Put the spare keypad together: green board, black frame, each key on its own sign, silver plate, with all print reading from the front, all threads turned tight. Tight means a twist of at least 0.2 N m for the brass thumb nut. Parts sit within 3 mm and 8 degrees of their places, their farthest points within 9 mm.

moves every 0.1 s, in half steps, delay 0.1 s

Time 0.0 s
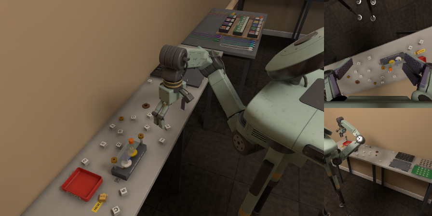C539 R510644411500600500429500430120e554625478

hold
B502498499
B507492496
B514485492
B521477488
B526470484
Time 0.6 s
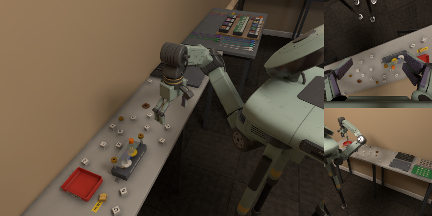C539 R511644418500600500428500431120e555625483

B530465481
B534461480
B536459479
B536459478
B534461479
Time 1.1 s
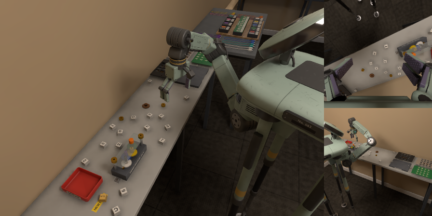C539 R517644453500600500423500436120e565625512

B532463480
B529467483
B525472485
B518480489
B511487493
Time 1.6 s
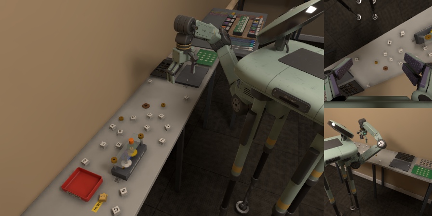C539 R525644483500600500419500441120e577625540

hold
hold
hold
hold
hold
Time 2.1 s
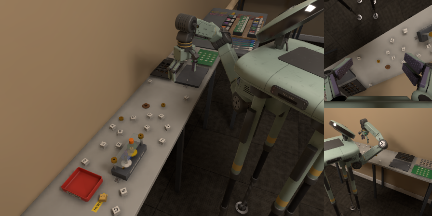C539 R526644486500600500419500442120e580625545

hold
hold
R504502509500506502460
R511506522500516502500
R521510542501530504500
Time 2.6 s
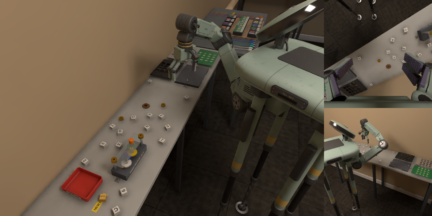C539 R526644488499600500417499444118e581625546

R530516563502544508500
R541522587503562512500
R549526602501572512500
R554528609499578515500
R555528613497580515500e648532501
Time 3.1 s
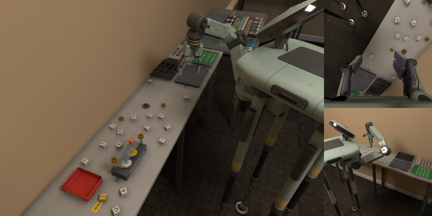C539 R536650508491600503401492491080e603630552

R555528615498580517500e656514475
R555528615496580517500e646516465
R557528614494582518500
R555528611490578519500
R553530613488578521500
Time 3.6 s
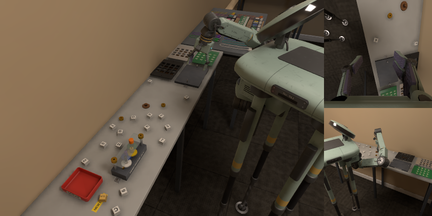C539 R551657538480598509423479560080e640637547

R556530617486580521500
R555528613486576521500
R555528615484578522500
R553528611482576522500
R553528613480574523500
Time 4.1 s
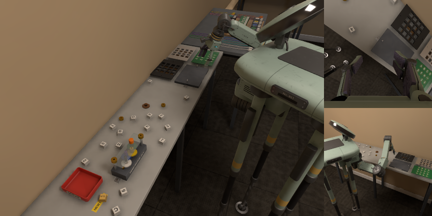C539 R566665568468594513486481597080e660649538

R553528613479574525500
R553528615477576527500
R553528613475574526500
R553528613473572526500
R551528614471570529500
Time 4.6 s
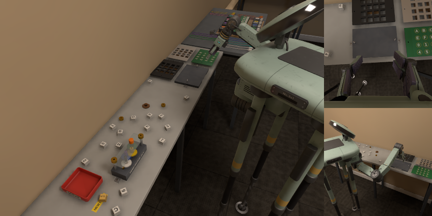C539 R580672597458589518552507585080e667658534

R552528616471570529500
R552528616469570529500
R551528614467568530500
R551528612466566530500
R549528612464566532500
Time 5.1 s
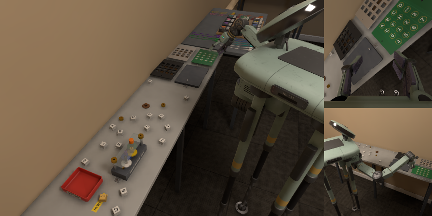C539 R595680627448582523583544533080e665663537

R545524605466560530500
R538522590471550525500
R528516574476540520500
R521512559479532517500
R510506539486522511500
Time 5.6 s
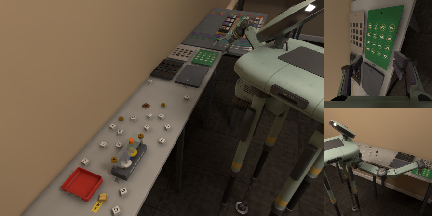C539 R607686650440576526573565479080e653665547

R505504523493514508500
R501500512
hold
hold
R498500500500500500500
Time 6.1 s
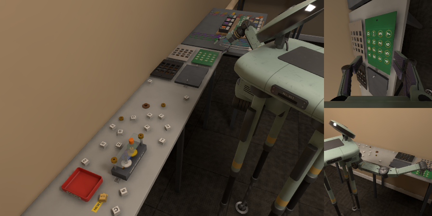C539 R608687655439574528568567470080e647664550

hold
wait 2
R502506500504500507460
R507514496508500519460
R517530494516500537460
R523542491524500552460
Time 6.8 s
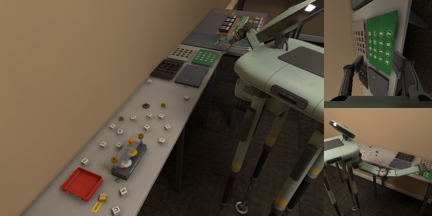C539 R609688654433567530562574473071e650667549

R530552487528500565460
R530552487529500569465
R525556491525500558500
R515558495519500543500
R502552500511500522500
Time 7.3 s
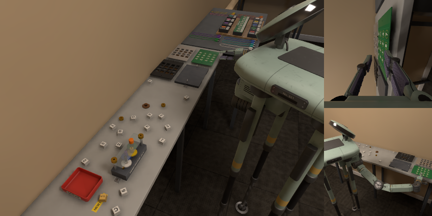C539 R616702652410516541515599493028e658699538

R491542504
R479522509
R474510512500500500500
R470502513
R472500512
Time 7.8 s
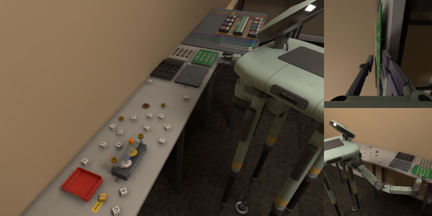C539 R612709653409509541508600497024e653706539

R472500512
R472500512
R476500511
R479500509500500500476
hold
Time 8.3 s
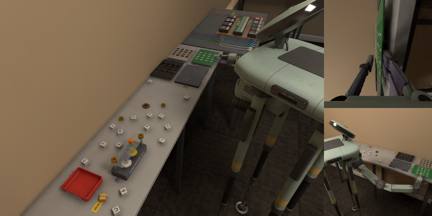C539 R605709656409509541508600497024e649706541

R497500503
hold
R500498500
hold
hold
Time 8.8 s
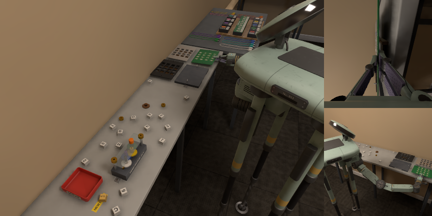C539 R604709657409509541508600497003e649706542

hold
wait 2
R500492498
R497482495
R493466485
R489456476500500502500
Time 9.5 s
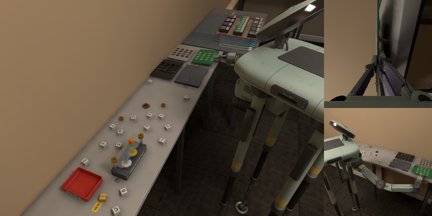C539 R604708656409509541508600497003e650706541

R481458461
R472468445
R462482426
R457492413
R451498404
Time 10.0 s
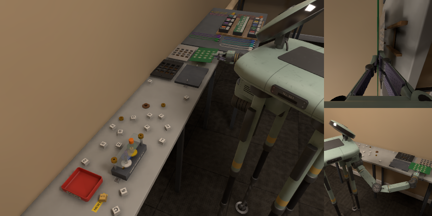C539 R598699645410509542508600496003e658712531

R450500402
R448500403
R451500404
R451500404
R451500406
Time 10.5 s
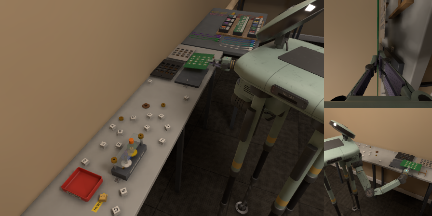C539 R585699620410509542508600496003e663725513

R452500408
R452500410
R461504424
R472508445
R483516469
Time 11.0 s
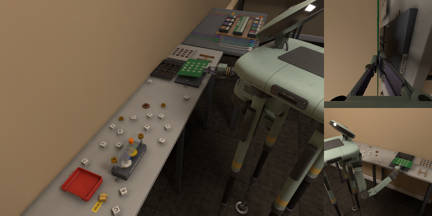C539 R572699597410508542508600497003e664733498

R493518485
R497512497
R500506500
R500502500500500502500
hold
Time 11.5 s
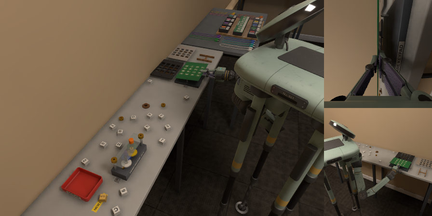C539 R570702592409508541508600497003e663735494

hold
hold
R502502500
R504504501
R504508501
R502510500
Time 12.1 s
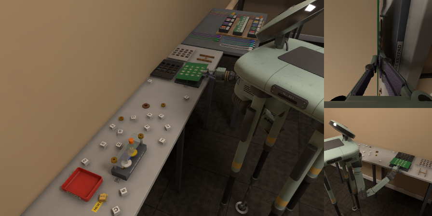C539 R571703592409508541507600497003e663736493

R500510500
R500508500
R500504500
hold
hold
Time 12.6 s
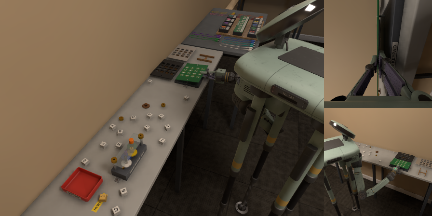C539 R571705592409508541507600497003e662737492

R500504500
R500510500
R500512500
R500510500500500500506
R502500500497500495500
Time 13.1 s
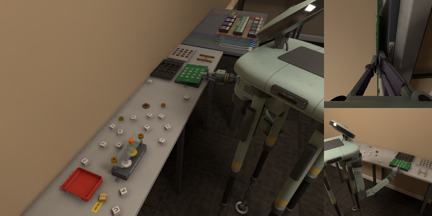C539 R571707592409508541507600497003e661738492

R504490499492500483510
R505484497488500472506e556426543
R503482497484500463515e563404556
R502484500480500455500
R500488500477500452518
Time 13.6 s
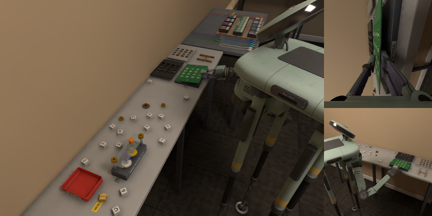C539 R571704592414532539529595487016e671725499

R498492500477500450500
R496496501476500448508
R495500503479500451500
R495504503480500455500
R497504503483500461500
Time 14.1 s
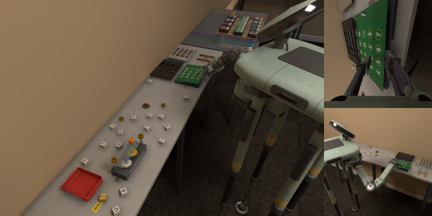C539 R570703592438573528567568470036e677689521

R498506500485500466500
R498506500489500476500
R500504500492500481500
hold
R502502500499500496500
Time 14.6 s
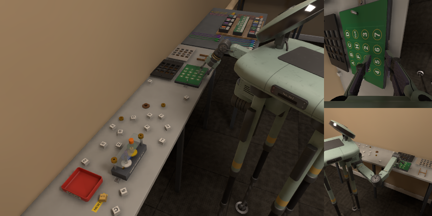C539 R570705593458589519581546464036e670671533

hold
hold
hold
R502490500500500498500
R504476499496500493500
R498462502493500487500
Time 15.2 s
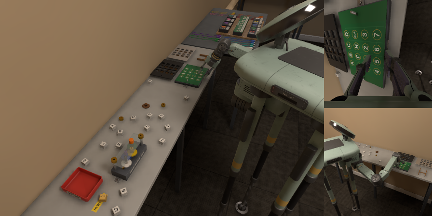C539 R571704592460590519582544463036e669670533

R485458507492500483540
R456468524492500481540
R428484538492500481540
R407496551492500481540
R394500558491500479540
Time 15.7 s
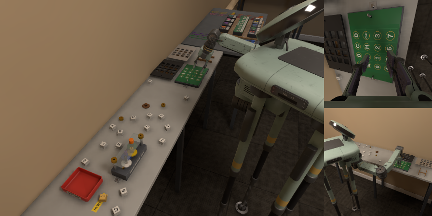C539 R560696598474596511587529461051e655657544

R390500560491500479540
R390500559493502479534
R398500557494502481500
R403500554494500483500
R423502543497500484500
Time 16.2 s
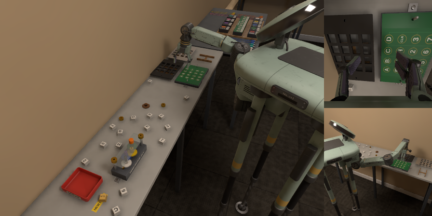C539 R533696613492600502591508459095e614650559

R440502533497500488500
R462504523498500492500
R481510514
R493510508
hold
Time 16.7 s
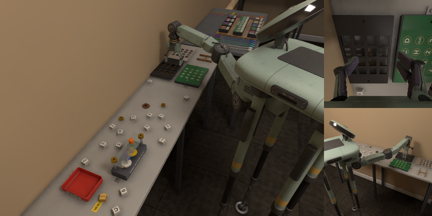C539 R521697620500600499591500459098e585651558

hold
hold
hold
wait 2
R500516500
R500532500
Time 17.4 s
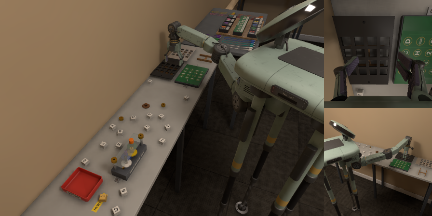C539 R521697620499600500591500459098e585651558

R500544500502502498500
R500544500
R500536498500500500500
R500526500
R500514500
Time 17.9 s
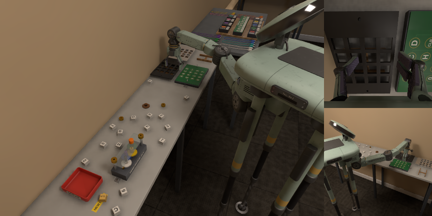C539 R521707620500600500591500458098e587656559

hold
hold
R500500500500500500479
R500500500
hold
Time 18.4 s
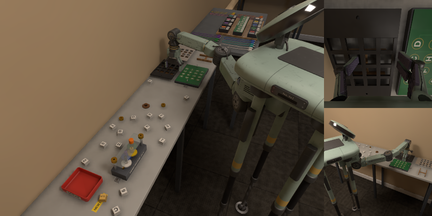C539 R521709620500600500591500458096e588656559

hold
hold
hold
hold
hold
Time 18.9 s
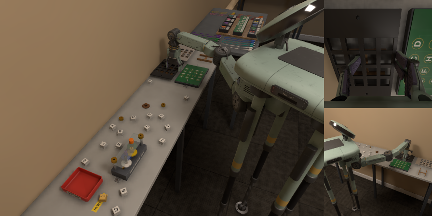C539 R521709620500600500591500458086e588656559

R500486500
R504472499
R517456492
R534454485
R562466472
R586484461
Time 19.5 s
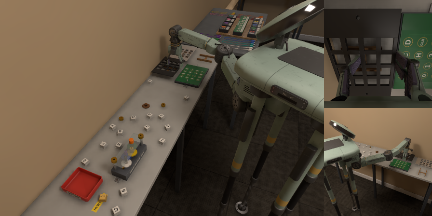C539 R524702618500600501591500459086e592652559

R601496456
R603498455e626500487
R599498456
R595500457
R586500461
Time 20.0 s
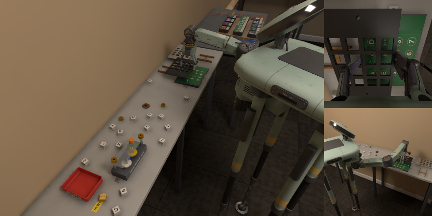C539 R549700607500600501591500459086e623650557

R569500469
R541508481
R519512492
R507510496
hold
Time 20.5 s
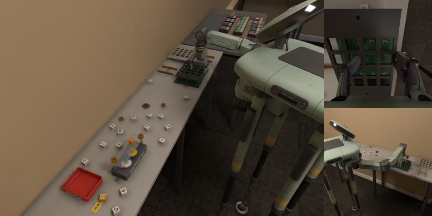C539 R564701600500600500591500459086e639650552

R500500500
hold
hold
hold
R500502500502502502500
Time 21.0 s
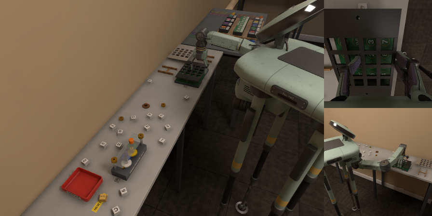C539 R564702600500600500591500458086e639650552

R500508500
R500510500
R500510500
hold
R500504500
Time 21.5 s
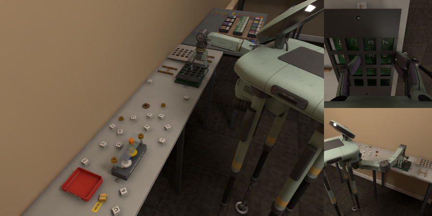C539 R564704600500600501591501458086e640651552

hold
hold
R500506500
R500514500
R500518500
R500518500500500500510
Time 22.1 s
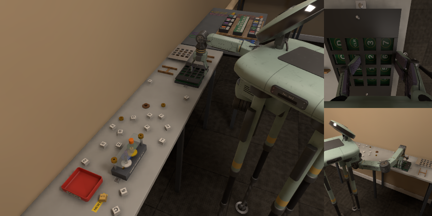C539 R564706600500600501591501458086e640652552

R500510500
hold
R500500500
hold
hold
R500484500
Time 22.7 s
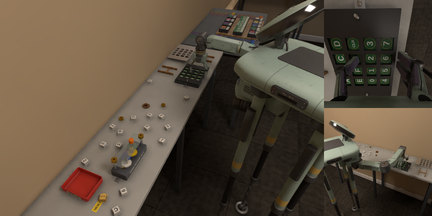C539 R564708600500600501591501458096e640653552

R500466500500498500500
R500446500500482500500
R500436500500464498460
R500434500500440498460
R500442500500424500460
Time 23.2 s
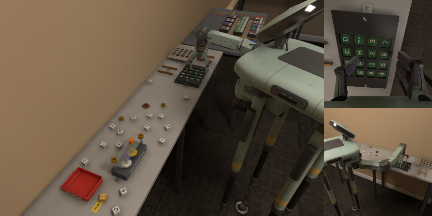C539 R564698600500600501595500470096e639649551

R500450498498424500460
R500458500498434498460
R498472500500452498460
R498482500500470500465
R500492500500486500500
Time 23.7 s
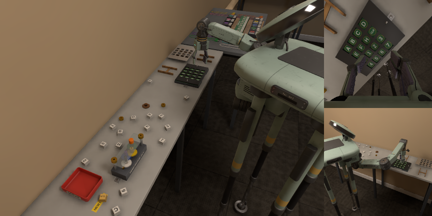C539 R564686600500600501596500529060e637646551

hold
hold
hold
B500501501
B500505510
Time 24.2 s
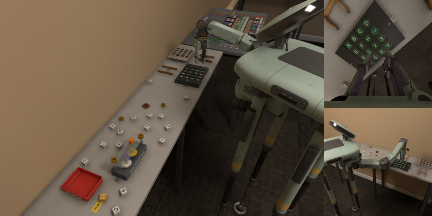C539 R564685600500600501594500535034e637646551

B500511526
B500519544
B500525556
B500527560
B500525558
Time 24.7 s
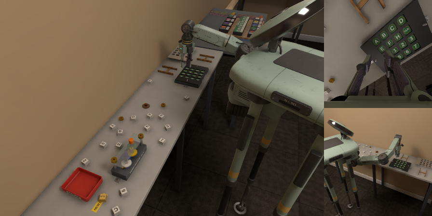C539 R534685584500600500589500547034e617646547

B500521549
B500513531
hold
R505500503
hold
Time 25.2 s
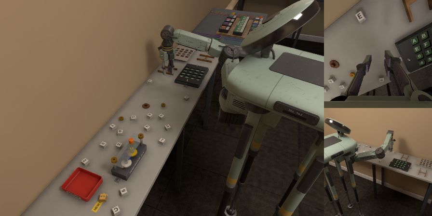C539 R510685566500600501582499557034e592645537

hold
hold
hold
hold
R496498489500492500500
R490498473500480500500
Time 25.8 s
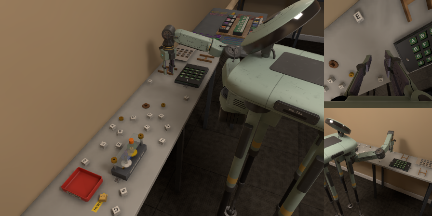C539 R510685566500600501582500557034e593646537

R481496449500464500500
R472494428500448500500
R463494404500430500500e482492500
R458500388500420498500e476478495
R455506379500412498500e467486499
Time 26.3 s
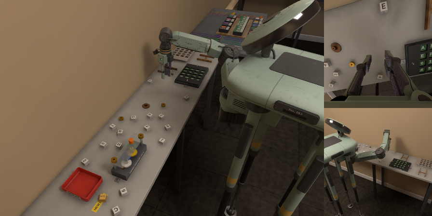C539 R505684551500600501556499583034e591645537

R455512379498412498500e456506505
R454520379498410500500e446516507
R454526381498412500500e438522507
R456534381498414500500
R457540386498418498500
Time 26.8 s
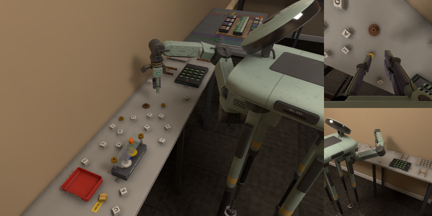C539 R493687520500600501478499598034e579645538

R462542398498426498500
R468538417498440500500
R478538437498454500500
R485536458498468500500
R491532479
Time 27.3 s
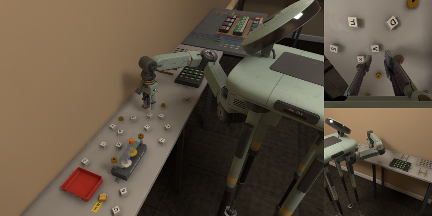C539 R484698495500600500426500567034e562652538

R497528495500496500500
R500516500
hold
hold
hold
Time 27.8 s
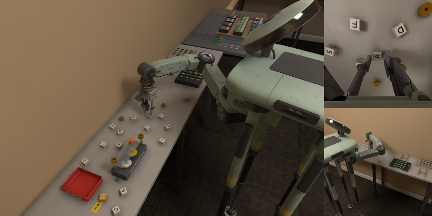C539 R483703493500600500422500562034e560655538

hold
R502510500498500502500
R504522501
R504526501
R502524500500502500500
hold
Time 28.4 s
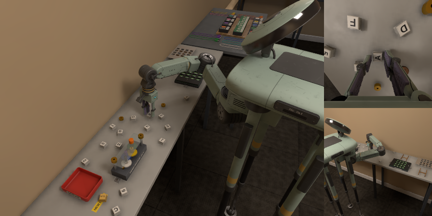C539 R483707493499600500422500562034e561657538

R500504500
hold
R500500502500500500486
hold
R500502500
hold
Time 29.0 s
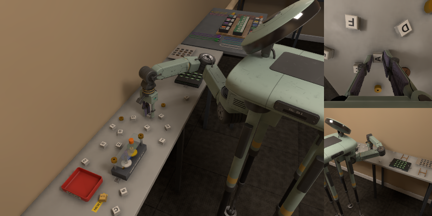C539 R483708493499600500422500563026e561658539

hold
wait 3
R500486500
R500470502500502500500
R507454513500510500500
R514448528500524500500
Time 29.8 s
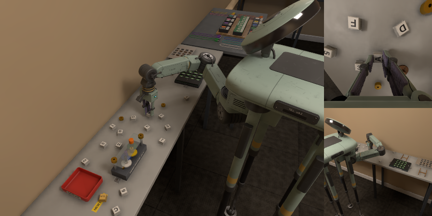C539 R484704493499600500423500564024e561656538

R528454555500546500500
R540466579500564500500
R549472596500578498500
R551474602500584498500
R553478603500586500500e579484495
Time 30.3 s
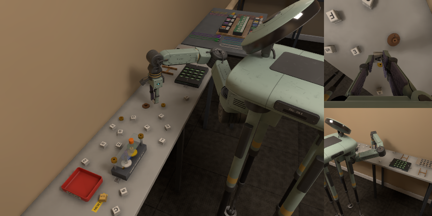C539 R493694511500600500465500594024e576649539

R554480607502586500500e574486492
R554484607502588498500
R554490607502588498500
R553494605502588500500
R553494603502586500500
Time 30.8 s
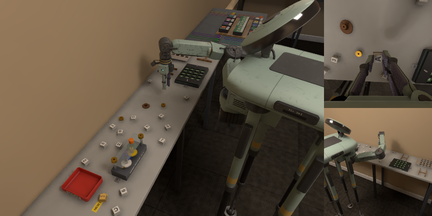C539 R507690539500600500542500591024e594645537

R553496603502586500500
R553500603502586500500
R554506607502588500500
R551510606502586500500
R551512604502584500500
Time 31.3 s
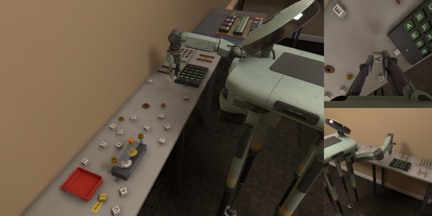C539 R521690567500600500594500533024e604642534

R550516600504582499500
R546516592504576499500
R540518579502566500500
R527526558502548500500
R516534535502530500500
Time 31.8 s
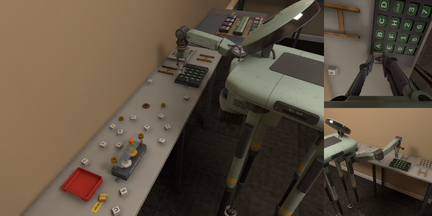C539 R533694590501600500594499467024e603643534

R508534517502514500500
R501528506
R500516500
hold
hold
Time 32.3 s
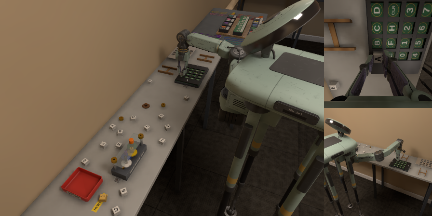C539 R535701593501600501591499458024e603646535

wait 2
R496502499
R493504497500500502500
R495508497
R500508498
R500510500
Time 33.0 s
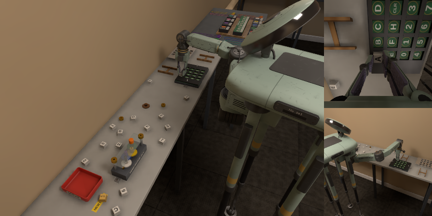C539 R534702593500600501591500458024e604647535

R500510500500500500510
R500508500500500500503
hold
hold
hold
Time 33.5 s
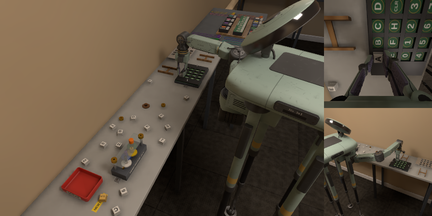C539 R534704593500600501591500458027e604647535

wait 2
R500486500
R499470496500498500500
R491460486500494500500
R479460470500488500507
R459468441500474500500e494488499
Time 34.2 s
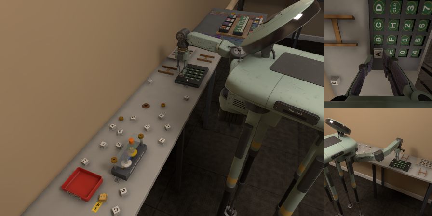C539 R533698591500600501592501461027e604645535

R443478416500464498500
R433484398498458498500
R427482389498454500500
R424482383498450500500
R422484384498450500500
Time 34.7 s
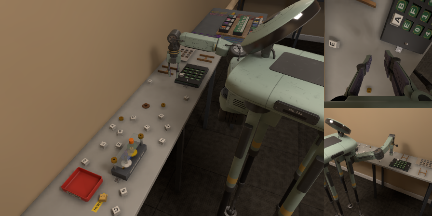C539 R517692567500600501600500495034e601641534

R425490387498452500500
R422494384498452500500
R425496387498452500500
R425498387498452500500
R425500387498452500500
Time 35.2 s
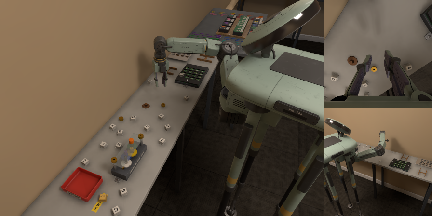C539 R497690537500600501592500539034e588639535

R425500387500452500500e414506500
R421502382500450500500
R424506385498452500500
R424508383498452500500
R427510389498454500500
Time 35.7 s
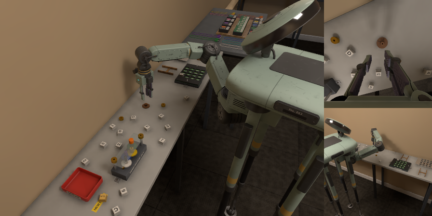C539 R477690507501600500566499575034e564639534

R425514387498452500500
R425518389498454502500
R425522387498452502500
R428520393500454502500
R436518403500460500500
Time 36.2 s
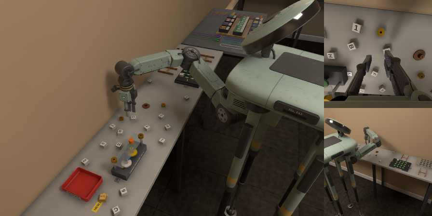C539 R455695475501600500525500597034e531642521

R445518418498466502500
R459522441498476502500
R473526461498484502500
R486526483500492502500
R497524497
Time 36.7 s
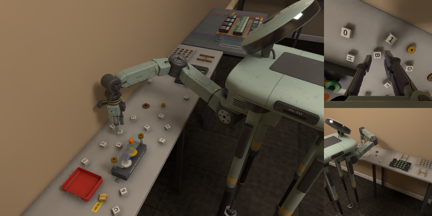C539 R446700460500600500505500600034e519646512

R500514502
R500506502
hold
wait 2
R506510501
R510522500
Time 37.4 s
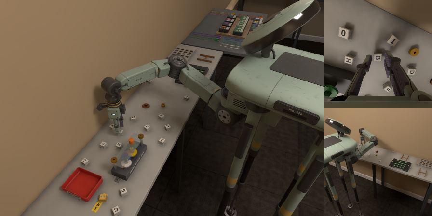C539 R445703460500600500504500600034e519647513

R508526500
R504524499
hold
R500506500
hold
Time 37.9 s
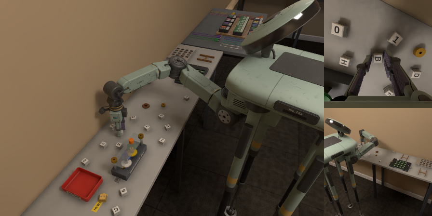C539 R447708460500600500504500600034e520649514

R500500500500500500487
R500500500
hold
hold
hold
hold
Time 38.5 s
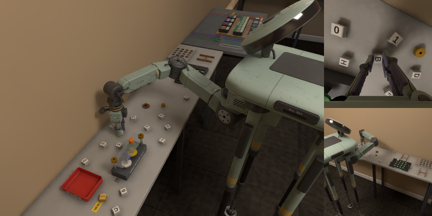C539 R447708460500600500504500600024e520649514

R500500500500500498496
hold
R500500500500500500500
hold
hold
hold
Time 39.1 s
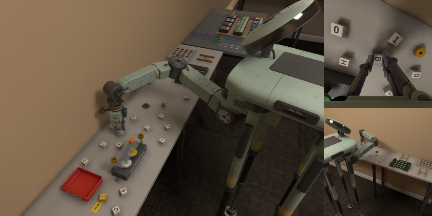C539 R447708460500600500504500600024e519649514

hold
R500488500
R500472502
R507456513500496500500
R518448529500492500500
R537458558500486500500e547492539
R553470585500480500500
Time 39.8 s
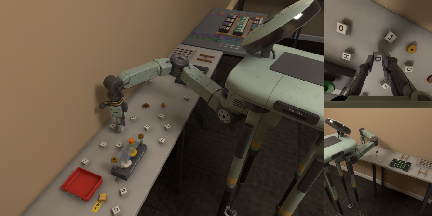C539 R449700463500600500502500600024e522646515

R565480603500476498500
R570478608500474498500
R570480608500474498500
R571482613500474498500
R571486610500474498500
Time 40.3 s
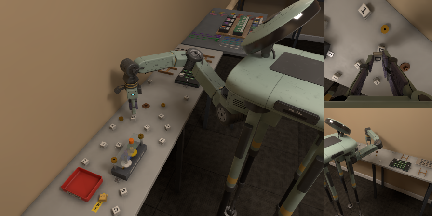C539 R465694488499600500481500598024e545646530

R571486613502472500500
R571488612502472500500e597494522
R569492610502474498500e595486512
R571494613500474498500
R571496612500474498500
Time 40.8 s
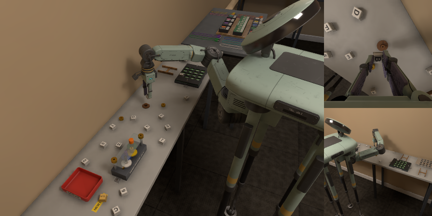C539 R484690518500600500458500591024e570646538

R571496610500474500500e579486497
R571496612502472500500e576486494
R571496612502472500500e565502496
R571502613500472500500
R571506612500472500500e548508496
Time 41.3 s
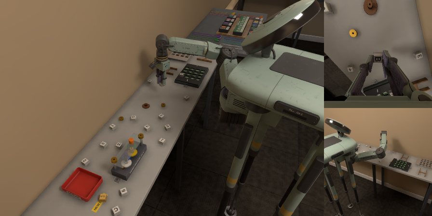C539 R503689547500600500437500578024e591647538

R571506610502474500500e543488489
R571506612504474499500e533492491
R571510613502472500500e522508497
R569516610502472500500
R568516608502474500500
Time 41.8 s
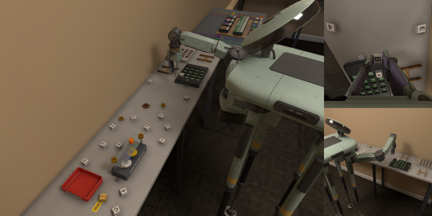C539 R524691579500600499418500558024e601649537

R561514595502476500500
R553514585502478500500
R535524560502484500500
R520534537502492500500
R508534517502496500500
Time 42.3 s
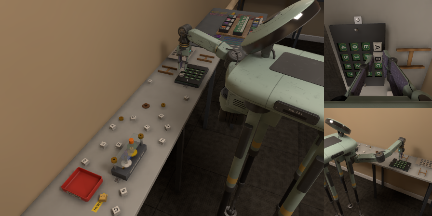C539 R537695599500600499410500543024e600652538

R501526506
R498514500
R498506498
hold
hold
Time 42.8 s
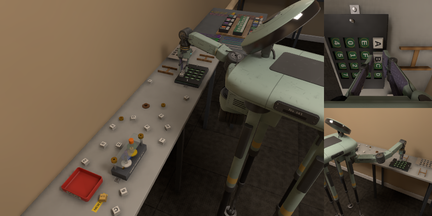C539 R538701602500600500409500542024e601655538

hold
R500502500
R500504502500500498500
R500506502
R498508500
R500508500
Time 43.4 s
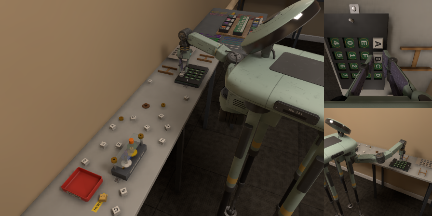C539 R538702602501600500409501542024e600655538

R500508500500498500510
R500506500500500500503
R500504500500500500500
hold
hold
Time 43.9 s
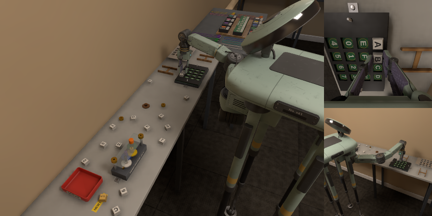C539 R538704602501600500409501541027e600656538

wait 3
R500486500
R499472496
R494462483
R488462464500502500507
R477472433500506500500
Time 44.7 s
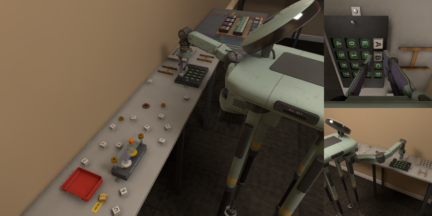C539 R538699600501600500409501541027e600654538

R467482403500508500500
R461488384498508500500
R458488372498508500500
R458488370498510500500
R457488368498510500500
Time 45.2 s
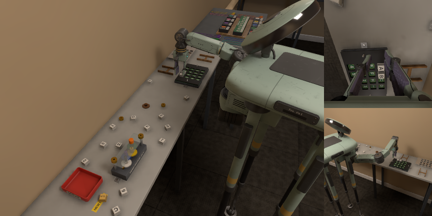C539 R529694576501600501412500547034e608650535

R455488368498510500500
R456488370498508500500
R455488368498508500500
R455488367496510501500
R455488368496510501500
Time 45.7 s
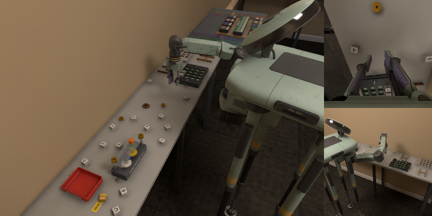C539 R518690542501600501416500554034e606644534

R455486368498510500500
R455486367498510500500
R456488370498508500500e424490508
R454488371498508500500e412494509
R453488369498508502500e399498505
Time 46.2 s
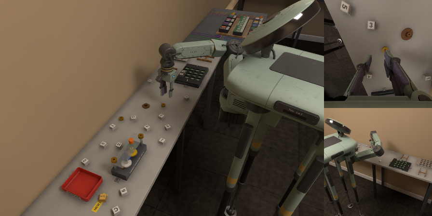C539 R507687508501600501421500561034e592636534

R456488370498510500500e395492496
R457488366498510500500e381500489
R455488368498510500500e376496477
R455486368498508500500e372498468
R456488372498508500500e376494455
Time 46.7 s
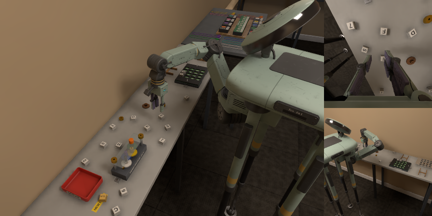C539 R495684474500600501426500567034e562635532

R456488370498510502500e371502444
R456488372498510502500e379502434
R456488372498508500500e389496422
R456490372498508500500e391504413
R456494372498510502500e402502405
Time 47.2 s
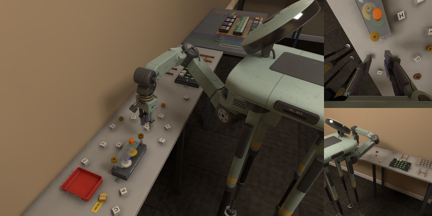C539 R484681440501600500432500573034e530634516

R456500372498510502500e417494397
R456504370498510502500e421506390
R456510372498508502500e423524388
R454518371498508502500e434522383
R454524373498510502500e448516380
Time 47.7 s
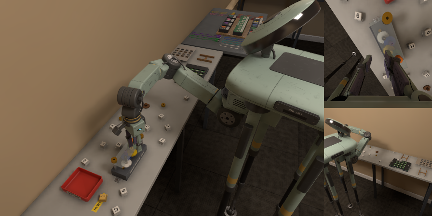C539 R472681406501600500438500578034e507636488

R454530373498510502500e459514376
R455538379498508502500
R456546381498508502500
R460548392498508502500
R465550403498508502500
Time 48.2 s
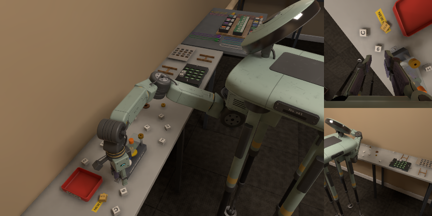C539 R461689374501600500444500583034e496641456

R470548429
R477546452498504502500
R485538479
R493530495
R496516501
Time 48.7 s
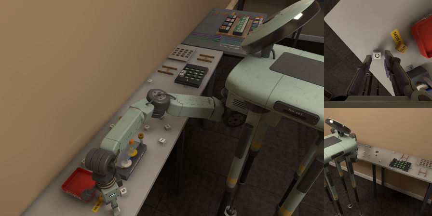C539 R456701356501600500448500586034e495648437

hold
hold
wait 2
R509510502500498500500
R515520505500496500500
R513526503
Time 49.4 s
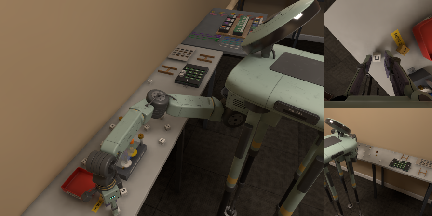C539 R456703357500600500448500585034e494649438

R504526501
hold
R500506500
hold
R500500500500500500487
R500502500
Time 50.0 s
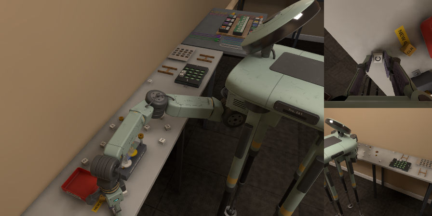C539 R457708357500600500447500585034e494651440

hold
hold
hold
hold
R500500500500500500496
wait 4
R500486500
R500468502
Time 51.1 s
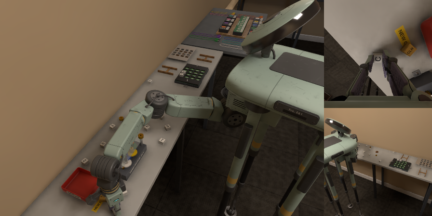C539 R457709357500600500447500585024e494651440

R505446513500504500500
R511432532502510500500
R520426565500518500500
R530436592500526500500
R534442611500532500500
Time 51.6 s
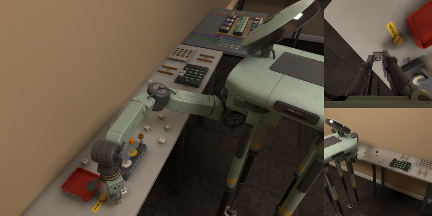C539 R460695364499600500453500588024e495643447

R537446617502534498500
R540452620501536496500
R543460622501536496500e531496614
R541468626502536498500e535508615
R540474627502536498500e549500612
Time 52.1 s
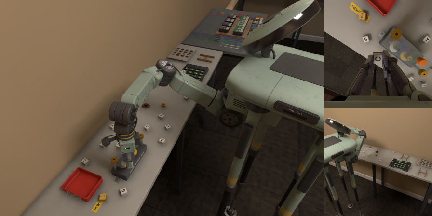C539 R470681394499600500481500598024e503634477

R542480628502538498500e565490613
R542486630502538498500e575494609
R542496630502538498500e582500607
R543504632502538498500e590508603
R543508632502538498500
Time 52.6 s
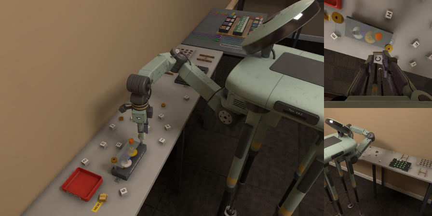C539 R481677427499600500514500599024e520634506

R543512632502538498500
R542512628500538500500
R542512628500538500500e621512568
R542512628502536500500e622510554
R542512628502536498500e618520546
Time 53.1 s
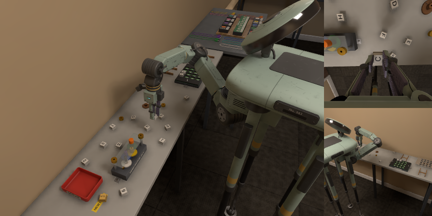C539 R492679461499600500547501588024e549637529

R540512628500538498500
R540512630500538500500
R542514630502538500500
R542512628502536500500e605510504
R542512628502536500500e603496492
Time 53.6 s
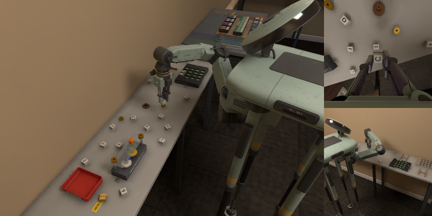C539 R503682494500600500573500568024e579644538

R542512628502538500500e599482483
R542512628502538500500e580490483
R543512632502538500500
R540512628502536500500
R540512627502536500500
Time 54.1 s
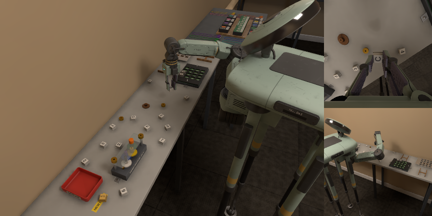C539 R514686528500600500592500540024e602644535

R542514630502538500500
R541514626502536502500
R540512627502536502500
R540512628502538500500
R540512628502538500500
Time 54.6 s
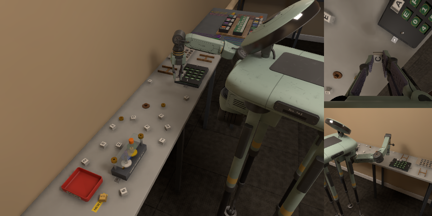C539 R526689561500600500600500508024e610646533

R540512627502536500500
R540512630502536500500
R537512625502536502500
R535512615504534501500
R529514598504528499500
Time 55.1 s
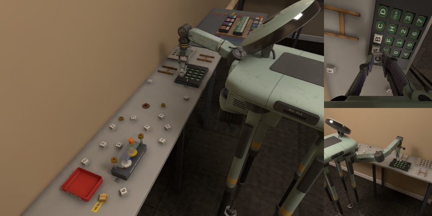C539 R537692594500600499597500474024e603648536

R519526571502520500500
R509540543502512500500
R502540520
R497528505502502500500
R496516499
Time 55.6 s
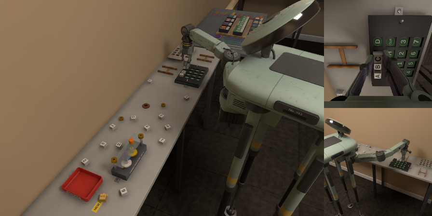C539 R542699611500600501591500459024e596652539

hold
hold
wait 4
R500502500
R500504500498500500500
R500508500
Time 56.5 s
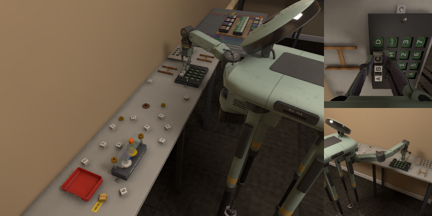C539 R542701610500600501591501459024e596653539

R500510500
R500510500
R500508500500500500510
R500508500500500500503
hold
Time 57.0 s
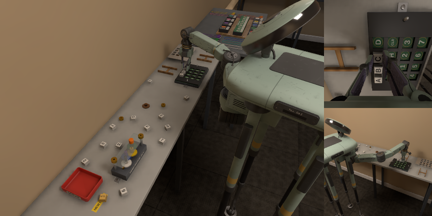C539 R542703610500600500591500459024e596655539

hold
hold
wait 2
R500484500
R497470497500498500500
R488460484500492500500
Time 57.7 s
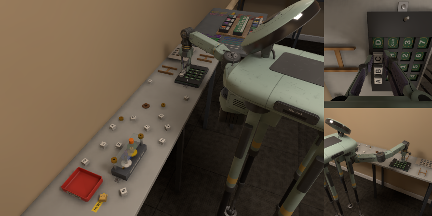C539 R542703610500600500591500459027e596654539

R479460468500486500507
R460466439500474500500
R445476414500462500500e522492495
R430480394500452500500
R425482387500448500500
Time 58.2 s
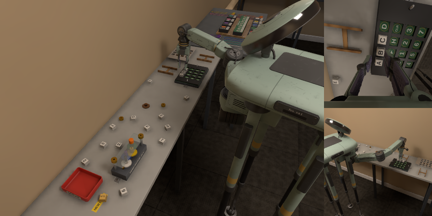C539 R534694599500600501597500476034e599650537

R424484383498448498500
R424486383498448498500
R421490382498446500500
R421494382498448500500
R421498382498448500500
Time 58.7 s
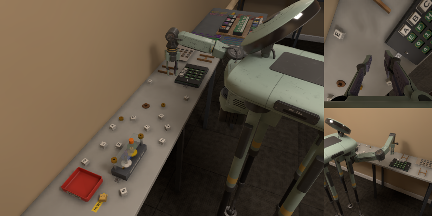C539 R514690569500600501597500522034e597647537

R419500380498446500500
R422502386498448500500
R421504382498446498500e426508506
R424506385498448498500
R424510383498448500500
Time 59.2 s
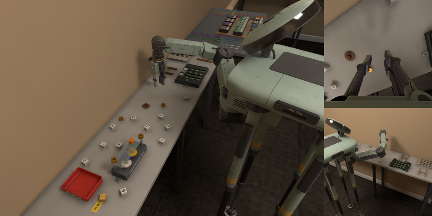C539 R494690538501600501576499565034e582647538

R424514383498448500500
R424518383498448500500
R422522384498448500500
R427522391498452502500
R433520400498456502500
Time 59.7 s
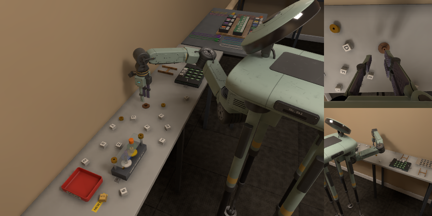C539 R474694508501600500538499592034e558648536

R446518420500464500500
R459522441500472500500
R473526459500482502500
R488528480498492502500
R497526495
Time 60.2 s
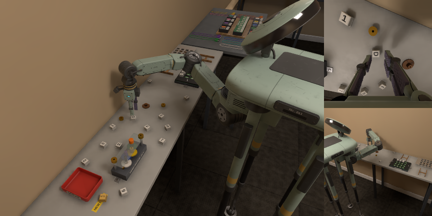C539 R460700488501600501508499600034e539651529

hold
R500504500
hold
hold
hold
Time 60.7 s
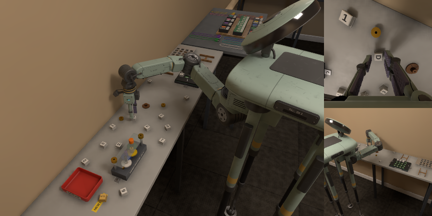C539 R460703488500600500508500600034e539652529

R504510501e503510503
R510522500e508520509
R508526500
R502522502
R500514500
hold
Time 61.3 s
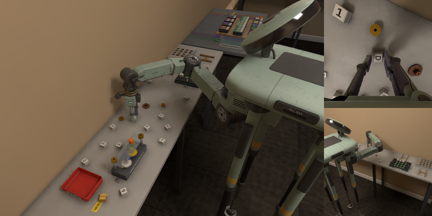C539 R461708488500600500508500600034e540656531

hold
R500500500500500500487
R500502500
hold
hold
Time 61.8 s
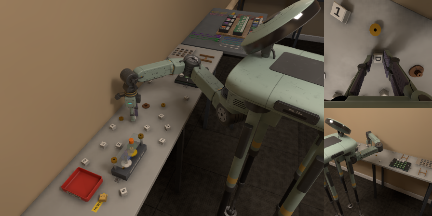C539 R462708488500600500508500600027e540656531

hold
hold
R500486500500500500496
R503472503
R509454514500496500500
R518448529500492500500
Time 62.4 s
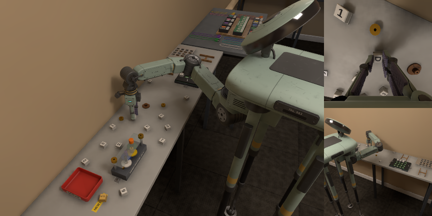C539 R462705488500600500508500600024e541655531

R537456558500484500500
R553470585500478500500
R565478603500474500500e594482529
R568478608500472498500e597476522
R571478612502470498500
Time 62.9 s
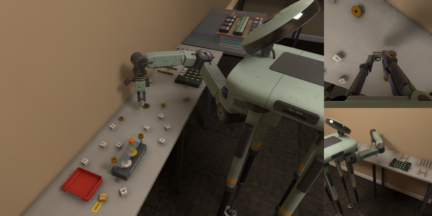C539 R474695508499600500490500599024e556651536

R571480613502470498500
R571484612500470500500e589484505
R571486613500470500500e586482500
R571488612502470500500
R572492615502468498500
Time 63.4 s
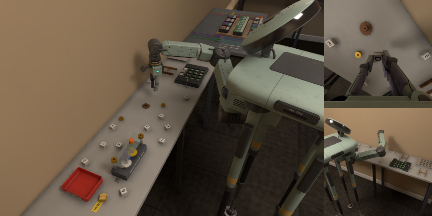C539 R493691537500600500463500593024e580647539

R571496612500468498500e559486491
R571496612500470500500e553484491
R574496615502470500500
R571500613502470500500
R569504612502470500500
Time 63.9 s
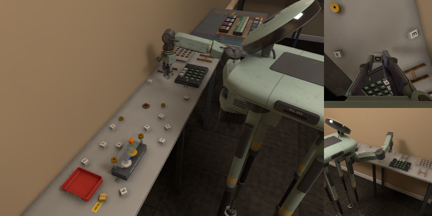C539 R512689567500600500439500580024e595647537

R571504612502470500500
R571508613502468500500
R571512613502468500500
R569514612502470500500
R566514608502470500500
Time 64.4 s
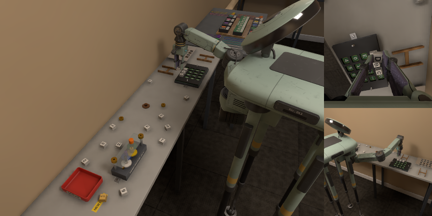C539 R531691596500600499420500560024e598651538

R561516601502472500500
R551516585504476499500
R536524562503484497500
R523534540502490498500
R508534519502494500500
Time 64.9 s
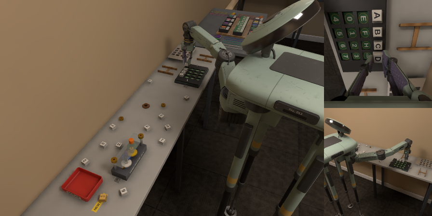C539 R545696618500600500410500543024e588653540

R499528506
R498514500
hold
hold
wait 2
R498502502
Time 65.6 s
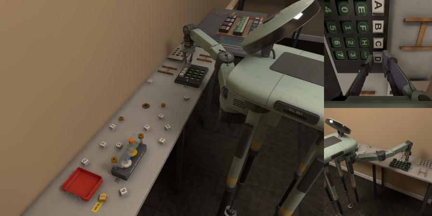C539 R546701619500600500409500541024e588656540

R498506502500500498500
R498508502
R500510500
R500510500
R500510500500500500510
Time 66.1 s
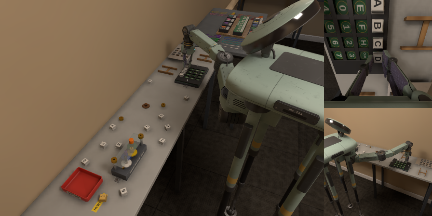C539 R546703619501600500409501541024e587656540

R500506500500500500503
hold
hold
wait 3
R500488500
R498474500
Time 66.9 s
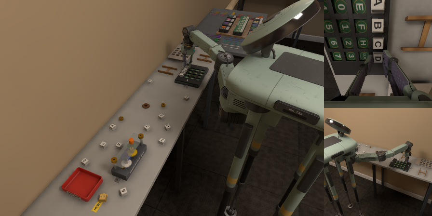C539 R546704619501600500409501541027e587657541

R489460494500506502500
R476458485501516506507
R456464468504534509500
R433472455505550513500
R414478443501564516500
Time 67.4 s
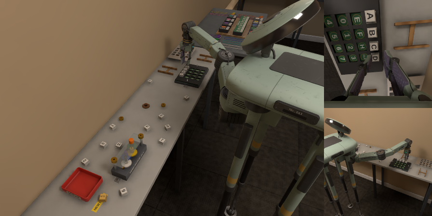C539 R541695616497600502415496553033e588653540

R400480434500574520500
R397488432499576523500
R393494429498578527500
R395504432494578528500
R397510432490576529500
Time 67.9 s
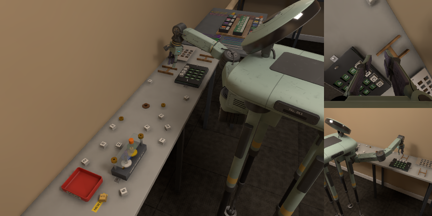C539 R515691600483598510465485592034e594653539

R400516434488572529500
R405520439487566527500
R419522448487556523500
R433524455488548521500
R454526469491534516500e495520503
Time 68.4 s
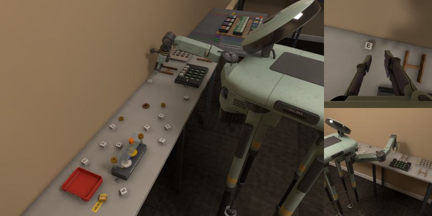C539 R491695583468593516528493596034e592655540

R469530480494522511500e493526506
R486528493
R495522497
R502516500500500500500
hold
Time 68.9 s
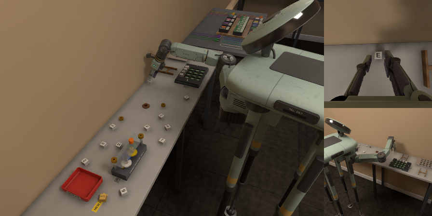C539 R483701578463591518544500590034e591660541

hold
hold
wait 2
R493510506
R488520509500498500500
R489526506
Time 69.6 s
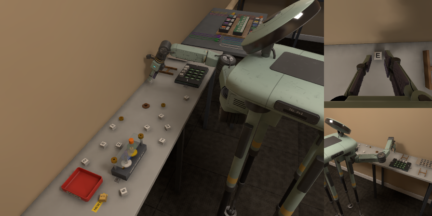C539 R483703579463591518544500590034e591660541

R496524501
R500514500
hold
hold
R500500500500500500487
R500502500
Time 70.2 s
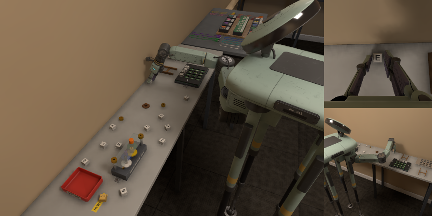C539 R482707580463591518544500590034e589663541

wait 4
R500500500500500500497
R500500500500500500497
R500500500500500500497
R500500500500500500497
R500500500500500500497
R500500500500500500497
R500500500500500500497
R500500500500500500497
R500500500500500500497
R500500500500500500497
R500492500500500500497
R500480500
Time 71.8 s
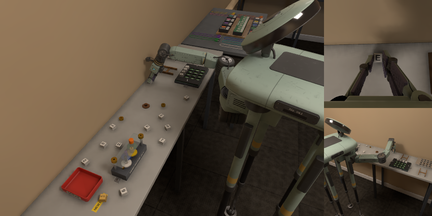C539 R482708580463591518544500590024e590663541

R507472496
R519470492
R535478484
R552492476
R550510477
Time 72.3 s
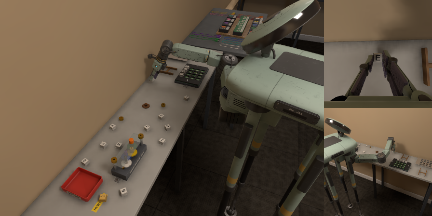C539 R487702577463591518544500590024e593660540

R532524487
R513528493
R503526497
R502516498500500500516
R502508500
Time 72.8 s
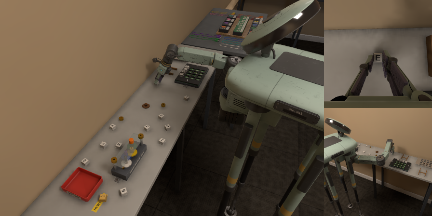C539 R493707574463591518544500590024e602662539

hold
R500500502
hold
hold
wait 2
R500486500
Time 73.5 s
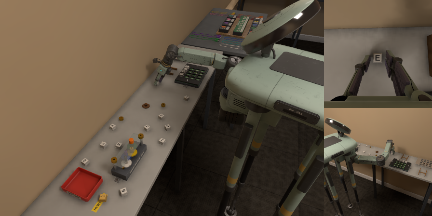C539 R493707575463591518544500590040e602663539

R500474500500500498494
R500468500496500489500
R500472498491500479500
R500486498485500466500
R503502497481500461500
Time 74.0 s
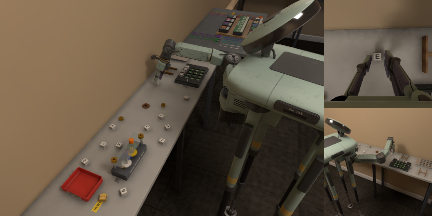C539 R493701574472595514544499590034e597658539

R502508498485500468500
R502510500491500479500
R502506500496500491500
hold
hold
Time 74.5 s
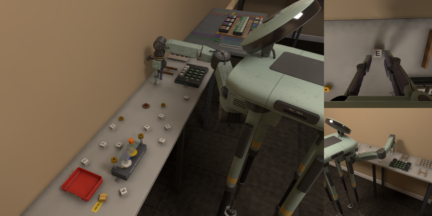C539 R494703574492600504543500590034e582653540

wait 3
R493510504
R487522507
R489528504
R494526501
hold
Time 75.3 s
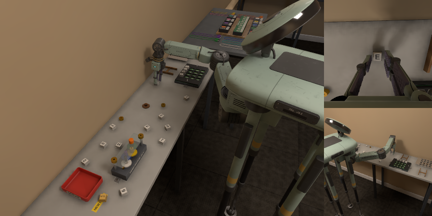C539 R492707575493600504544500590034e580655540

R500506500
hold
R500500500500500500487
R500500500
hold
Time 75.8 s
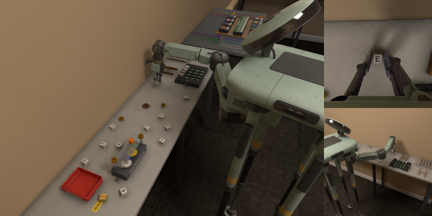C539 R492709575492600504544500590032e580656541

hold
hold
hold
R500500500500500500496
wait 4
R500488500
R502474502
R513454503
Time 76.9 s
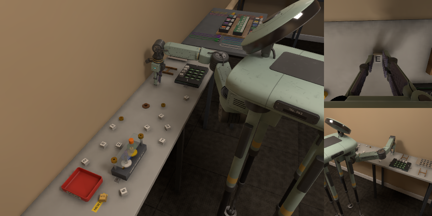C539 R492707575492600504544500590024e580656541

R528444508
R559448516
R589458526
R611472531
R620478534498498500500
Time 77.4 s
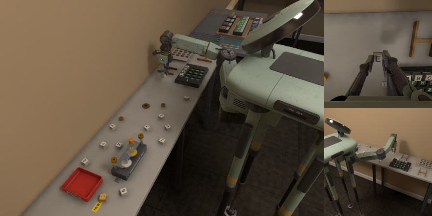C539 R506695579492600504544499590024e589650539

R622488535
R620496534500498498500
R604506529500498498500
R587514524
R561526518
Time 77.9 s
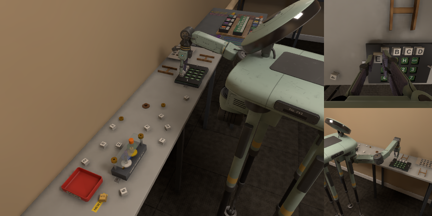C539 R536694587492600504542500591024e612650534

R537536510
R515534505
R505526503
hold
R500504500
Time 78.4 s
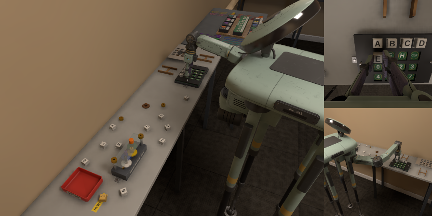C539 R543701589492600504542500591024e618654532

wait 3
R502502498500498500500
R502504498
R502506498
R500508500
R500510500
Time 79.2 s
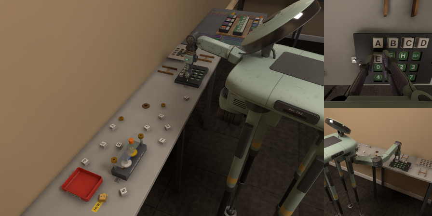C539 R544702589492600504541500591024e619655532

R500510500502500500510
R500506500502500500503
hold
hold
hold
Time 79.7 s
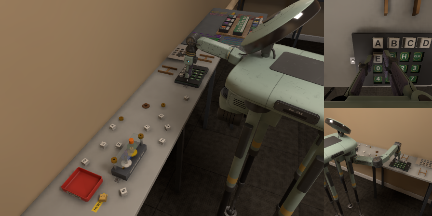C539 R544704589492600505541499591027e619656532

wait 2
R500488500
R500474498
R493460487
R485458470498502498507
R469466441498506498500e497484497
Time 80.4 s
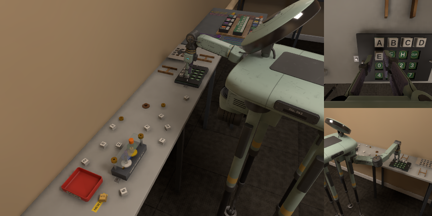C539 R543698587492600505541499591027e619653532

R456476417498508498500
R448480399498508498500
R441480390498510498500
R438484384498510498500
R440488384498510498500
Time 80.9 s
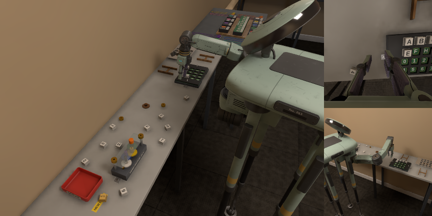C539 R530691563494600504548499588034e617648531

R440490382498512498500
R438492384496512499500
R439498386496510499500
R439502386496510499500
R440502384498510498500e429498519
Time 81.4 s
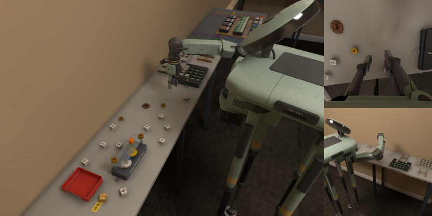C539 R514690533496600503556500583034e608640532

R438502384498510498500e417508522
R439506386498510498500e411498513
R438510384496512499500e401508513
R441514386498512498500e395510508
R438518384498510498500
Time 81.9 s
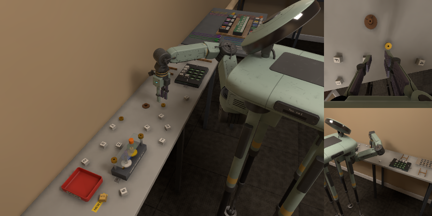C539 R498691503498600501564500576034e585639535

R441522388498510498500e385508490
R443522389498510500500e385520488
R448522401498510500500e395512480
R455520416498508500500
R469522441498506500500
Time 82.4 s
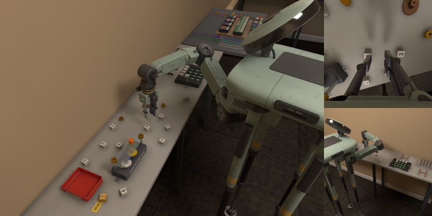C539 R483697475500600501571499570034e556640533

R480526463
R488528482498502500500
R497524495
R500514500
hold
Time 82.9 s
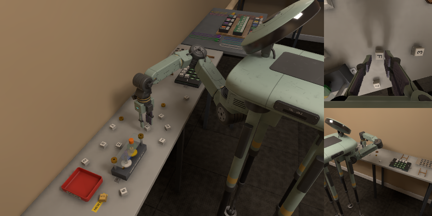C539 R480703468500600500573500569034e546641529

hold
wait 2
R506510501
R511520502
R508526500
R502522500
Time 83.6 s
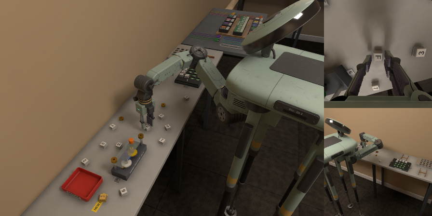C539 R481706468500600500573500569034e547642530

R500514500
hold
hold
R500500500502500500487
hold
R500502500
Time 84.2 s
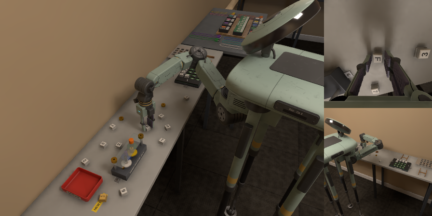C539 R481708468500600500573500569033e547643530

hold
hold
hold
R500486500500500500496
R502470502500498500500
R507454515500492500500
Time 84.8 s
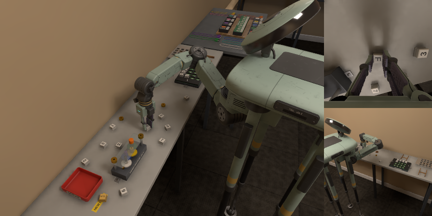C539 R481707468500600500572499569024e546643530

R515450534500486500500
R532456565500474500500
R546468590498462500500e588528536
R554476609498452500500
R559476620500448498500
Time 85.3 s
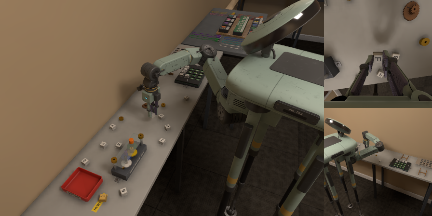C539 R489696483499600499555501583024e560643535

R561478624502446498500e608520518
R563482621502448500500e610504505
R563484623502446500500e606500498
R561486624502446500500e598492489
R561492622502446500500e588482481
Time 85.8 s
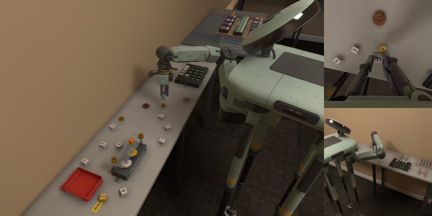C539 R507691518499600499505501600024e593648538

R561494624502446500500e578490481
R562494626502446500500e566500484
R561498622502448500500e552500485
R562500626502446500500e543506489
R561504622500446500500e534496487
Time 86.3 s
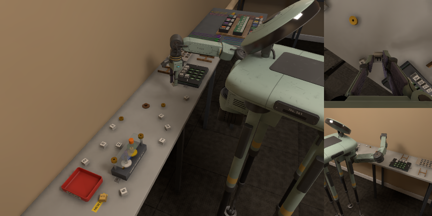C539 R521689547499600500464500593024e608647534

R561508624502444500500e523498491
R561510624502444500500
R559514620502446500500
R556518619502448500500
R549516606502454500500
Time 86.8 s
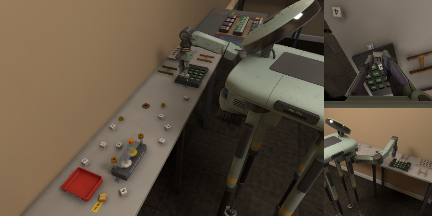C539 R538692579499600499424500565024e613650533

R544516591502460500500
R531526567504470499500
R518534543504480499500
R507536521502490500500
R501528506
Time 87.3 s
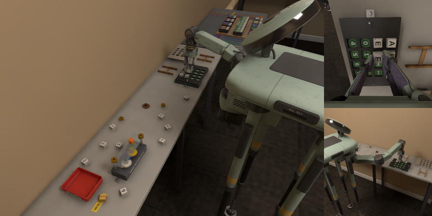C539 R547699598499600500409500542024e610655536

R498516498
hold
hold
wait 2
R500502502
R500506502500498502500
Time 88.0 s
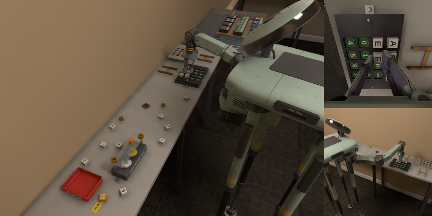C539 R547701598499600500409500542024e610656536

R500508502
R500508500
R500508500
R500510500500500500510
R500506500500500500503
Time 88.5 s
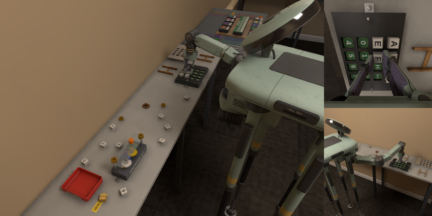C539 R547703598499600500409499541024e611658536

hold
R500500500
hold
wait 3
R500486500
R497470497
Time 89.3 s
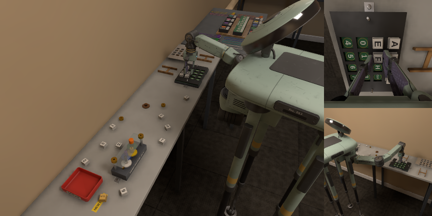C539 R547704598499600500409499541027e611658536

R491460486500496500500
R479462468500492500507
R462470439500484498500e505474493
R446480411500476498500e508462488
R434484393500470500500e504464489
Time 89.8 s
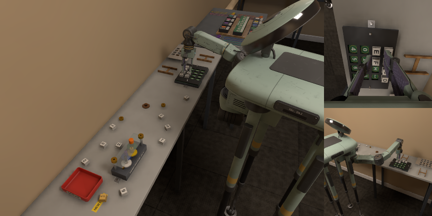C539 R541695589499600500406499533034e611653535

R428484385500468500500
R428484383498466500500
R428486383498466500500
R425488381498466500500
R425490381498468500500
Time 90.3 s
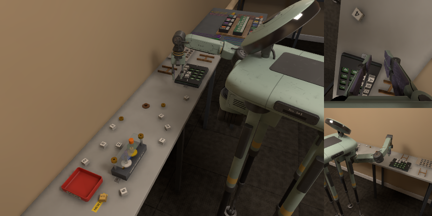C539 R523691559499600501400499505034e609647534

R425494381498468500500
R426496383498466500500
R425498381498466500500
R428500385500468500500
R428502383500468500500
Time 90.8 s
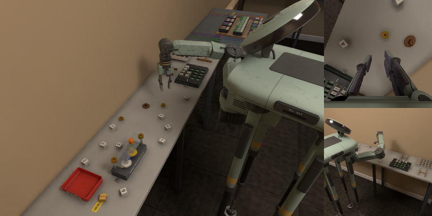C539 R504690529500600501403500475034e594644536

R425502381498466500500
R426502383498466500500e393502498
R428504385498468500500e390504491
R430506384498468500500
R430506384500468500500
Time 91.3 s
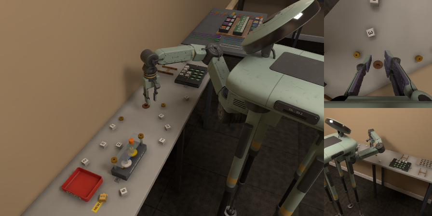C539 R484690498500600500415500447034e568642536

R428508385500468500500
R426512385498468500500
R429516387498468500500
R429518387498468502500
R428518385498468502500
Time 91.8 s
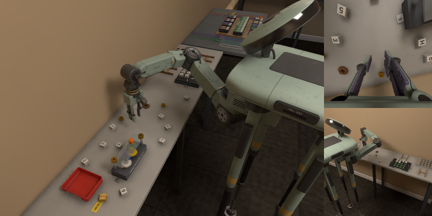C539 R465693468501600500434501425034e538642525

R431518388498468502500
R438518401500472502500
R445516416500476502500
R460520439500482500500
R474524463498490500500
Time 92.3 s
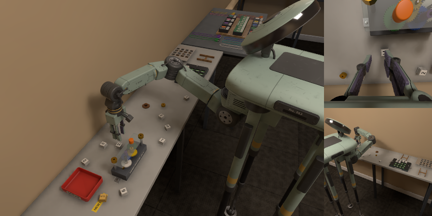C539 R449698441501600501455501411034e514645506

R486528483498496502500
R495524495
R500514500
R500506502500500500500
hold
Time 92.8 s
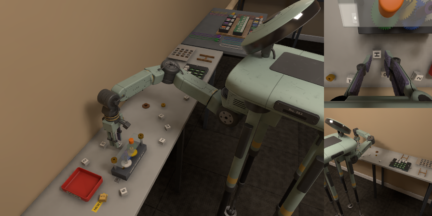C539 R447703438500600500458500409034e509649502

hold
hold
R504510501
R509520502498498502500
R507526503
R502524502
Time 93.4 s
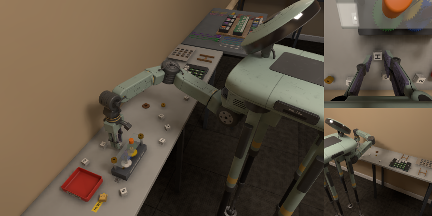C539 R448706438500600500459500409034e510650503

R500514500
hold
hold
R500500500500500500487
hold
hold
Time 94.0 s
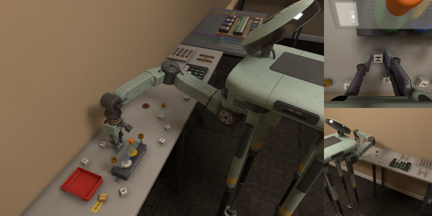C539 R448709438499600500459500409033e510651504

hold
hold
hold
R500500498500500500496
hold
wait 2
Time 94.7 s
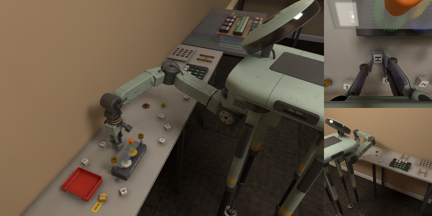C539 R448709438500600500459500409024e510651504

R500486500
R503470503
R509454512500510500500
R516452527500522500500
R532462554500542498500
R545476578500560498500
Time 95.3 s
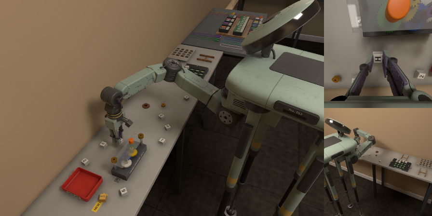C539 R450700441499600500452499412024e513647506

R558482596500576498500
R563482603500584498500
R564482607500586498500
R566482608500586498500e599492561
R566484608502586498500e598502555
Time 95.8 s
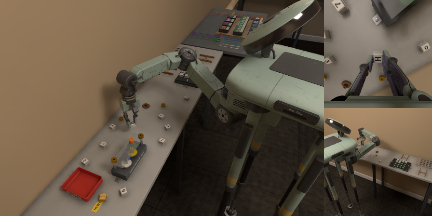C539 R464695465499600499408499461024e534640522

R564486609502588498500
R564486607500588498500
R564488607500586498500
R564492607500586498500e603494521
R564494607502584498500e594514521
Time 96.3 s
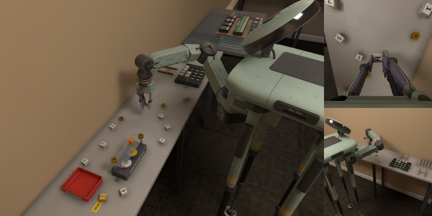C539 R482691493500600499408500538024e562638533

R564496607502584498500e593512513
R567498610502588500500e595498502
R566498608502588500500
R564496605502586500500
R564496607500586498500
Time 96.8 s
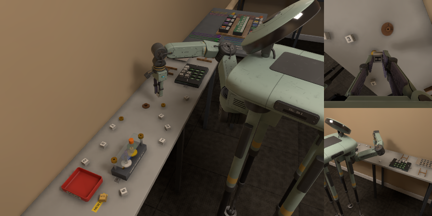C539 R499690521500600500461500592024e588639535

R564496607500584498500
R564498609502586500500e556510492
R564500609502588500500e548520496
R564504607502586500500e538512494
R564504607502586498500
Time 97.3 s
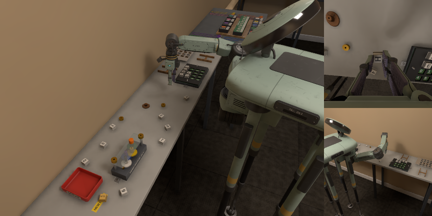C539 R516689549500600499538501592024e604639533

R566506608502586498500
R566510608502586500500
R564512605502584500500
R562512607502586500500
R559512604502584500500
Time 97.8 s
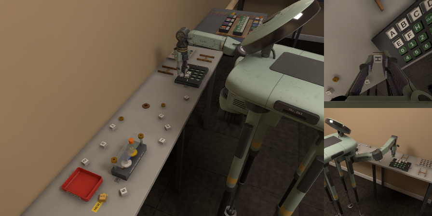C539 R533691577500600499593500538024e610639531

R559512602502582498500
R552510591503572497500
R545510578504562499500
R530520555504544499500
R520530535502526500500
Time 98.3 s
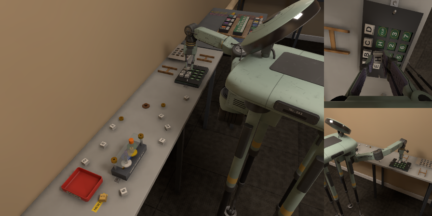C539 R548694602500600499595499470024e605641533

R506534517500512500500
R501528504500504500500
R498516498
hold
hold
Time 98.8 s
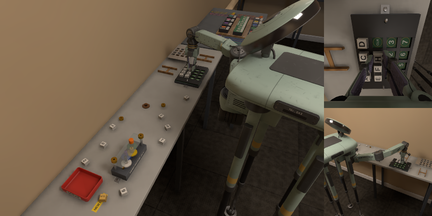C539 R551701607501600500591499458024e604645535

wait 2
R498502500500498500500
R498504498
R498508498
R500508500
R500510500
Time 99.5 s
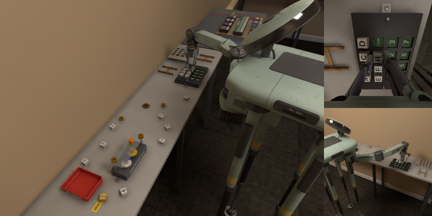C539 R551702606501600500591499459024e604645535

R500508500500500500510
R500510500500500500503
hold
hold
hold
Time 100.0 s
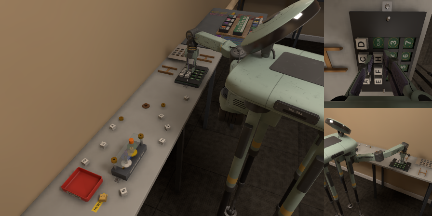C539 R551704607501600499591499459027e605646535

hold
hold
R500486500
R500470498
R492460483500496500500
R484462465500492500507
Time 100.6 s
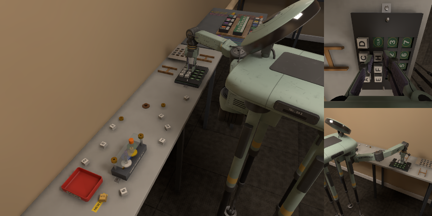C539 R551701606501600500591499459027e605645535

R470468435500484500500
R458478409500478500500
R447484389498472500500e533486483
R446484381498470500500e528502490
R445482379498470500500e519504494
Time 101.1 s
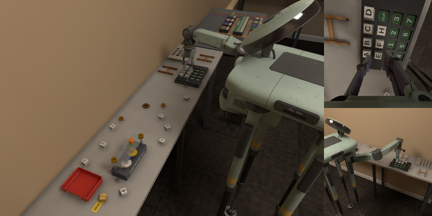C539 R542693588501600500597499474034e611638530

R443482377498472500500e509490492
R442482373498470500500e498482492
R442482373498470500500e489500504
R443484377498470500500e479516515
R441486378496470501500e468506515
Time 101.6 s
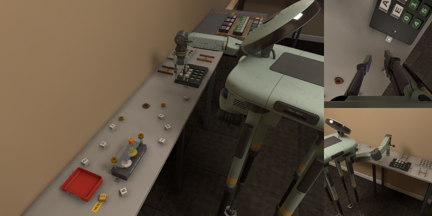C539 R527689556501600501600499500034e613637529

R440486374496470501500e458496513
R443486377498470500500
R442488375498470500500
R442492375498470500500e426498516
R441492376498470500500e410512521
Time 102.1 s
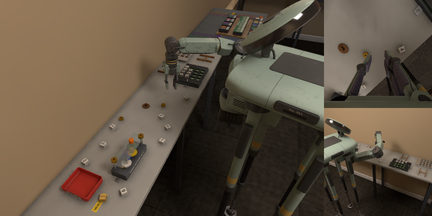C539 R512685524500600500596500527034e601635532

R441494376498470500500e403506515
R440492374498470500500e398488502
R443492377498472500500e389500497
R442492375498470500500e376512494
R443494377498470500500e377504481
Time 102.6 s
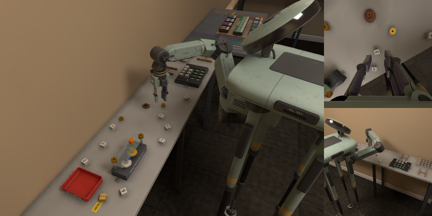C539 R497683491501600500586499552034e575635534

R442494373500470502500e377486463
R443494377500470502500e382488454
R441492378498470502500e373514450
R441494380498470500500e377518441
R442494375498470500500e386504424
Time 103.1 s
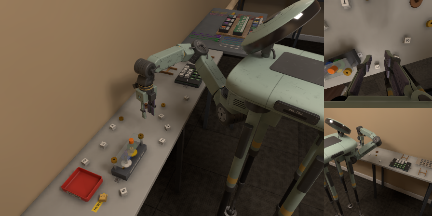C539 R482681459500600501568499573034e542634524

R442494375498470502500e399494413
R443494377498472502500e408494405
R443496379500472502500e415498400
R441500376500470502500
R441504378498470502500
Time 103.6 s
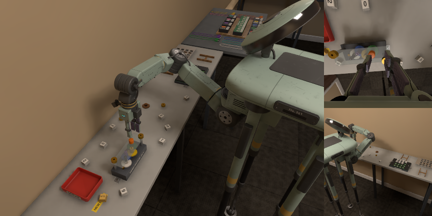C539 R467680426500600501546499589034e515634501

R441504376498470500500
R441506376498470502500
R441510378498470502500
R441512380498470502500
R443518387498474502500
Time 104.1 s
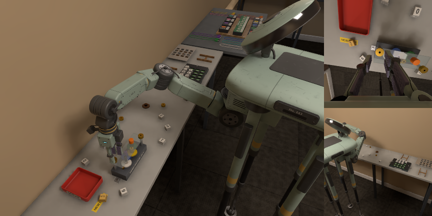C539 R452681394501600500521499598034e499638468

R449528396498476502500
R461546424499482504500
R474564454499488504500
R484572483498494502500
R491572498
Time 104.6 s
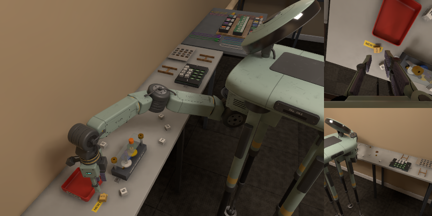C539 R442691370500600500502500600034e495645441

R497554503
R498534502
R498516502
hold
hold
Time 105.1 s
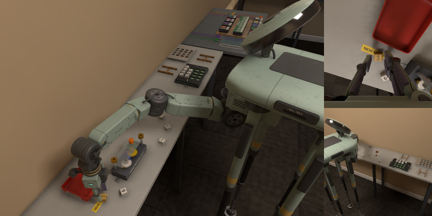C539 R441703370500600500501500600034e493651443

hold
hold
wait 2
R508510500502500500500
R514520499
R512526499
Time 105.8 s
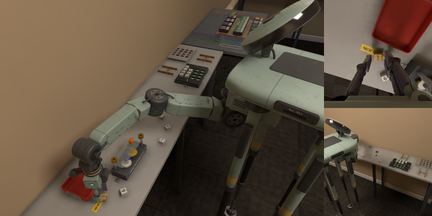C539 R442704370500600500501500600034e493651443

R506526501
hold
R500506500
hold
R500502500500500500487
hold
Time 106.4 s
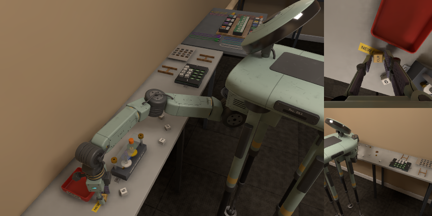C539 R443708370500600501501499600034e493653445

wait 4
R500500500500500500496
hold
hold
R500486500
R500468500
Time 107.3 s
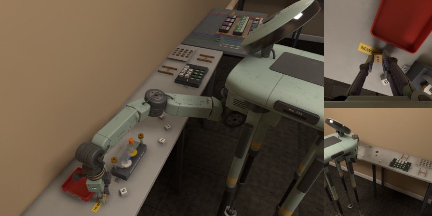C539 R443709370500600501501499600024e493653445

R500440500
R500420500
R501406504500502500500
R507410513500504500500
R519426541500510500500
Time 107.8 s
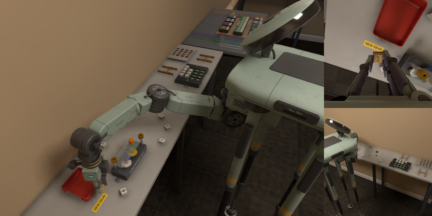C539 R443690371500600500502500600024e495646443

R532444573500516500500
R544464601500522500500
R552480618500528498500e527464633
R556488627502530498500e537470635
R558490629502530498500e549476633
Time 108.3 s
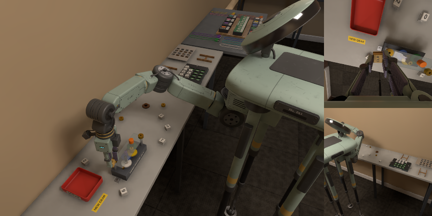C539 R453679393499600500520500598024e499636465

R558494627502528498500e549494624
R558496627499530496500e551514622
R558498627499530496500e560518618
R558500629502530498500e573510611
R558502627502530498500
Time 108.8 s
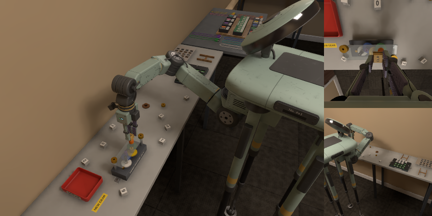C539 R468677426499600500545501589024e513635498

R556504625502530498500
R556508625500528498500
R558508627500528498500e604520584
R558508629500530498500e618510573
R556508625502530498500
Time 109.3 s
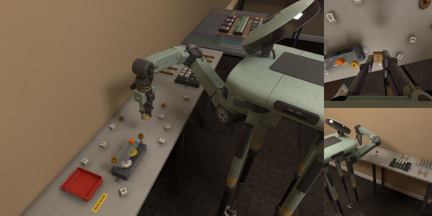C539 R483678459499600500567501575024e538637523

R556508625502530498500
R558508627500530500500
R558508627500530500500
R558508627502530500500
R556510627502528498500e615516512
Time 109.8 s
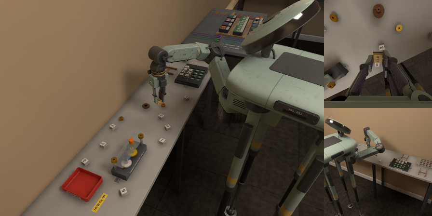C539 R498680491499600500584501554024e570641536

R556508627502528498500e609508501
R558508627500530498500e608488487
R558508627502530500500e597490483
R556508625502530500500
R553510624502528500500
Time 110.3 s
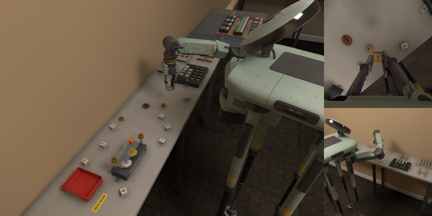C539 R513682524500600500595500530024e598642535

R556512625502530500500
R557514623502528500500e549488479
R558516627502530500500e537486482
R556516625502530500500e525500491
R554518627502530500500e514512499
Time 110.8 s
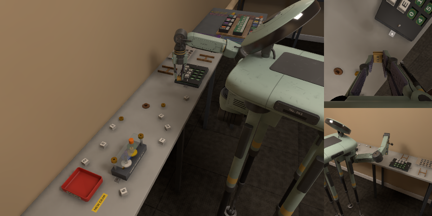C539 R528686556500600499600500504024e612643532

R553518624502528500500
R553518624502528500500
R553520624502528500500
R554520626502528500500
R550520620504528499500
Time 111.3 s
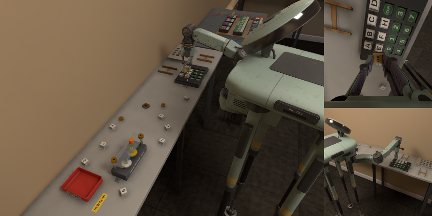C539 R543691589500600498598500478024e612647533

R546518611504526499500
R539518596504522499500
R527524570502516500500
R516534548502512500500
R505536523
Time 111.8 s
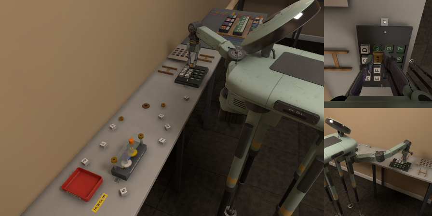C539 R554696613500600499591500459024e601650537

R499528506
R498516500
hold
hold
hold
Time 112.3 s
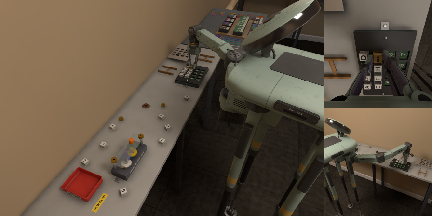C539 R555701615500600500591500458024e600653538

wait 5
R500502498
R500504498500498500500
R500508500
R500510500
R500510500
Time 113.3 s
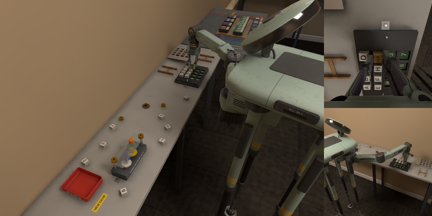C539 R555702615500600500591500459024e600654538

R500510500500500500510
R500506500500500500503
hold
hold
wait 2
R500486500
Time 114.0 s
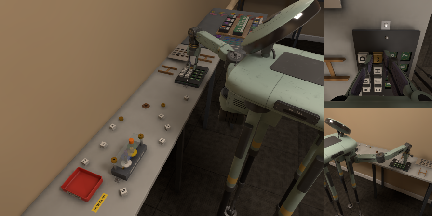C539 R555704615500600500591500459027e600655538

R497472497
R489462486
R477462470500500500507
R459470441
R441480415
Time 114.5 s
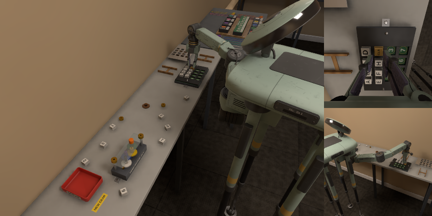C539 R552697612500600500591500459028e601651537

R429486401
R421488390
R418486387
R421486390e492490500
R421488390
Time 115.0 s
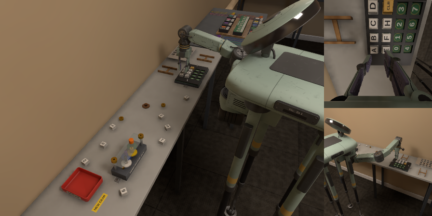C539 R534693586501600501591500459034e606646534

R418490387
R419490389
R416492387
R419496389
R421498390
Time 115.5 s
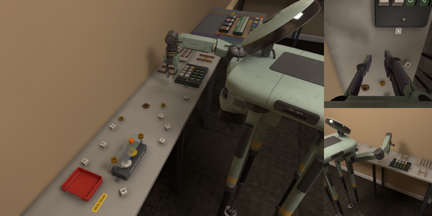C539 R513690557500600501591500459034e599642535

R421500390
R419502389e425490502
R419502389e418490499
R419500389e413488494
R419500389e407498494
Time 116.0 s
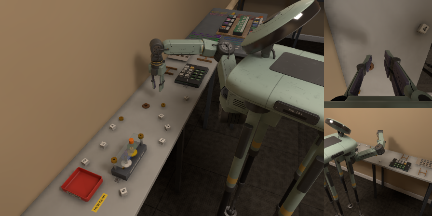C539 R492690529501600500591499459034e581638535

R421502390e396520494
R421504390e395516486
R421506390e396504473
R418506387
R421508390
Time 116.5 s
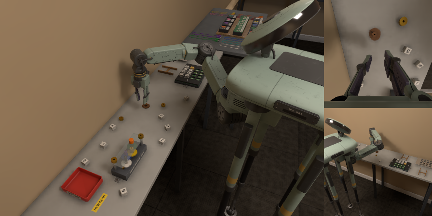C539 R471690500501600500591499459034e554639531

R421510390
R421514390
R422516392500502502500
R419516389
R419516391e407520418
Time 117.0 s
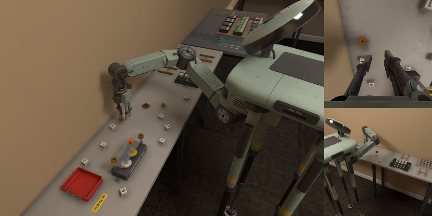C539 R450693471501600500591499458034e527638516

R422518394
R430516405
R442514420
R456518440
R470524464
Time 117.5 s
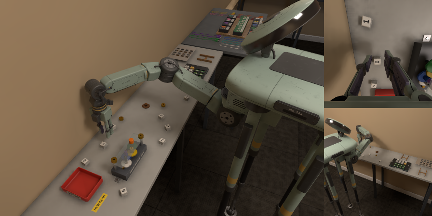C539 R432697444501600500591499458034e506643494

R484526485
R495524497
R500516500
hold
hold
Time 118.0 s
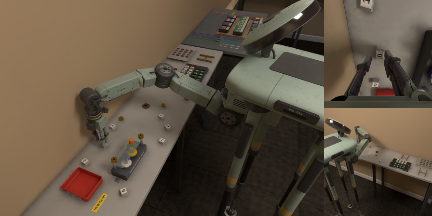C539 R428703439500600500591500458034e503646489

hold
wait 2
R506510499500496500500
R510520498500494500500
R508526498
R502524500
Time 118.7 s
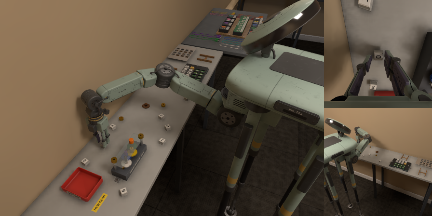C539 R429706439500600500592500461034e503647490

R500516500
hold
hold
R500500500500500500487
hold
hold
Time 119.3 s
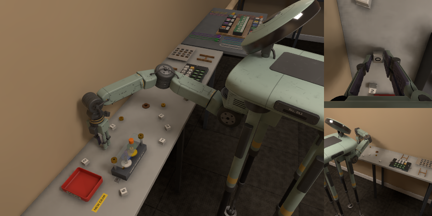C539 R429709439500600500592500461033e503648491

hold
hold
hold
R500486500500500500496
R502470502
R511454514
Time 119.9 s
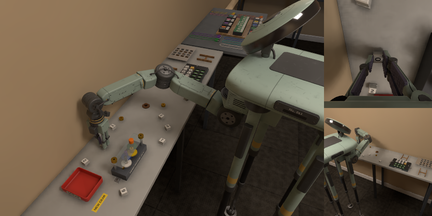C539 R429708439500600500592500461024e503648491

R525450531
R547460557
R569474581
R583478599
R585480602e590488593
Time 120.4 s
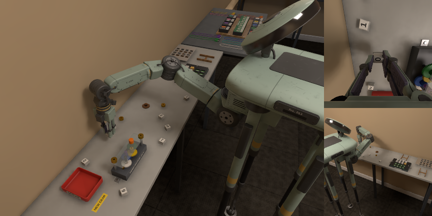C539 R438697450499600500592501461024e512641502

R586480604
R589482610
R589484608500502498500
R591486607
R588488604e609504552
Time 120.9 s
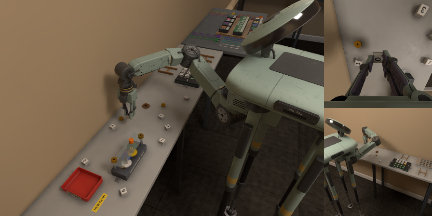C539 R461692477499600500592501460024e539637524

R588492606e612510545
R589494610e615512539
R588496606e611514529
R589496608e611516521
R588498606e607518514
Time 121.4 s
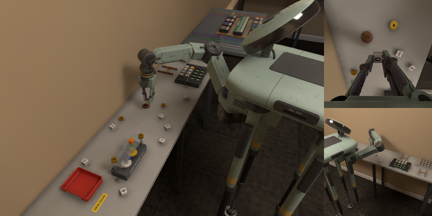C539 R484690505499600500592501460024e569639535

R589498608e604520506
R588498606e598520499
R589500610500502498500e593520494
R586500606e586522492
R586504604
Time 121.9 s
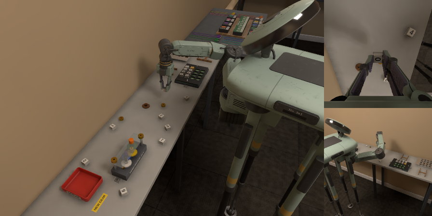C539 R508690533499600499591500459024e597645536

R586508604
R589512608e566492475
R588512606e558490475
R588510606e547498480
R586514604e536516488
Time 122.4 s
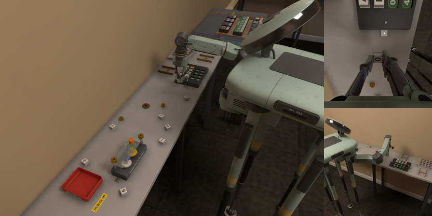C539 R531691560500600499591500459024e614647532

R578514598502502500500
R569514583
R550522563
R531532538
R512534520
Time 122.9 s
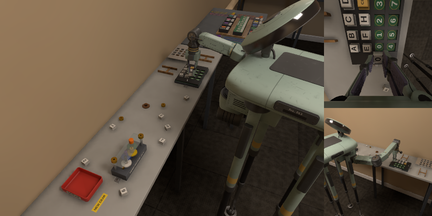C539 R550696583500600499591500458024e621651530

R503528505
R498516500
hold
hold
hold
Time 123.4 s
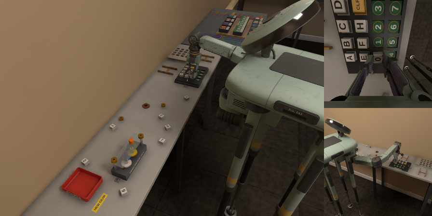C539 R552701585500600500591500458024e622654530

hold
R500502498
R500504498
R500506500
R500508500
R500510500
R500510500500500500510
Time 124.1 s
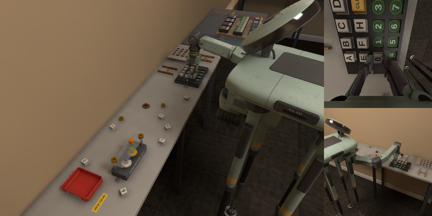C539 R552702585500600500591500458024e622654530

R500508500500500500503
R500504500
hold
hold
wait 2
R500486500
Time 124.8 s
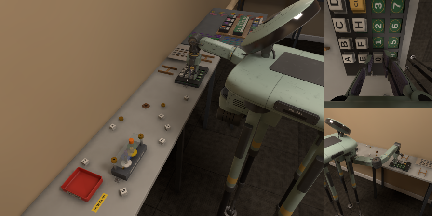C539 R552704585500600500591500458027e622655530

R498472498500498500500
R490460490500492500500
R479460478500484500507
R459470460498470502500
R438480440497456503500
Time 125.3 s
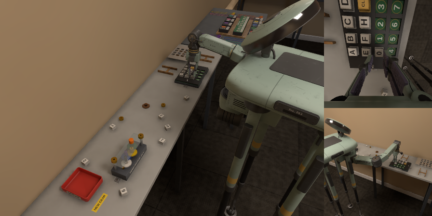C539 R550697583500600500593500464027e621651530

R420484423497444503500
R412484413498438502500
R406482406499432504500e456482514
R406484406497432505500e450476513
R404486406497432505500
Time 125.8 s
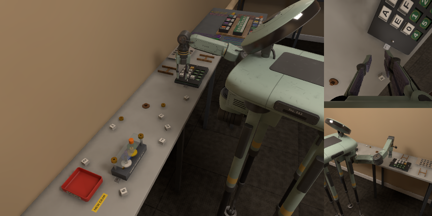C539 R529692563498600498599502513034e613649533

R407492410497434505500
R404494406497432507500
R406496408497432507500
R406500408500432508500
R406502408500434508500
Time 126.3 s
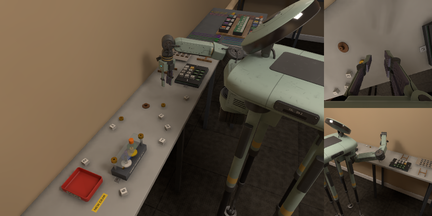C539 R504689539496600495573506568034e595647538

R406502406500434508500
R404500406500432508500
R407504410500434508500
R406506408500434508500
R406510408502434510500
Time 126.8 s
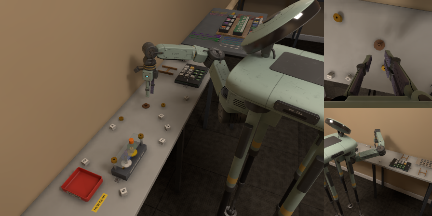C539 R480690514494599492520509598034e569650538

R404512406503432512500
R406516408503434512500
R406518408502434510500
R409520411502436510500e400526454
R415520418503440512500
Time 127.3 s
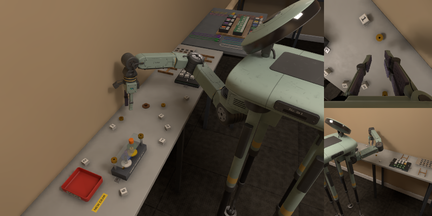C539 R455693490492599489460507591034e541653531

R428518430503448512500
R438516440502456510500
R456520458501470506500
R472526473501480504500
R488526490
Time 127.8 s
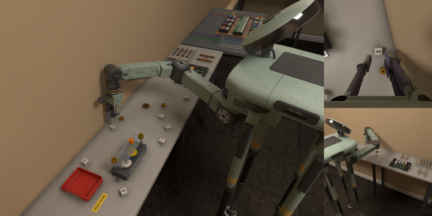C539 R437698472490599487424501565034e522657519

R496524499
hold
R500506502
hold
hold
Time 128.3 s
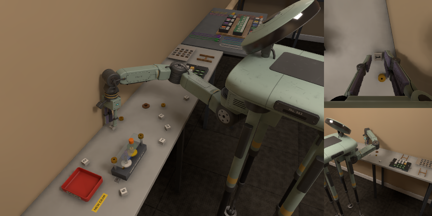C539 R435703471489599487422500562034e521660518

hold
R502510502
R503522503
R503526503
R500522500498500502500
R500514500
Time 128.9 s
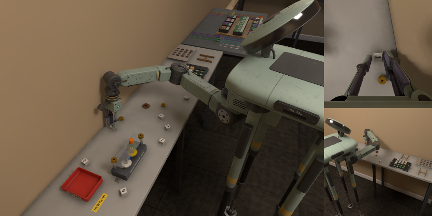C539 R436708471489598486422500562034e522662520

hold
hold
R500500500500500500487
hold
hold
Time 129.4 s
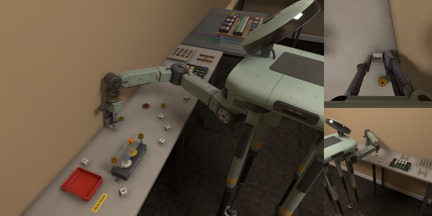C539 R436708471489598486422500562031e523663520

hold
hold
hold
R500486500500502500496
R502472502
R510456510502500500500
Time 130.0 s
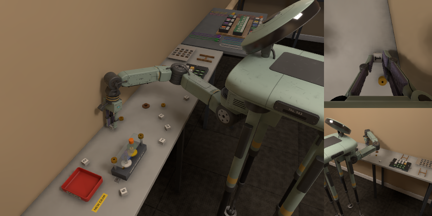C539 R436707472488598486422500563024e523662520

R524448526500498500500
R550456551500496500500
R574470576500494498500
R584478588500494498500
R592478597500494498500
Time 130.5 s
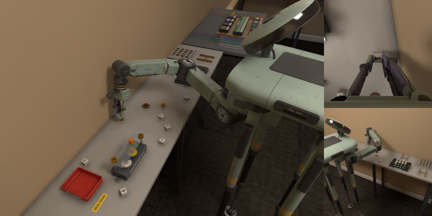C539 R448696484489598486421499561024e532658526

R594480596500494498500
R594482596500494498500e603510541
R594486596500494498500
R594488596500494498500e607488524
R592488597500494498500e608482516
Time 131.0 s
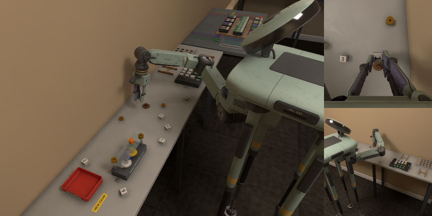C539 R472692509489598485418499557024e559659538

R594490596500494498500e602486509
R595494598500494498500e607482502
R595496600502494500500e602486497
R595496598502494500500e596476488
R592498595500496498500e584478484
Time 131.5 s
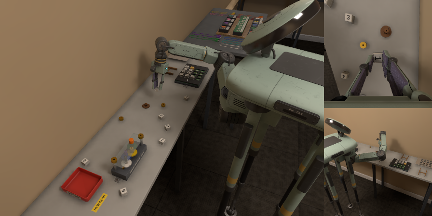C539 R497690534490598485415499552024e587655540

R592498595500496498500e574488484
R595500598500494500500e570484481
R595504598500494500500e559486481
R595504598502494498500e550496483
R590508595502494498500e537488484
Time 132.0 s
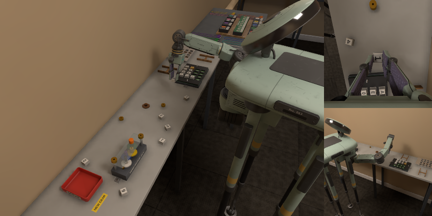C539 R522689559491598484412500548024e607651535

R592512597502494500500e534484485
R594512596502494500500e528496488
R592514593502494500500e516510497
R580516585
R569516575500496500500
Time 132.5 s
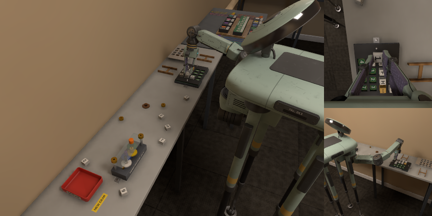C539 R546692584492598484410499543024e615650533

R553524556
R531532532502498498500
R514534515
R503528505
R498516500
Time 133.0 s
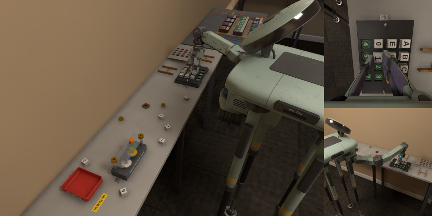C539 R556699594493598484409500542024e615654533

hold
hold
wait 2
R500502502500498502500
R501504504
R501508504
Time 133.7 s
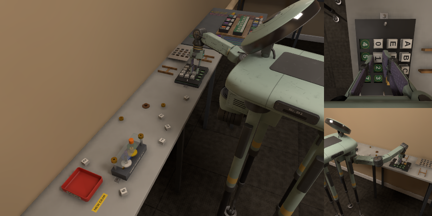C539 R556701594492598484409500541024e615655534

R498510500
R500510498
R500508500498500500510
R500506500498500500503
R500504500
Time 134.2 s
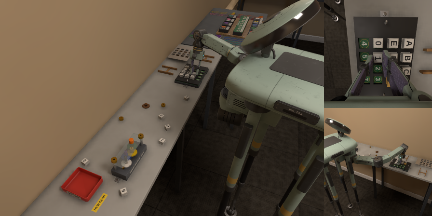C539 R556703595492598484409499541024e615657534

hold
hold
hold
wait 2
R500486500
R498472498
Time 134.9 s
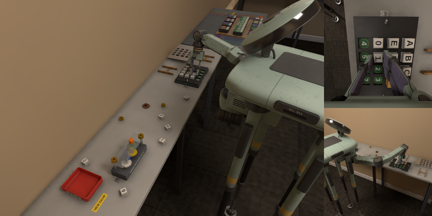C539 R556703595492598484409499541027e615657534

R489462486502498502500
R475462471502494502507
R455470444502488502500
R435482418502482502500
R424488404504480501500
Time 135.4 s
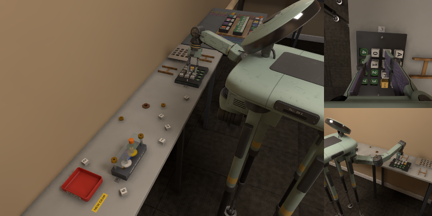C539 R549695586492599485406498535034e616653533

R418488397502478502500
R415486391502476502500
R416486393503476503500
R413486392503476503500e469480507
R415490391502476502500
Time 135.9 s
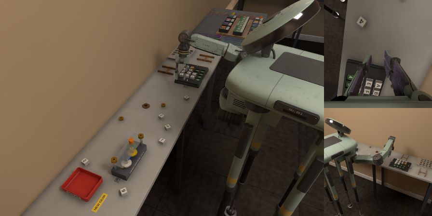C539 R528691559493599488401495515034e614650533

R413492392502476502500
R414492394503476503500
R416494393502478502500
R415496391502478502500
R416498393502476502500
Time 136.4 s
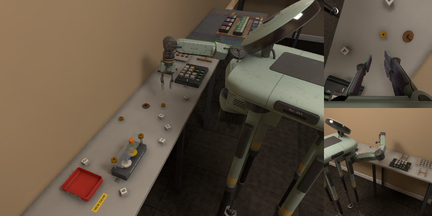C539 R505689531495599490400495494034e599645536

R416500393502476502500
R414502394503476503500
R416502395503478503500e397480489
R418502393504478501500
R416500393504476501500
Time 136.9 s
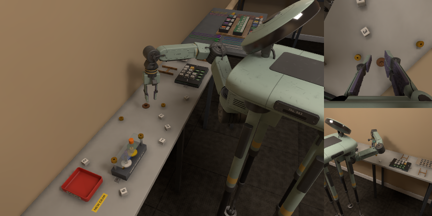C539 R483690503496600492404494473034e574641536

R414502394502476502500
R416502395502478502500
R416504393502478502500
R416504393502476502500
R414508394502476502500
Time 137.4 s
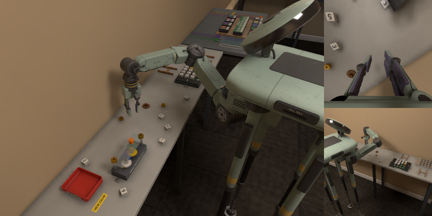C539 R461690475498600495412496453034e542638526

R416510393504476501500
R416512395504476501500
R414514394502476502500
R414516394502476502500
R414516396502476502500
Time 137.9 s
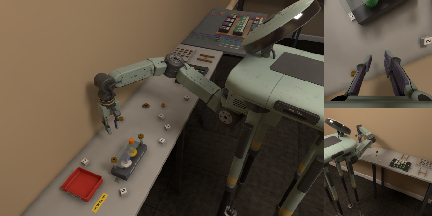C539 R439693447499600497424498435034e514641504

R416516395502478502500
R417516399502478502500
R425516410502480502500
R435514424502482502500
R451518445502488502500
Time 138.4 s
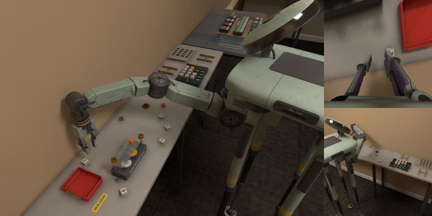C539 R418697420501600499439500421034e496648470

R468524466502492502500
R483528485
R493526497
R497516503
hold
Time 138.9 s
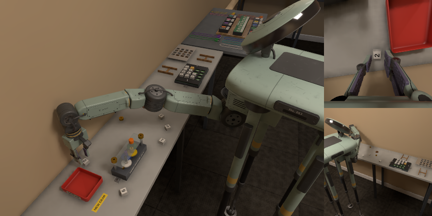C539 R413703413500600501443501418034e493653453

hold
hold
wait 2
R502510502498498500500
R505522503
R503528503
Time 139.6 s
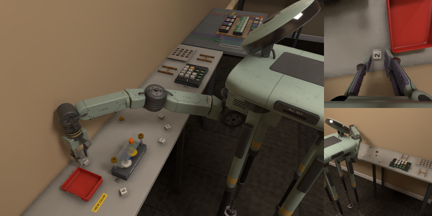C539 R412704414500600500443500418034e492653454

R500524502
R500514500
hold
hold
R500500500500500502487
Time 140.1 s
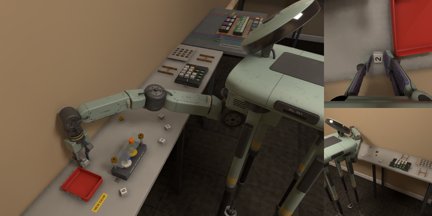C539 R413709414500600500444500417034e492655457

hold
R500500500500500500500
hold
hold
hold
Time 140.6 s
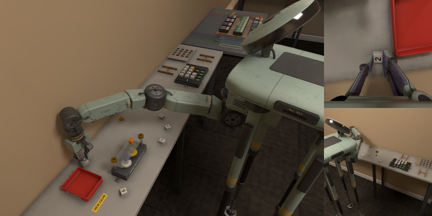C539 R413709414499600500443500418024e492655457

R500486500500500500496
R500470502
R508456510500508500500
R520452524500518500500
R538462551500534500500
R557476574500550498500
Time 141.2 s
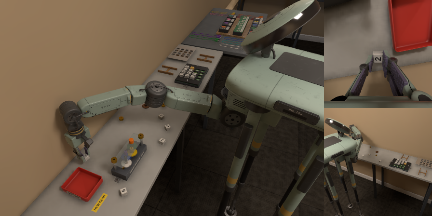C539 R415701416499600500439500421024e493651460

R572486595498564498500e545462633
R580484604498570498500
R584484607500574498500
R584484607499574496500
R582486607499574496500e576492606
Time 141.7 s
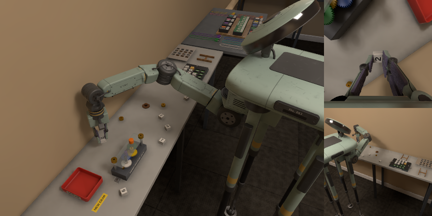C539 R433695440498600500406498465024e507641493

R583484609500574498500e583496601
R583486609500576498500e588508596
R582486607500574498500e592508585
R583490611499576496500e602498576
R583492611499576496500
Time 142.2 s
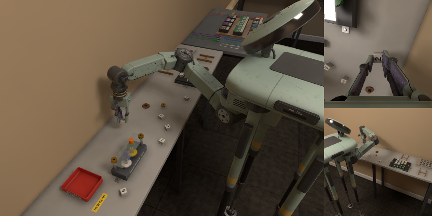C539 R454692467499600500405499530024e529640518

R585494611500576498500
R585496609500576498500e612512554
R582498607500576498500e608522546
R581498609500574498500
R583496609500574498500
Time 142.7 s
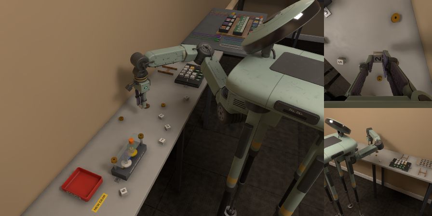C539 R476690496499600500445500584024e558640533

R585496611500576498500
R583498609500576498500
R580498607500574500500
R583498609502574500500
R582498607502572498500
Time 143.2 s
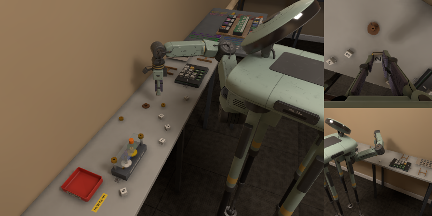C539 R498690524499600499510501599024e588638535

R582500607500574498500
R582502607500574498500
R582504607502574498500
R583506609502574498500e552524493
R583510609502574500500e545534499
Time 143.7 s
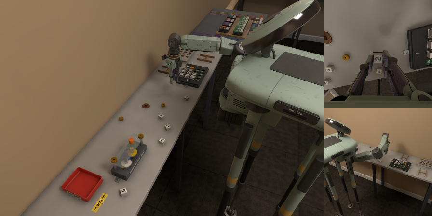C539 R520690552500600499570501572024e607636530

R582514607502574500500e536522494
R582512605502574498500
R582510607502574498500
R580510604502570500500
R577510600502568500500
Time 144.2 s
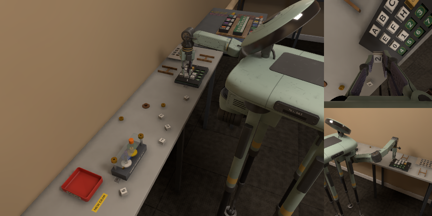C539 R542692580500600499599500512024e615641529

R568510590502562500500
R552510573502550500500
R536520554502534498500
R522530534502522498500
R507532515
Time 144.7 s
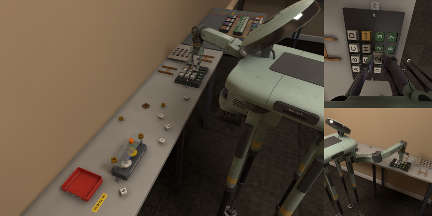C539 R559696601500600499593500463024e614644531

R501528504
R498516498
hold
hold
hold
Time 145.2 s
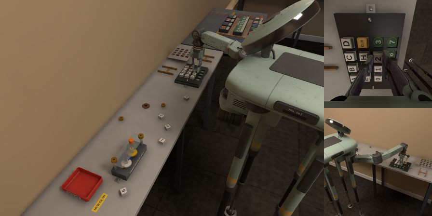C539 R560701603501600500591499459024e614646531

hold
R500500500500500502500
R500504498
R500506498
R498508498
R498510500
R500510500500500500510
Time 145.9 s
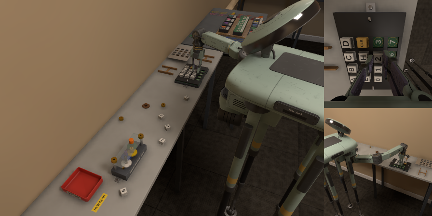C539 R559702602500600500591500459024e615647531

R498508500500500500503
R500504500
hold
hold
hold
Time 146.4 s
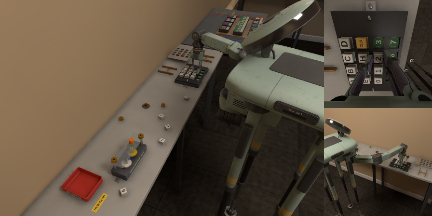C539 R559704602500600500591500459027e615647531

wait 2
R500486500
R498472498
R491460486500496500500
R483458469500490500507
R469464439500482500500
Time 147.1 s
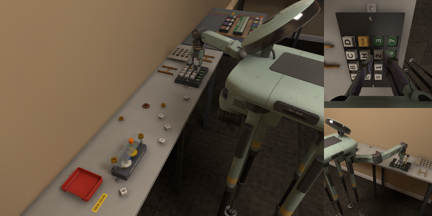C539 R559699601500600500592500460027e615645531

R455474414500474500500
R442478394500466500500
R439480386498464500500
R435482381498464500500
R435488381498464500500e501490496
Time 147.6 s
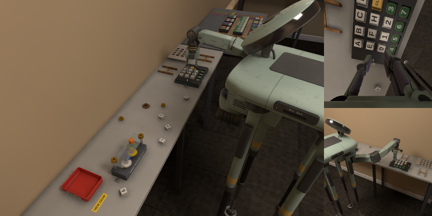C539 R547692579500600501599500483034e620638526

R435492379498462500500e493506508
R433496379498462500500e484526520
R435500381498462500500e474522522
R436502383498462500500
R436504383498464500500
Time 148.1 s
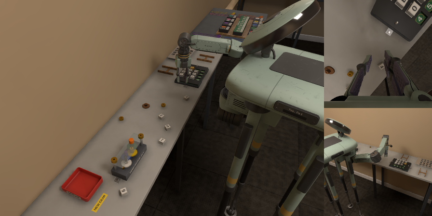C539 R530690548500600501599500516034e617639528

R433508379498464500500
R433514379498462500500
R435516381498462500500
R436520385498464500500e409526532
R436524385498464500500e397538533
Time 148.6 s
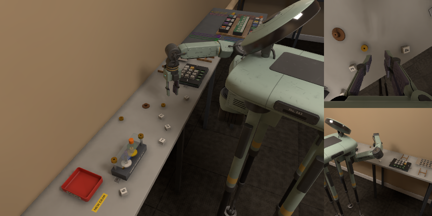C539 R513692517500600501588500548034e602637532

R443526398498468500500e402526521
R453522414498474500500
R466522436498480500500
R479526461498488500500
R488528480498494502500
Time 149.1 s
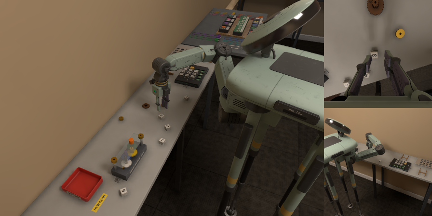C539 R500698493501600500572499569034e578641537

R496526493
R500514500
R500504502500500500500
hold
R500500500
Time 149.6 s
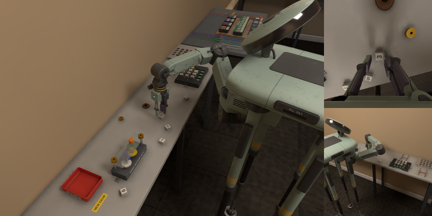C539 R498703490500600500571500571034e576643537

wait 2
R504512501500498500500
R508522500
R508526500500498500500
R504522499
R502516500
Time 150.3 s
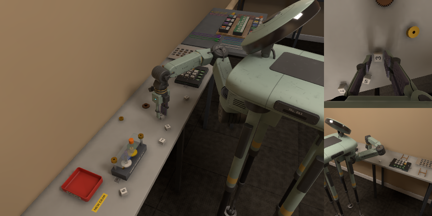C539 R500707490500600500570500572034e577645538

hold
hold
R500498500500500500487
hold
R500500500
hold
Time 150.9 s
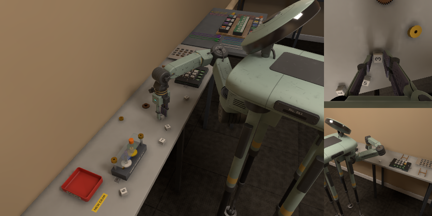C539 R500708490500600500570500572028e577645538

hold
hold
R500488500500500500496
R500474502
R505456513500504500500
R514448528500508500500
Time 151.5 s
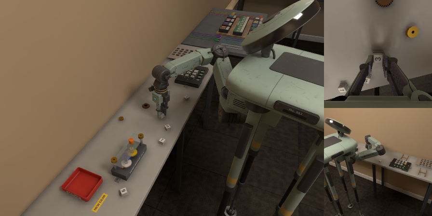C539 R500705491500600500570500572024e577644538

R531454557500516500500
R545468584500524498500e581502497
R555474605500530498500e595510494
R559476610500532500500
R559478614502534500500
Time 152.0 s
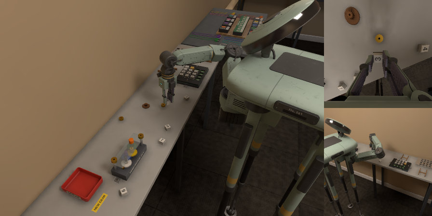C539 R510695510500600499582501557024e594643536

R559480614502534500500
R560484616502534498500
R560488618502534498500
R560492616502534500500
R560494616502534500500
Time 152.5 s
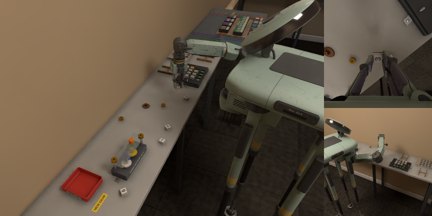C539 R526690540500600499596500529024e613644531

R559496614502534500500e527510492
R562498618502534500500
R560500616502534500500
R560504616502534500500
R558506616502532500500
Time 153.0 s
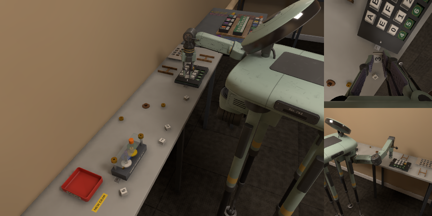C539 R542689570499600499600501499024e620646529

R558512616502532500500
R557514614504534499500
R557516613503534497500
R548516598502528498500
R540518583502524500500
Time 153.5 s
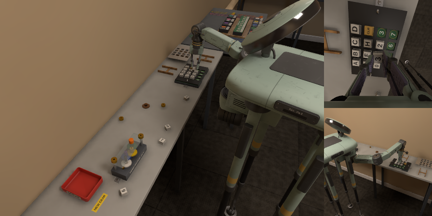C539 R558693600500600499595500469024e616648532

R527526560504518499500
R517534539504510499500
R504532518502504500500
R499526506
R498514500
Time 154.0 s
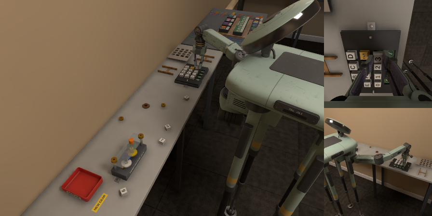C539 R564700611500600500591500458024e610652535

R498506500
hold
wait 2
R498502498
R498504498
R500506500500502500500
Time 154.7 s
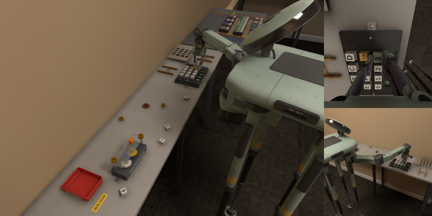C539 R563701611500600500591500459024e610653535

R500508500
R500510500
R500510500500500500510
R498508500500500500503
hold
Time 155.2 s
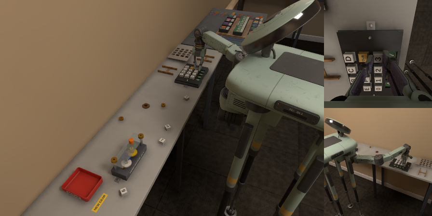C539 R563703611500600500591500458024e611654535

R500500500
hold
hold
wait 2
R500488500
R500474498
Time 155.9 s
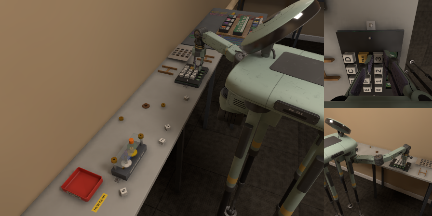C539 R563703611500600500591500458027e611654535

R495460485
R489456468500504500507
R478460437500510500500
R470470410500514500500
R466476391500514500500e551486473
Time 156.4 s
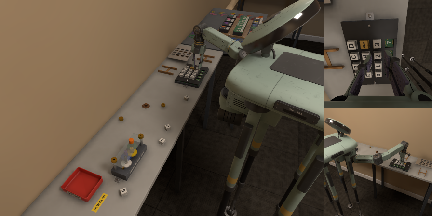C539 R560694602500600501589500454034e614649533

R461482377498516500500e547484471
R459490376498516500500e539482473
R459496374498518500500e531482475
R459504374498518500500
R459510374498518500500
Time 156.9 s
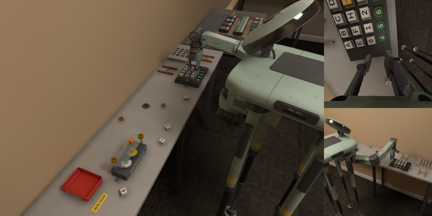C539 R550691570500600502581501441034e626644525

R459516376498516500500
R462524379496516501500
R465526393496516501500
R470528410498512500500
R477530433498508500500
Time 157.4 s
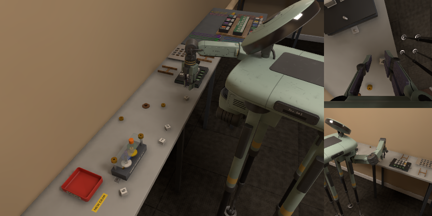C539 R540696540501600501571500430034e628639521

R484532456498506500500e494510510
R491530479
R497526495
R500514500
R500504500
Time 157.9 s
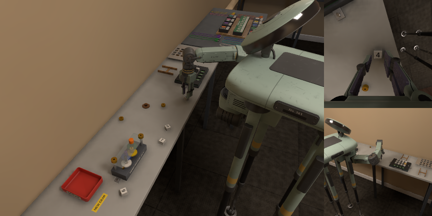C539 R537703533501600501569500428034e627640523

hold
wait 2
R500512502498502502500
R502522502
R502526502
R502522500
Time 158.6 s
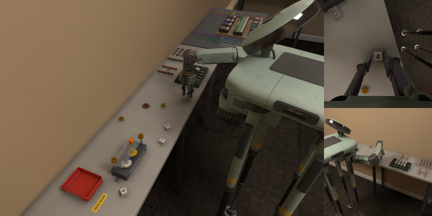C539 R538706533500600500568500427034e628642523

R500512500
hold
hold
R500500500500500500487
hold
R500502500
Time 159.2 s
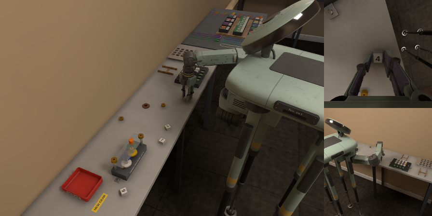C539 R538708533499600500568500427033e628643523

hold
hold
hold
R500488500500500500496
R500472502500498500500
R504454509500490500500
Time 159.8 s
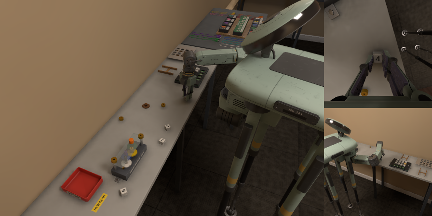C539 R538707533499600500568500427024e628643523

R511446522500476500500
R519454541500452500500
R527468558500432500500
R531478569500422498500
R534482574500416498500
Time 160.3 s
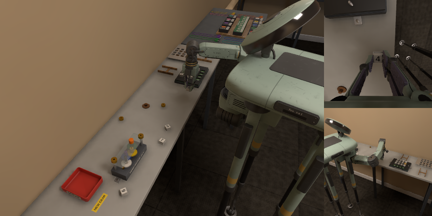C539 R542696542499600499591501459024e630644522

R534486572500414500500
R534490572502414500500e502510502
R534492572502414500500e502500500
R534494572502414500500e500492498
R532500571500416500500e498492498
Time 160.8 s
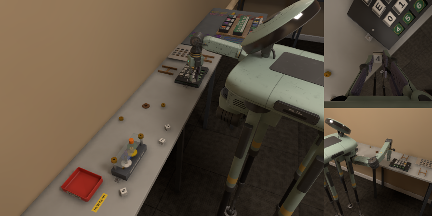C539 R551693561500600499594500533024e631649523

R532506573502416500500e493504506
R531508569502420500500
R527512560500428500500e493510508
R519524543500446500500e496494501
R512532528502466500500e500500500
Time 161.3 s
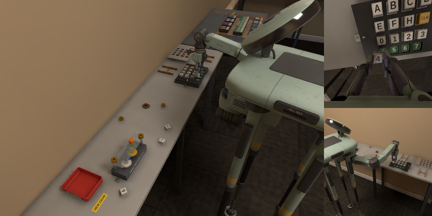C539 R559695579500600499551501586024e629650525

R507532513502484500500e506510499
R503528503
R500516500
hold
hold
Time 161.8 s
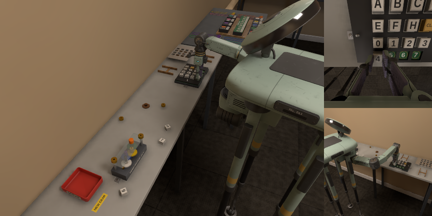C539 R561701581501600499542500591024e630651525

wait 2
R502502500
R504504499500498502500
R504508499
R502508500
R500508500
R498508500500500500510
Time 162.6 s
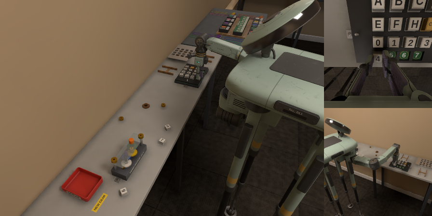C539 R561703581500600500541500591024e631652525

R500506500500500500503
R500504500
hold
hold
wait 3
R500486500
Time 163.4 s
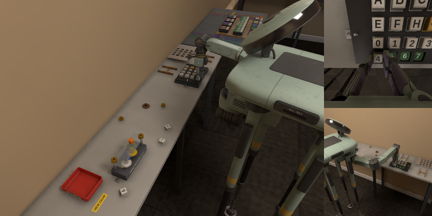C539 R561704581500600500541500591027e631653525

R498472498
R493460485500498500500
R485458468500494500507
R471464441500486500500
R459474413500480500500
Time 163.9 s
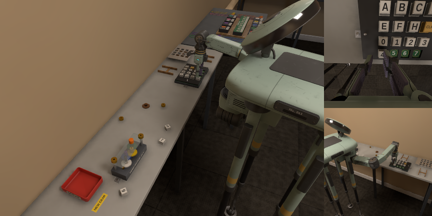C539 R559696576500600500538500592031e630649524

R451480394500476498500
R445480385498474500500
R441482380498474500500
R441486380498474500500
R441492380498474500500
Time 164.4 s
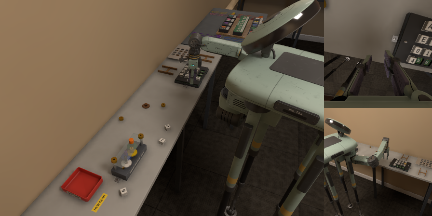C539 R545690548500600501517499598034e631645522

R441496380498474500500
R441500380498472500500
R441502380498472500500
R441506380498474500500
R441508380498474500500
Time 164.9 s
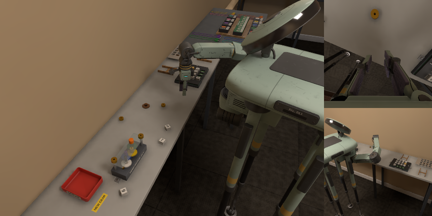C539 R530690517501600501493499600034e621640526

R441512378498474500500e402504539
R441516378498472500500e386512541
R442522384496474501500e377502527
R442524384498474500500e362514526
R449524396498478500500e368518516
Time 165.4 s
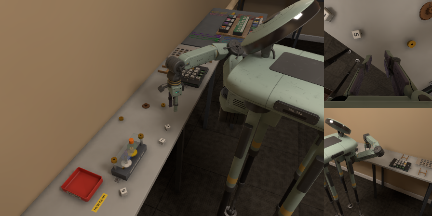C539 R515694487501600501470500596034e594637534

R456524411498480502500e388508502
R470524439498486502500
R481526459498490502500
R490528480498496500500
R494524493
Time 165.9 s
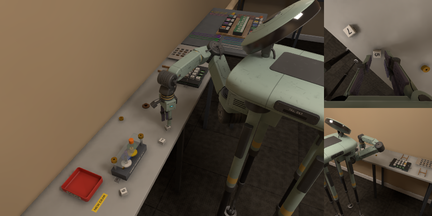C539 R507701469500600500457500590034e569639535

R498514500
hold
hold
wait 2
R506510501500496500500
R511522504500494502500
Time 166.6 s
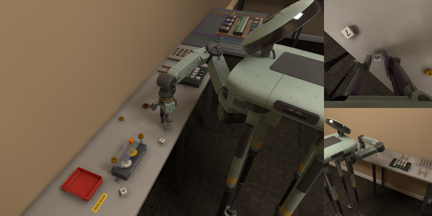C539 R506703469500600500457500590034e567640535

R509526504
R504524501
R500514500
hold
R500500500
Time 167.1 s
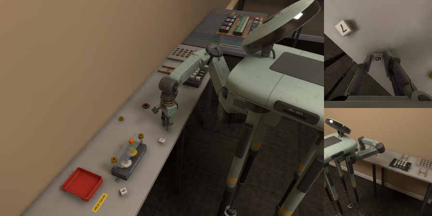C539 R508709469500600500455500589034e569642536

R500500500500500500487
hold
hold
R500502500
hold
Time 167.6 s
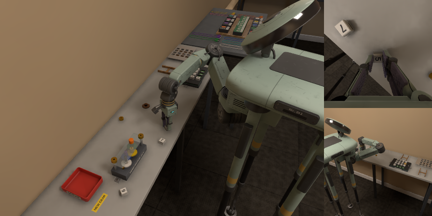C539 R508708469500600500455500589024e569643536

hold
R500502500500500500496
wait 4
R500486500
R500470502
R508454517500498500500
R518448537500494500500
R533454569500488498500
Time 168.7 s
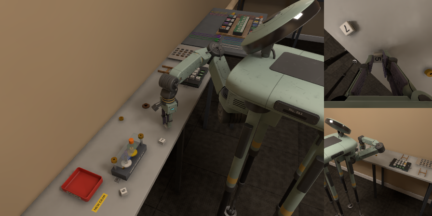C539 R509703470499600500454499589024e571641536

R545466597500484498500
R551474614500482498500
R557476621502480500500e621532490
R557478623502480500500e625504473
R557482623502480498500e617486463
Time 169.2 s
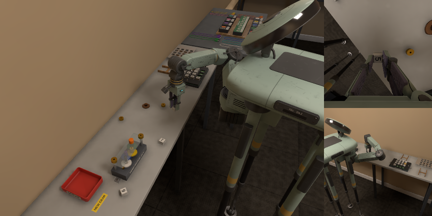C539 R520694495499600499442500582024e599649537

R558486625502480498500e601478456
R560490626502480500500e585492459
R560492628502480500500e573490460
R558496625502480500500e552496468
R558498627502480500500e538506477
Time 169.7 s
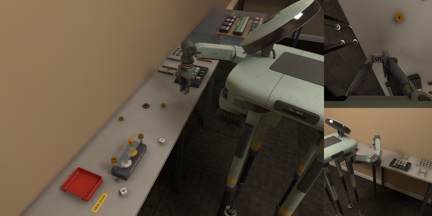C539 R535690527499600499429500570024e624647527

R558502627502480500500e528494480
R558504629502480500500e517494486
R558508629504480499500e507506496
R558514629502480500500e501522506
R558518625502480500500
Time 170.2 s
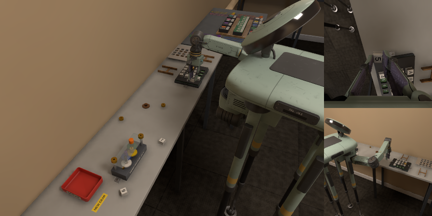C539 R551690560499600499417500556024e631648523

R553518615502482498500
R543520597503484497500
R532528573504488499500
R519536549504492499500
R507536525502496500500
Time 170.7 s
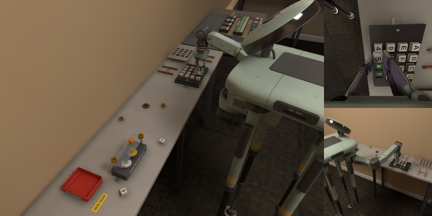C539 R564695587499600499410500543024e628653526

R502530508
hold
R500504500
hold
hold
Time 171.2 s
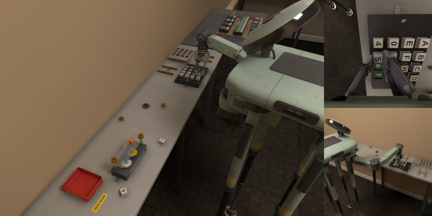C539 R565701590500600500409500542024e628656527

hold
R498504502
R499506504500498500500
R500508502
R500508500
R500510500
R500510500500500500510
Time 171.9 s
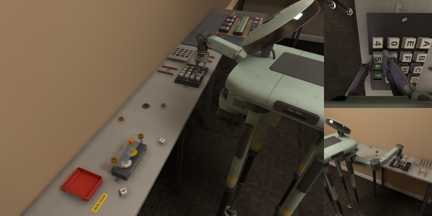C539 R565702590500600500409500541024e628656527

R500508500500500500503
hold
hold
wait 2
R500486500
R500472498
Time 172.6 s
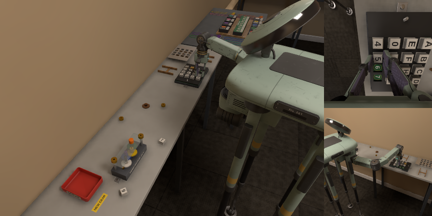C539 R565704590500600500409500541027e628657527

R493462485500498500500
R483462467500496500507
R468466435500492500500e510454481
R455478407500490500500e517452476
R447484387500488500500
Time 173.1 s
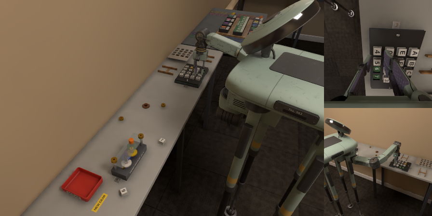C539 R560695581500600500407500537034e629651525

R442486382500486500500
R439484378498486500500
R441484376498486500500
R441484376498486500500
R441486378498486500500
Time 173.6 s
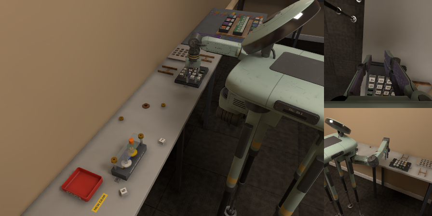C539 R545691550500600501403500526034e630644522

R439486376498484500500e463488518
R439486378498486500500
R439486378496486501500
R439488378498486500500
R439490376498486500500e420476526
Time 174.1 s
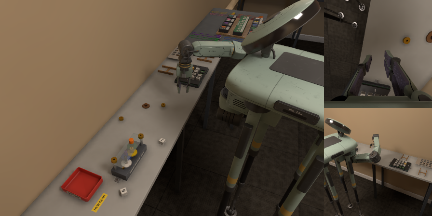C539 R528687515500600501401500512034e616637527

R439490376498486500500e401496536
R439490376498484502500e387502535
R439492378498484502500e371504530
R438492374498486500500e357498519
R439492378498486500500e348508508
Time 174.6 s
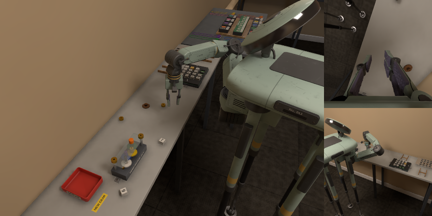C539 R514685486500600501400500500034e593635533

R439492378498486500500e348498490
R439492376498486500500e341504475
R439490376498486500500e348498457
R438490374498486500500e345512445
R439490376498486502500e361502432
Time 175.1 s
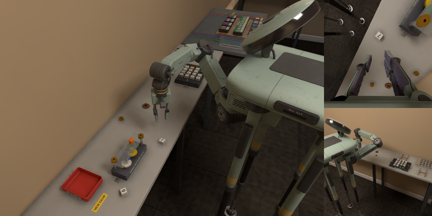C539 R498683454501600501401501488034e553634529

R439492376498486502500e378490418
R439494376498486502500e382504409
R439498378498486502500e389518403
R439502380498486500500e404512398
R439504376498484500500
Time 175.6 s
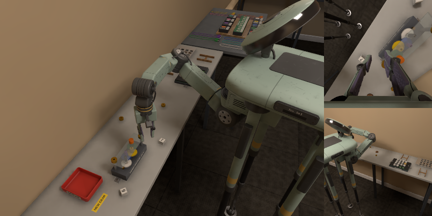C539 R483681422501600501403501475034e519635507

R441510378498486502500
R439516376498486502500
R437518379498486502500
R440524384498486502500
R447542397498488502500
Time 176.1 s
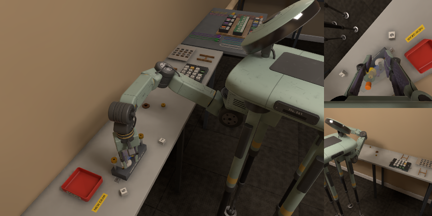C539 R467684391501600501407502463034e501637476

R458560419498490502500
R471572453
R486572483
R494556499
R497534503498500502500
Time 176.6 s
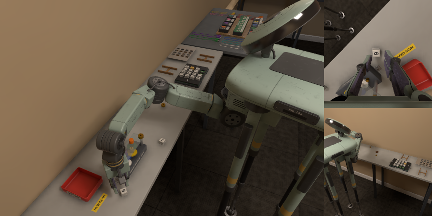C539 R460700376501600501410501457034e495646458

R498516502
hold
hold
R500500500
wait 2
R506510501500498500500
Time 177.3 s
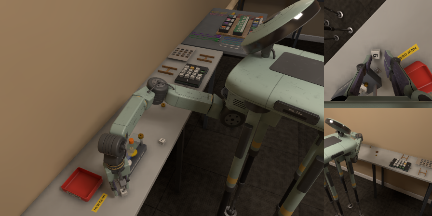C539 R460704376500600500410500457034e494648459

R513520501500496500500
R511524502
R504522501500498500500
R500514500
R500508500
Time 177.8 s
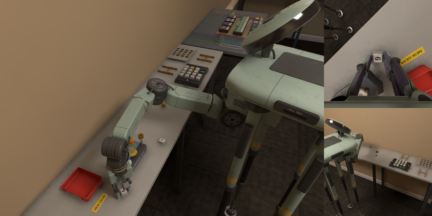C539 R462708376500600500410500455034e494649461

hold
R500500500500500500487
R500500500
hold
hold
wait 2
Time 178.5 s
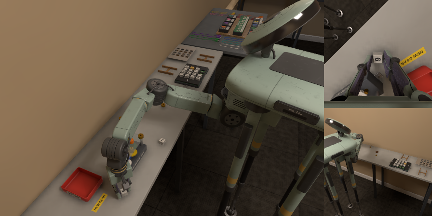C539 R462709376500600500410500455028e494650461

hold
hold
R500486500500500500496
R500468500
R500440500
R500420502
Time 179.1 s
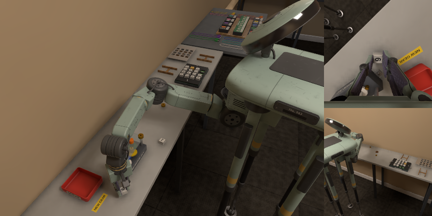C539 R462704376500600500410500455024e494648461

R504408509500502500500
R513416522
R526436556500506500500
R541458587500510500500
R553474613500514498500
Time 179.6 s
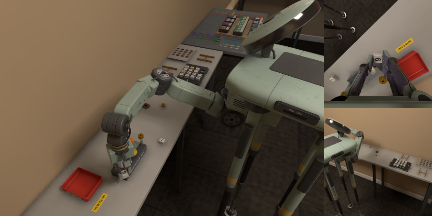C539 R466684384499600500409499458024e498639464

R557484623502514498500
R558488627502514498500
R560488628502514498500
R562490628502516498500
R559494624502516498500
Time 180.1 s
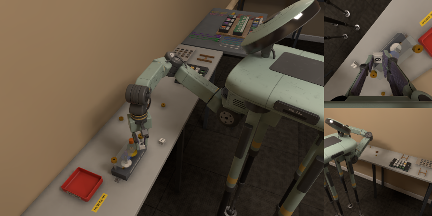C539 R481680416499600499405499470024e512635496

R560498628502514498500
R560502626502514498500
R560506626502514498500
R559506624502514498500
R560508628500514498500e637522575
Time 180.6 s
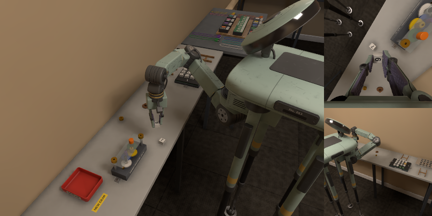C539 R496680448499600500402499482024e536639523

R562508628500516498500e648518562
R560508626502516498500e659504544
R559508624502514498500e659504527
R560506628502514500500e664500510
R560506626500514500500e660496492
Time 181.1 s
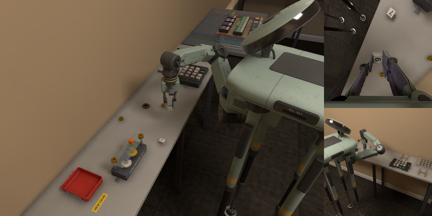C539 R512682481500600500400500496024e575643537

R560508626502514500500e647498481
R560508626502514500500e634492467
R559508624502514500500e611502466
R560508628502516498500e598500462
R560510626500514500500e582500462
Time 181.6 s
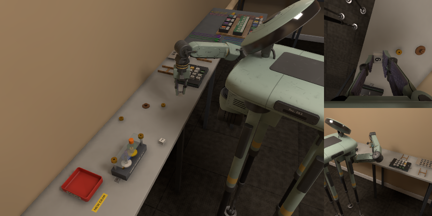C539 R528683514500600500400500509024e611643532

R558510625502514500500e565506470
R560512626502514500500e552508475
R557516623502514500500e539494473
R558518627502516500500e530496479
R560518626502516500500
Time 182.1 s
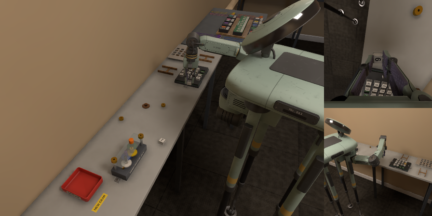C539 R543687546500600499402500521024e628644524

R558520627502514500500
R558520625502514500500
R558520625502514500500
R556520625502514500500
R549520614502512500500
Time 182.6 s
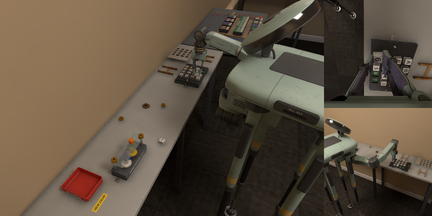C539 R559691578499600499406500534024e630649524

R544520601504512499500
R532528573504508499500
R521534549502506500500
R507536525
R500528508
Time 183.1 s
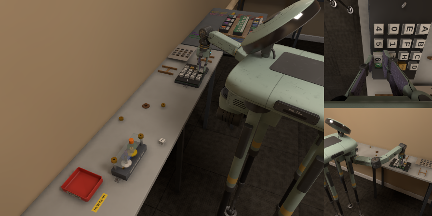C539 R569698598500600499409500542024e624653529

R496516501
hold
R498502500
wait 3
R500502498
R500504498502500500500
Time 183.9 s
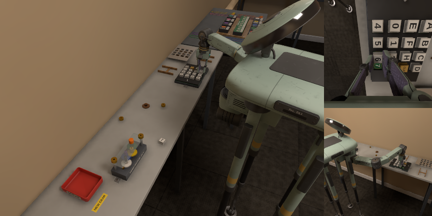C539 R569701599500600500409500542024e624655529

R500508500
R500508500
R500508500
R500508500500500500510
R500508500500500500503
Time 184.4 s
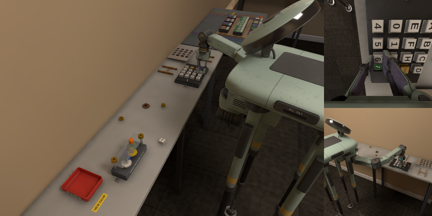C539 R568703599500600501409500541024e625655529

hold
hold
hold
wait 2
R500486500
R500472498
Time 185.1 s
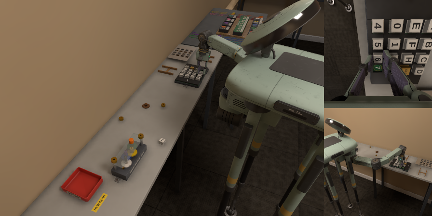C539 R568704599500600501409500541027e625656529

R493462487500504500500
R485460468500510500507
R472468438500520500500
R462478410500528500500
R452484390498534500500
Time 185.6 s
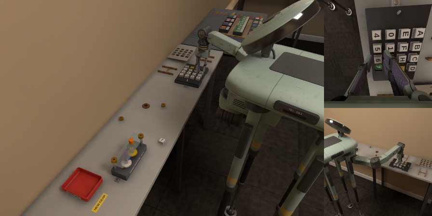C539 R565695592500600501412499548032e626651527

R448484382498538500500
R445484379498538500500
R445484377498538500500
R444488375498540500500
R445492377498540500500e493458487
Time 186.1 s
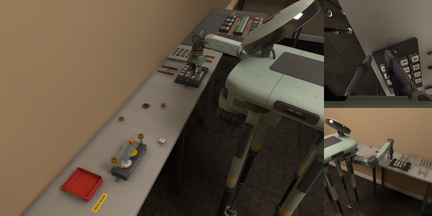C539 R552691562501600502432499574034e632644521

R445494377496540501500
R442496375497540503500e477486509
R442500373498540502500e467492517
R445502377498540500500e455500528
R444500373498540500500e442498533
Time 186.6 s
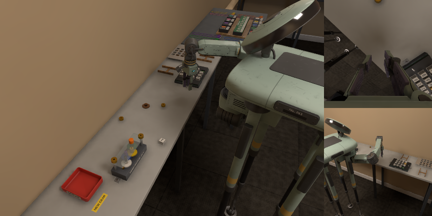C539 R536690526501600501466499594034e624636523

R445502377496538501500e429506540
R442504375498540500500e408508546
R442506373498540502500e391510546
R443510377498538502500e379508538
R444512375498540500500e362508532
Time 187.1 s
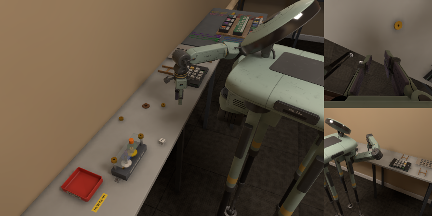C539 R523690498501600501497499600034e606637531

R443514377498540500500e351508520
R443518377498540502500e344508505
R445520379498538502500e338512490
R448520382498536500500e340520477
R452518392498534500500e359510465
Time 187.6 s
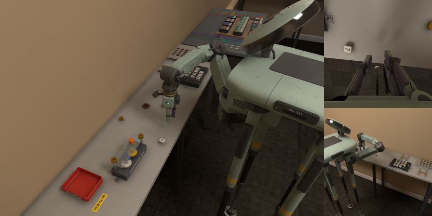C539 R509694466500600501532499595034e567638534

R459516413498528502500e388518465
R470520435498522502500e418518471
R481526459498514500500e451514482
R490526480
R496522493
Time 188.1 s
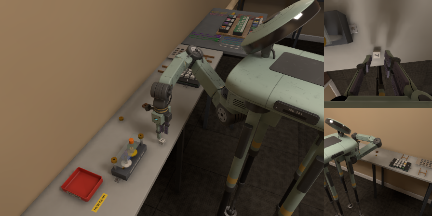C539 R500700445501600501553499585034e539641526

R500514500
hold
hold
hold
hold
R504512501
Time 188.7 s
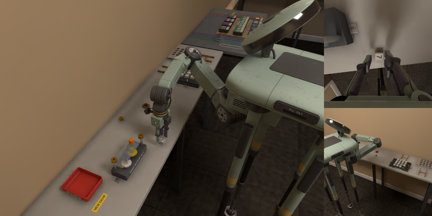C539 R499703444500600500553500585034e538642526

R511522502
R509526502
R504522501498500502500
R500514500
R500506500500500500500
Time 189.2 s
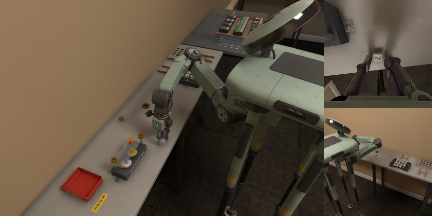C539 R501708445500600500553500585034e539644527

hold
R500500500500500500487
hold
hold
R500502500
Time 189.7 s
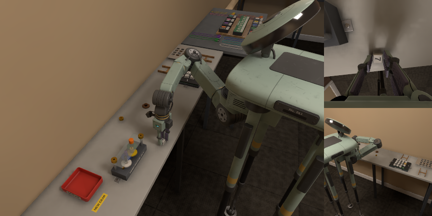C539 R501709445500600500553501585027e539644527

hold
hold
R500486500500500500496
R500470502
R508456517500496500500
R516450535500490500500
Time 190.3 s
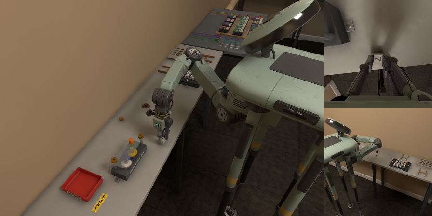C539 R501706445499600500553501585024e540643527

R529458569500478500500e574520539
R542472599502470498500e599544552
R552480618502466498500e630544552
R556480627502462498500e655518536
R556480625502462500500e665498516
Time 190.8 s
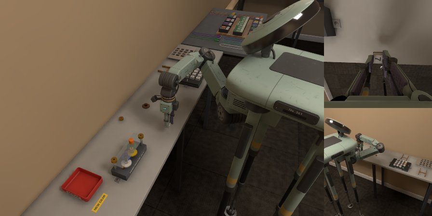C539 R509696464499600499535501594024e562649537

R556480627502462500500e667492499
R556484627502462498500e658488482
R557486631502460498500e647488468
R556490627502462498500e627490462
R556492627502462500500e609488456
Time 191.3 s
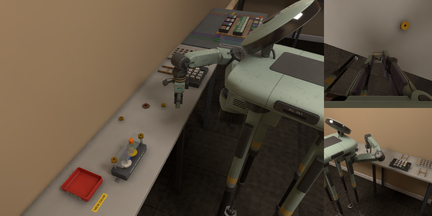C539 R524691497500600499501501600024e604648536

R554494629502462500500e593488455
R554496627502462500500e573486458
R557496631502460500500e558494465
R554498627502462500500e541494473
R555500631502462500500e530496479
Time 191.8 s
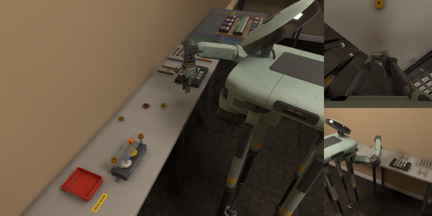C539 R539690530500600499467501594024e627647525

R555502631502462500500e518500488
R557504631502460500500e508490490
R556506629502460500500e498498500
R557508631502462500500
R554512629502462500500
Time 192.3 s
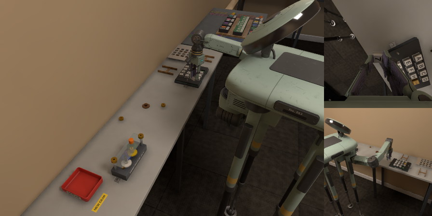C539 R554690564500600499437501577024e631646522

R554516629503462497500
R552516628503462497500
R545516615502466500500
R540518602502470500500
R530524573504478499500
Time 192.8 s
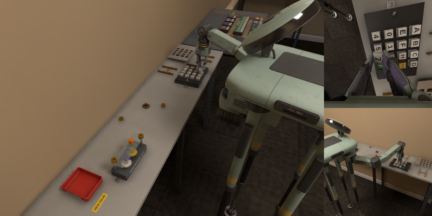C539 R568693596500600498415501553024e623651529

R519532549503484497500
R507534525
R500530510
R498518500
hold
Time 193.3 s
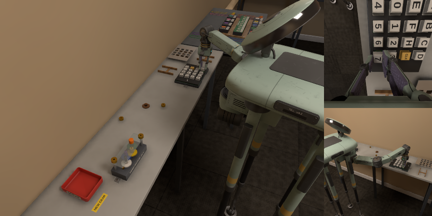C539 R573700608501600500409501542024e619655532

hold
hold
hold
R500502500500498502500
R500504500
R500506502
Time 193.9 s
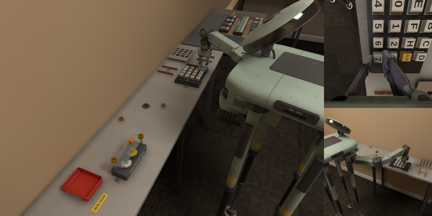C539 R573701607501600500409501541024e619656532

R498508502
R498510500
R500510498500500500510
R500506500500500500503
hold
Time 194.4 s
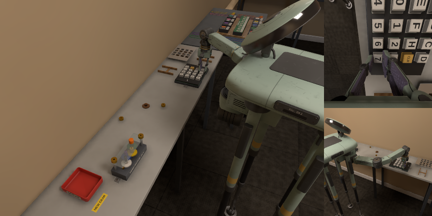C539 R573704607501600500409500541025e619657532

R500500500
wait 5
R500486500
R500470500500502500500
R500450500500516500500
R500442500500534500540
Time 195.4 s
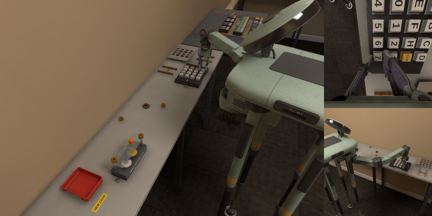C539 R573701608500600500409500542027e619656532

R500444500500558500540
R500456500500576502540
R500464500500576502539
R500468500500568500500
R500478500500548500500
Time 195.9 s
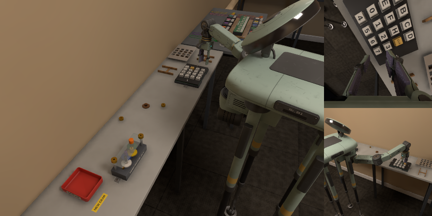C539 R573688608500600500442500581047e616648531

R500488500500530500500
R500494500500514500500
hold
hold
hold
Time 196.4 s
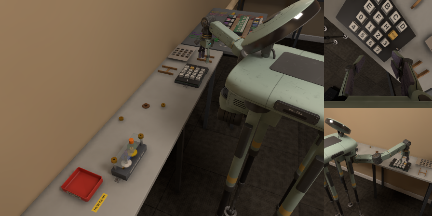C539 R573684607500600500464500593070e615646531

B500500497
B501500490
B503501479
B505501467
B507502456
B508502446
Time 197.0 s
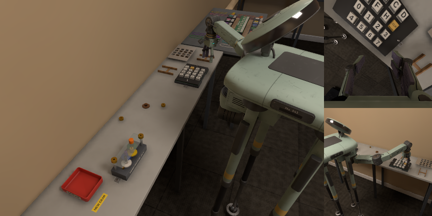C539 R582685610500600500469500595070e621646532

B509502438
B510502432
B511502426
B511502424
B511503422
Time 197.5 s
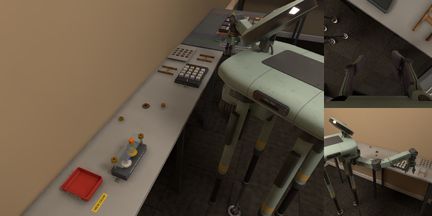C539 R623685618500600500492500600070e643646532

B511503420
R500500500 B511502422
B511502425
B510502431
B509502437
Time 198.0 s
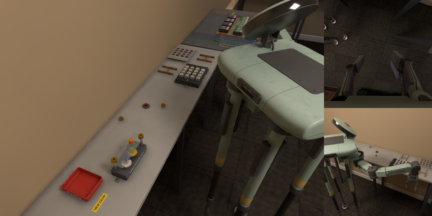C539 R675685613500600500520500598070e670646526

B508502445
B507502455
B505502465
B504501477
B502500488
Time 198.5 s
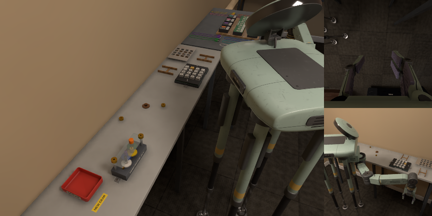C539 R707685602500600500538500593070e686646517

hold
hold
R498500500
R489500506500504502500
R474500514501508504500
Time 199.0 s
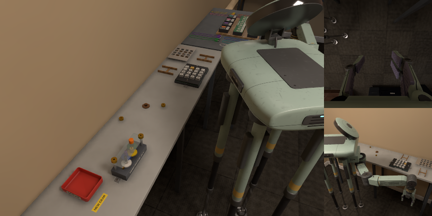C539 R711685601500600500540500592070e688646516

R446500526504516507500
R422502537504524509500
R398502549503532514500
R382502558504536518500
R378502559504536518500
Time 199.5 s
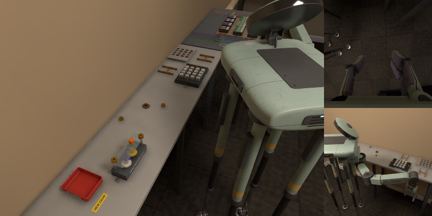C539 R695685608493600503555501583070e686647520

R378502559502536518500
R378502559500536520500
R376502561500538520500
R376502561500538520500
R376502559498536521500
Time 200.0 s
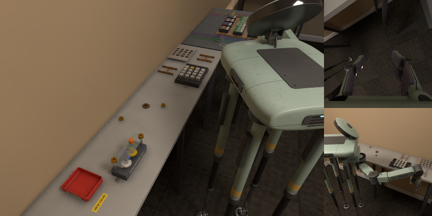C539 R663685624479597509578511561070e681649531

R380502559498536521500
R378502561496536521500
R380502559496534521500
R378502559495534524500
R378502559495534524500
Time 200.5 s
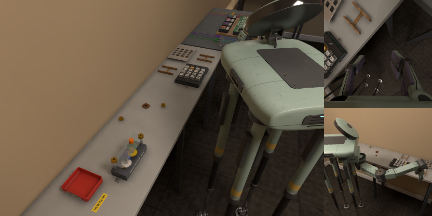C539 R630686640465592515590529533070e670651545

R380502561492534522500
R376500561491534524500
R380502561491534524500
R378502561491534524500
R380502561491532522500
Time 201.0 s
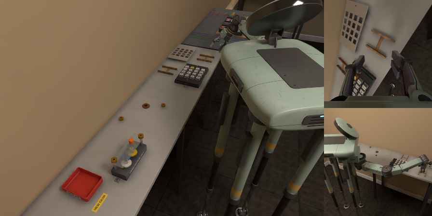C539 R598686656451585520587549502070e654654559

R386500557491530522500
R393500554491528522500
R414500545492522518500
R430502538493518516500
R453500527496512511500
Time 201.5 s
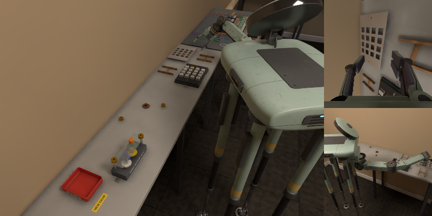C539 R570686669441577525573564476070e632657569

R473500516497508507500
hold
R498500502
hold
hold
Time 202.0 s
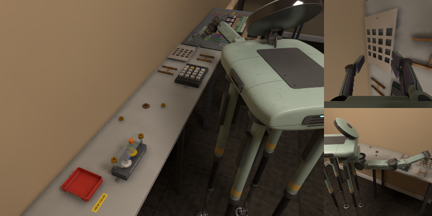C539 R563687673439574527568567470070e624658571

hold
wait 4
R500500502
hold
hold
hold
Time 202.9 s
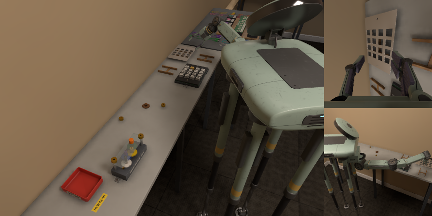C539 R563687674439574527568567470070e623658571

R502504500504500509500
R504512501509500521500
R511524502516500537500
R510530500524500552500
R512536499528500564500
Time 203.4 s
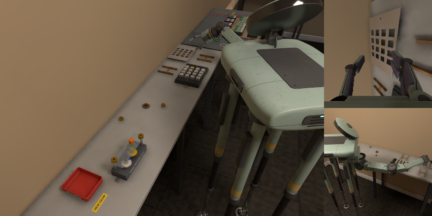C539 R564690674426559533554581476070e633665570

R512538499528500565500
R511546502521502551500
R505550503513500532500
R498540502508500517500
R494530501
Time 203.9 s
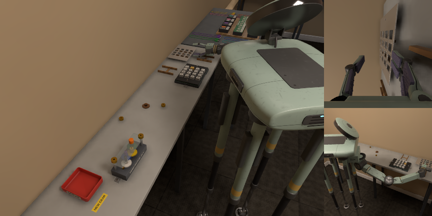C539 R566701674410517540515599493070e644697562

R491514504500500502500
R485504507
R477500509
R475500509500500500460
R485500507500500500460
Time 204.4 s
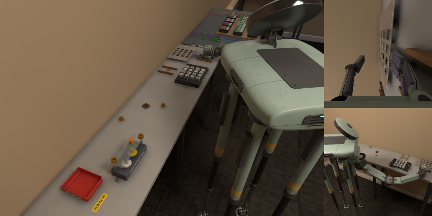C539 R562703676410515541513599494070e639700563

R495500503500500500460
R500500500500500500460
R500498500500500500460
R500498500500500500460
R500500500500500500460
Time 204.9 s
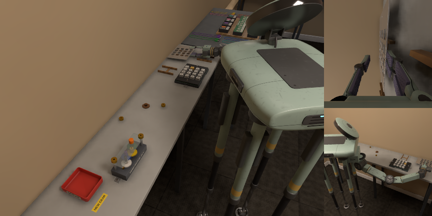C539 R561703676410515540513599494037e638699564

R500500500500500500467
hold
hold
hold
hold
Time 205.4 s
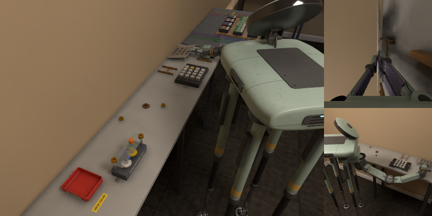C539 R561703676410515540514599494003e638699564

hold
hold
hold
R501492494503500505500
R501484485504500509500
R504474471507502515500
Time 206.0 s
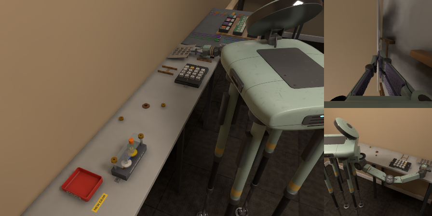C539 R561703676410514540513599494003e638700564

R508468453508500517500
R512474430507500513500
R515484409504498509500
R516494392
R517498388
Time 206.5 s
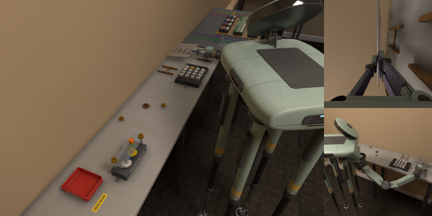C539 R563697661409503542503600499003e651710552

R516500386
R516500386
R516500384
R516500384
R518500384
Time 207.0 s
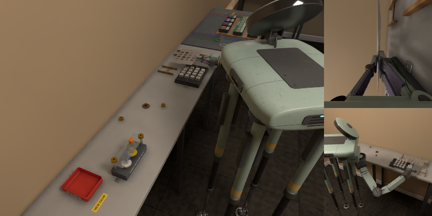C539 R567697632409502542502600499003e669717531

R518500384
R516500386
R515502390
R514504405
R511508426
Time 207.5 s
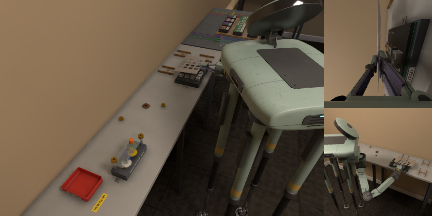C539 R572697602409502542502600499003e681719507

R507516456
R502522481
R499516496
hold
hold
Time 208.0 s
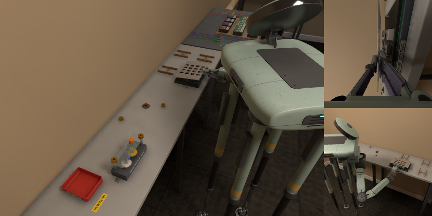C539 R573700591409502541502600499003e682721496

hold
hold
R502504502500500502500
R505508503
R502512502
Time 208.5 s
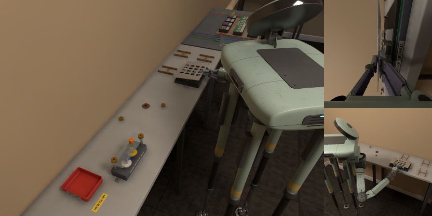C539 R573701591409502541502600499003e682722496

R500512500500500502500
R500512500
R500512500
R500512500
R500510500
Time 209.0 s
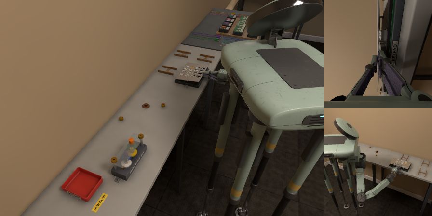C539 R573704591409502541502600499003e680725494

hold
hold
hold
R500494500495500487506e531450520
R500488502488500472510
R498482502484500463506
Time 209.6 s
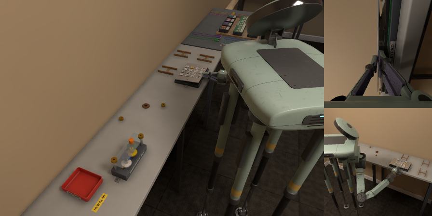C539 R573705591409505541505600498003e682722495

R496482501481500459515e554310570
R492484502480500453500e525300578
R491486504476500448520
R489492504476500448500
R491498504476500448524
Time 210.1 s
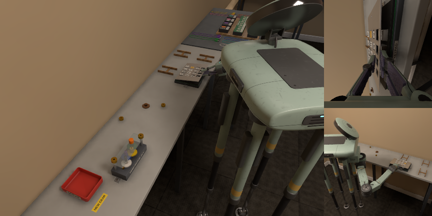C539 R572701592419547536543588481012e693673514

R493506504479500451500
R495508503481502457500
R497508503484500463500
R498506502487500470500e456460542
R498504502491500477500e469486535
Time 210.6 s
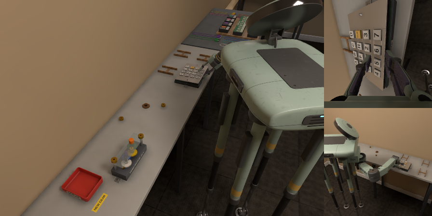C539 R570702593447581524574558467037e679642530

R498502500492500483500e478498529
R500502500496500489500e488506519
Re498516511
hold
hold
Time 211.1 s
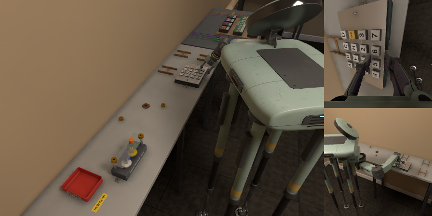C539 R570703593459589519581545464036e674641537

hold
R503488497499500496500
R505474495496500493500e495500507
R497458486497494486500e487502517
R484454475499484484500e474492524
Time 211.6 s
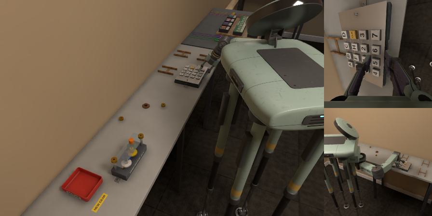C539 R571700592461590518582543463036e674641537

R456462456506468482500e463498539
R430476439513456483500e451500549
R408486426515444484500e435492557
R403486421515440484500e420502566
R398484414515434484500e405502570
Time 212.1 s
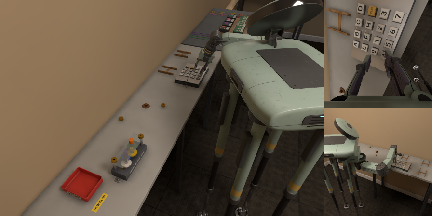C539 R558692580470594514595531493036e663640547

R398488416515436483500e392486560
R398490418513436485500e380502561
R398494416511436485500e371512556
R398498416511434485500e366500541
R396500414511432485500e360486524
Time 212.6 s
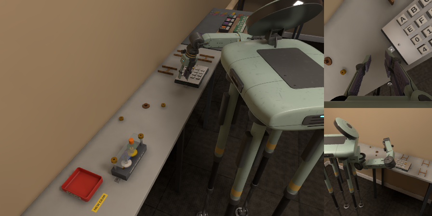C539 R531689558477597510585515551036e634641564

R398500416510434488500e355510519
R398502414508432488500e347526512
R398506418508434488500e354518495
R398506416508434488500e358506477
R395506412506432489500
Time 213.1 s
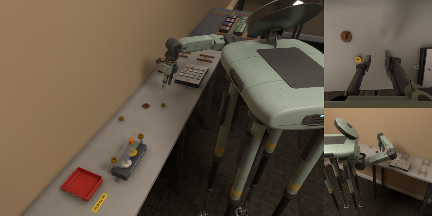C539 R504689536485599507541500591036e595642568

R396508414504432489500
R398512416504434491500
R400514417503434493500
R400518417502434491500
R398520418500434492500e394512416
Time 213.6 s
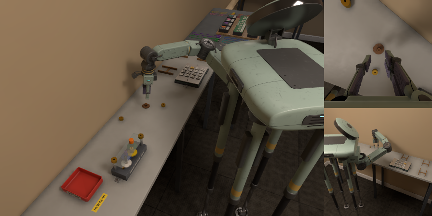C539 R477692513492600504480494598036e559644555

R398522418501434494500
R406520424499438494500
R418518434499446496500
R431518445497456497500
R451520463498470498500
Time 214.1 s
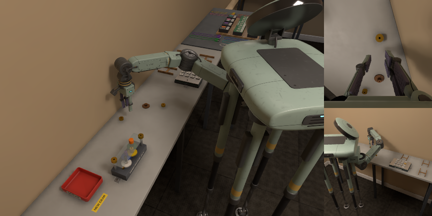C539 R452697493499600501430499571036e534649530

R467526479500480500500
R482526492500490502500
R493524497
R500514502
hold
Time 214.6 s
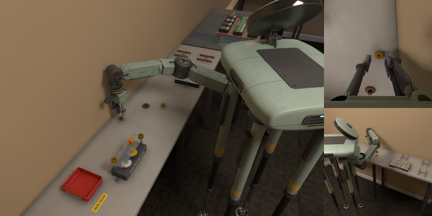C539 R444703487500600500419500558036e527653521

hold
hold
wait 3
R497500503
hold
hold
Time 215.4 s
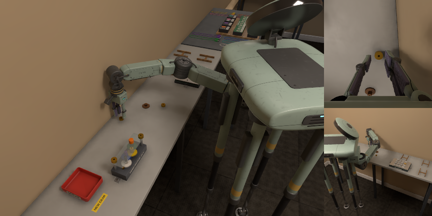C539 R444704487500600500419500559036e527654521

hold
R500512502
R499524504
R499530504
R498526502
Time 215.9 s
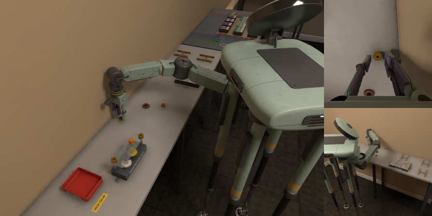C539 R444707488500600500419500559036e527655522

R500514500
hold
hold
R500500500500500500477
hold
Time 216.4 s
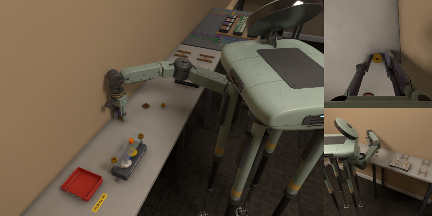C539 R444710488500600500419500559036e527657522

hold
hold
hold
hold
hold
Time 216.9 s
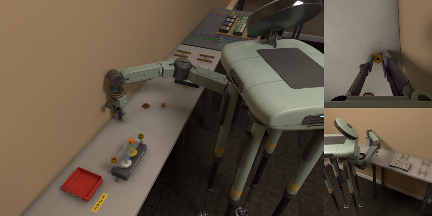C539 R444710488500600500419500559024e527657522

hold
R500486500
R500470502
R510452508500494500500
R525446521500486500500
R549454545500472500500
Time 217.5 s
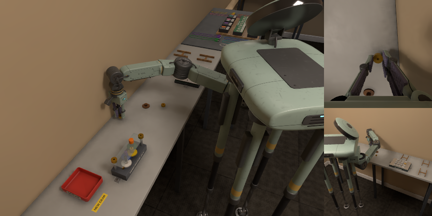C539 R445704488500600500418500558023e528654522

R572470566500458500500
R589482581500448498500
R599480589500442498500
R599482587499442496500
R601482591499442496500
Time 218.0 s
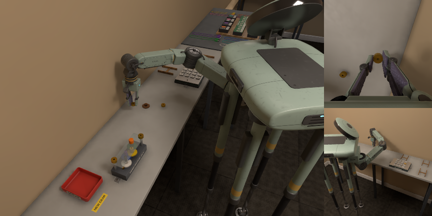C539 R463696505499600500403499523023e544649544

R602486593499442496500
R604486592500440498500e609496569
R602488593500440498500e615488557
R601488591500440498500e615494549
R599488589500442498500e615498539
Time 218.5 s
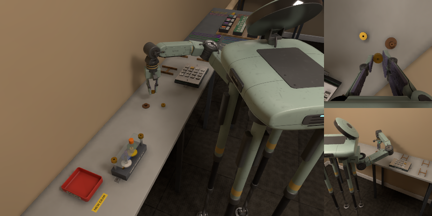C539 R490692529499600500404499471023e572648563

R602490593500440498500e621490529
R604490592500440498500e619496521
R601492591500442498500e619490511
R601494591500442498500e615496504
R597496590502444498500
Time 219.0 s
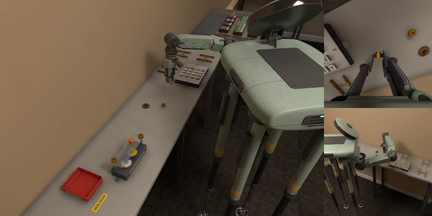C539 R516689552499600500432499426018e603647570

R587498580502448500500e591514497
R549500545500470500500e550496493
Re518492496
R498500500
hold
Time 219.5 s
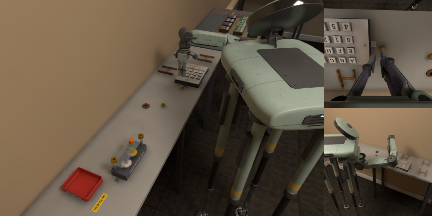C539 R533689567499600499461499408013e622648569

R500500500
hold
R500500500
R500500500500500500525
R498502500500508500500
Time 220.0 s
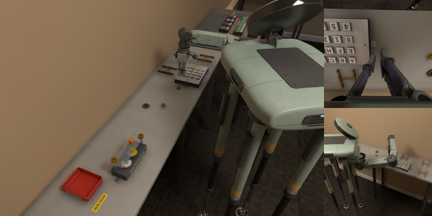C539 R533689567500600500460500408013e621648569

R498506498500518500500
R495514495500538500500
R490526494500558500500
R488532492500572500500
R488534490500578500500
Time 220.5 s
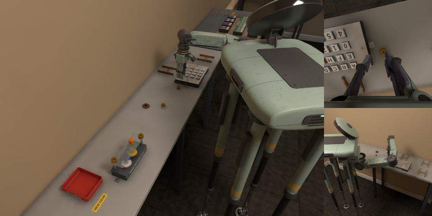C539 R532692566500600500438500422038e621647569

R488534490500580500500
R488534490500582500500
R488532490500576500500
R490528492500566500500
R493520495500548500500
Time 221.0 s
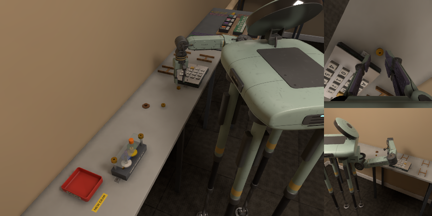C539 R528701564500600500402500481038e618644569

R495512497500532500500
R498506498500516502500
hold
hold
hold
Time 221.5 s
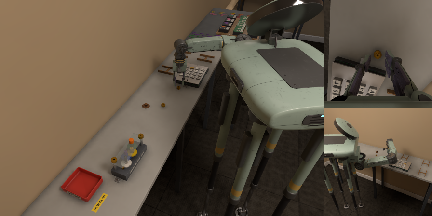C539 R527704563500600500400500507038e618643569

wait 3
R500502498
hold
R500502498
hold
hold
R502514500500502498500
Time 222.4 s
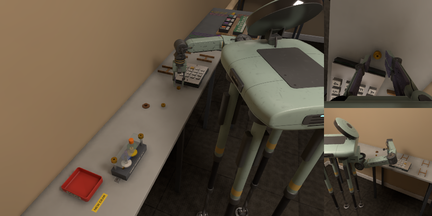C539 R527704563499600500400499507038e618643569

R502528502500504498500
R502532502
R502526500
R500514500
R500506500
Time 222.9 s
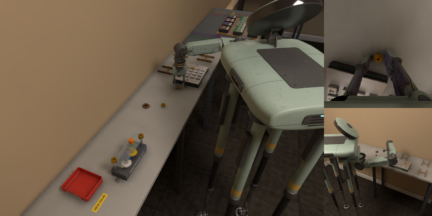C539 R528710563500600500400500509038e617646569

hold
R500500500500500500475
R500500500
hold
hold
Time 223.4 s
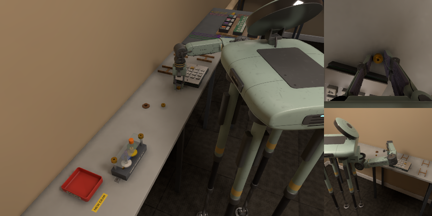C539 R528711563500600500400500509028e617646569

hold
hold
hold
hold
R500486500
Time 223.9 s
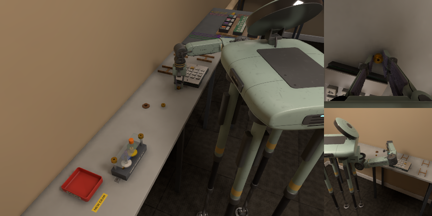C539 R528711563500600500400500509023e618646570

R500468500
R503444503500504502500
R509432512501508506500
R526440535505522515500
R546458560508536529500
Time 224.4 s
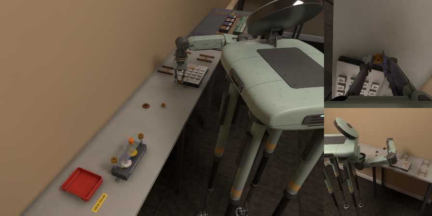C539 R529699565497600501401497513023e620642568

R562476579508548539500
R568488588508554545500
R569492594505556550500
R572494595499556553500
R571494593495552554500
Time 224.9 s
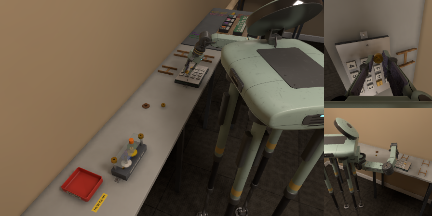C539 R545694586463592516425461553023e652648558

R571496593491550555500
R571498591488546558500
R574500595484546561500
R574502597481542561500
R571504593479536562500
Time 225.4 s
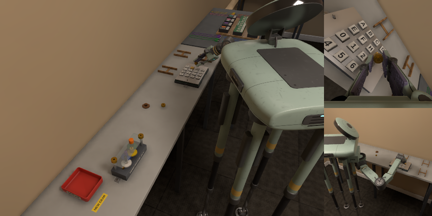C539 R565693611431566531481443580023e676674542

R574508595475532565500
R573510593473528565500
R573514593469524566500
R570518589469518564500
R563518583472514559500
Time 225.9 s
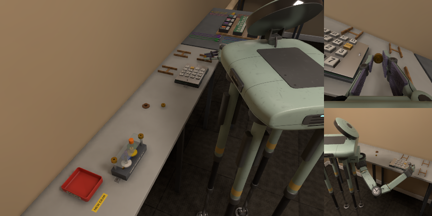C539 R584695635412528539531470590023e675704534

R556518572474510553500
R540524551482506539500
R525532531489502525500
R512532516494500511500
R503526505
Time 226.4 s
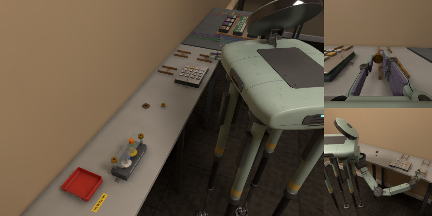C539 R596702649409502541541500591023e664718536

hold
R498504498
hold
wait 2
R500510502
R502520502502502502500
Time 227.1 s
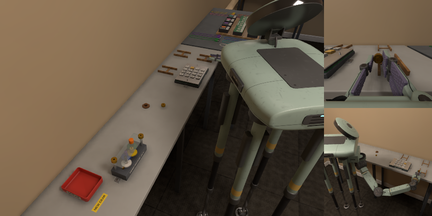C539 R596705650409502541541500591023e662720536

R502522502
R502516502
hold
hold
R498504500500500498511
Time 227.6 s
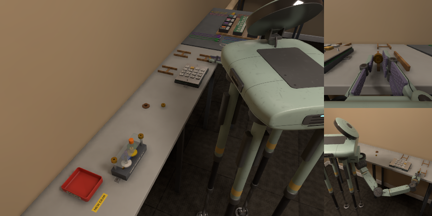C539 R596708650409500542542500591023e661722536

hold
R500502500
hold
hold
hold
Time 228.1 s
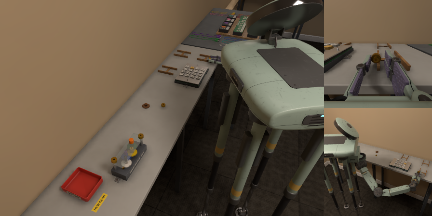C539 R596709650409501542542499591034e661722536

R500498500498498502486
R500496500
hold
hold
hold
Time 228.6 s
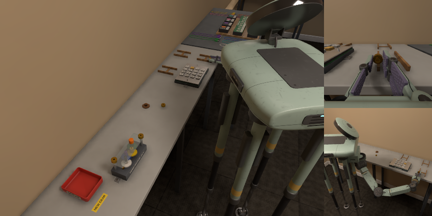C539 R596708650409501541541500591024e661722536

hold
R500500500500500500496
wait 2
R500496500507500496500
R500494502515500493500
R500496502519500492500
R500500500517500492500
R500502500511500496500
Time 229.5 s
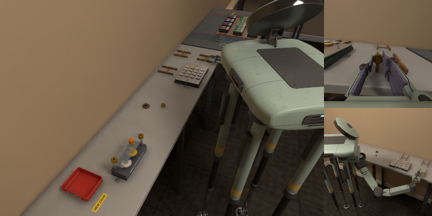C539 R596708650409501541541489591024e661722536

R500502500
hold
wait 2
R500502500
hold
hold
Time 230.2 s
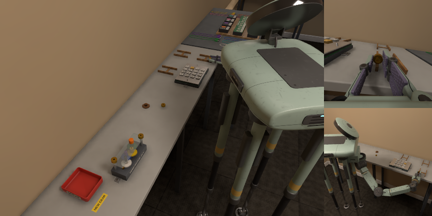C539 R596708650409500541541486590024e660722536

hold
R500502500500500500510
R500502500500500500505
hold
hold
hold
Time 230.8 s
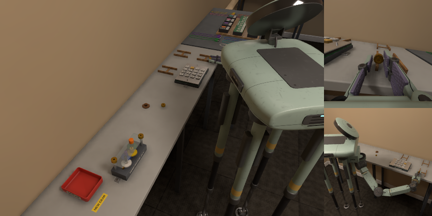C539 R596709650409500541541486590029e660723536

hold
R500500500500500500513
hold
hold
hold
hold
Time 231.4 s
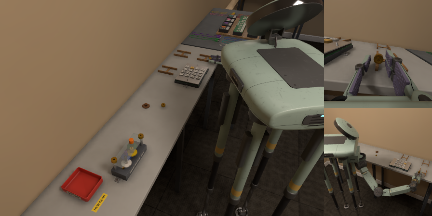C539 R596709650409500541541486590042e660723536

hold
R500494500496500499500
R500484500489500498500
R498478502481500486500
R497480503473502469500
R495484505470502453500
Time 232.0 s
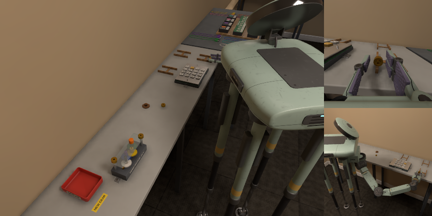C539 R596706650409507541540491591042e663718537

R491490504469502443500
R491494504468502437500
R493496504468502435500
R495494505468502435500
R493494504468502437500
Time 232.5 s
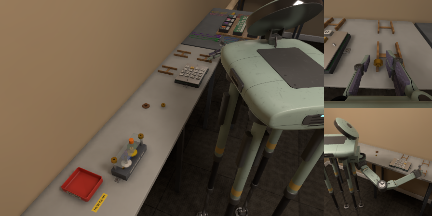C539 R594704652427559533539497592042e669684548

R493492504468504437500
R493492504470504435500
R494490501472504436500
R494490501473504440500
R494492501477504450500
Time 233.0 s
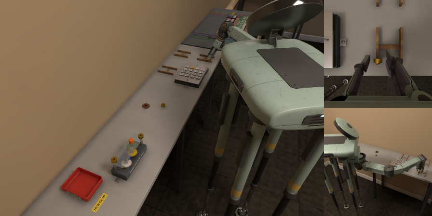C539 R592702652472595512542501591042e646656564

R494496501484502465500
R498500500491500479500
hold
hold
hold
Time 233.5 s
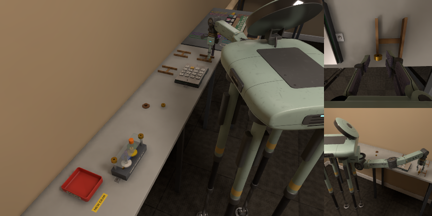C539 R592700653500600500543500590042e625651570

hold
R498500500
hold
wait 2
R500512500
R500526500
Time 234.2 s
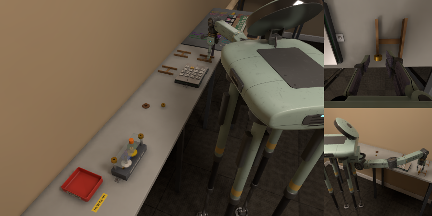C539 R591701653500600500543500590042e625651570

R500530500500500498500
R500526500
hold
R500506500
hold
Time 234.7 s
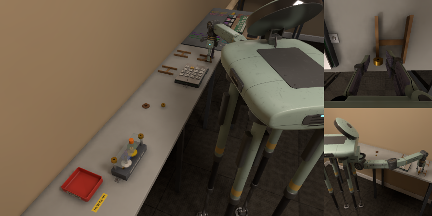C539 R591706653501600500543500590042e626653570

R500500500500500500476
R500502500
hold
hold
hold
hold
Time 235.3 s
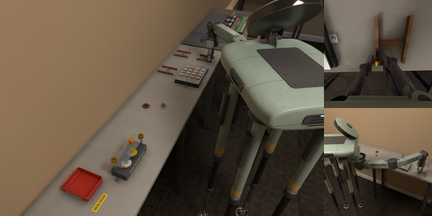C539 R591706653501600500543500590024e626653570

hold
R500500500500500500494
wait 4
R500486500503500505500
R500476500505500513500
R500474500512500528500
R502484500519500543500
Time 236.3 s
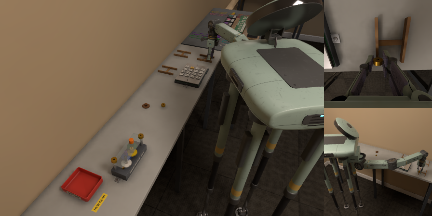C539 R591704653497600502543500590023e629652569

R503496497524498556500
R505502497528498564500
R503506497529498567500
R503506497529500567500
R503506497528500565500
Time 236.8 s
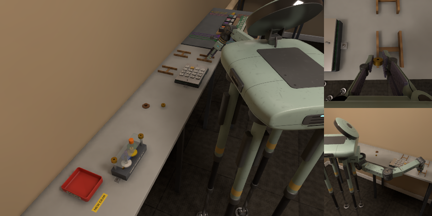C539 R592703652452585522542500591023e659664558

R505504497528498565500
R507506496531498567500
R507506496530500565500
R505506497528500562500
R505504497527500558500
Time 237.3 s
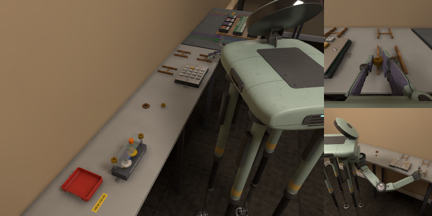C539 R593704651415536538541500591023e669700543

R503504497519500543500
R503504497512500528500
R502500498507500513500
R500502500
hold
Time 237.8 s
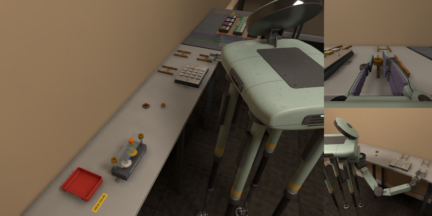C539 R595704651409500542542500591023e661721537

hold
hold
R500508500
R500514500
R500516500
R500512500
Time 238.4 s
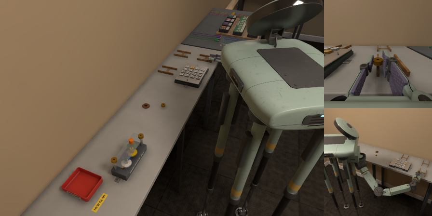C539 R595706651409500542542500591023e661721537

R500508500
R498502500500500500510
R498500500500500500508
hold
hold
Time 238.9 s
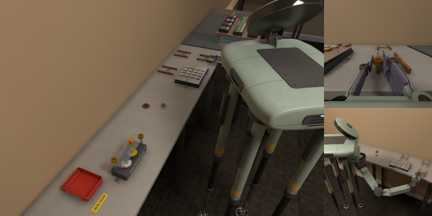C539 R594708651409500542542500591027e660722537

hold
hold
R500500500500500500507
hold
hold
hold
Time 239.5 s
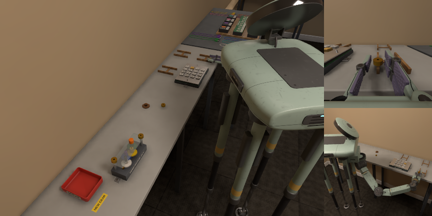C539 R594708651409500542542500591038e660722537

R500492500500500498500
R500480500496500493500
R498464500493500485500
R498448500491498477500
R498448502498496464500
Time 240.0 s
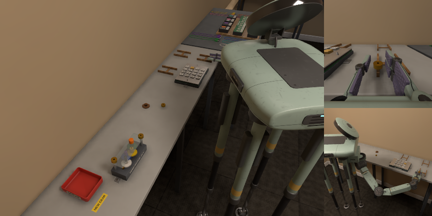C539 R594704651409505541542500591038e663718538

R498468502511492446500
R496492501521486436500e523398530
R496500501526480431500e511398532
R498504502528474429500
R498506502526468429500
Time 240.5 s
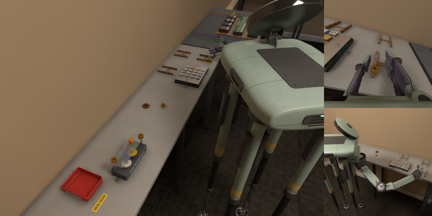C539 R593697651418544536526473593038e669693546

R498506502522462432500
R496504501518456431500
R498504500514454433500
R498502500510450434500
R498504500505446438500
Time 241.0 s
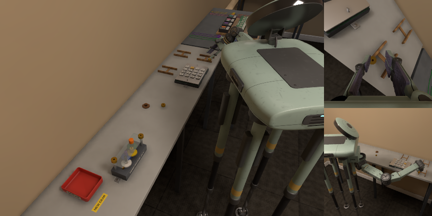C539 R593698652446581524470455584038e660670557

R498502500500442441500
R498504500494444444500
R498504500491446449500
R498502500491454459500
R500500500492468471500
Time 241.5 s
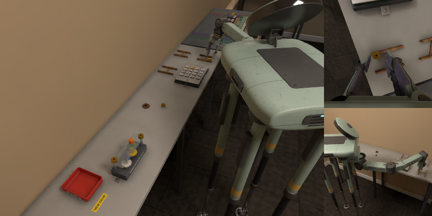C539 R593699652486599505418486555038e637655567

R500500500495482485500
hold
R500502500500498498500
hold
hold
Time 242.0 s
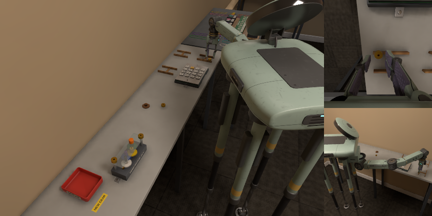C539 R593699652500600500409500541038e627653570

hold
R498514500
R498528500
R500534500
R500528500
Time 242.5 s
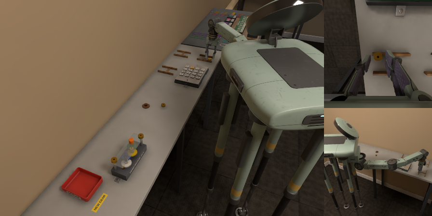C539 R592703652500600500409500541038e627655570

R500516500
hold
hold
R500500500500500500475
hold
hold
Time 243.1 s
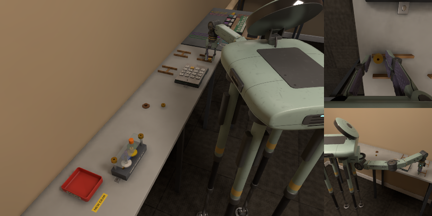C539 R592706652500600500409500541038e628657570

hold
hold
hold
hold
hold
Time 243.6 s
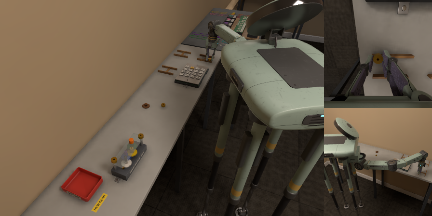C539 R592706652500600500409500541024e628657570

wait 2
R500486500
R498470498500498500500
R490454490502488500500
R477450478502474500500
R461452459500452500500
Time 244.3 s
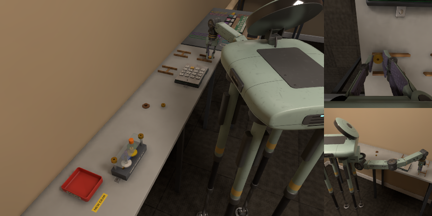C539 R591701651500600500407500538023e628654570

R442458441498432500500
R432466431498420498500
R427470428498416498500
R430478433498420500500
R436486438498426500500
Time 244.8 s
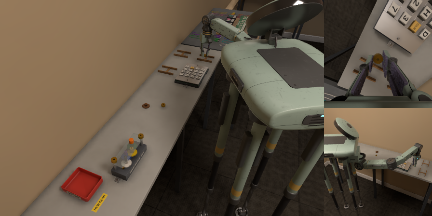C539 R577690637501600501402501480023e632648567

R450494449498440500500
R461498461498454500500
R477506476498472500500
R487512488500486500500
R495510497
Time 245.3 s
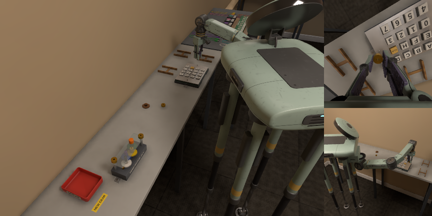C539 R565689625501600500423501436023e631648567

R500504500
hold
hold
hold
R500514502
R500530502498500502500
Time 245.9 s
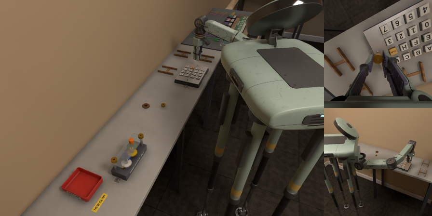C539 R564690625501600501424501435023e632649567

R501542504
R500540502
R500534500
R500524500
R500518502
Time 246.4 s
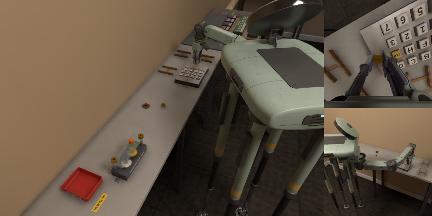C539 R564700625500600500424500434023e633654568

R500514500
hold
hold
R500504500500550500500
R500504500500600500500
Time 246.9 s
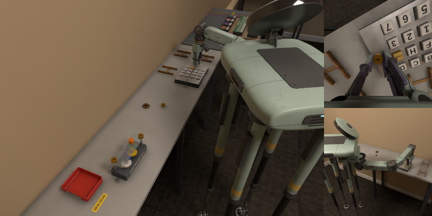C539 R565702625500600500423500436023e633655568

R500504500500624500500
R500504500500622500500
R498504500500624500500
R498502500498626500500
R498502500498626500500
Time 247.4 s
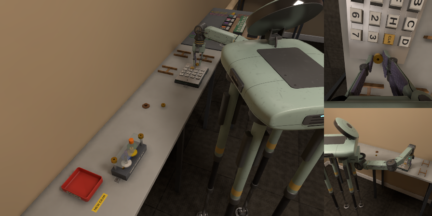C539 R565702625500600500408500539023e634652568

R498502500500624500500
R498502500500624500500
R498502500500626500500
R498502500500626500500
R498502500500622500500
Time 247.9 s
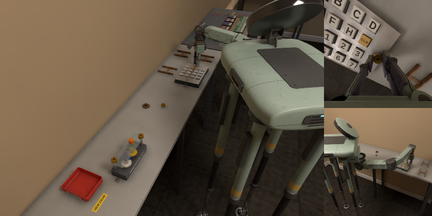C539 R565702625500600500496500600023e633649567

R497502503500622500500
R497502503500622500500
R497502503500624500500
R498502502500626500500
R498502502500626500500
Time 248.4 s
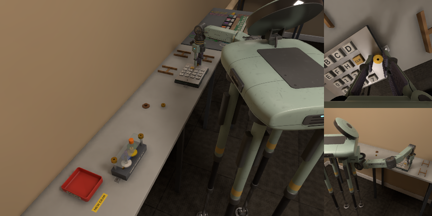C539 R565702625500600500587500549023e633644566

R498502502500624500500
R498502502500626500500e498496498
R498502502500622500500
R498502502500624502500e502494498
R500502502500626500500e502506502
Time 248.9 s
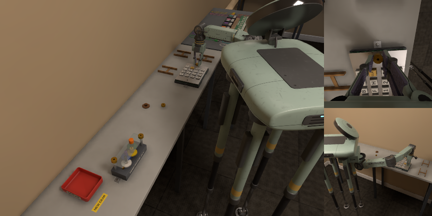C539 R565702625500600500583500444023e632641565

R500502502500626500500
R500502502500622500500
R500502502500622500500
R500502502500616500500
R500502502500576500500
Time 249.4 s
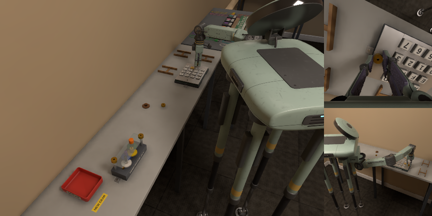C539 R564702625500600500485500401023e631639564

hold
R500502502500504500500
hold
R500502502500500500510
R500502502500496500509
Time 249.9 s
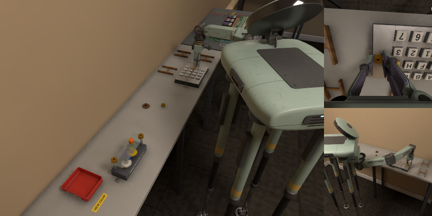C539 R564702625500600500463500407024e631637563

R500500502500484500500
R498498500500444500500
R498498500500404500500
R500502500500382500500
R500500500500378500500
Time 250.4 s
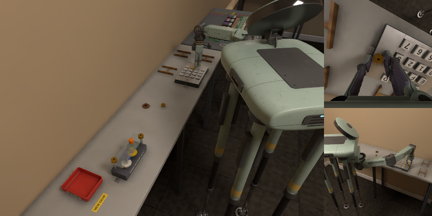C539 R564702625500600500521500402033e631640565

R500500498500378500500
R500500498500380500500
R500502500500378502500
R500500500500376502500
R500500500500378500500
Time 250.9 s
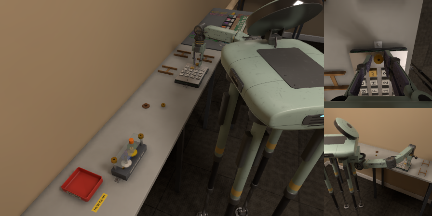C539 R564702625499600500593501464033e633644566

R498500498502378500500
R500500498502378500500
R502500500500378500500
R500500500500378500500
R500500500500376500500
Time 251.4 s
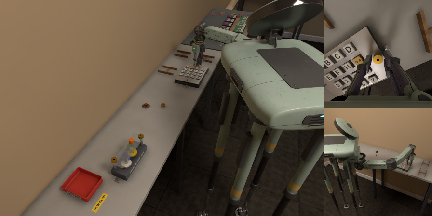C539 R565702625500600500575500567033e633649567

R500500500500376500500
R500500500500378500500
R500500498500378500500
R502502500502380500500
R502500500500378500500
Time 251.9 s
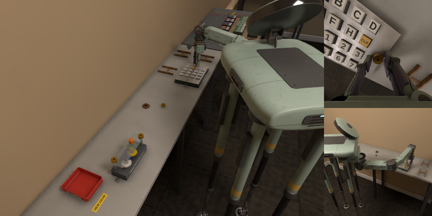C539 R564702625500600500473500596033e634652568

R500500500500380500500
R500500502500378500500
R500502502500378500500
R500500500500378500500
R500500500500380500500
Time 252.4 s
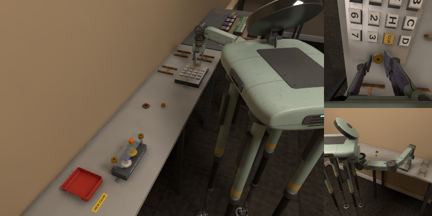C539 R565702625499600500402500520033e634655568

R500500500502380500500
R498500502500388500500
R500500500500426500500
R500500500
R500500500500496500500
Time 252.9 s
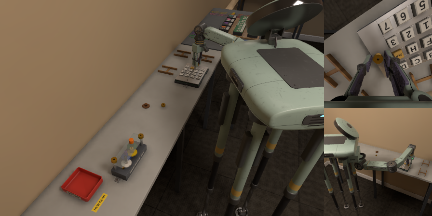C539 R565702625500600500421500438033e633657569

R500500500500500500500
hold
R500500500500500500480
R500500500500504500500
R500498500500516500500
R500498500500556500500
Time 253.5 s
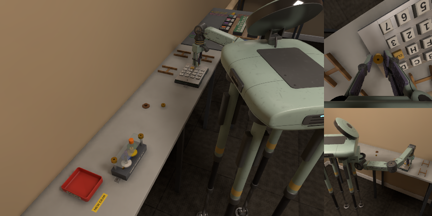C539 R565702625500600500421500439025e633657569

R500498500500596500500
R500498500500618500500
R500498500500622500500e500498500
R500498500500624500500
R498498498500622500500
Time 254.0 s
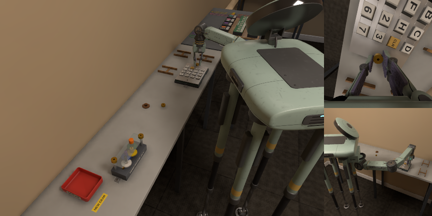C539 R565702625500600500401500515024e634656568

R498498498500624500500
R498498500500622500500
R498498500500624500500
R498498500500622500500
R498500500500622500500
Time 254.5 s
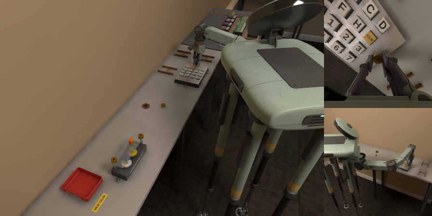C539 R565702625500600500470500595024e634653568

R496500501500624500500
R496500501500626500500
R497500503500624500500
R498500502500624500500
R498500502500624500500
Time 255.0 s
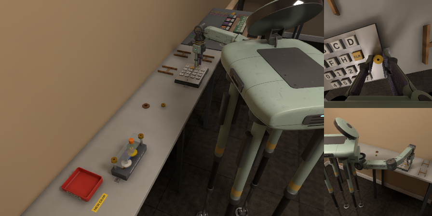C539 R564702625500600499572500569023e633650567

R498500502500624500500
R498500502502622500500
R498500502502624500500
R498500502500624500500
R498500502500626500500
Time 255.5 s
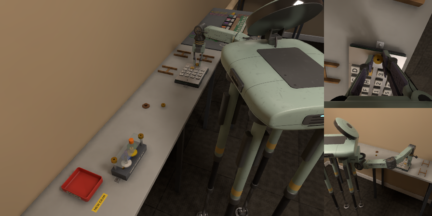C539 R564702625500600500594500467023e633645566

R498500502500626500500
R500500502500626500500
R500500502500626500500
R500500502500624500500
R498500502500614500500e493484495
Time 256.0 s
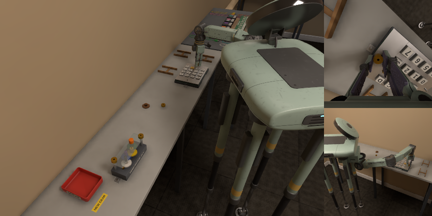C539 R565702625499600500510500401023e632640564

R498500502500576500500
R498500502500530500500
hold
hold
R498498502500494500510
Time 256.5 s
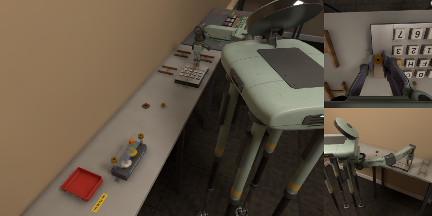C539 R565702625500600500456500410023e631637564

R498498502500484500509
R498500502500444500500
R500502500500402500500
R500500500500378500500
R500500498500376500500
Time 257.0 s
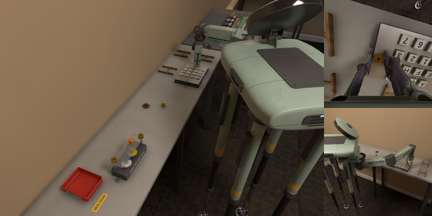C539 R564702625500600500493500400032e631639564

R500500500500378500500
R500500500500376500500
R500502500500376500500
R500500498500374500500
R500500498500374500500
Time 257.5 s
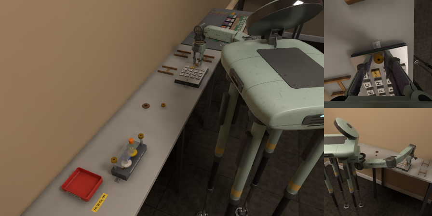C539 R564702625500600500586500449032e632645566

R500500500502378502500
R500502500500376502500
R502500500500376500500
R500500498500378500500
R500500498500376500500
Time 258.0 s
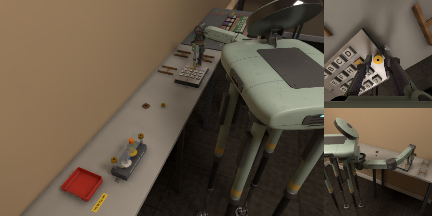C539 R564702625499600500583501555032e633649567

R500500500502376500500
R500500500502378500500
R502500500500378500500
R502500500500374500500
R500500502500376500500
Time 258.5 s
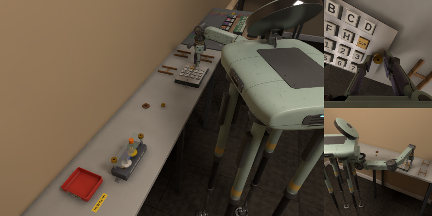C539 R565702625500600500487500599032e634653568

R500500500500378500500
R500502500500378500500
R500500500500378500500
R500500502500378500500
R500500502502378500500
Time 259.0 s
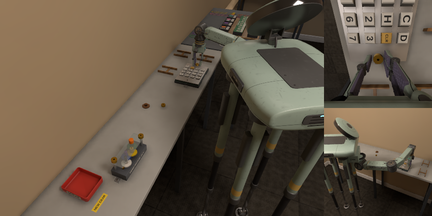C539 R565702625499600500405499532032e634655568

R500500500502376500500
R500500500500382500500
R498500500500424500500
hold
R500500500500496500500
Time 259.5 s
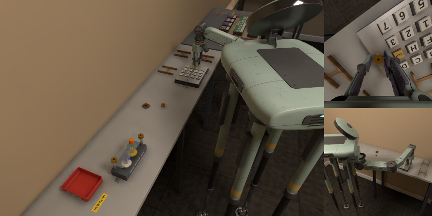C539 R564702625499600500422500438032e633657569

hold
R500500500500502500481
R500500500500504500500
R500500500500514500500
R500500500500554500500
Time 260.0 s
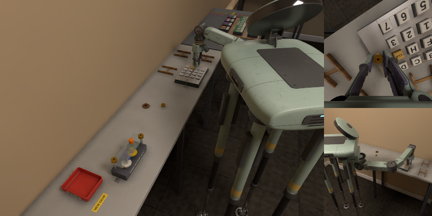C539 R565702625499600500420500439024e633657569

R500500500500598500500
R500500500500620500500
R500500498500622500500
R500500498500624500500e500498500
R498500498498624500500
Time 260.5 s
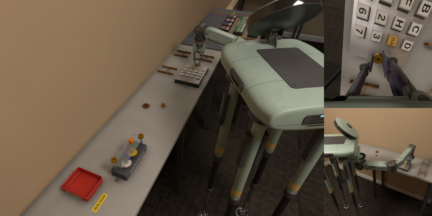C539 R565702625500600500403500526023e634655568

R498500498498622500500
R498500498500624500500
R498500500500624500500
R496500501500624500500
R496500501500622500500
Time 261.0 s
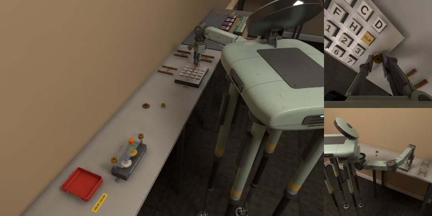C539 R565702625500600500480500598023e634654568

R496500501500622500500
R497500503500624500500
R497500503500622502500
R497500503500624502500
R497500503500626502500
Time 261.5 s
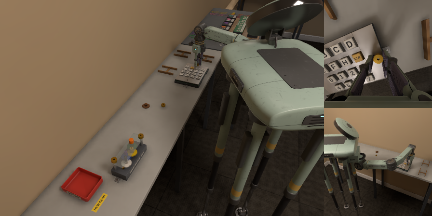C539 R565702625500600500578500562023e633650567

R497500505500626500500
R499500504500624500500
R499500504500624500500
R499500504502624500500
R501500504502622500500
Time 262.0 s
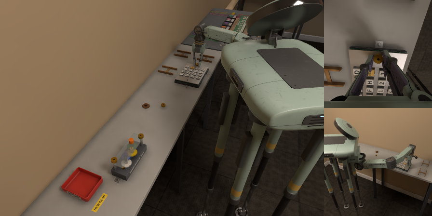C539 R564702625500600499590500456023e633646566

R501500504500624500500
R501500504500626500500e497486497
R500500502500622500500
R500500502500626500500
R500500502500616500500
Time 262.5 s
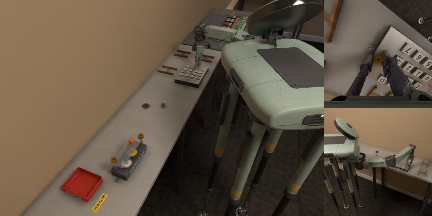C539 R564703625499600500501500400023e632641565

R500500502500576500500
hold
hold
hold
R500500500500496500510
R500500500500484500509
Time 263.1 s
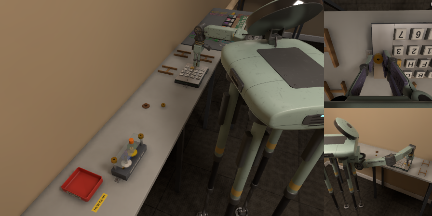C539 R564703625499600500458500409023e631638564

R500500500500444500500
R500500502500404500500
R500500500500382500500
R500500500500376500500
R500500500502376500500
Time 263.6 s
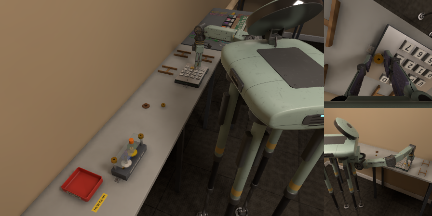C539 R564702625499600500515500401033e632641565

R500500500502376500500
R500500498500376500500
R500502498500376500500
R498500500500374500500
R500500500502376500500
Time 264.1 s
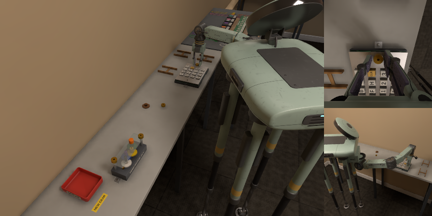C539 R564702625499600500595501470033e633646566

R500500498500376500500
R502500498500374500500
R500500500500376500500
R500500500502378500500
R500500500500378500500
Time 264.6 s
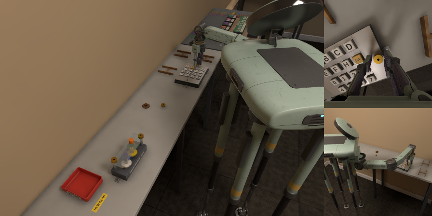C539 R564702625499600500568501573033e633650567

R500500500500378500500
R500502500500374500500
R500500500500378500500
R502500500500376500500
R502500500500376500500
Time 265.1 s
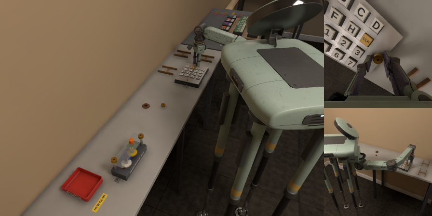C539 R564702625500600500465500594033e634653568

R500502500500374500500
R498500502500374500500
R500500502500376500500
R502500500500378500500
R500500500500376500500
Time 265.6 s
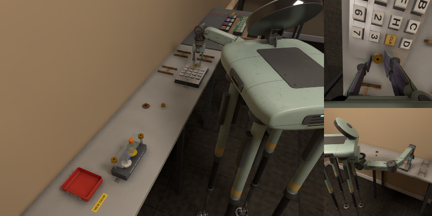C539 R565702625500600500401500510033e633656569

R498500500500386502500
R498500500500428502500
R502500502500468500500
hold
R500500500
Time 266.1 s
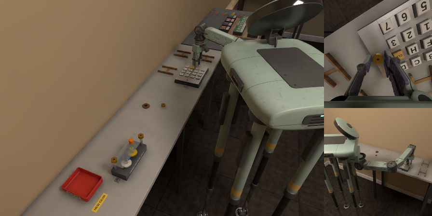C539 R565702625499600500422499437033e633657569

R498500500502502500481
R500500500502506500500
R500500500500516500500
R500500500500554500500
R500500500500598500500
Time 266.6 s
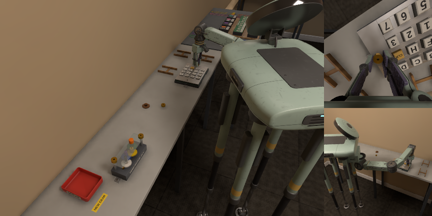C539 R564703625500600500417500444024e633657569

R502500500500620500500
R500500500500622500500e500498500
R500500500500624500500
R500500498500624500500
R500500498498622500500
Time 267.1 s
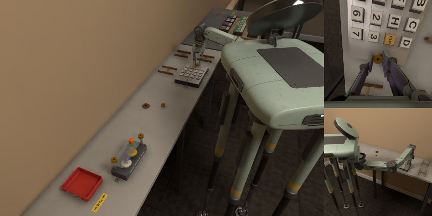C539 R565703625500600500407500536023e634656568

R500500498498624500500
R498500498500624500500
R498500498500624500500
R498500500500624500500
R496500501500624500500
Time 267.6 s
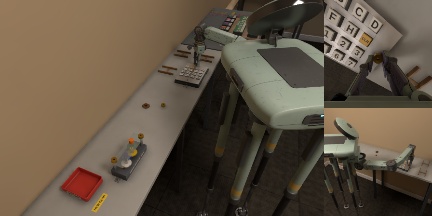C539 R565703625500600500490500600023e634653568

R496500501500624500500
R496500501500622500500
R497500503500624500500
R497500503500624500500
R497500503500624500500
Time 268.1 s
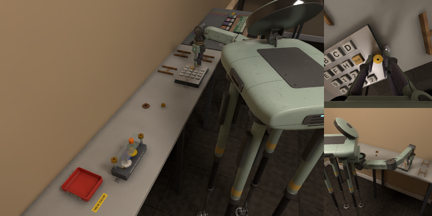C539 R565703625500600500585500553023e633649567

R497500503500624500500
R497500505500622500500
R499500504502622500500
R499500504502624500500e497488497
R499500504502624500500
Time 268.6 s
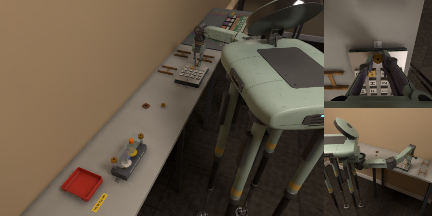C539 R564703625500600499585500447023e633645566

R499500504500624500500
R501500504500624500500
R501500504500624500500
R501500504500616500500
R500500502500574500500
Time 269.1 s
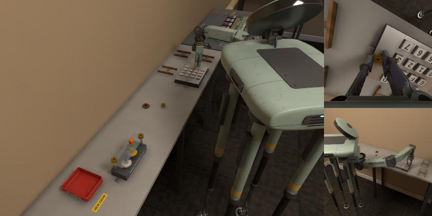C539 R564703625499600500490500401023e632641565

R500500502500532500500
hold
hold
R500500502500494500510
R500500502500484500509
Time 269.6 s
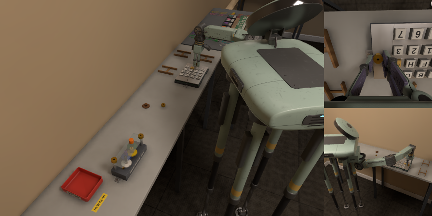C539 R564703625499600500457500410023e631639564

R500500502500448500500
R500500500500408500500
R500500500500390500500
R500500500502384500500
R500500500500382500500
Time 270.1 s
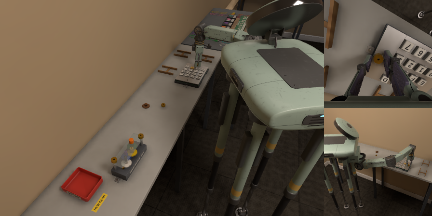C539 R564703625499600500512500401032e632642565

R500500500500382500500
R498500500500384500500
R500500498502386500500
R500500498502386500500
R502500500500382500500
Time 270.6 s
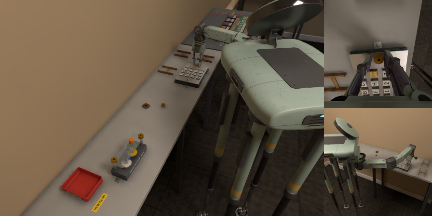C539 R564703625499600500592500461032e633646566

R500502500500384500500
R500500500500384500500
R500500498500384500500
R500500500500386500500
R500502500500386500500
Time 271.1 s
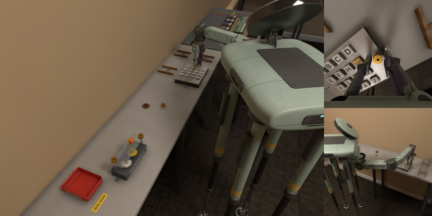C539 R564703625500600500580501561032e633650567

R500500500500384500500
R500500500500382500500
R500500500500382500500
R500500500500382500500
R500500500500390500500
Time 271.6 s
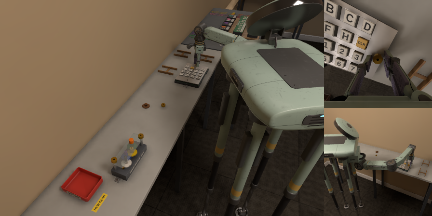C539 R565703625500600500489500599032e633653568

R502500500500430500500
R500500500500474500500
R500500500
hold
R500500500500502500481
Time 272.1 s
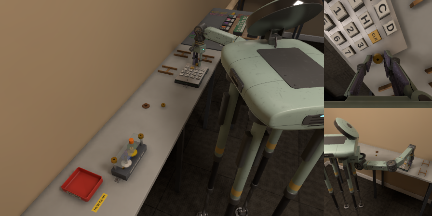C539 R565703625500600500440500580032e633654568

R500500500500504500500
R500500500500514500500
R500500500500552500500
R498500502500592500500
R498500502500614500500
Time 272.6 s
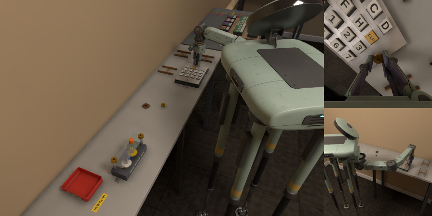C539 R565703625500600499472501596024e634653568

R498500502500616500500
R498500502502618500500e502494498
R498500502502616500500
R498500502500616500500
R498500502500616500500
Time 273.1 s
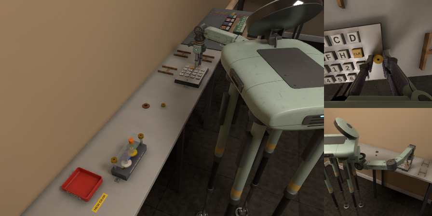C539 R565703625500600500561501580023e634652568

R499500504500618500500
R499500504500618500500
R501500504502616500500
R500500502502616500500
R500500502500618500500
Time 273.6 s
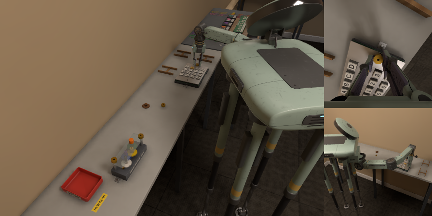C539 R564703625499600500599501487023e633648567

R500500500498608500500
R498500500500574500500
hold
R498500500500508500500
hold
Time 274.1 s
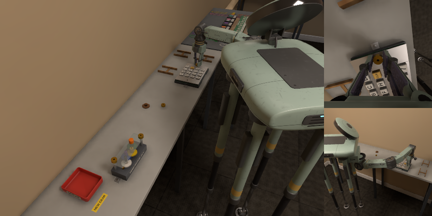C539 R565703625500600500573500432024e633645566

R498500500500502500510
hold
hold
hold
hold
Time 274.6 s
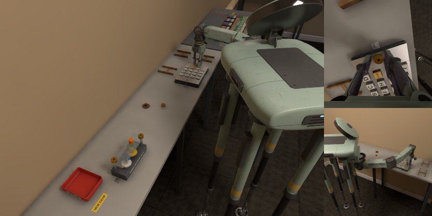C539 R564703625500600500573500431035e633645566

hold
R500488500
R500474498
R494462489500492500500
R487460478500480500504
R474468456500462500500
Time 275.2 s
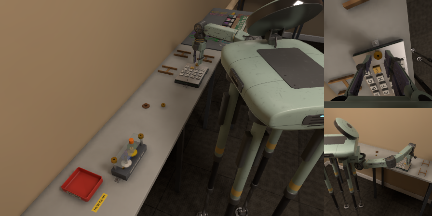C539 R564697624500600500575500434035e632643565

R461478435500444500500
R451482416500428500500
R448484409500422500500
R447486405498418500500
R446486403498418500500e489506506
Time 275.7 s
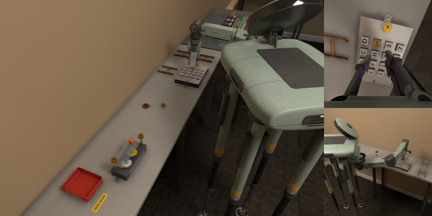C539 R553692605500600501599500485039e633639564

R444490404498418500500e482510510
R444494402500416500500e474510512
R447498405500418500500
R445500405498418500500
R445502405498418500500
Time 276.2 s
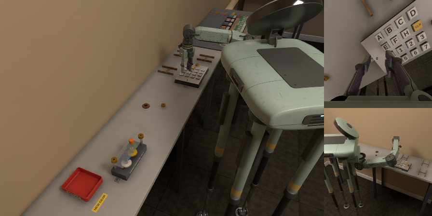C539 R537690577500600501578500563039e626641567

R444504404498418500500
R444506404500418500500
R445506405500420500500
R447508407500420500500
R446512403498418500500
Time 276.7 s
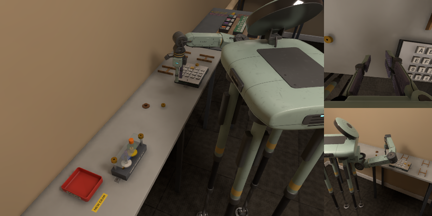C539 R524691555500600501522499598039e614643569

R444516404498418500500
R444520404500418500500
R447522407500420500500e411526495
R448522411500424500500
R455520424498434500500
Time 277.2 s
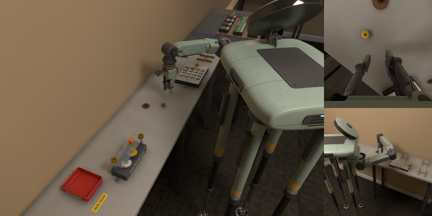C539 R510696530500600500450500587039e592648569

R464518436498444500500
R473522453498460500500
R483526469500474502500
R493528487500488502500
R499524494
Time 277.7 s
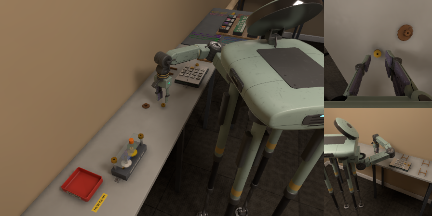C539 R502701516500600500421499561039e577652566

R500514500
hold
hold
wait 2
R502512502
R503524505500500498500
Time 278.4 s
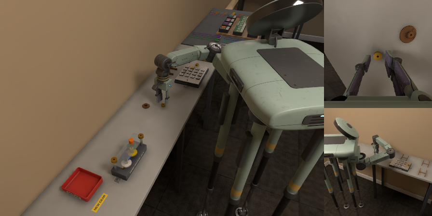C539 R502704516499600500420500561039e577654566

R503530503
R502524502
R502514500
hold
hold
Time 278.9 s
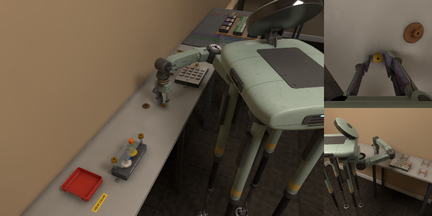C539 R503710517500600500420500561039e577657567

R500500500500500500474
hold
R500502500
hold
hold
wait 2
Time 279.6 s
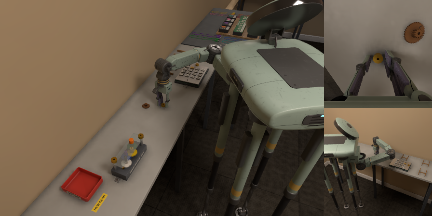C539 R503710517500600500420500561033e577657567

hold
hold
hold
hold
hold
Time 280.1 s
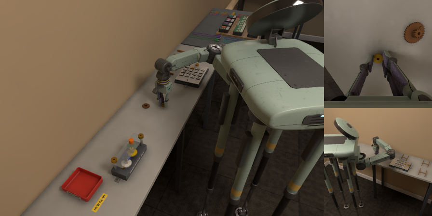C539 R503710517500600500420500561023e577657567

R500486500
R500468502500498500500
R506450509500490500500
R515440521500478500500
R530448547500456500500e547478510
R545464566500436500500e571480515
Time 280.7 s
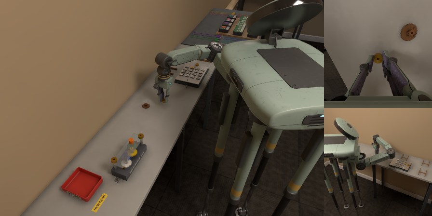C539 R505699520500600500414500551023e582652568

R554474580500422500500e585484516
R557476584502416500500e586484512
R557476586502414498500e586486508
R557480586502414498500e584484502
R557482586500416498500e583480496
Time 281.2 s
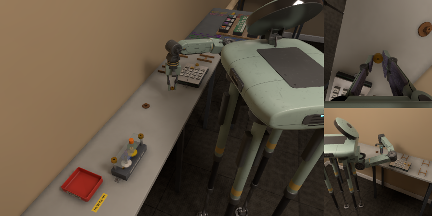C539 R517693539500600500401500490023e600649571

R557484586500414500500e579490495
R557486584500414500500e574490492
R555490584502414500500e566498492
R552492579502420500500e552512495
R549494573502428500500e545526499
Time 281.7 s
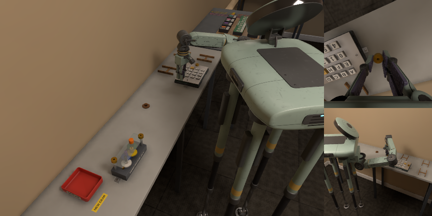C539 R532689561499600500435500424023e621646569

R542496561502440498500e537500492
R530498545502454498500e528486490
R518506525502472500500e517494494
R506512511500488500500e510506500
R501512504500496500500
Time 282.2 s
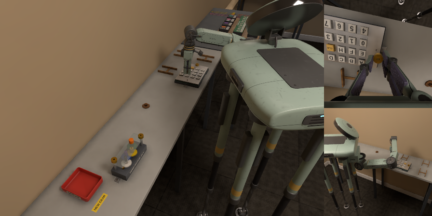C539 R542689575500600500477500403023e630648568

hold
hold
hold
hold
R500514500
R500530500
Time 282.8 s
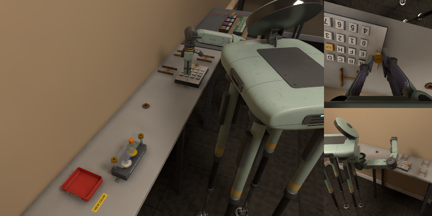C539 R542690575500600500479500402023e630649568

R500540502
R500540502
R500534502
R500526500
R500518500
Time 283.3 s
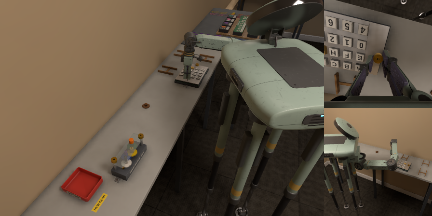C539 R542699576500600500479500402023e631653569

R500512500
R500506500
R500502500
hold
hold
R500502500498550500500
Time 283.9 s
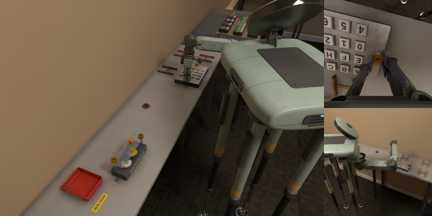C539 R542702576500600500479500402023e631655569

R500502500498600500500
R502502500500622500500
R502502500500624500500
R502502498500626500500
R500502498500622500500
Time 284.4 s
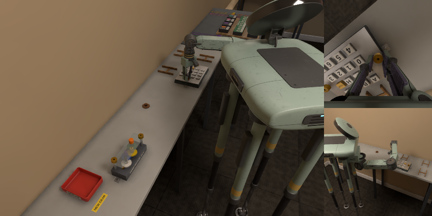C539 R542702576500600500410500455023e632649568

R500502498500624500500e501460487
R500502498500624500500
R499502496500626500500e501488496
R499502496500626500500
R497502497498624500500e500508502
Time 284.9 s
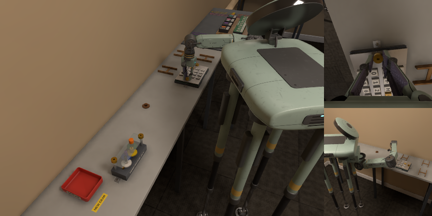C539 R543702576500600501421500561023e632642565

R497502497500626502500e500506502
R497502497500626502500
R496502499500626502500e498500500
R496502499500624500500
R496500499500624500500e499510504
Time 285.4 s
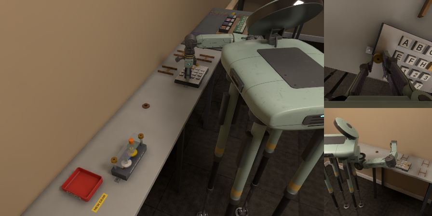C539 R543702575500600500522500598023e632641565

R496500499500622502500e498504502
R496500501500626502500e500506502
R496500501500626502500e498502500
R496500501500626500500e498500500
R496500501500624500500e498504502
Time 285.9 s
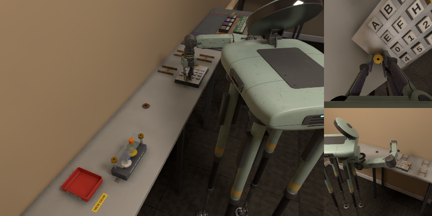C539 R542702575500600500597500524023e632642565

R497500503502624500500e498494498
R497500503502622500500e498506502
R498500502502624500500
R498500502500624500500e501482494
R498500502500616500500
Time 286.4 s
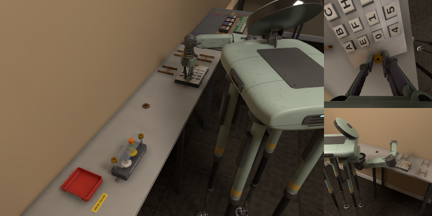C539 R542702575500600500564500423023e632641565

R500500502500576500500
hold
R500500500500506500500
hold
hold
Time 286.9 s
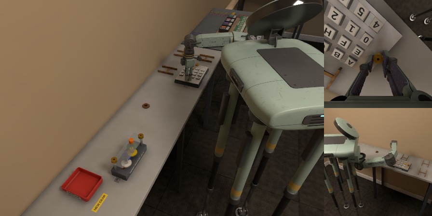C539 R542702576500600500524500403023e631637563

R500500500500496500510
R500500500500484500509
R500500500500444500500
R500500500500404500500
R500500500500384500500
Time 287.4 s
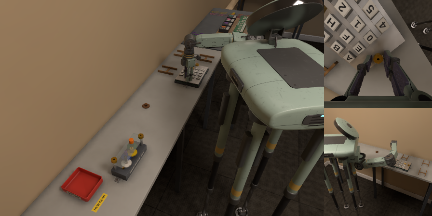C539 R542702576500600500549500413032e632638564

R500500500500380500500e501540514
R500500498500378500500
R500500500500378500500
R500500500500378500500
R500500500500378500500
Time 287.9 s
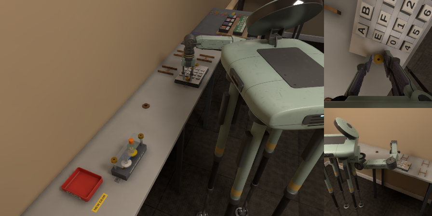C539 R542702576500600500600500503032e632648567

R500502498500376500500
R500500498500380500500e498536509
R500500498500378500500
R502500500500378500500e502502500
R502502500500378500500e503490497
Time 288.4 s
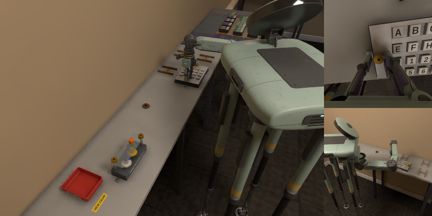C539 R542702575500600500542500591032e631656569

R502500502500378500500
R500500502500378500500e498506502
R500500500500378500500e500494498
R500500500500380500500
R500500500500378500500e496502501
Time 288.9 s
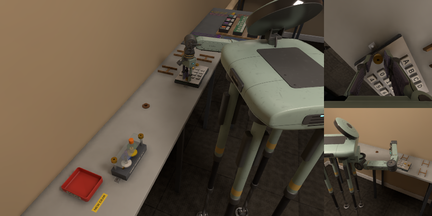C539 R542702575500600500439500579032e631655569

R500500502500376500500e500490498
R500500500500378500500
R500500500500378500500
R500500502500380500500e500494500
R500500502500376500500e502488498
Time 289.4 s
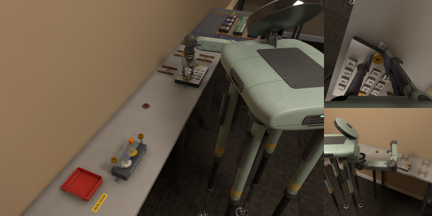C539 R542702576500600500402500481032e631656569

R500498500500378500500
R498502500500378500500
R498502500500384500500
R500500500500428500500
R500498500500470500500
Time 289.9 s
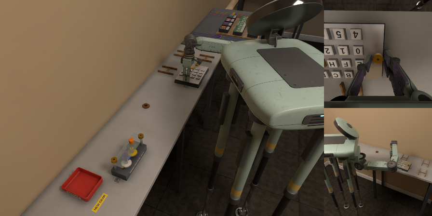C539 R542702576500600500467499406032e631658570

hold
hold
R500502500500504500481
R500502500500514500500
R502500500500554500500
R502500500500598500500
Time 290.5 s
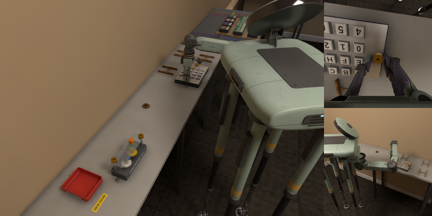C539 R542702576500600500468499405032e631659570

R500500500500618500500
R500500500500624500500
R500500498500626500500
R500500498500626500500
R500500498500624500500
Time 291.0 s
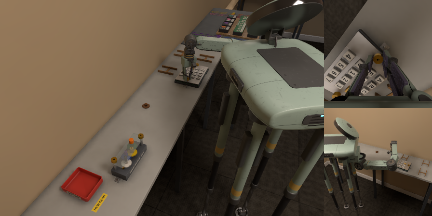C539 R543702576500600500403500476024e632652568

R500500500500624500500
R500500500500622500500
R500500500500624500500
R498500498500622500500
R498500498500622500500e500492498
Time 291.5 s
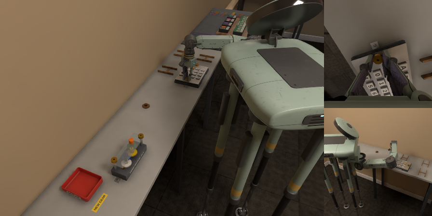C539 R542702576500600500436500577023e632644566

R498500498500624500500
R498500498500622500500e500500500
R498500498500624500500e500502500
R498500498500626500500e500502500
R498500498500622500500e500504502
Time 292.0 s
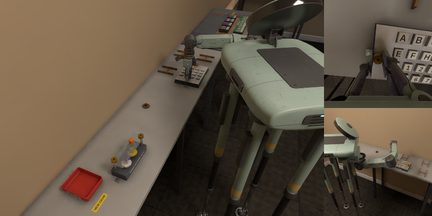C539 R542702576500600500541500591023e632642565

R498500498500622500500e500498500
R498500498500626500500e498506502
R498500498500622500500e498500500
R498500498500624500500e498506502
R498500498500622500500e498504502
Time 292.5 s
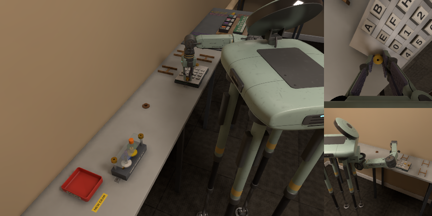C539 R542702576500600500600500504023e632642565

R498500500500626500500
R498500500500624500500e498500500
R498500500500624500500e498500500
R498500500500616500500
R498500500500576500500
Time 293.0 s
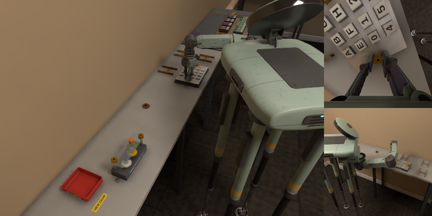C539 R543702576500600500549500413023e632641565

R498500500500528500500
hold
R498500500500500500500
hold
R498500500500498500510
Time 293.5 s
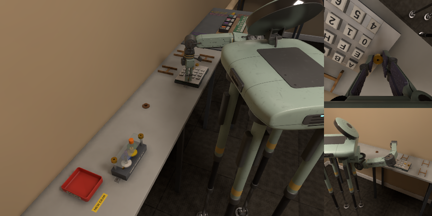C539 R543702576500600500517500401023e632638564

R498500500500494500509
R498500500500484500500
R498500500500444500500
R500500500500402500500
R500500500500382500500e501542514
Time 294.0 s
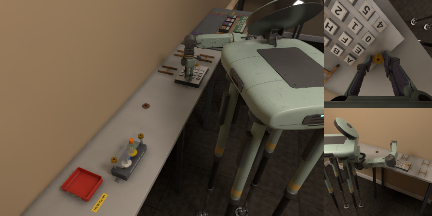C539 R542702576500600500543500410032e632640564

R500500498500376500500
R500500498500378500500
R500500500500376500500
R500500500500376500500
R500500500500376500500
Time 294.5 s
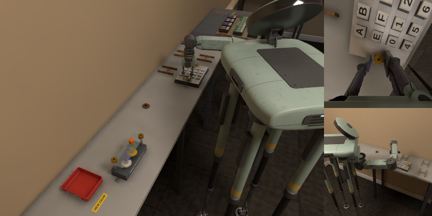C539 R542702576500600500600500498032e632649567

R500500498500378500500e496536509
R500500498500376500500
R500502500500376500500e498502500
R502502500500376500500
R502500500500378500500
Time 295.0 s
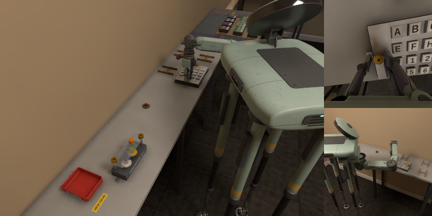C539 R542703576500600500546500589032e631655569

R500500500500376500500e500508502
R500500500500378500500e502484498
R502498500500376500500
R502500500500378500500
R500502502500376500500e498496498
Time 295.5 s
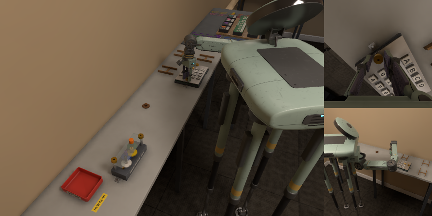C539 R543702575500600500441500581032e631655569

R500500502500374500500
R500498500500378500500e496502501
R498500500500376500500e496500501
R500502502500376500500e500490498
R500500500500378500500
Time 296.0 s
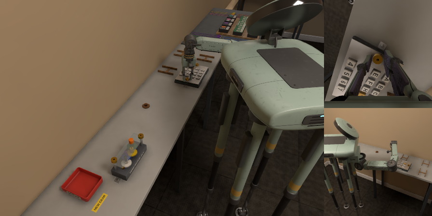C539 R542702576500600500402500483032e631656569

R500500500500374500500
R498500500500376500500
R500500502500382500500
R500500500500426500500
hold
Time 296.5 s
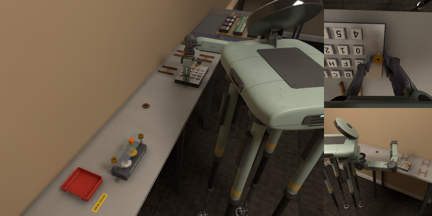C539 R542702576500600500470500404032e631660570

hold
R500500500500500500500
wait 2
R500498500500504500481
R500498500500516500500
R500500500500556500500
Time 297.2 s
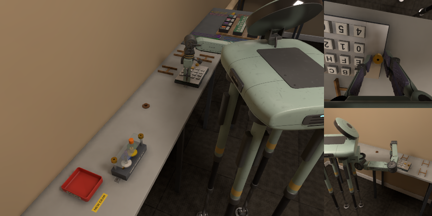C539 R542702576500600500472500404032e631660570

R500500500500596500500
R502500498500618500500
R502500498500624500500
R500500498500624500500
R500500498500622500500
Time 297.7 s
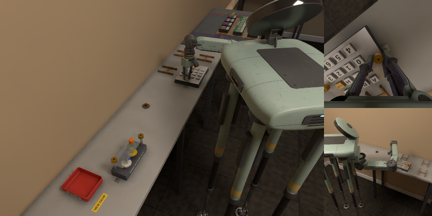C539 R543702576500600500411500455024e632655569

R500500498500624500500
R498500498500624500500
R498500498500624500500
R498500498500624500500
R498500498500624500500
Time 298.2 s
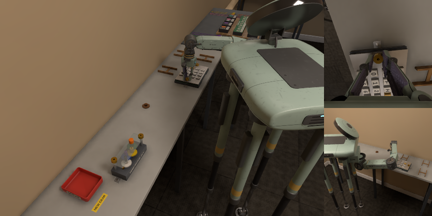C539 R543702576500600500420500560024e632647567

R498500498500624502500e500470490
R496500499500622502500e500494498
R496500499500624500500
R496500501500622500500e498504502
R496500501500626502500e500500500
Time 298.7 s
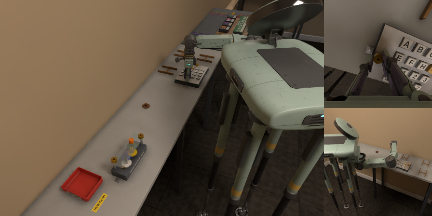C539 R543702575500600500517500598024e632641565

R496500501500624502500e500506502
R496500501500624502500e500506502
R498500500500624500500e500498500
R498500500500624500500e498506502
R498500500502622500500
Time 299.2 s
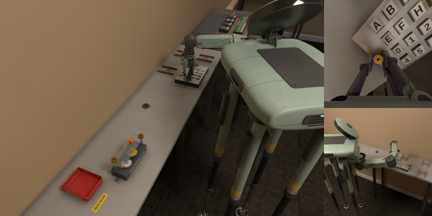C539 R542702575500600499596500527023e632642565

R498500500502622500500e498500500
R498500500500624500500e498502500
R498500502500624500500
R500500500500624500500
R500500500500618500500e497466488
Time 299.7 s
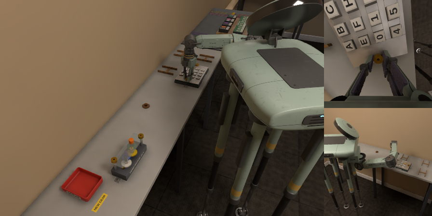C539 R542702576500600500568500426023e632640565

R500500500500576500500
R500500500500530500500
hold
hold
R500500500500496500510
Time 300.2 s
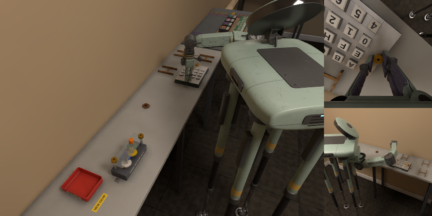C539 R542702576500600500517500402023e632636563

R500500500500484500509
R498500500500444500500
R498500500500402500500
R500500500500382500500
R500500500500380500500
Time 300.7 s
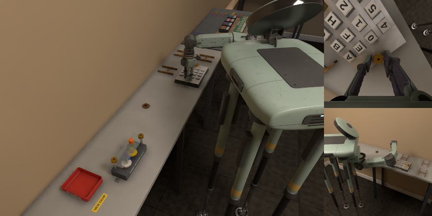C539 R542702576500600500553500415033e632639564

R500500498500378500500e501544514
R500500498500376500500
R500502498500376500500
R500500500500376500500
R500500500500376500500
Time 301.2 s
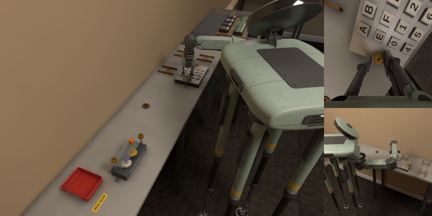C539 R542702576500600500600500509033e632649567

R500500500500374500500
R502502500500378500500
R500500498500380500500
R500500500500376500500e500500500
R500500500500376500500
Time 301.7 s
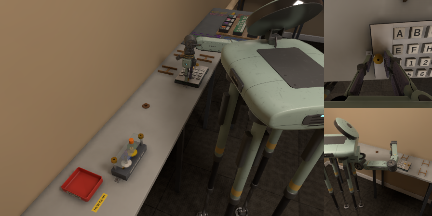C539 R542702575500600500536500593033e631656569

R502500502500378500500
R500500500500378500500e500500500
R500500500500376500500e502488498
R502500500500376500500
R500500500500374500500e500502500
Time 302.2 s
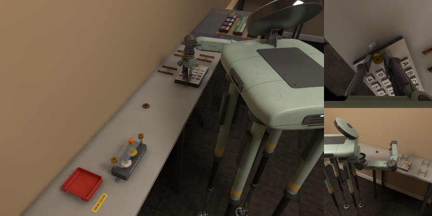C539 R542702576500600500433500574033e631655569

R500502502500376500500e502490498
R500500502500376500500
R500500500500378500500
R498500500500378500500e498492498
R500500500500374500500
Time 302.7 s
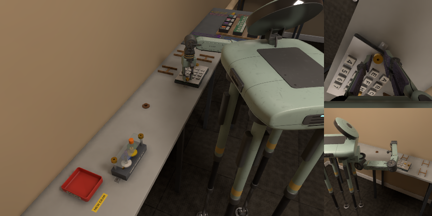C539 R542703576500600500404500472033e631657569

R500498500500378500500
R500500500500384500500
R500502502500428500500
R500500500500472500500
hold
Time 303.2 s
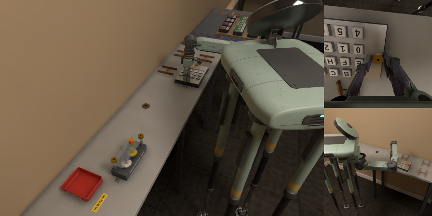C539 R542703576500600500470500405033e631658570

hold
R500500500500506500480
R500500500500516500500
R500500500500554500500
R500500500500596500500
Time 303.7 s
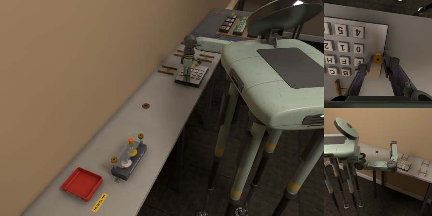C539 R542702576500600500467500405028e631658570

R500500498500620500500
R500500498500622500500
R500500498500622500500
R500500498500626500500
R500500498500626500500
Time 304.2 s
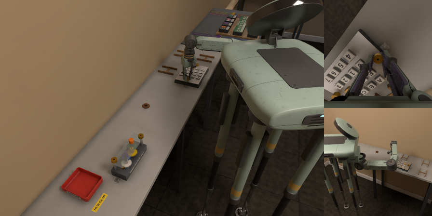C539 R543703576500600500403500475023e632652568

R498500498500622500500
R498500498500624500500e497458488
R498500498500624500500
R498500498500624500500e497482495
R496500499500624500500e498496498
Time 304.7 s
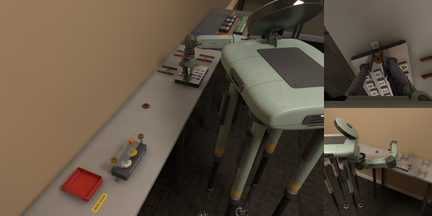C539 R543703576500600500436500577023e632642565

R496500499500622500500e496500501
R496500499500626500500e498504502
R496500501500622500500
R496500501500622502500e500500500
R496500501500622502500e500500500
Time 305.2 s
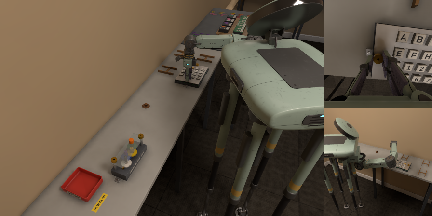C539 R543703575501600500541500591023e632641565

R496500501500624500500e501510504
R496500501500624500500e498504502
R498500502500624500500e500498500
R498500502502622500500e500504502
R498500502502624500500
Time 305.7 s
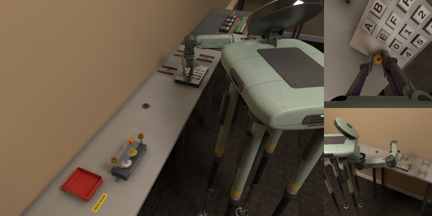C539 R542703575500600499600500504023e632642565

R498500502500626500500e500500500
R498500502500626500500e500500500
R500500502500622500500
R500500500500616500500
R500500500500572500500
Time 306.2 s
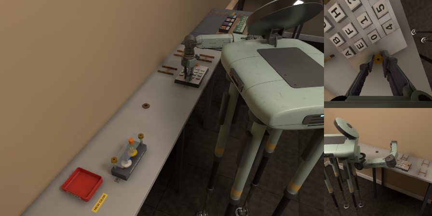C539 R542703576500600500547500412023e632640565

R500500500500530500500
hold
hold
R500500500500496500510
R500500500500484500509
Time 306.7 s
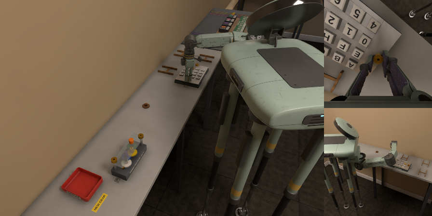C539 R542703576500600500516500401023e632637563

R500500500500448500500e500522508
R500500500500410500500
R500500500500390500500
R498500500500384500500
R500500498500386500500e499536513
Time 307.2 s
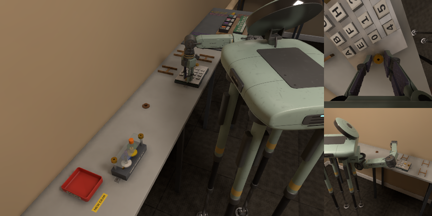C539 R542703576500600500567500425032e632642565

R500500500500384500500
R500502500500386500500
R500500500500384500500
R500500498500382500500
R500500498500384500500
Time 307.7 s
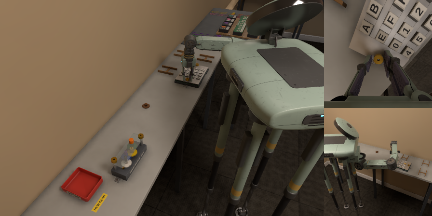C539 R542703576500600500598500519032e632650568

R500500500500384500500e495530507
R500500500500384500500
R500500500500386500500e502500500
R502500500500386500500
R502500500500384500500
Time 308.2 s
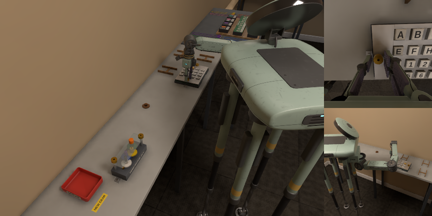C539 R542703576500600500534500594032e631656569

R500502500500386500500e502510502
R500502500500384500500e505488497
R500498502500384500500
R500498502500386500500
R500500500498392500500e498506502
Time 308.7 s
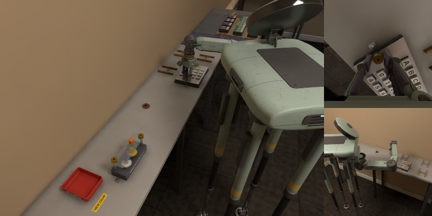C539 R542703576500600500437500577032e631655569

R500502500500432500500
R500500500500474500500
hold
hold
R500500500500504500481
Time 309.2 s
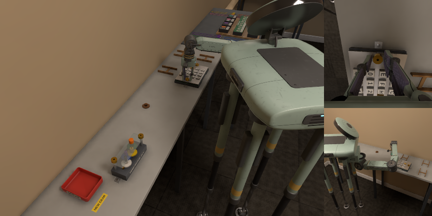C539 R542703576500600500406500535032e631657569

R500500500500514500500
R500500500500552500500
R500500500500590500500
R500500500500612500500
R500500500500616500500
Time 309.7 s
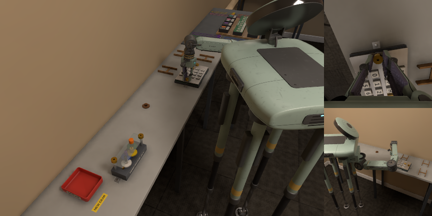C539 R542703576500600500424500565024e632654569

R500500500500614500500
R500500500500616498500
R500500500500616498500
R500500500500616500500
R498500500500616500500
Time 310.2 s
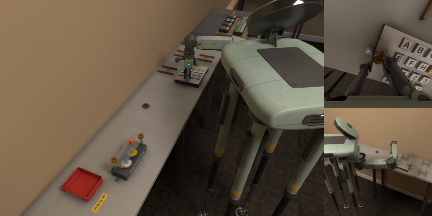C539 R542703576500600500517500599023e632646567

R498500500500618500500e496480493
R498500500500616500500e498496498
R498500500500614500500
R498500500500616500500e498500500
R498500500500606500500e497506503
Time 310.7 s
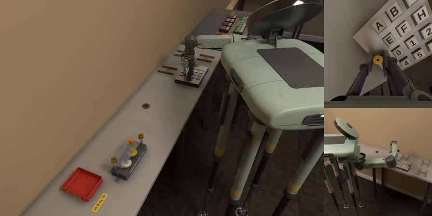C539 R542703576500600500594501534023e632641565

R498500500500568500500
R498500500500526500500
hold
hold
R498500500500538498500e496500501
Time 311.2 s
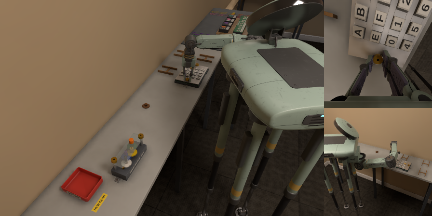C539 R543703576499600500599500484023e632641565

R498500500500578500500e497512505
R498500500500598500500
R498500500500590500500
R498500500500560500500
R498500500500526500500
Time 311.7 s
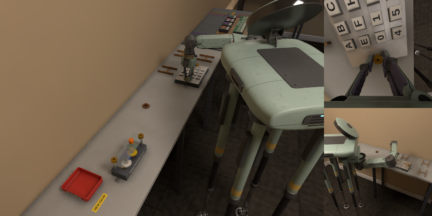C539 R543703576500600500574500433024e632640565

R498500502
hold
R500500502500510500500
R500500502500548500500
R500500502500582500500e498480492
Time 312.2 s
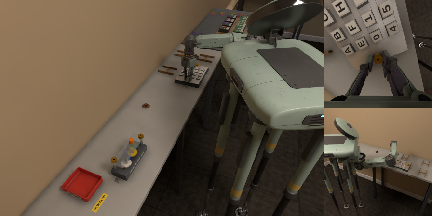C539 R542703576500600500564500423023e632639564

R500500502502566500500
hold
R498500500500506500500
hold
hold
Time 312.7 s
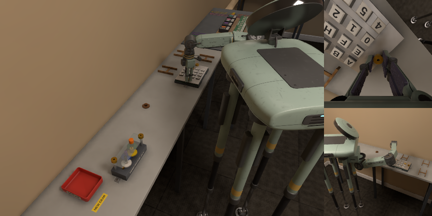C539 R543703576500600500529500404023e632636563

R498500500500500500511
hold
hold
hold
hold
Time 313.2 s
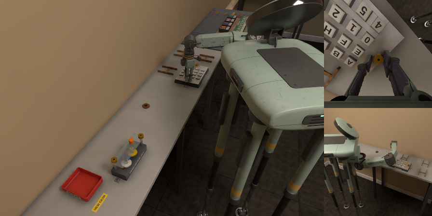C539 R542703576500600500529500404034e631636563

hold
R500486500e503510503
R500472500e504520507
R504456499e506506501
R509442496500500500536e509486492
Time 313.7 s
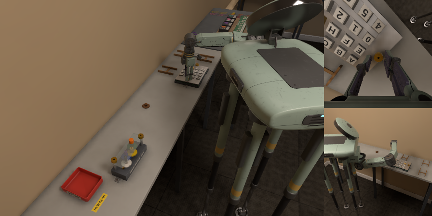C539 R542699576500600500529500404034e632638564

R520426490e519470482
R532418485e527466476
R535424484e529470473
R532436485
R521458491
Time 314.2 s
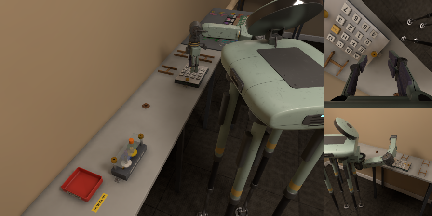C539 R549680573500600500529500404060e637632559

R513474495
hold
hold
R500500500
R500500500
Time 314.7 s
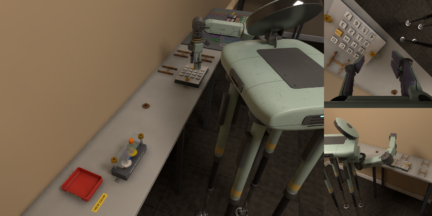C539 R551675572500600500529500404070e639629556

hold
hold
hold
hold
hold
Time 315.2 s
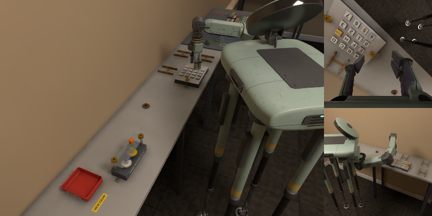C539 R551675572500600500529500404070e639629556

done
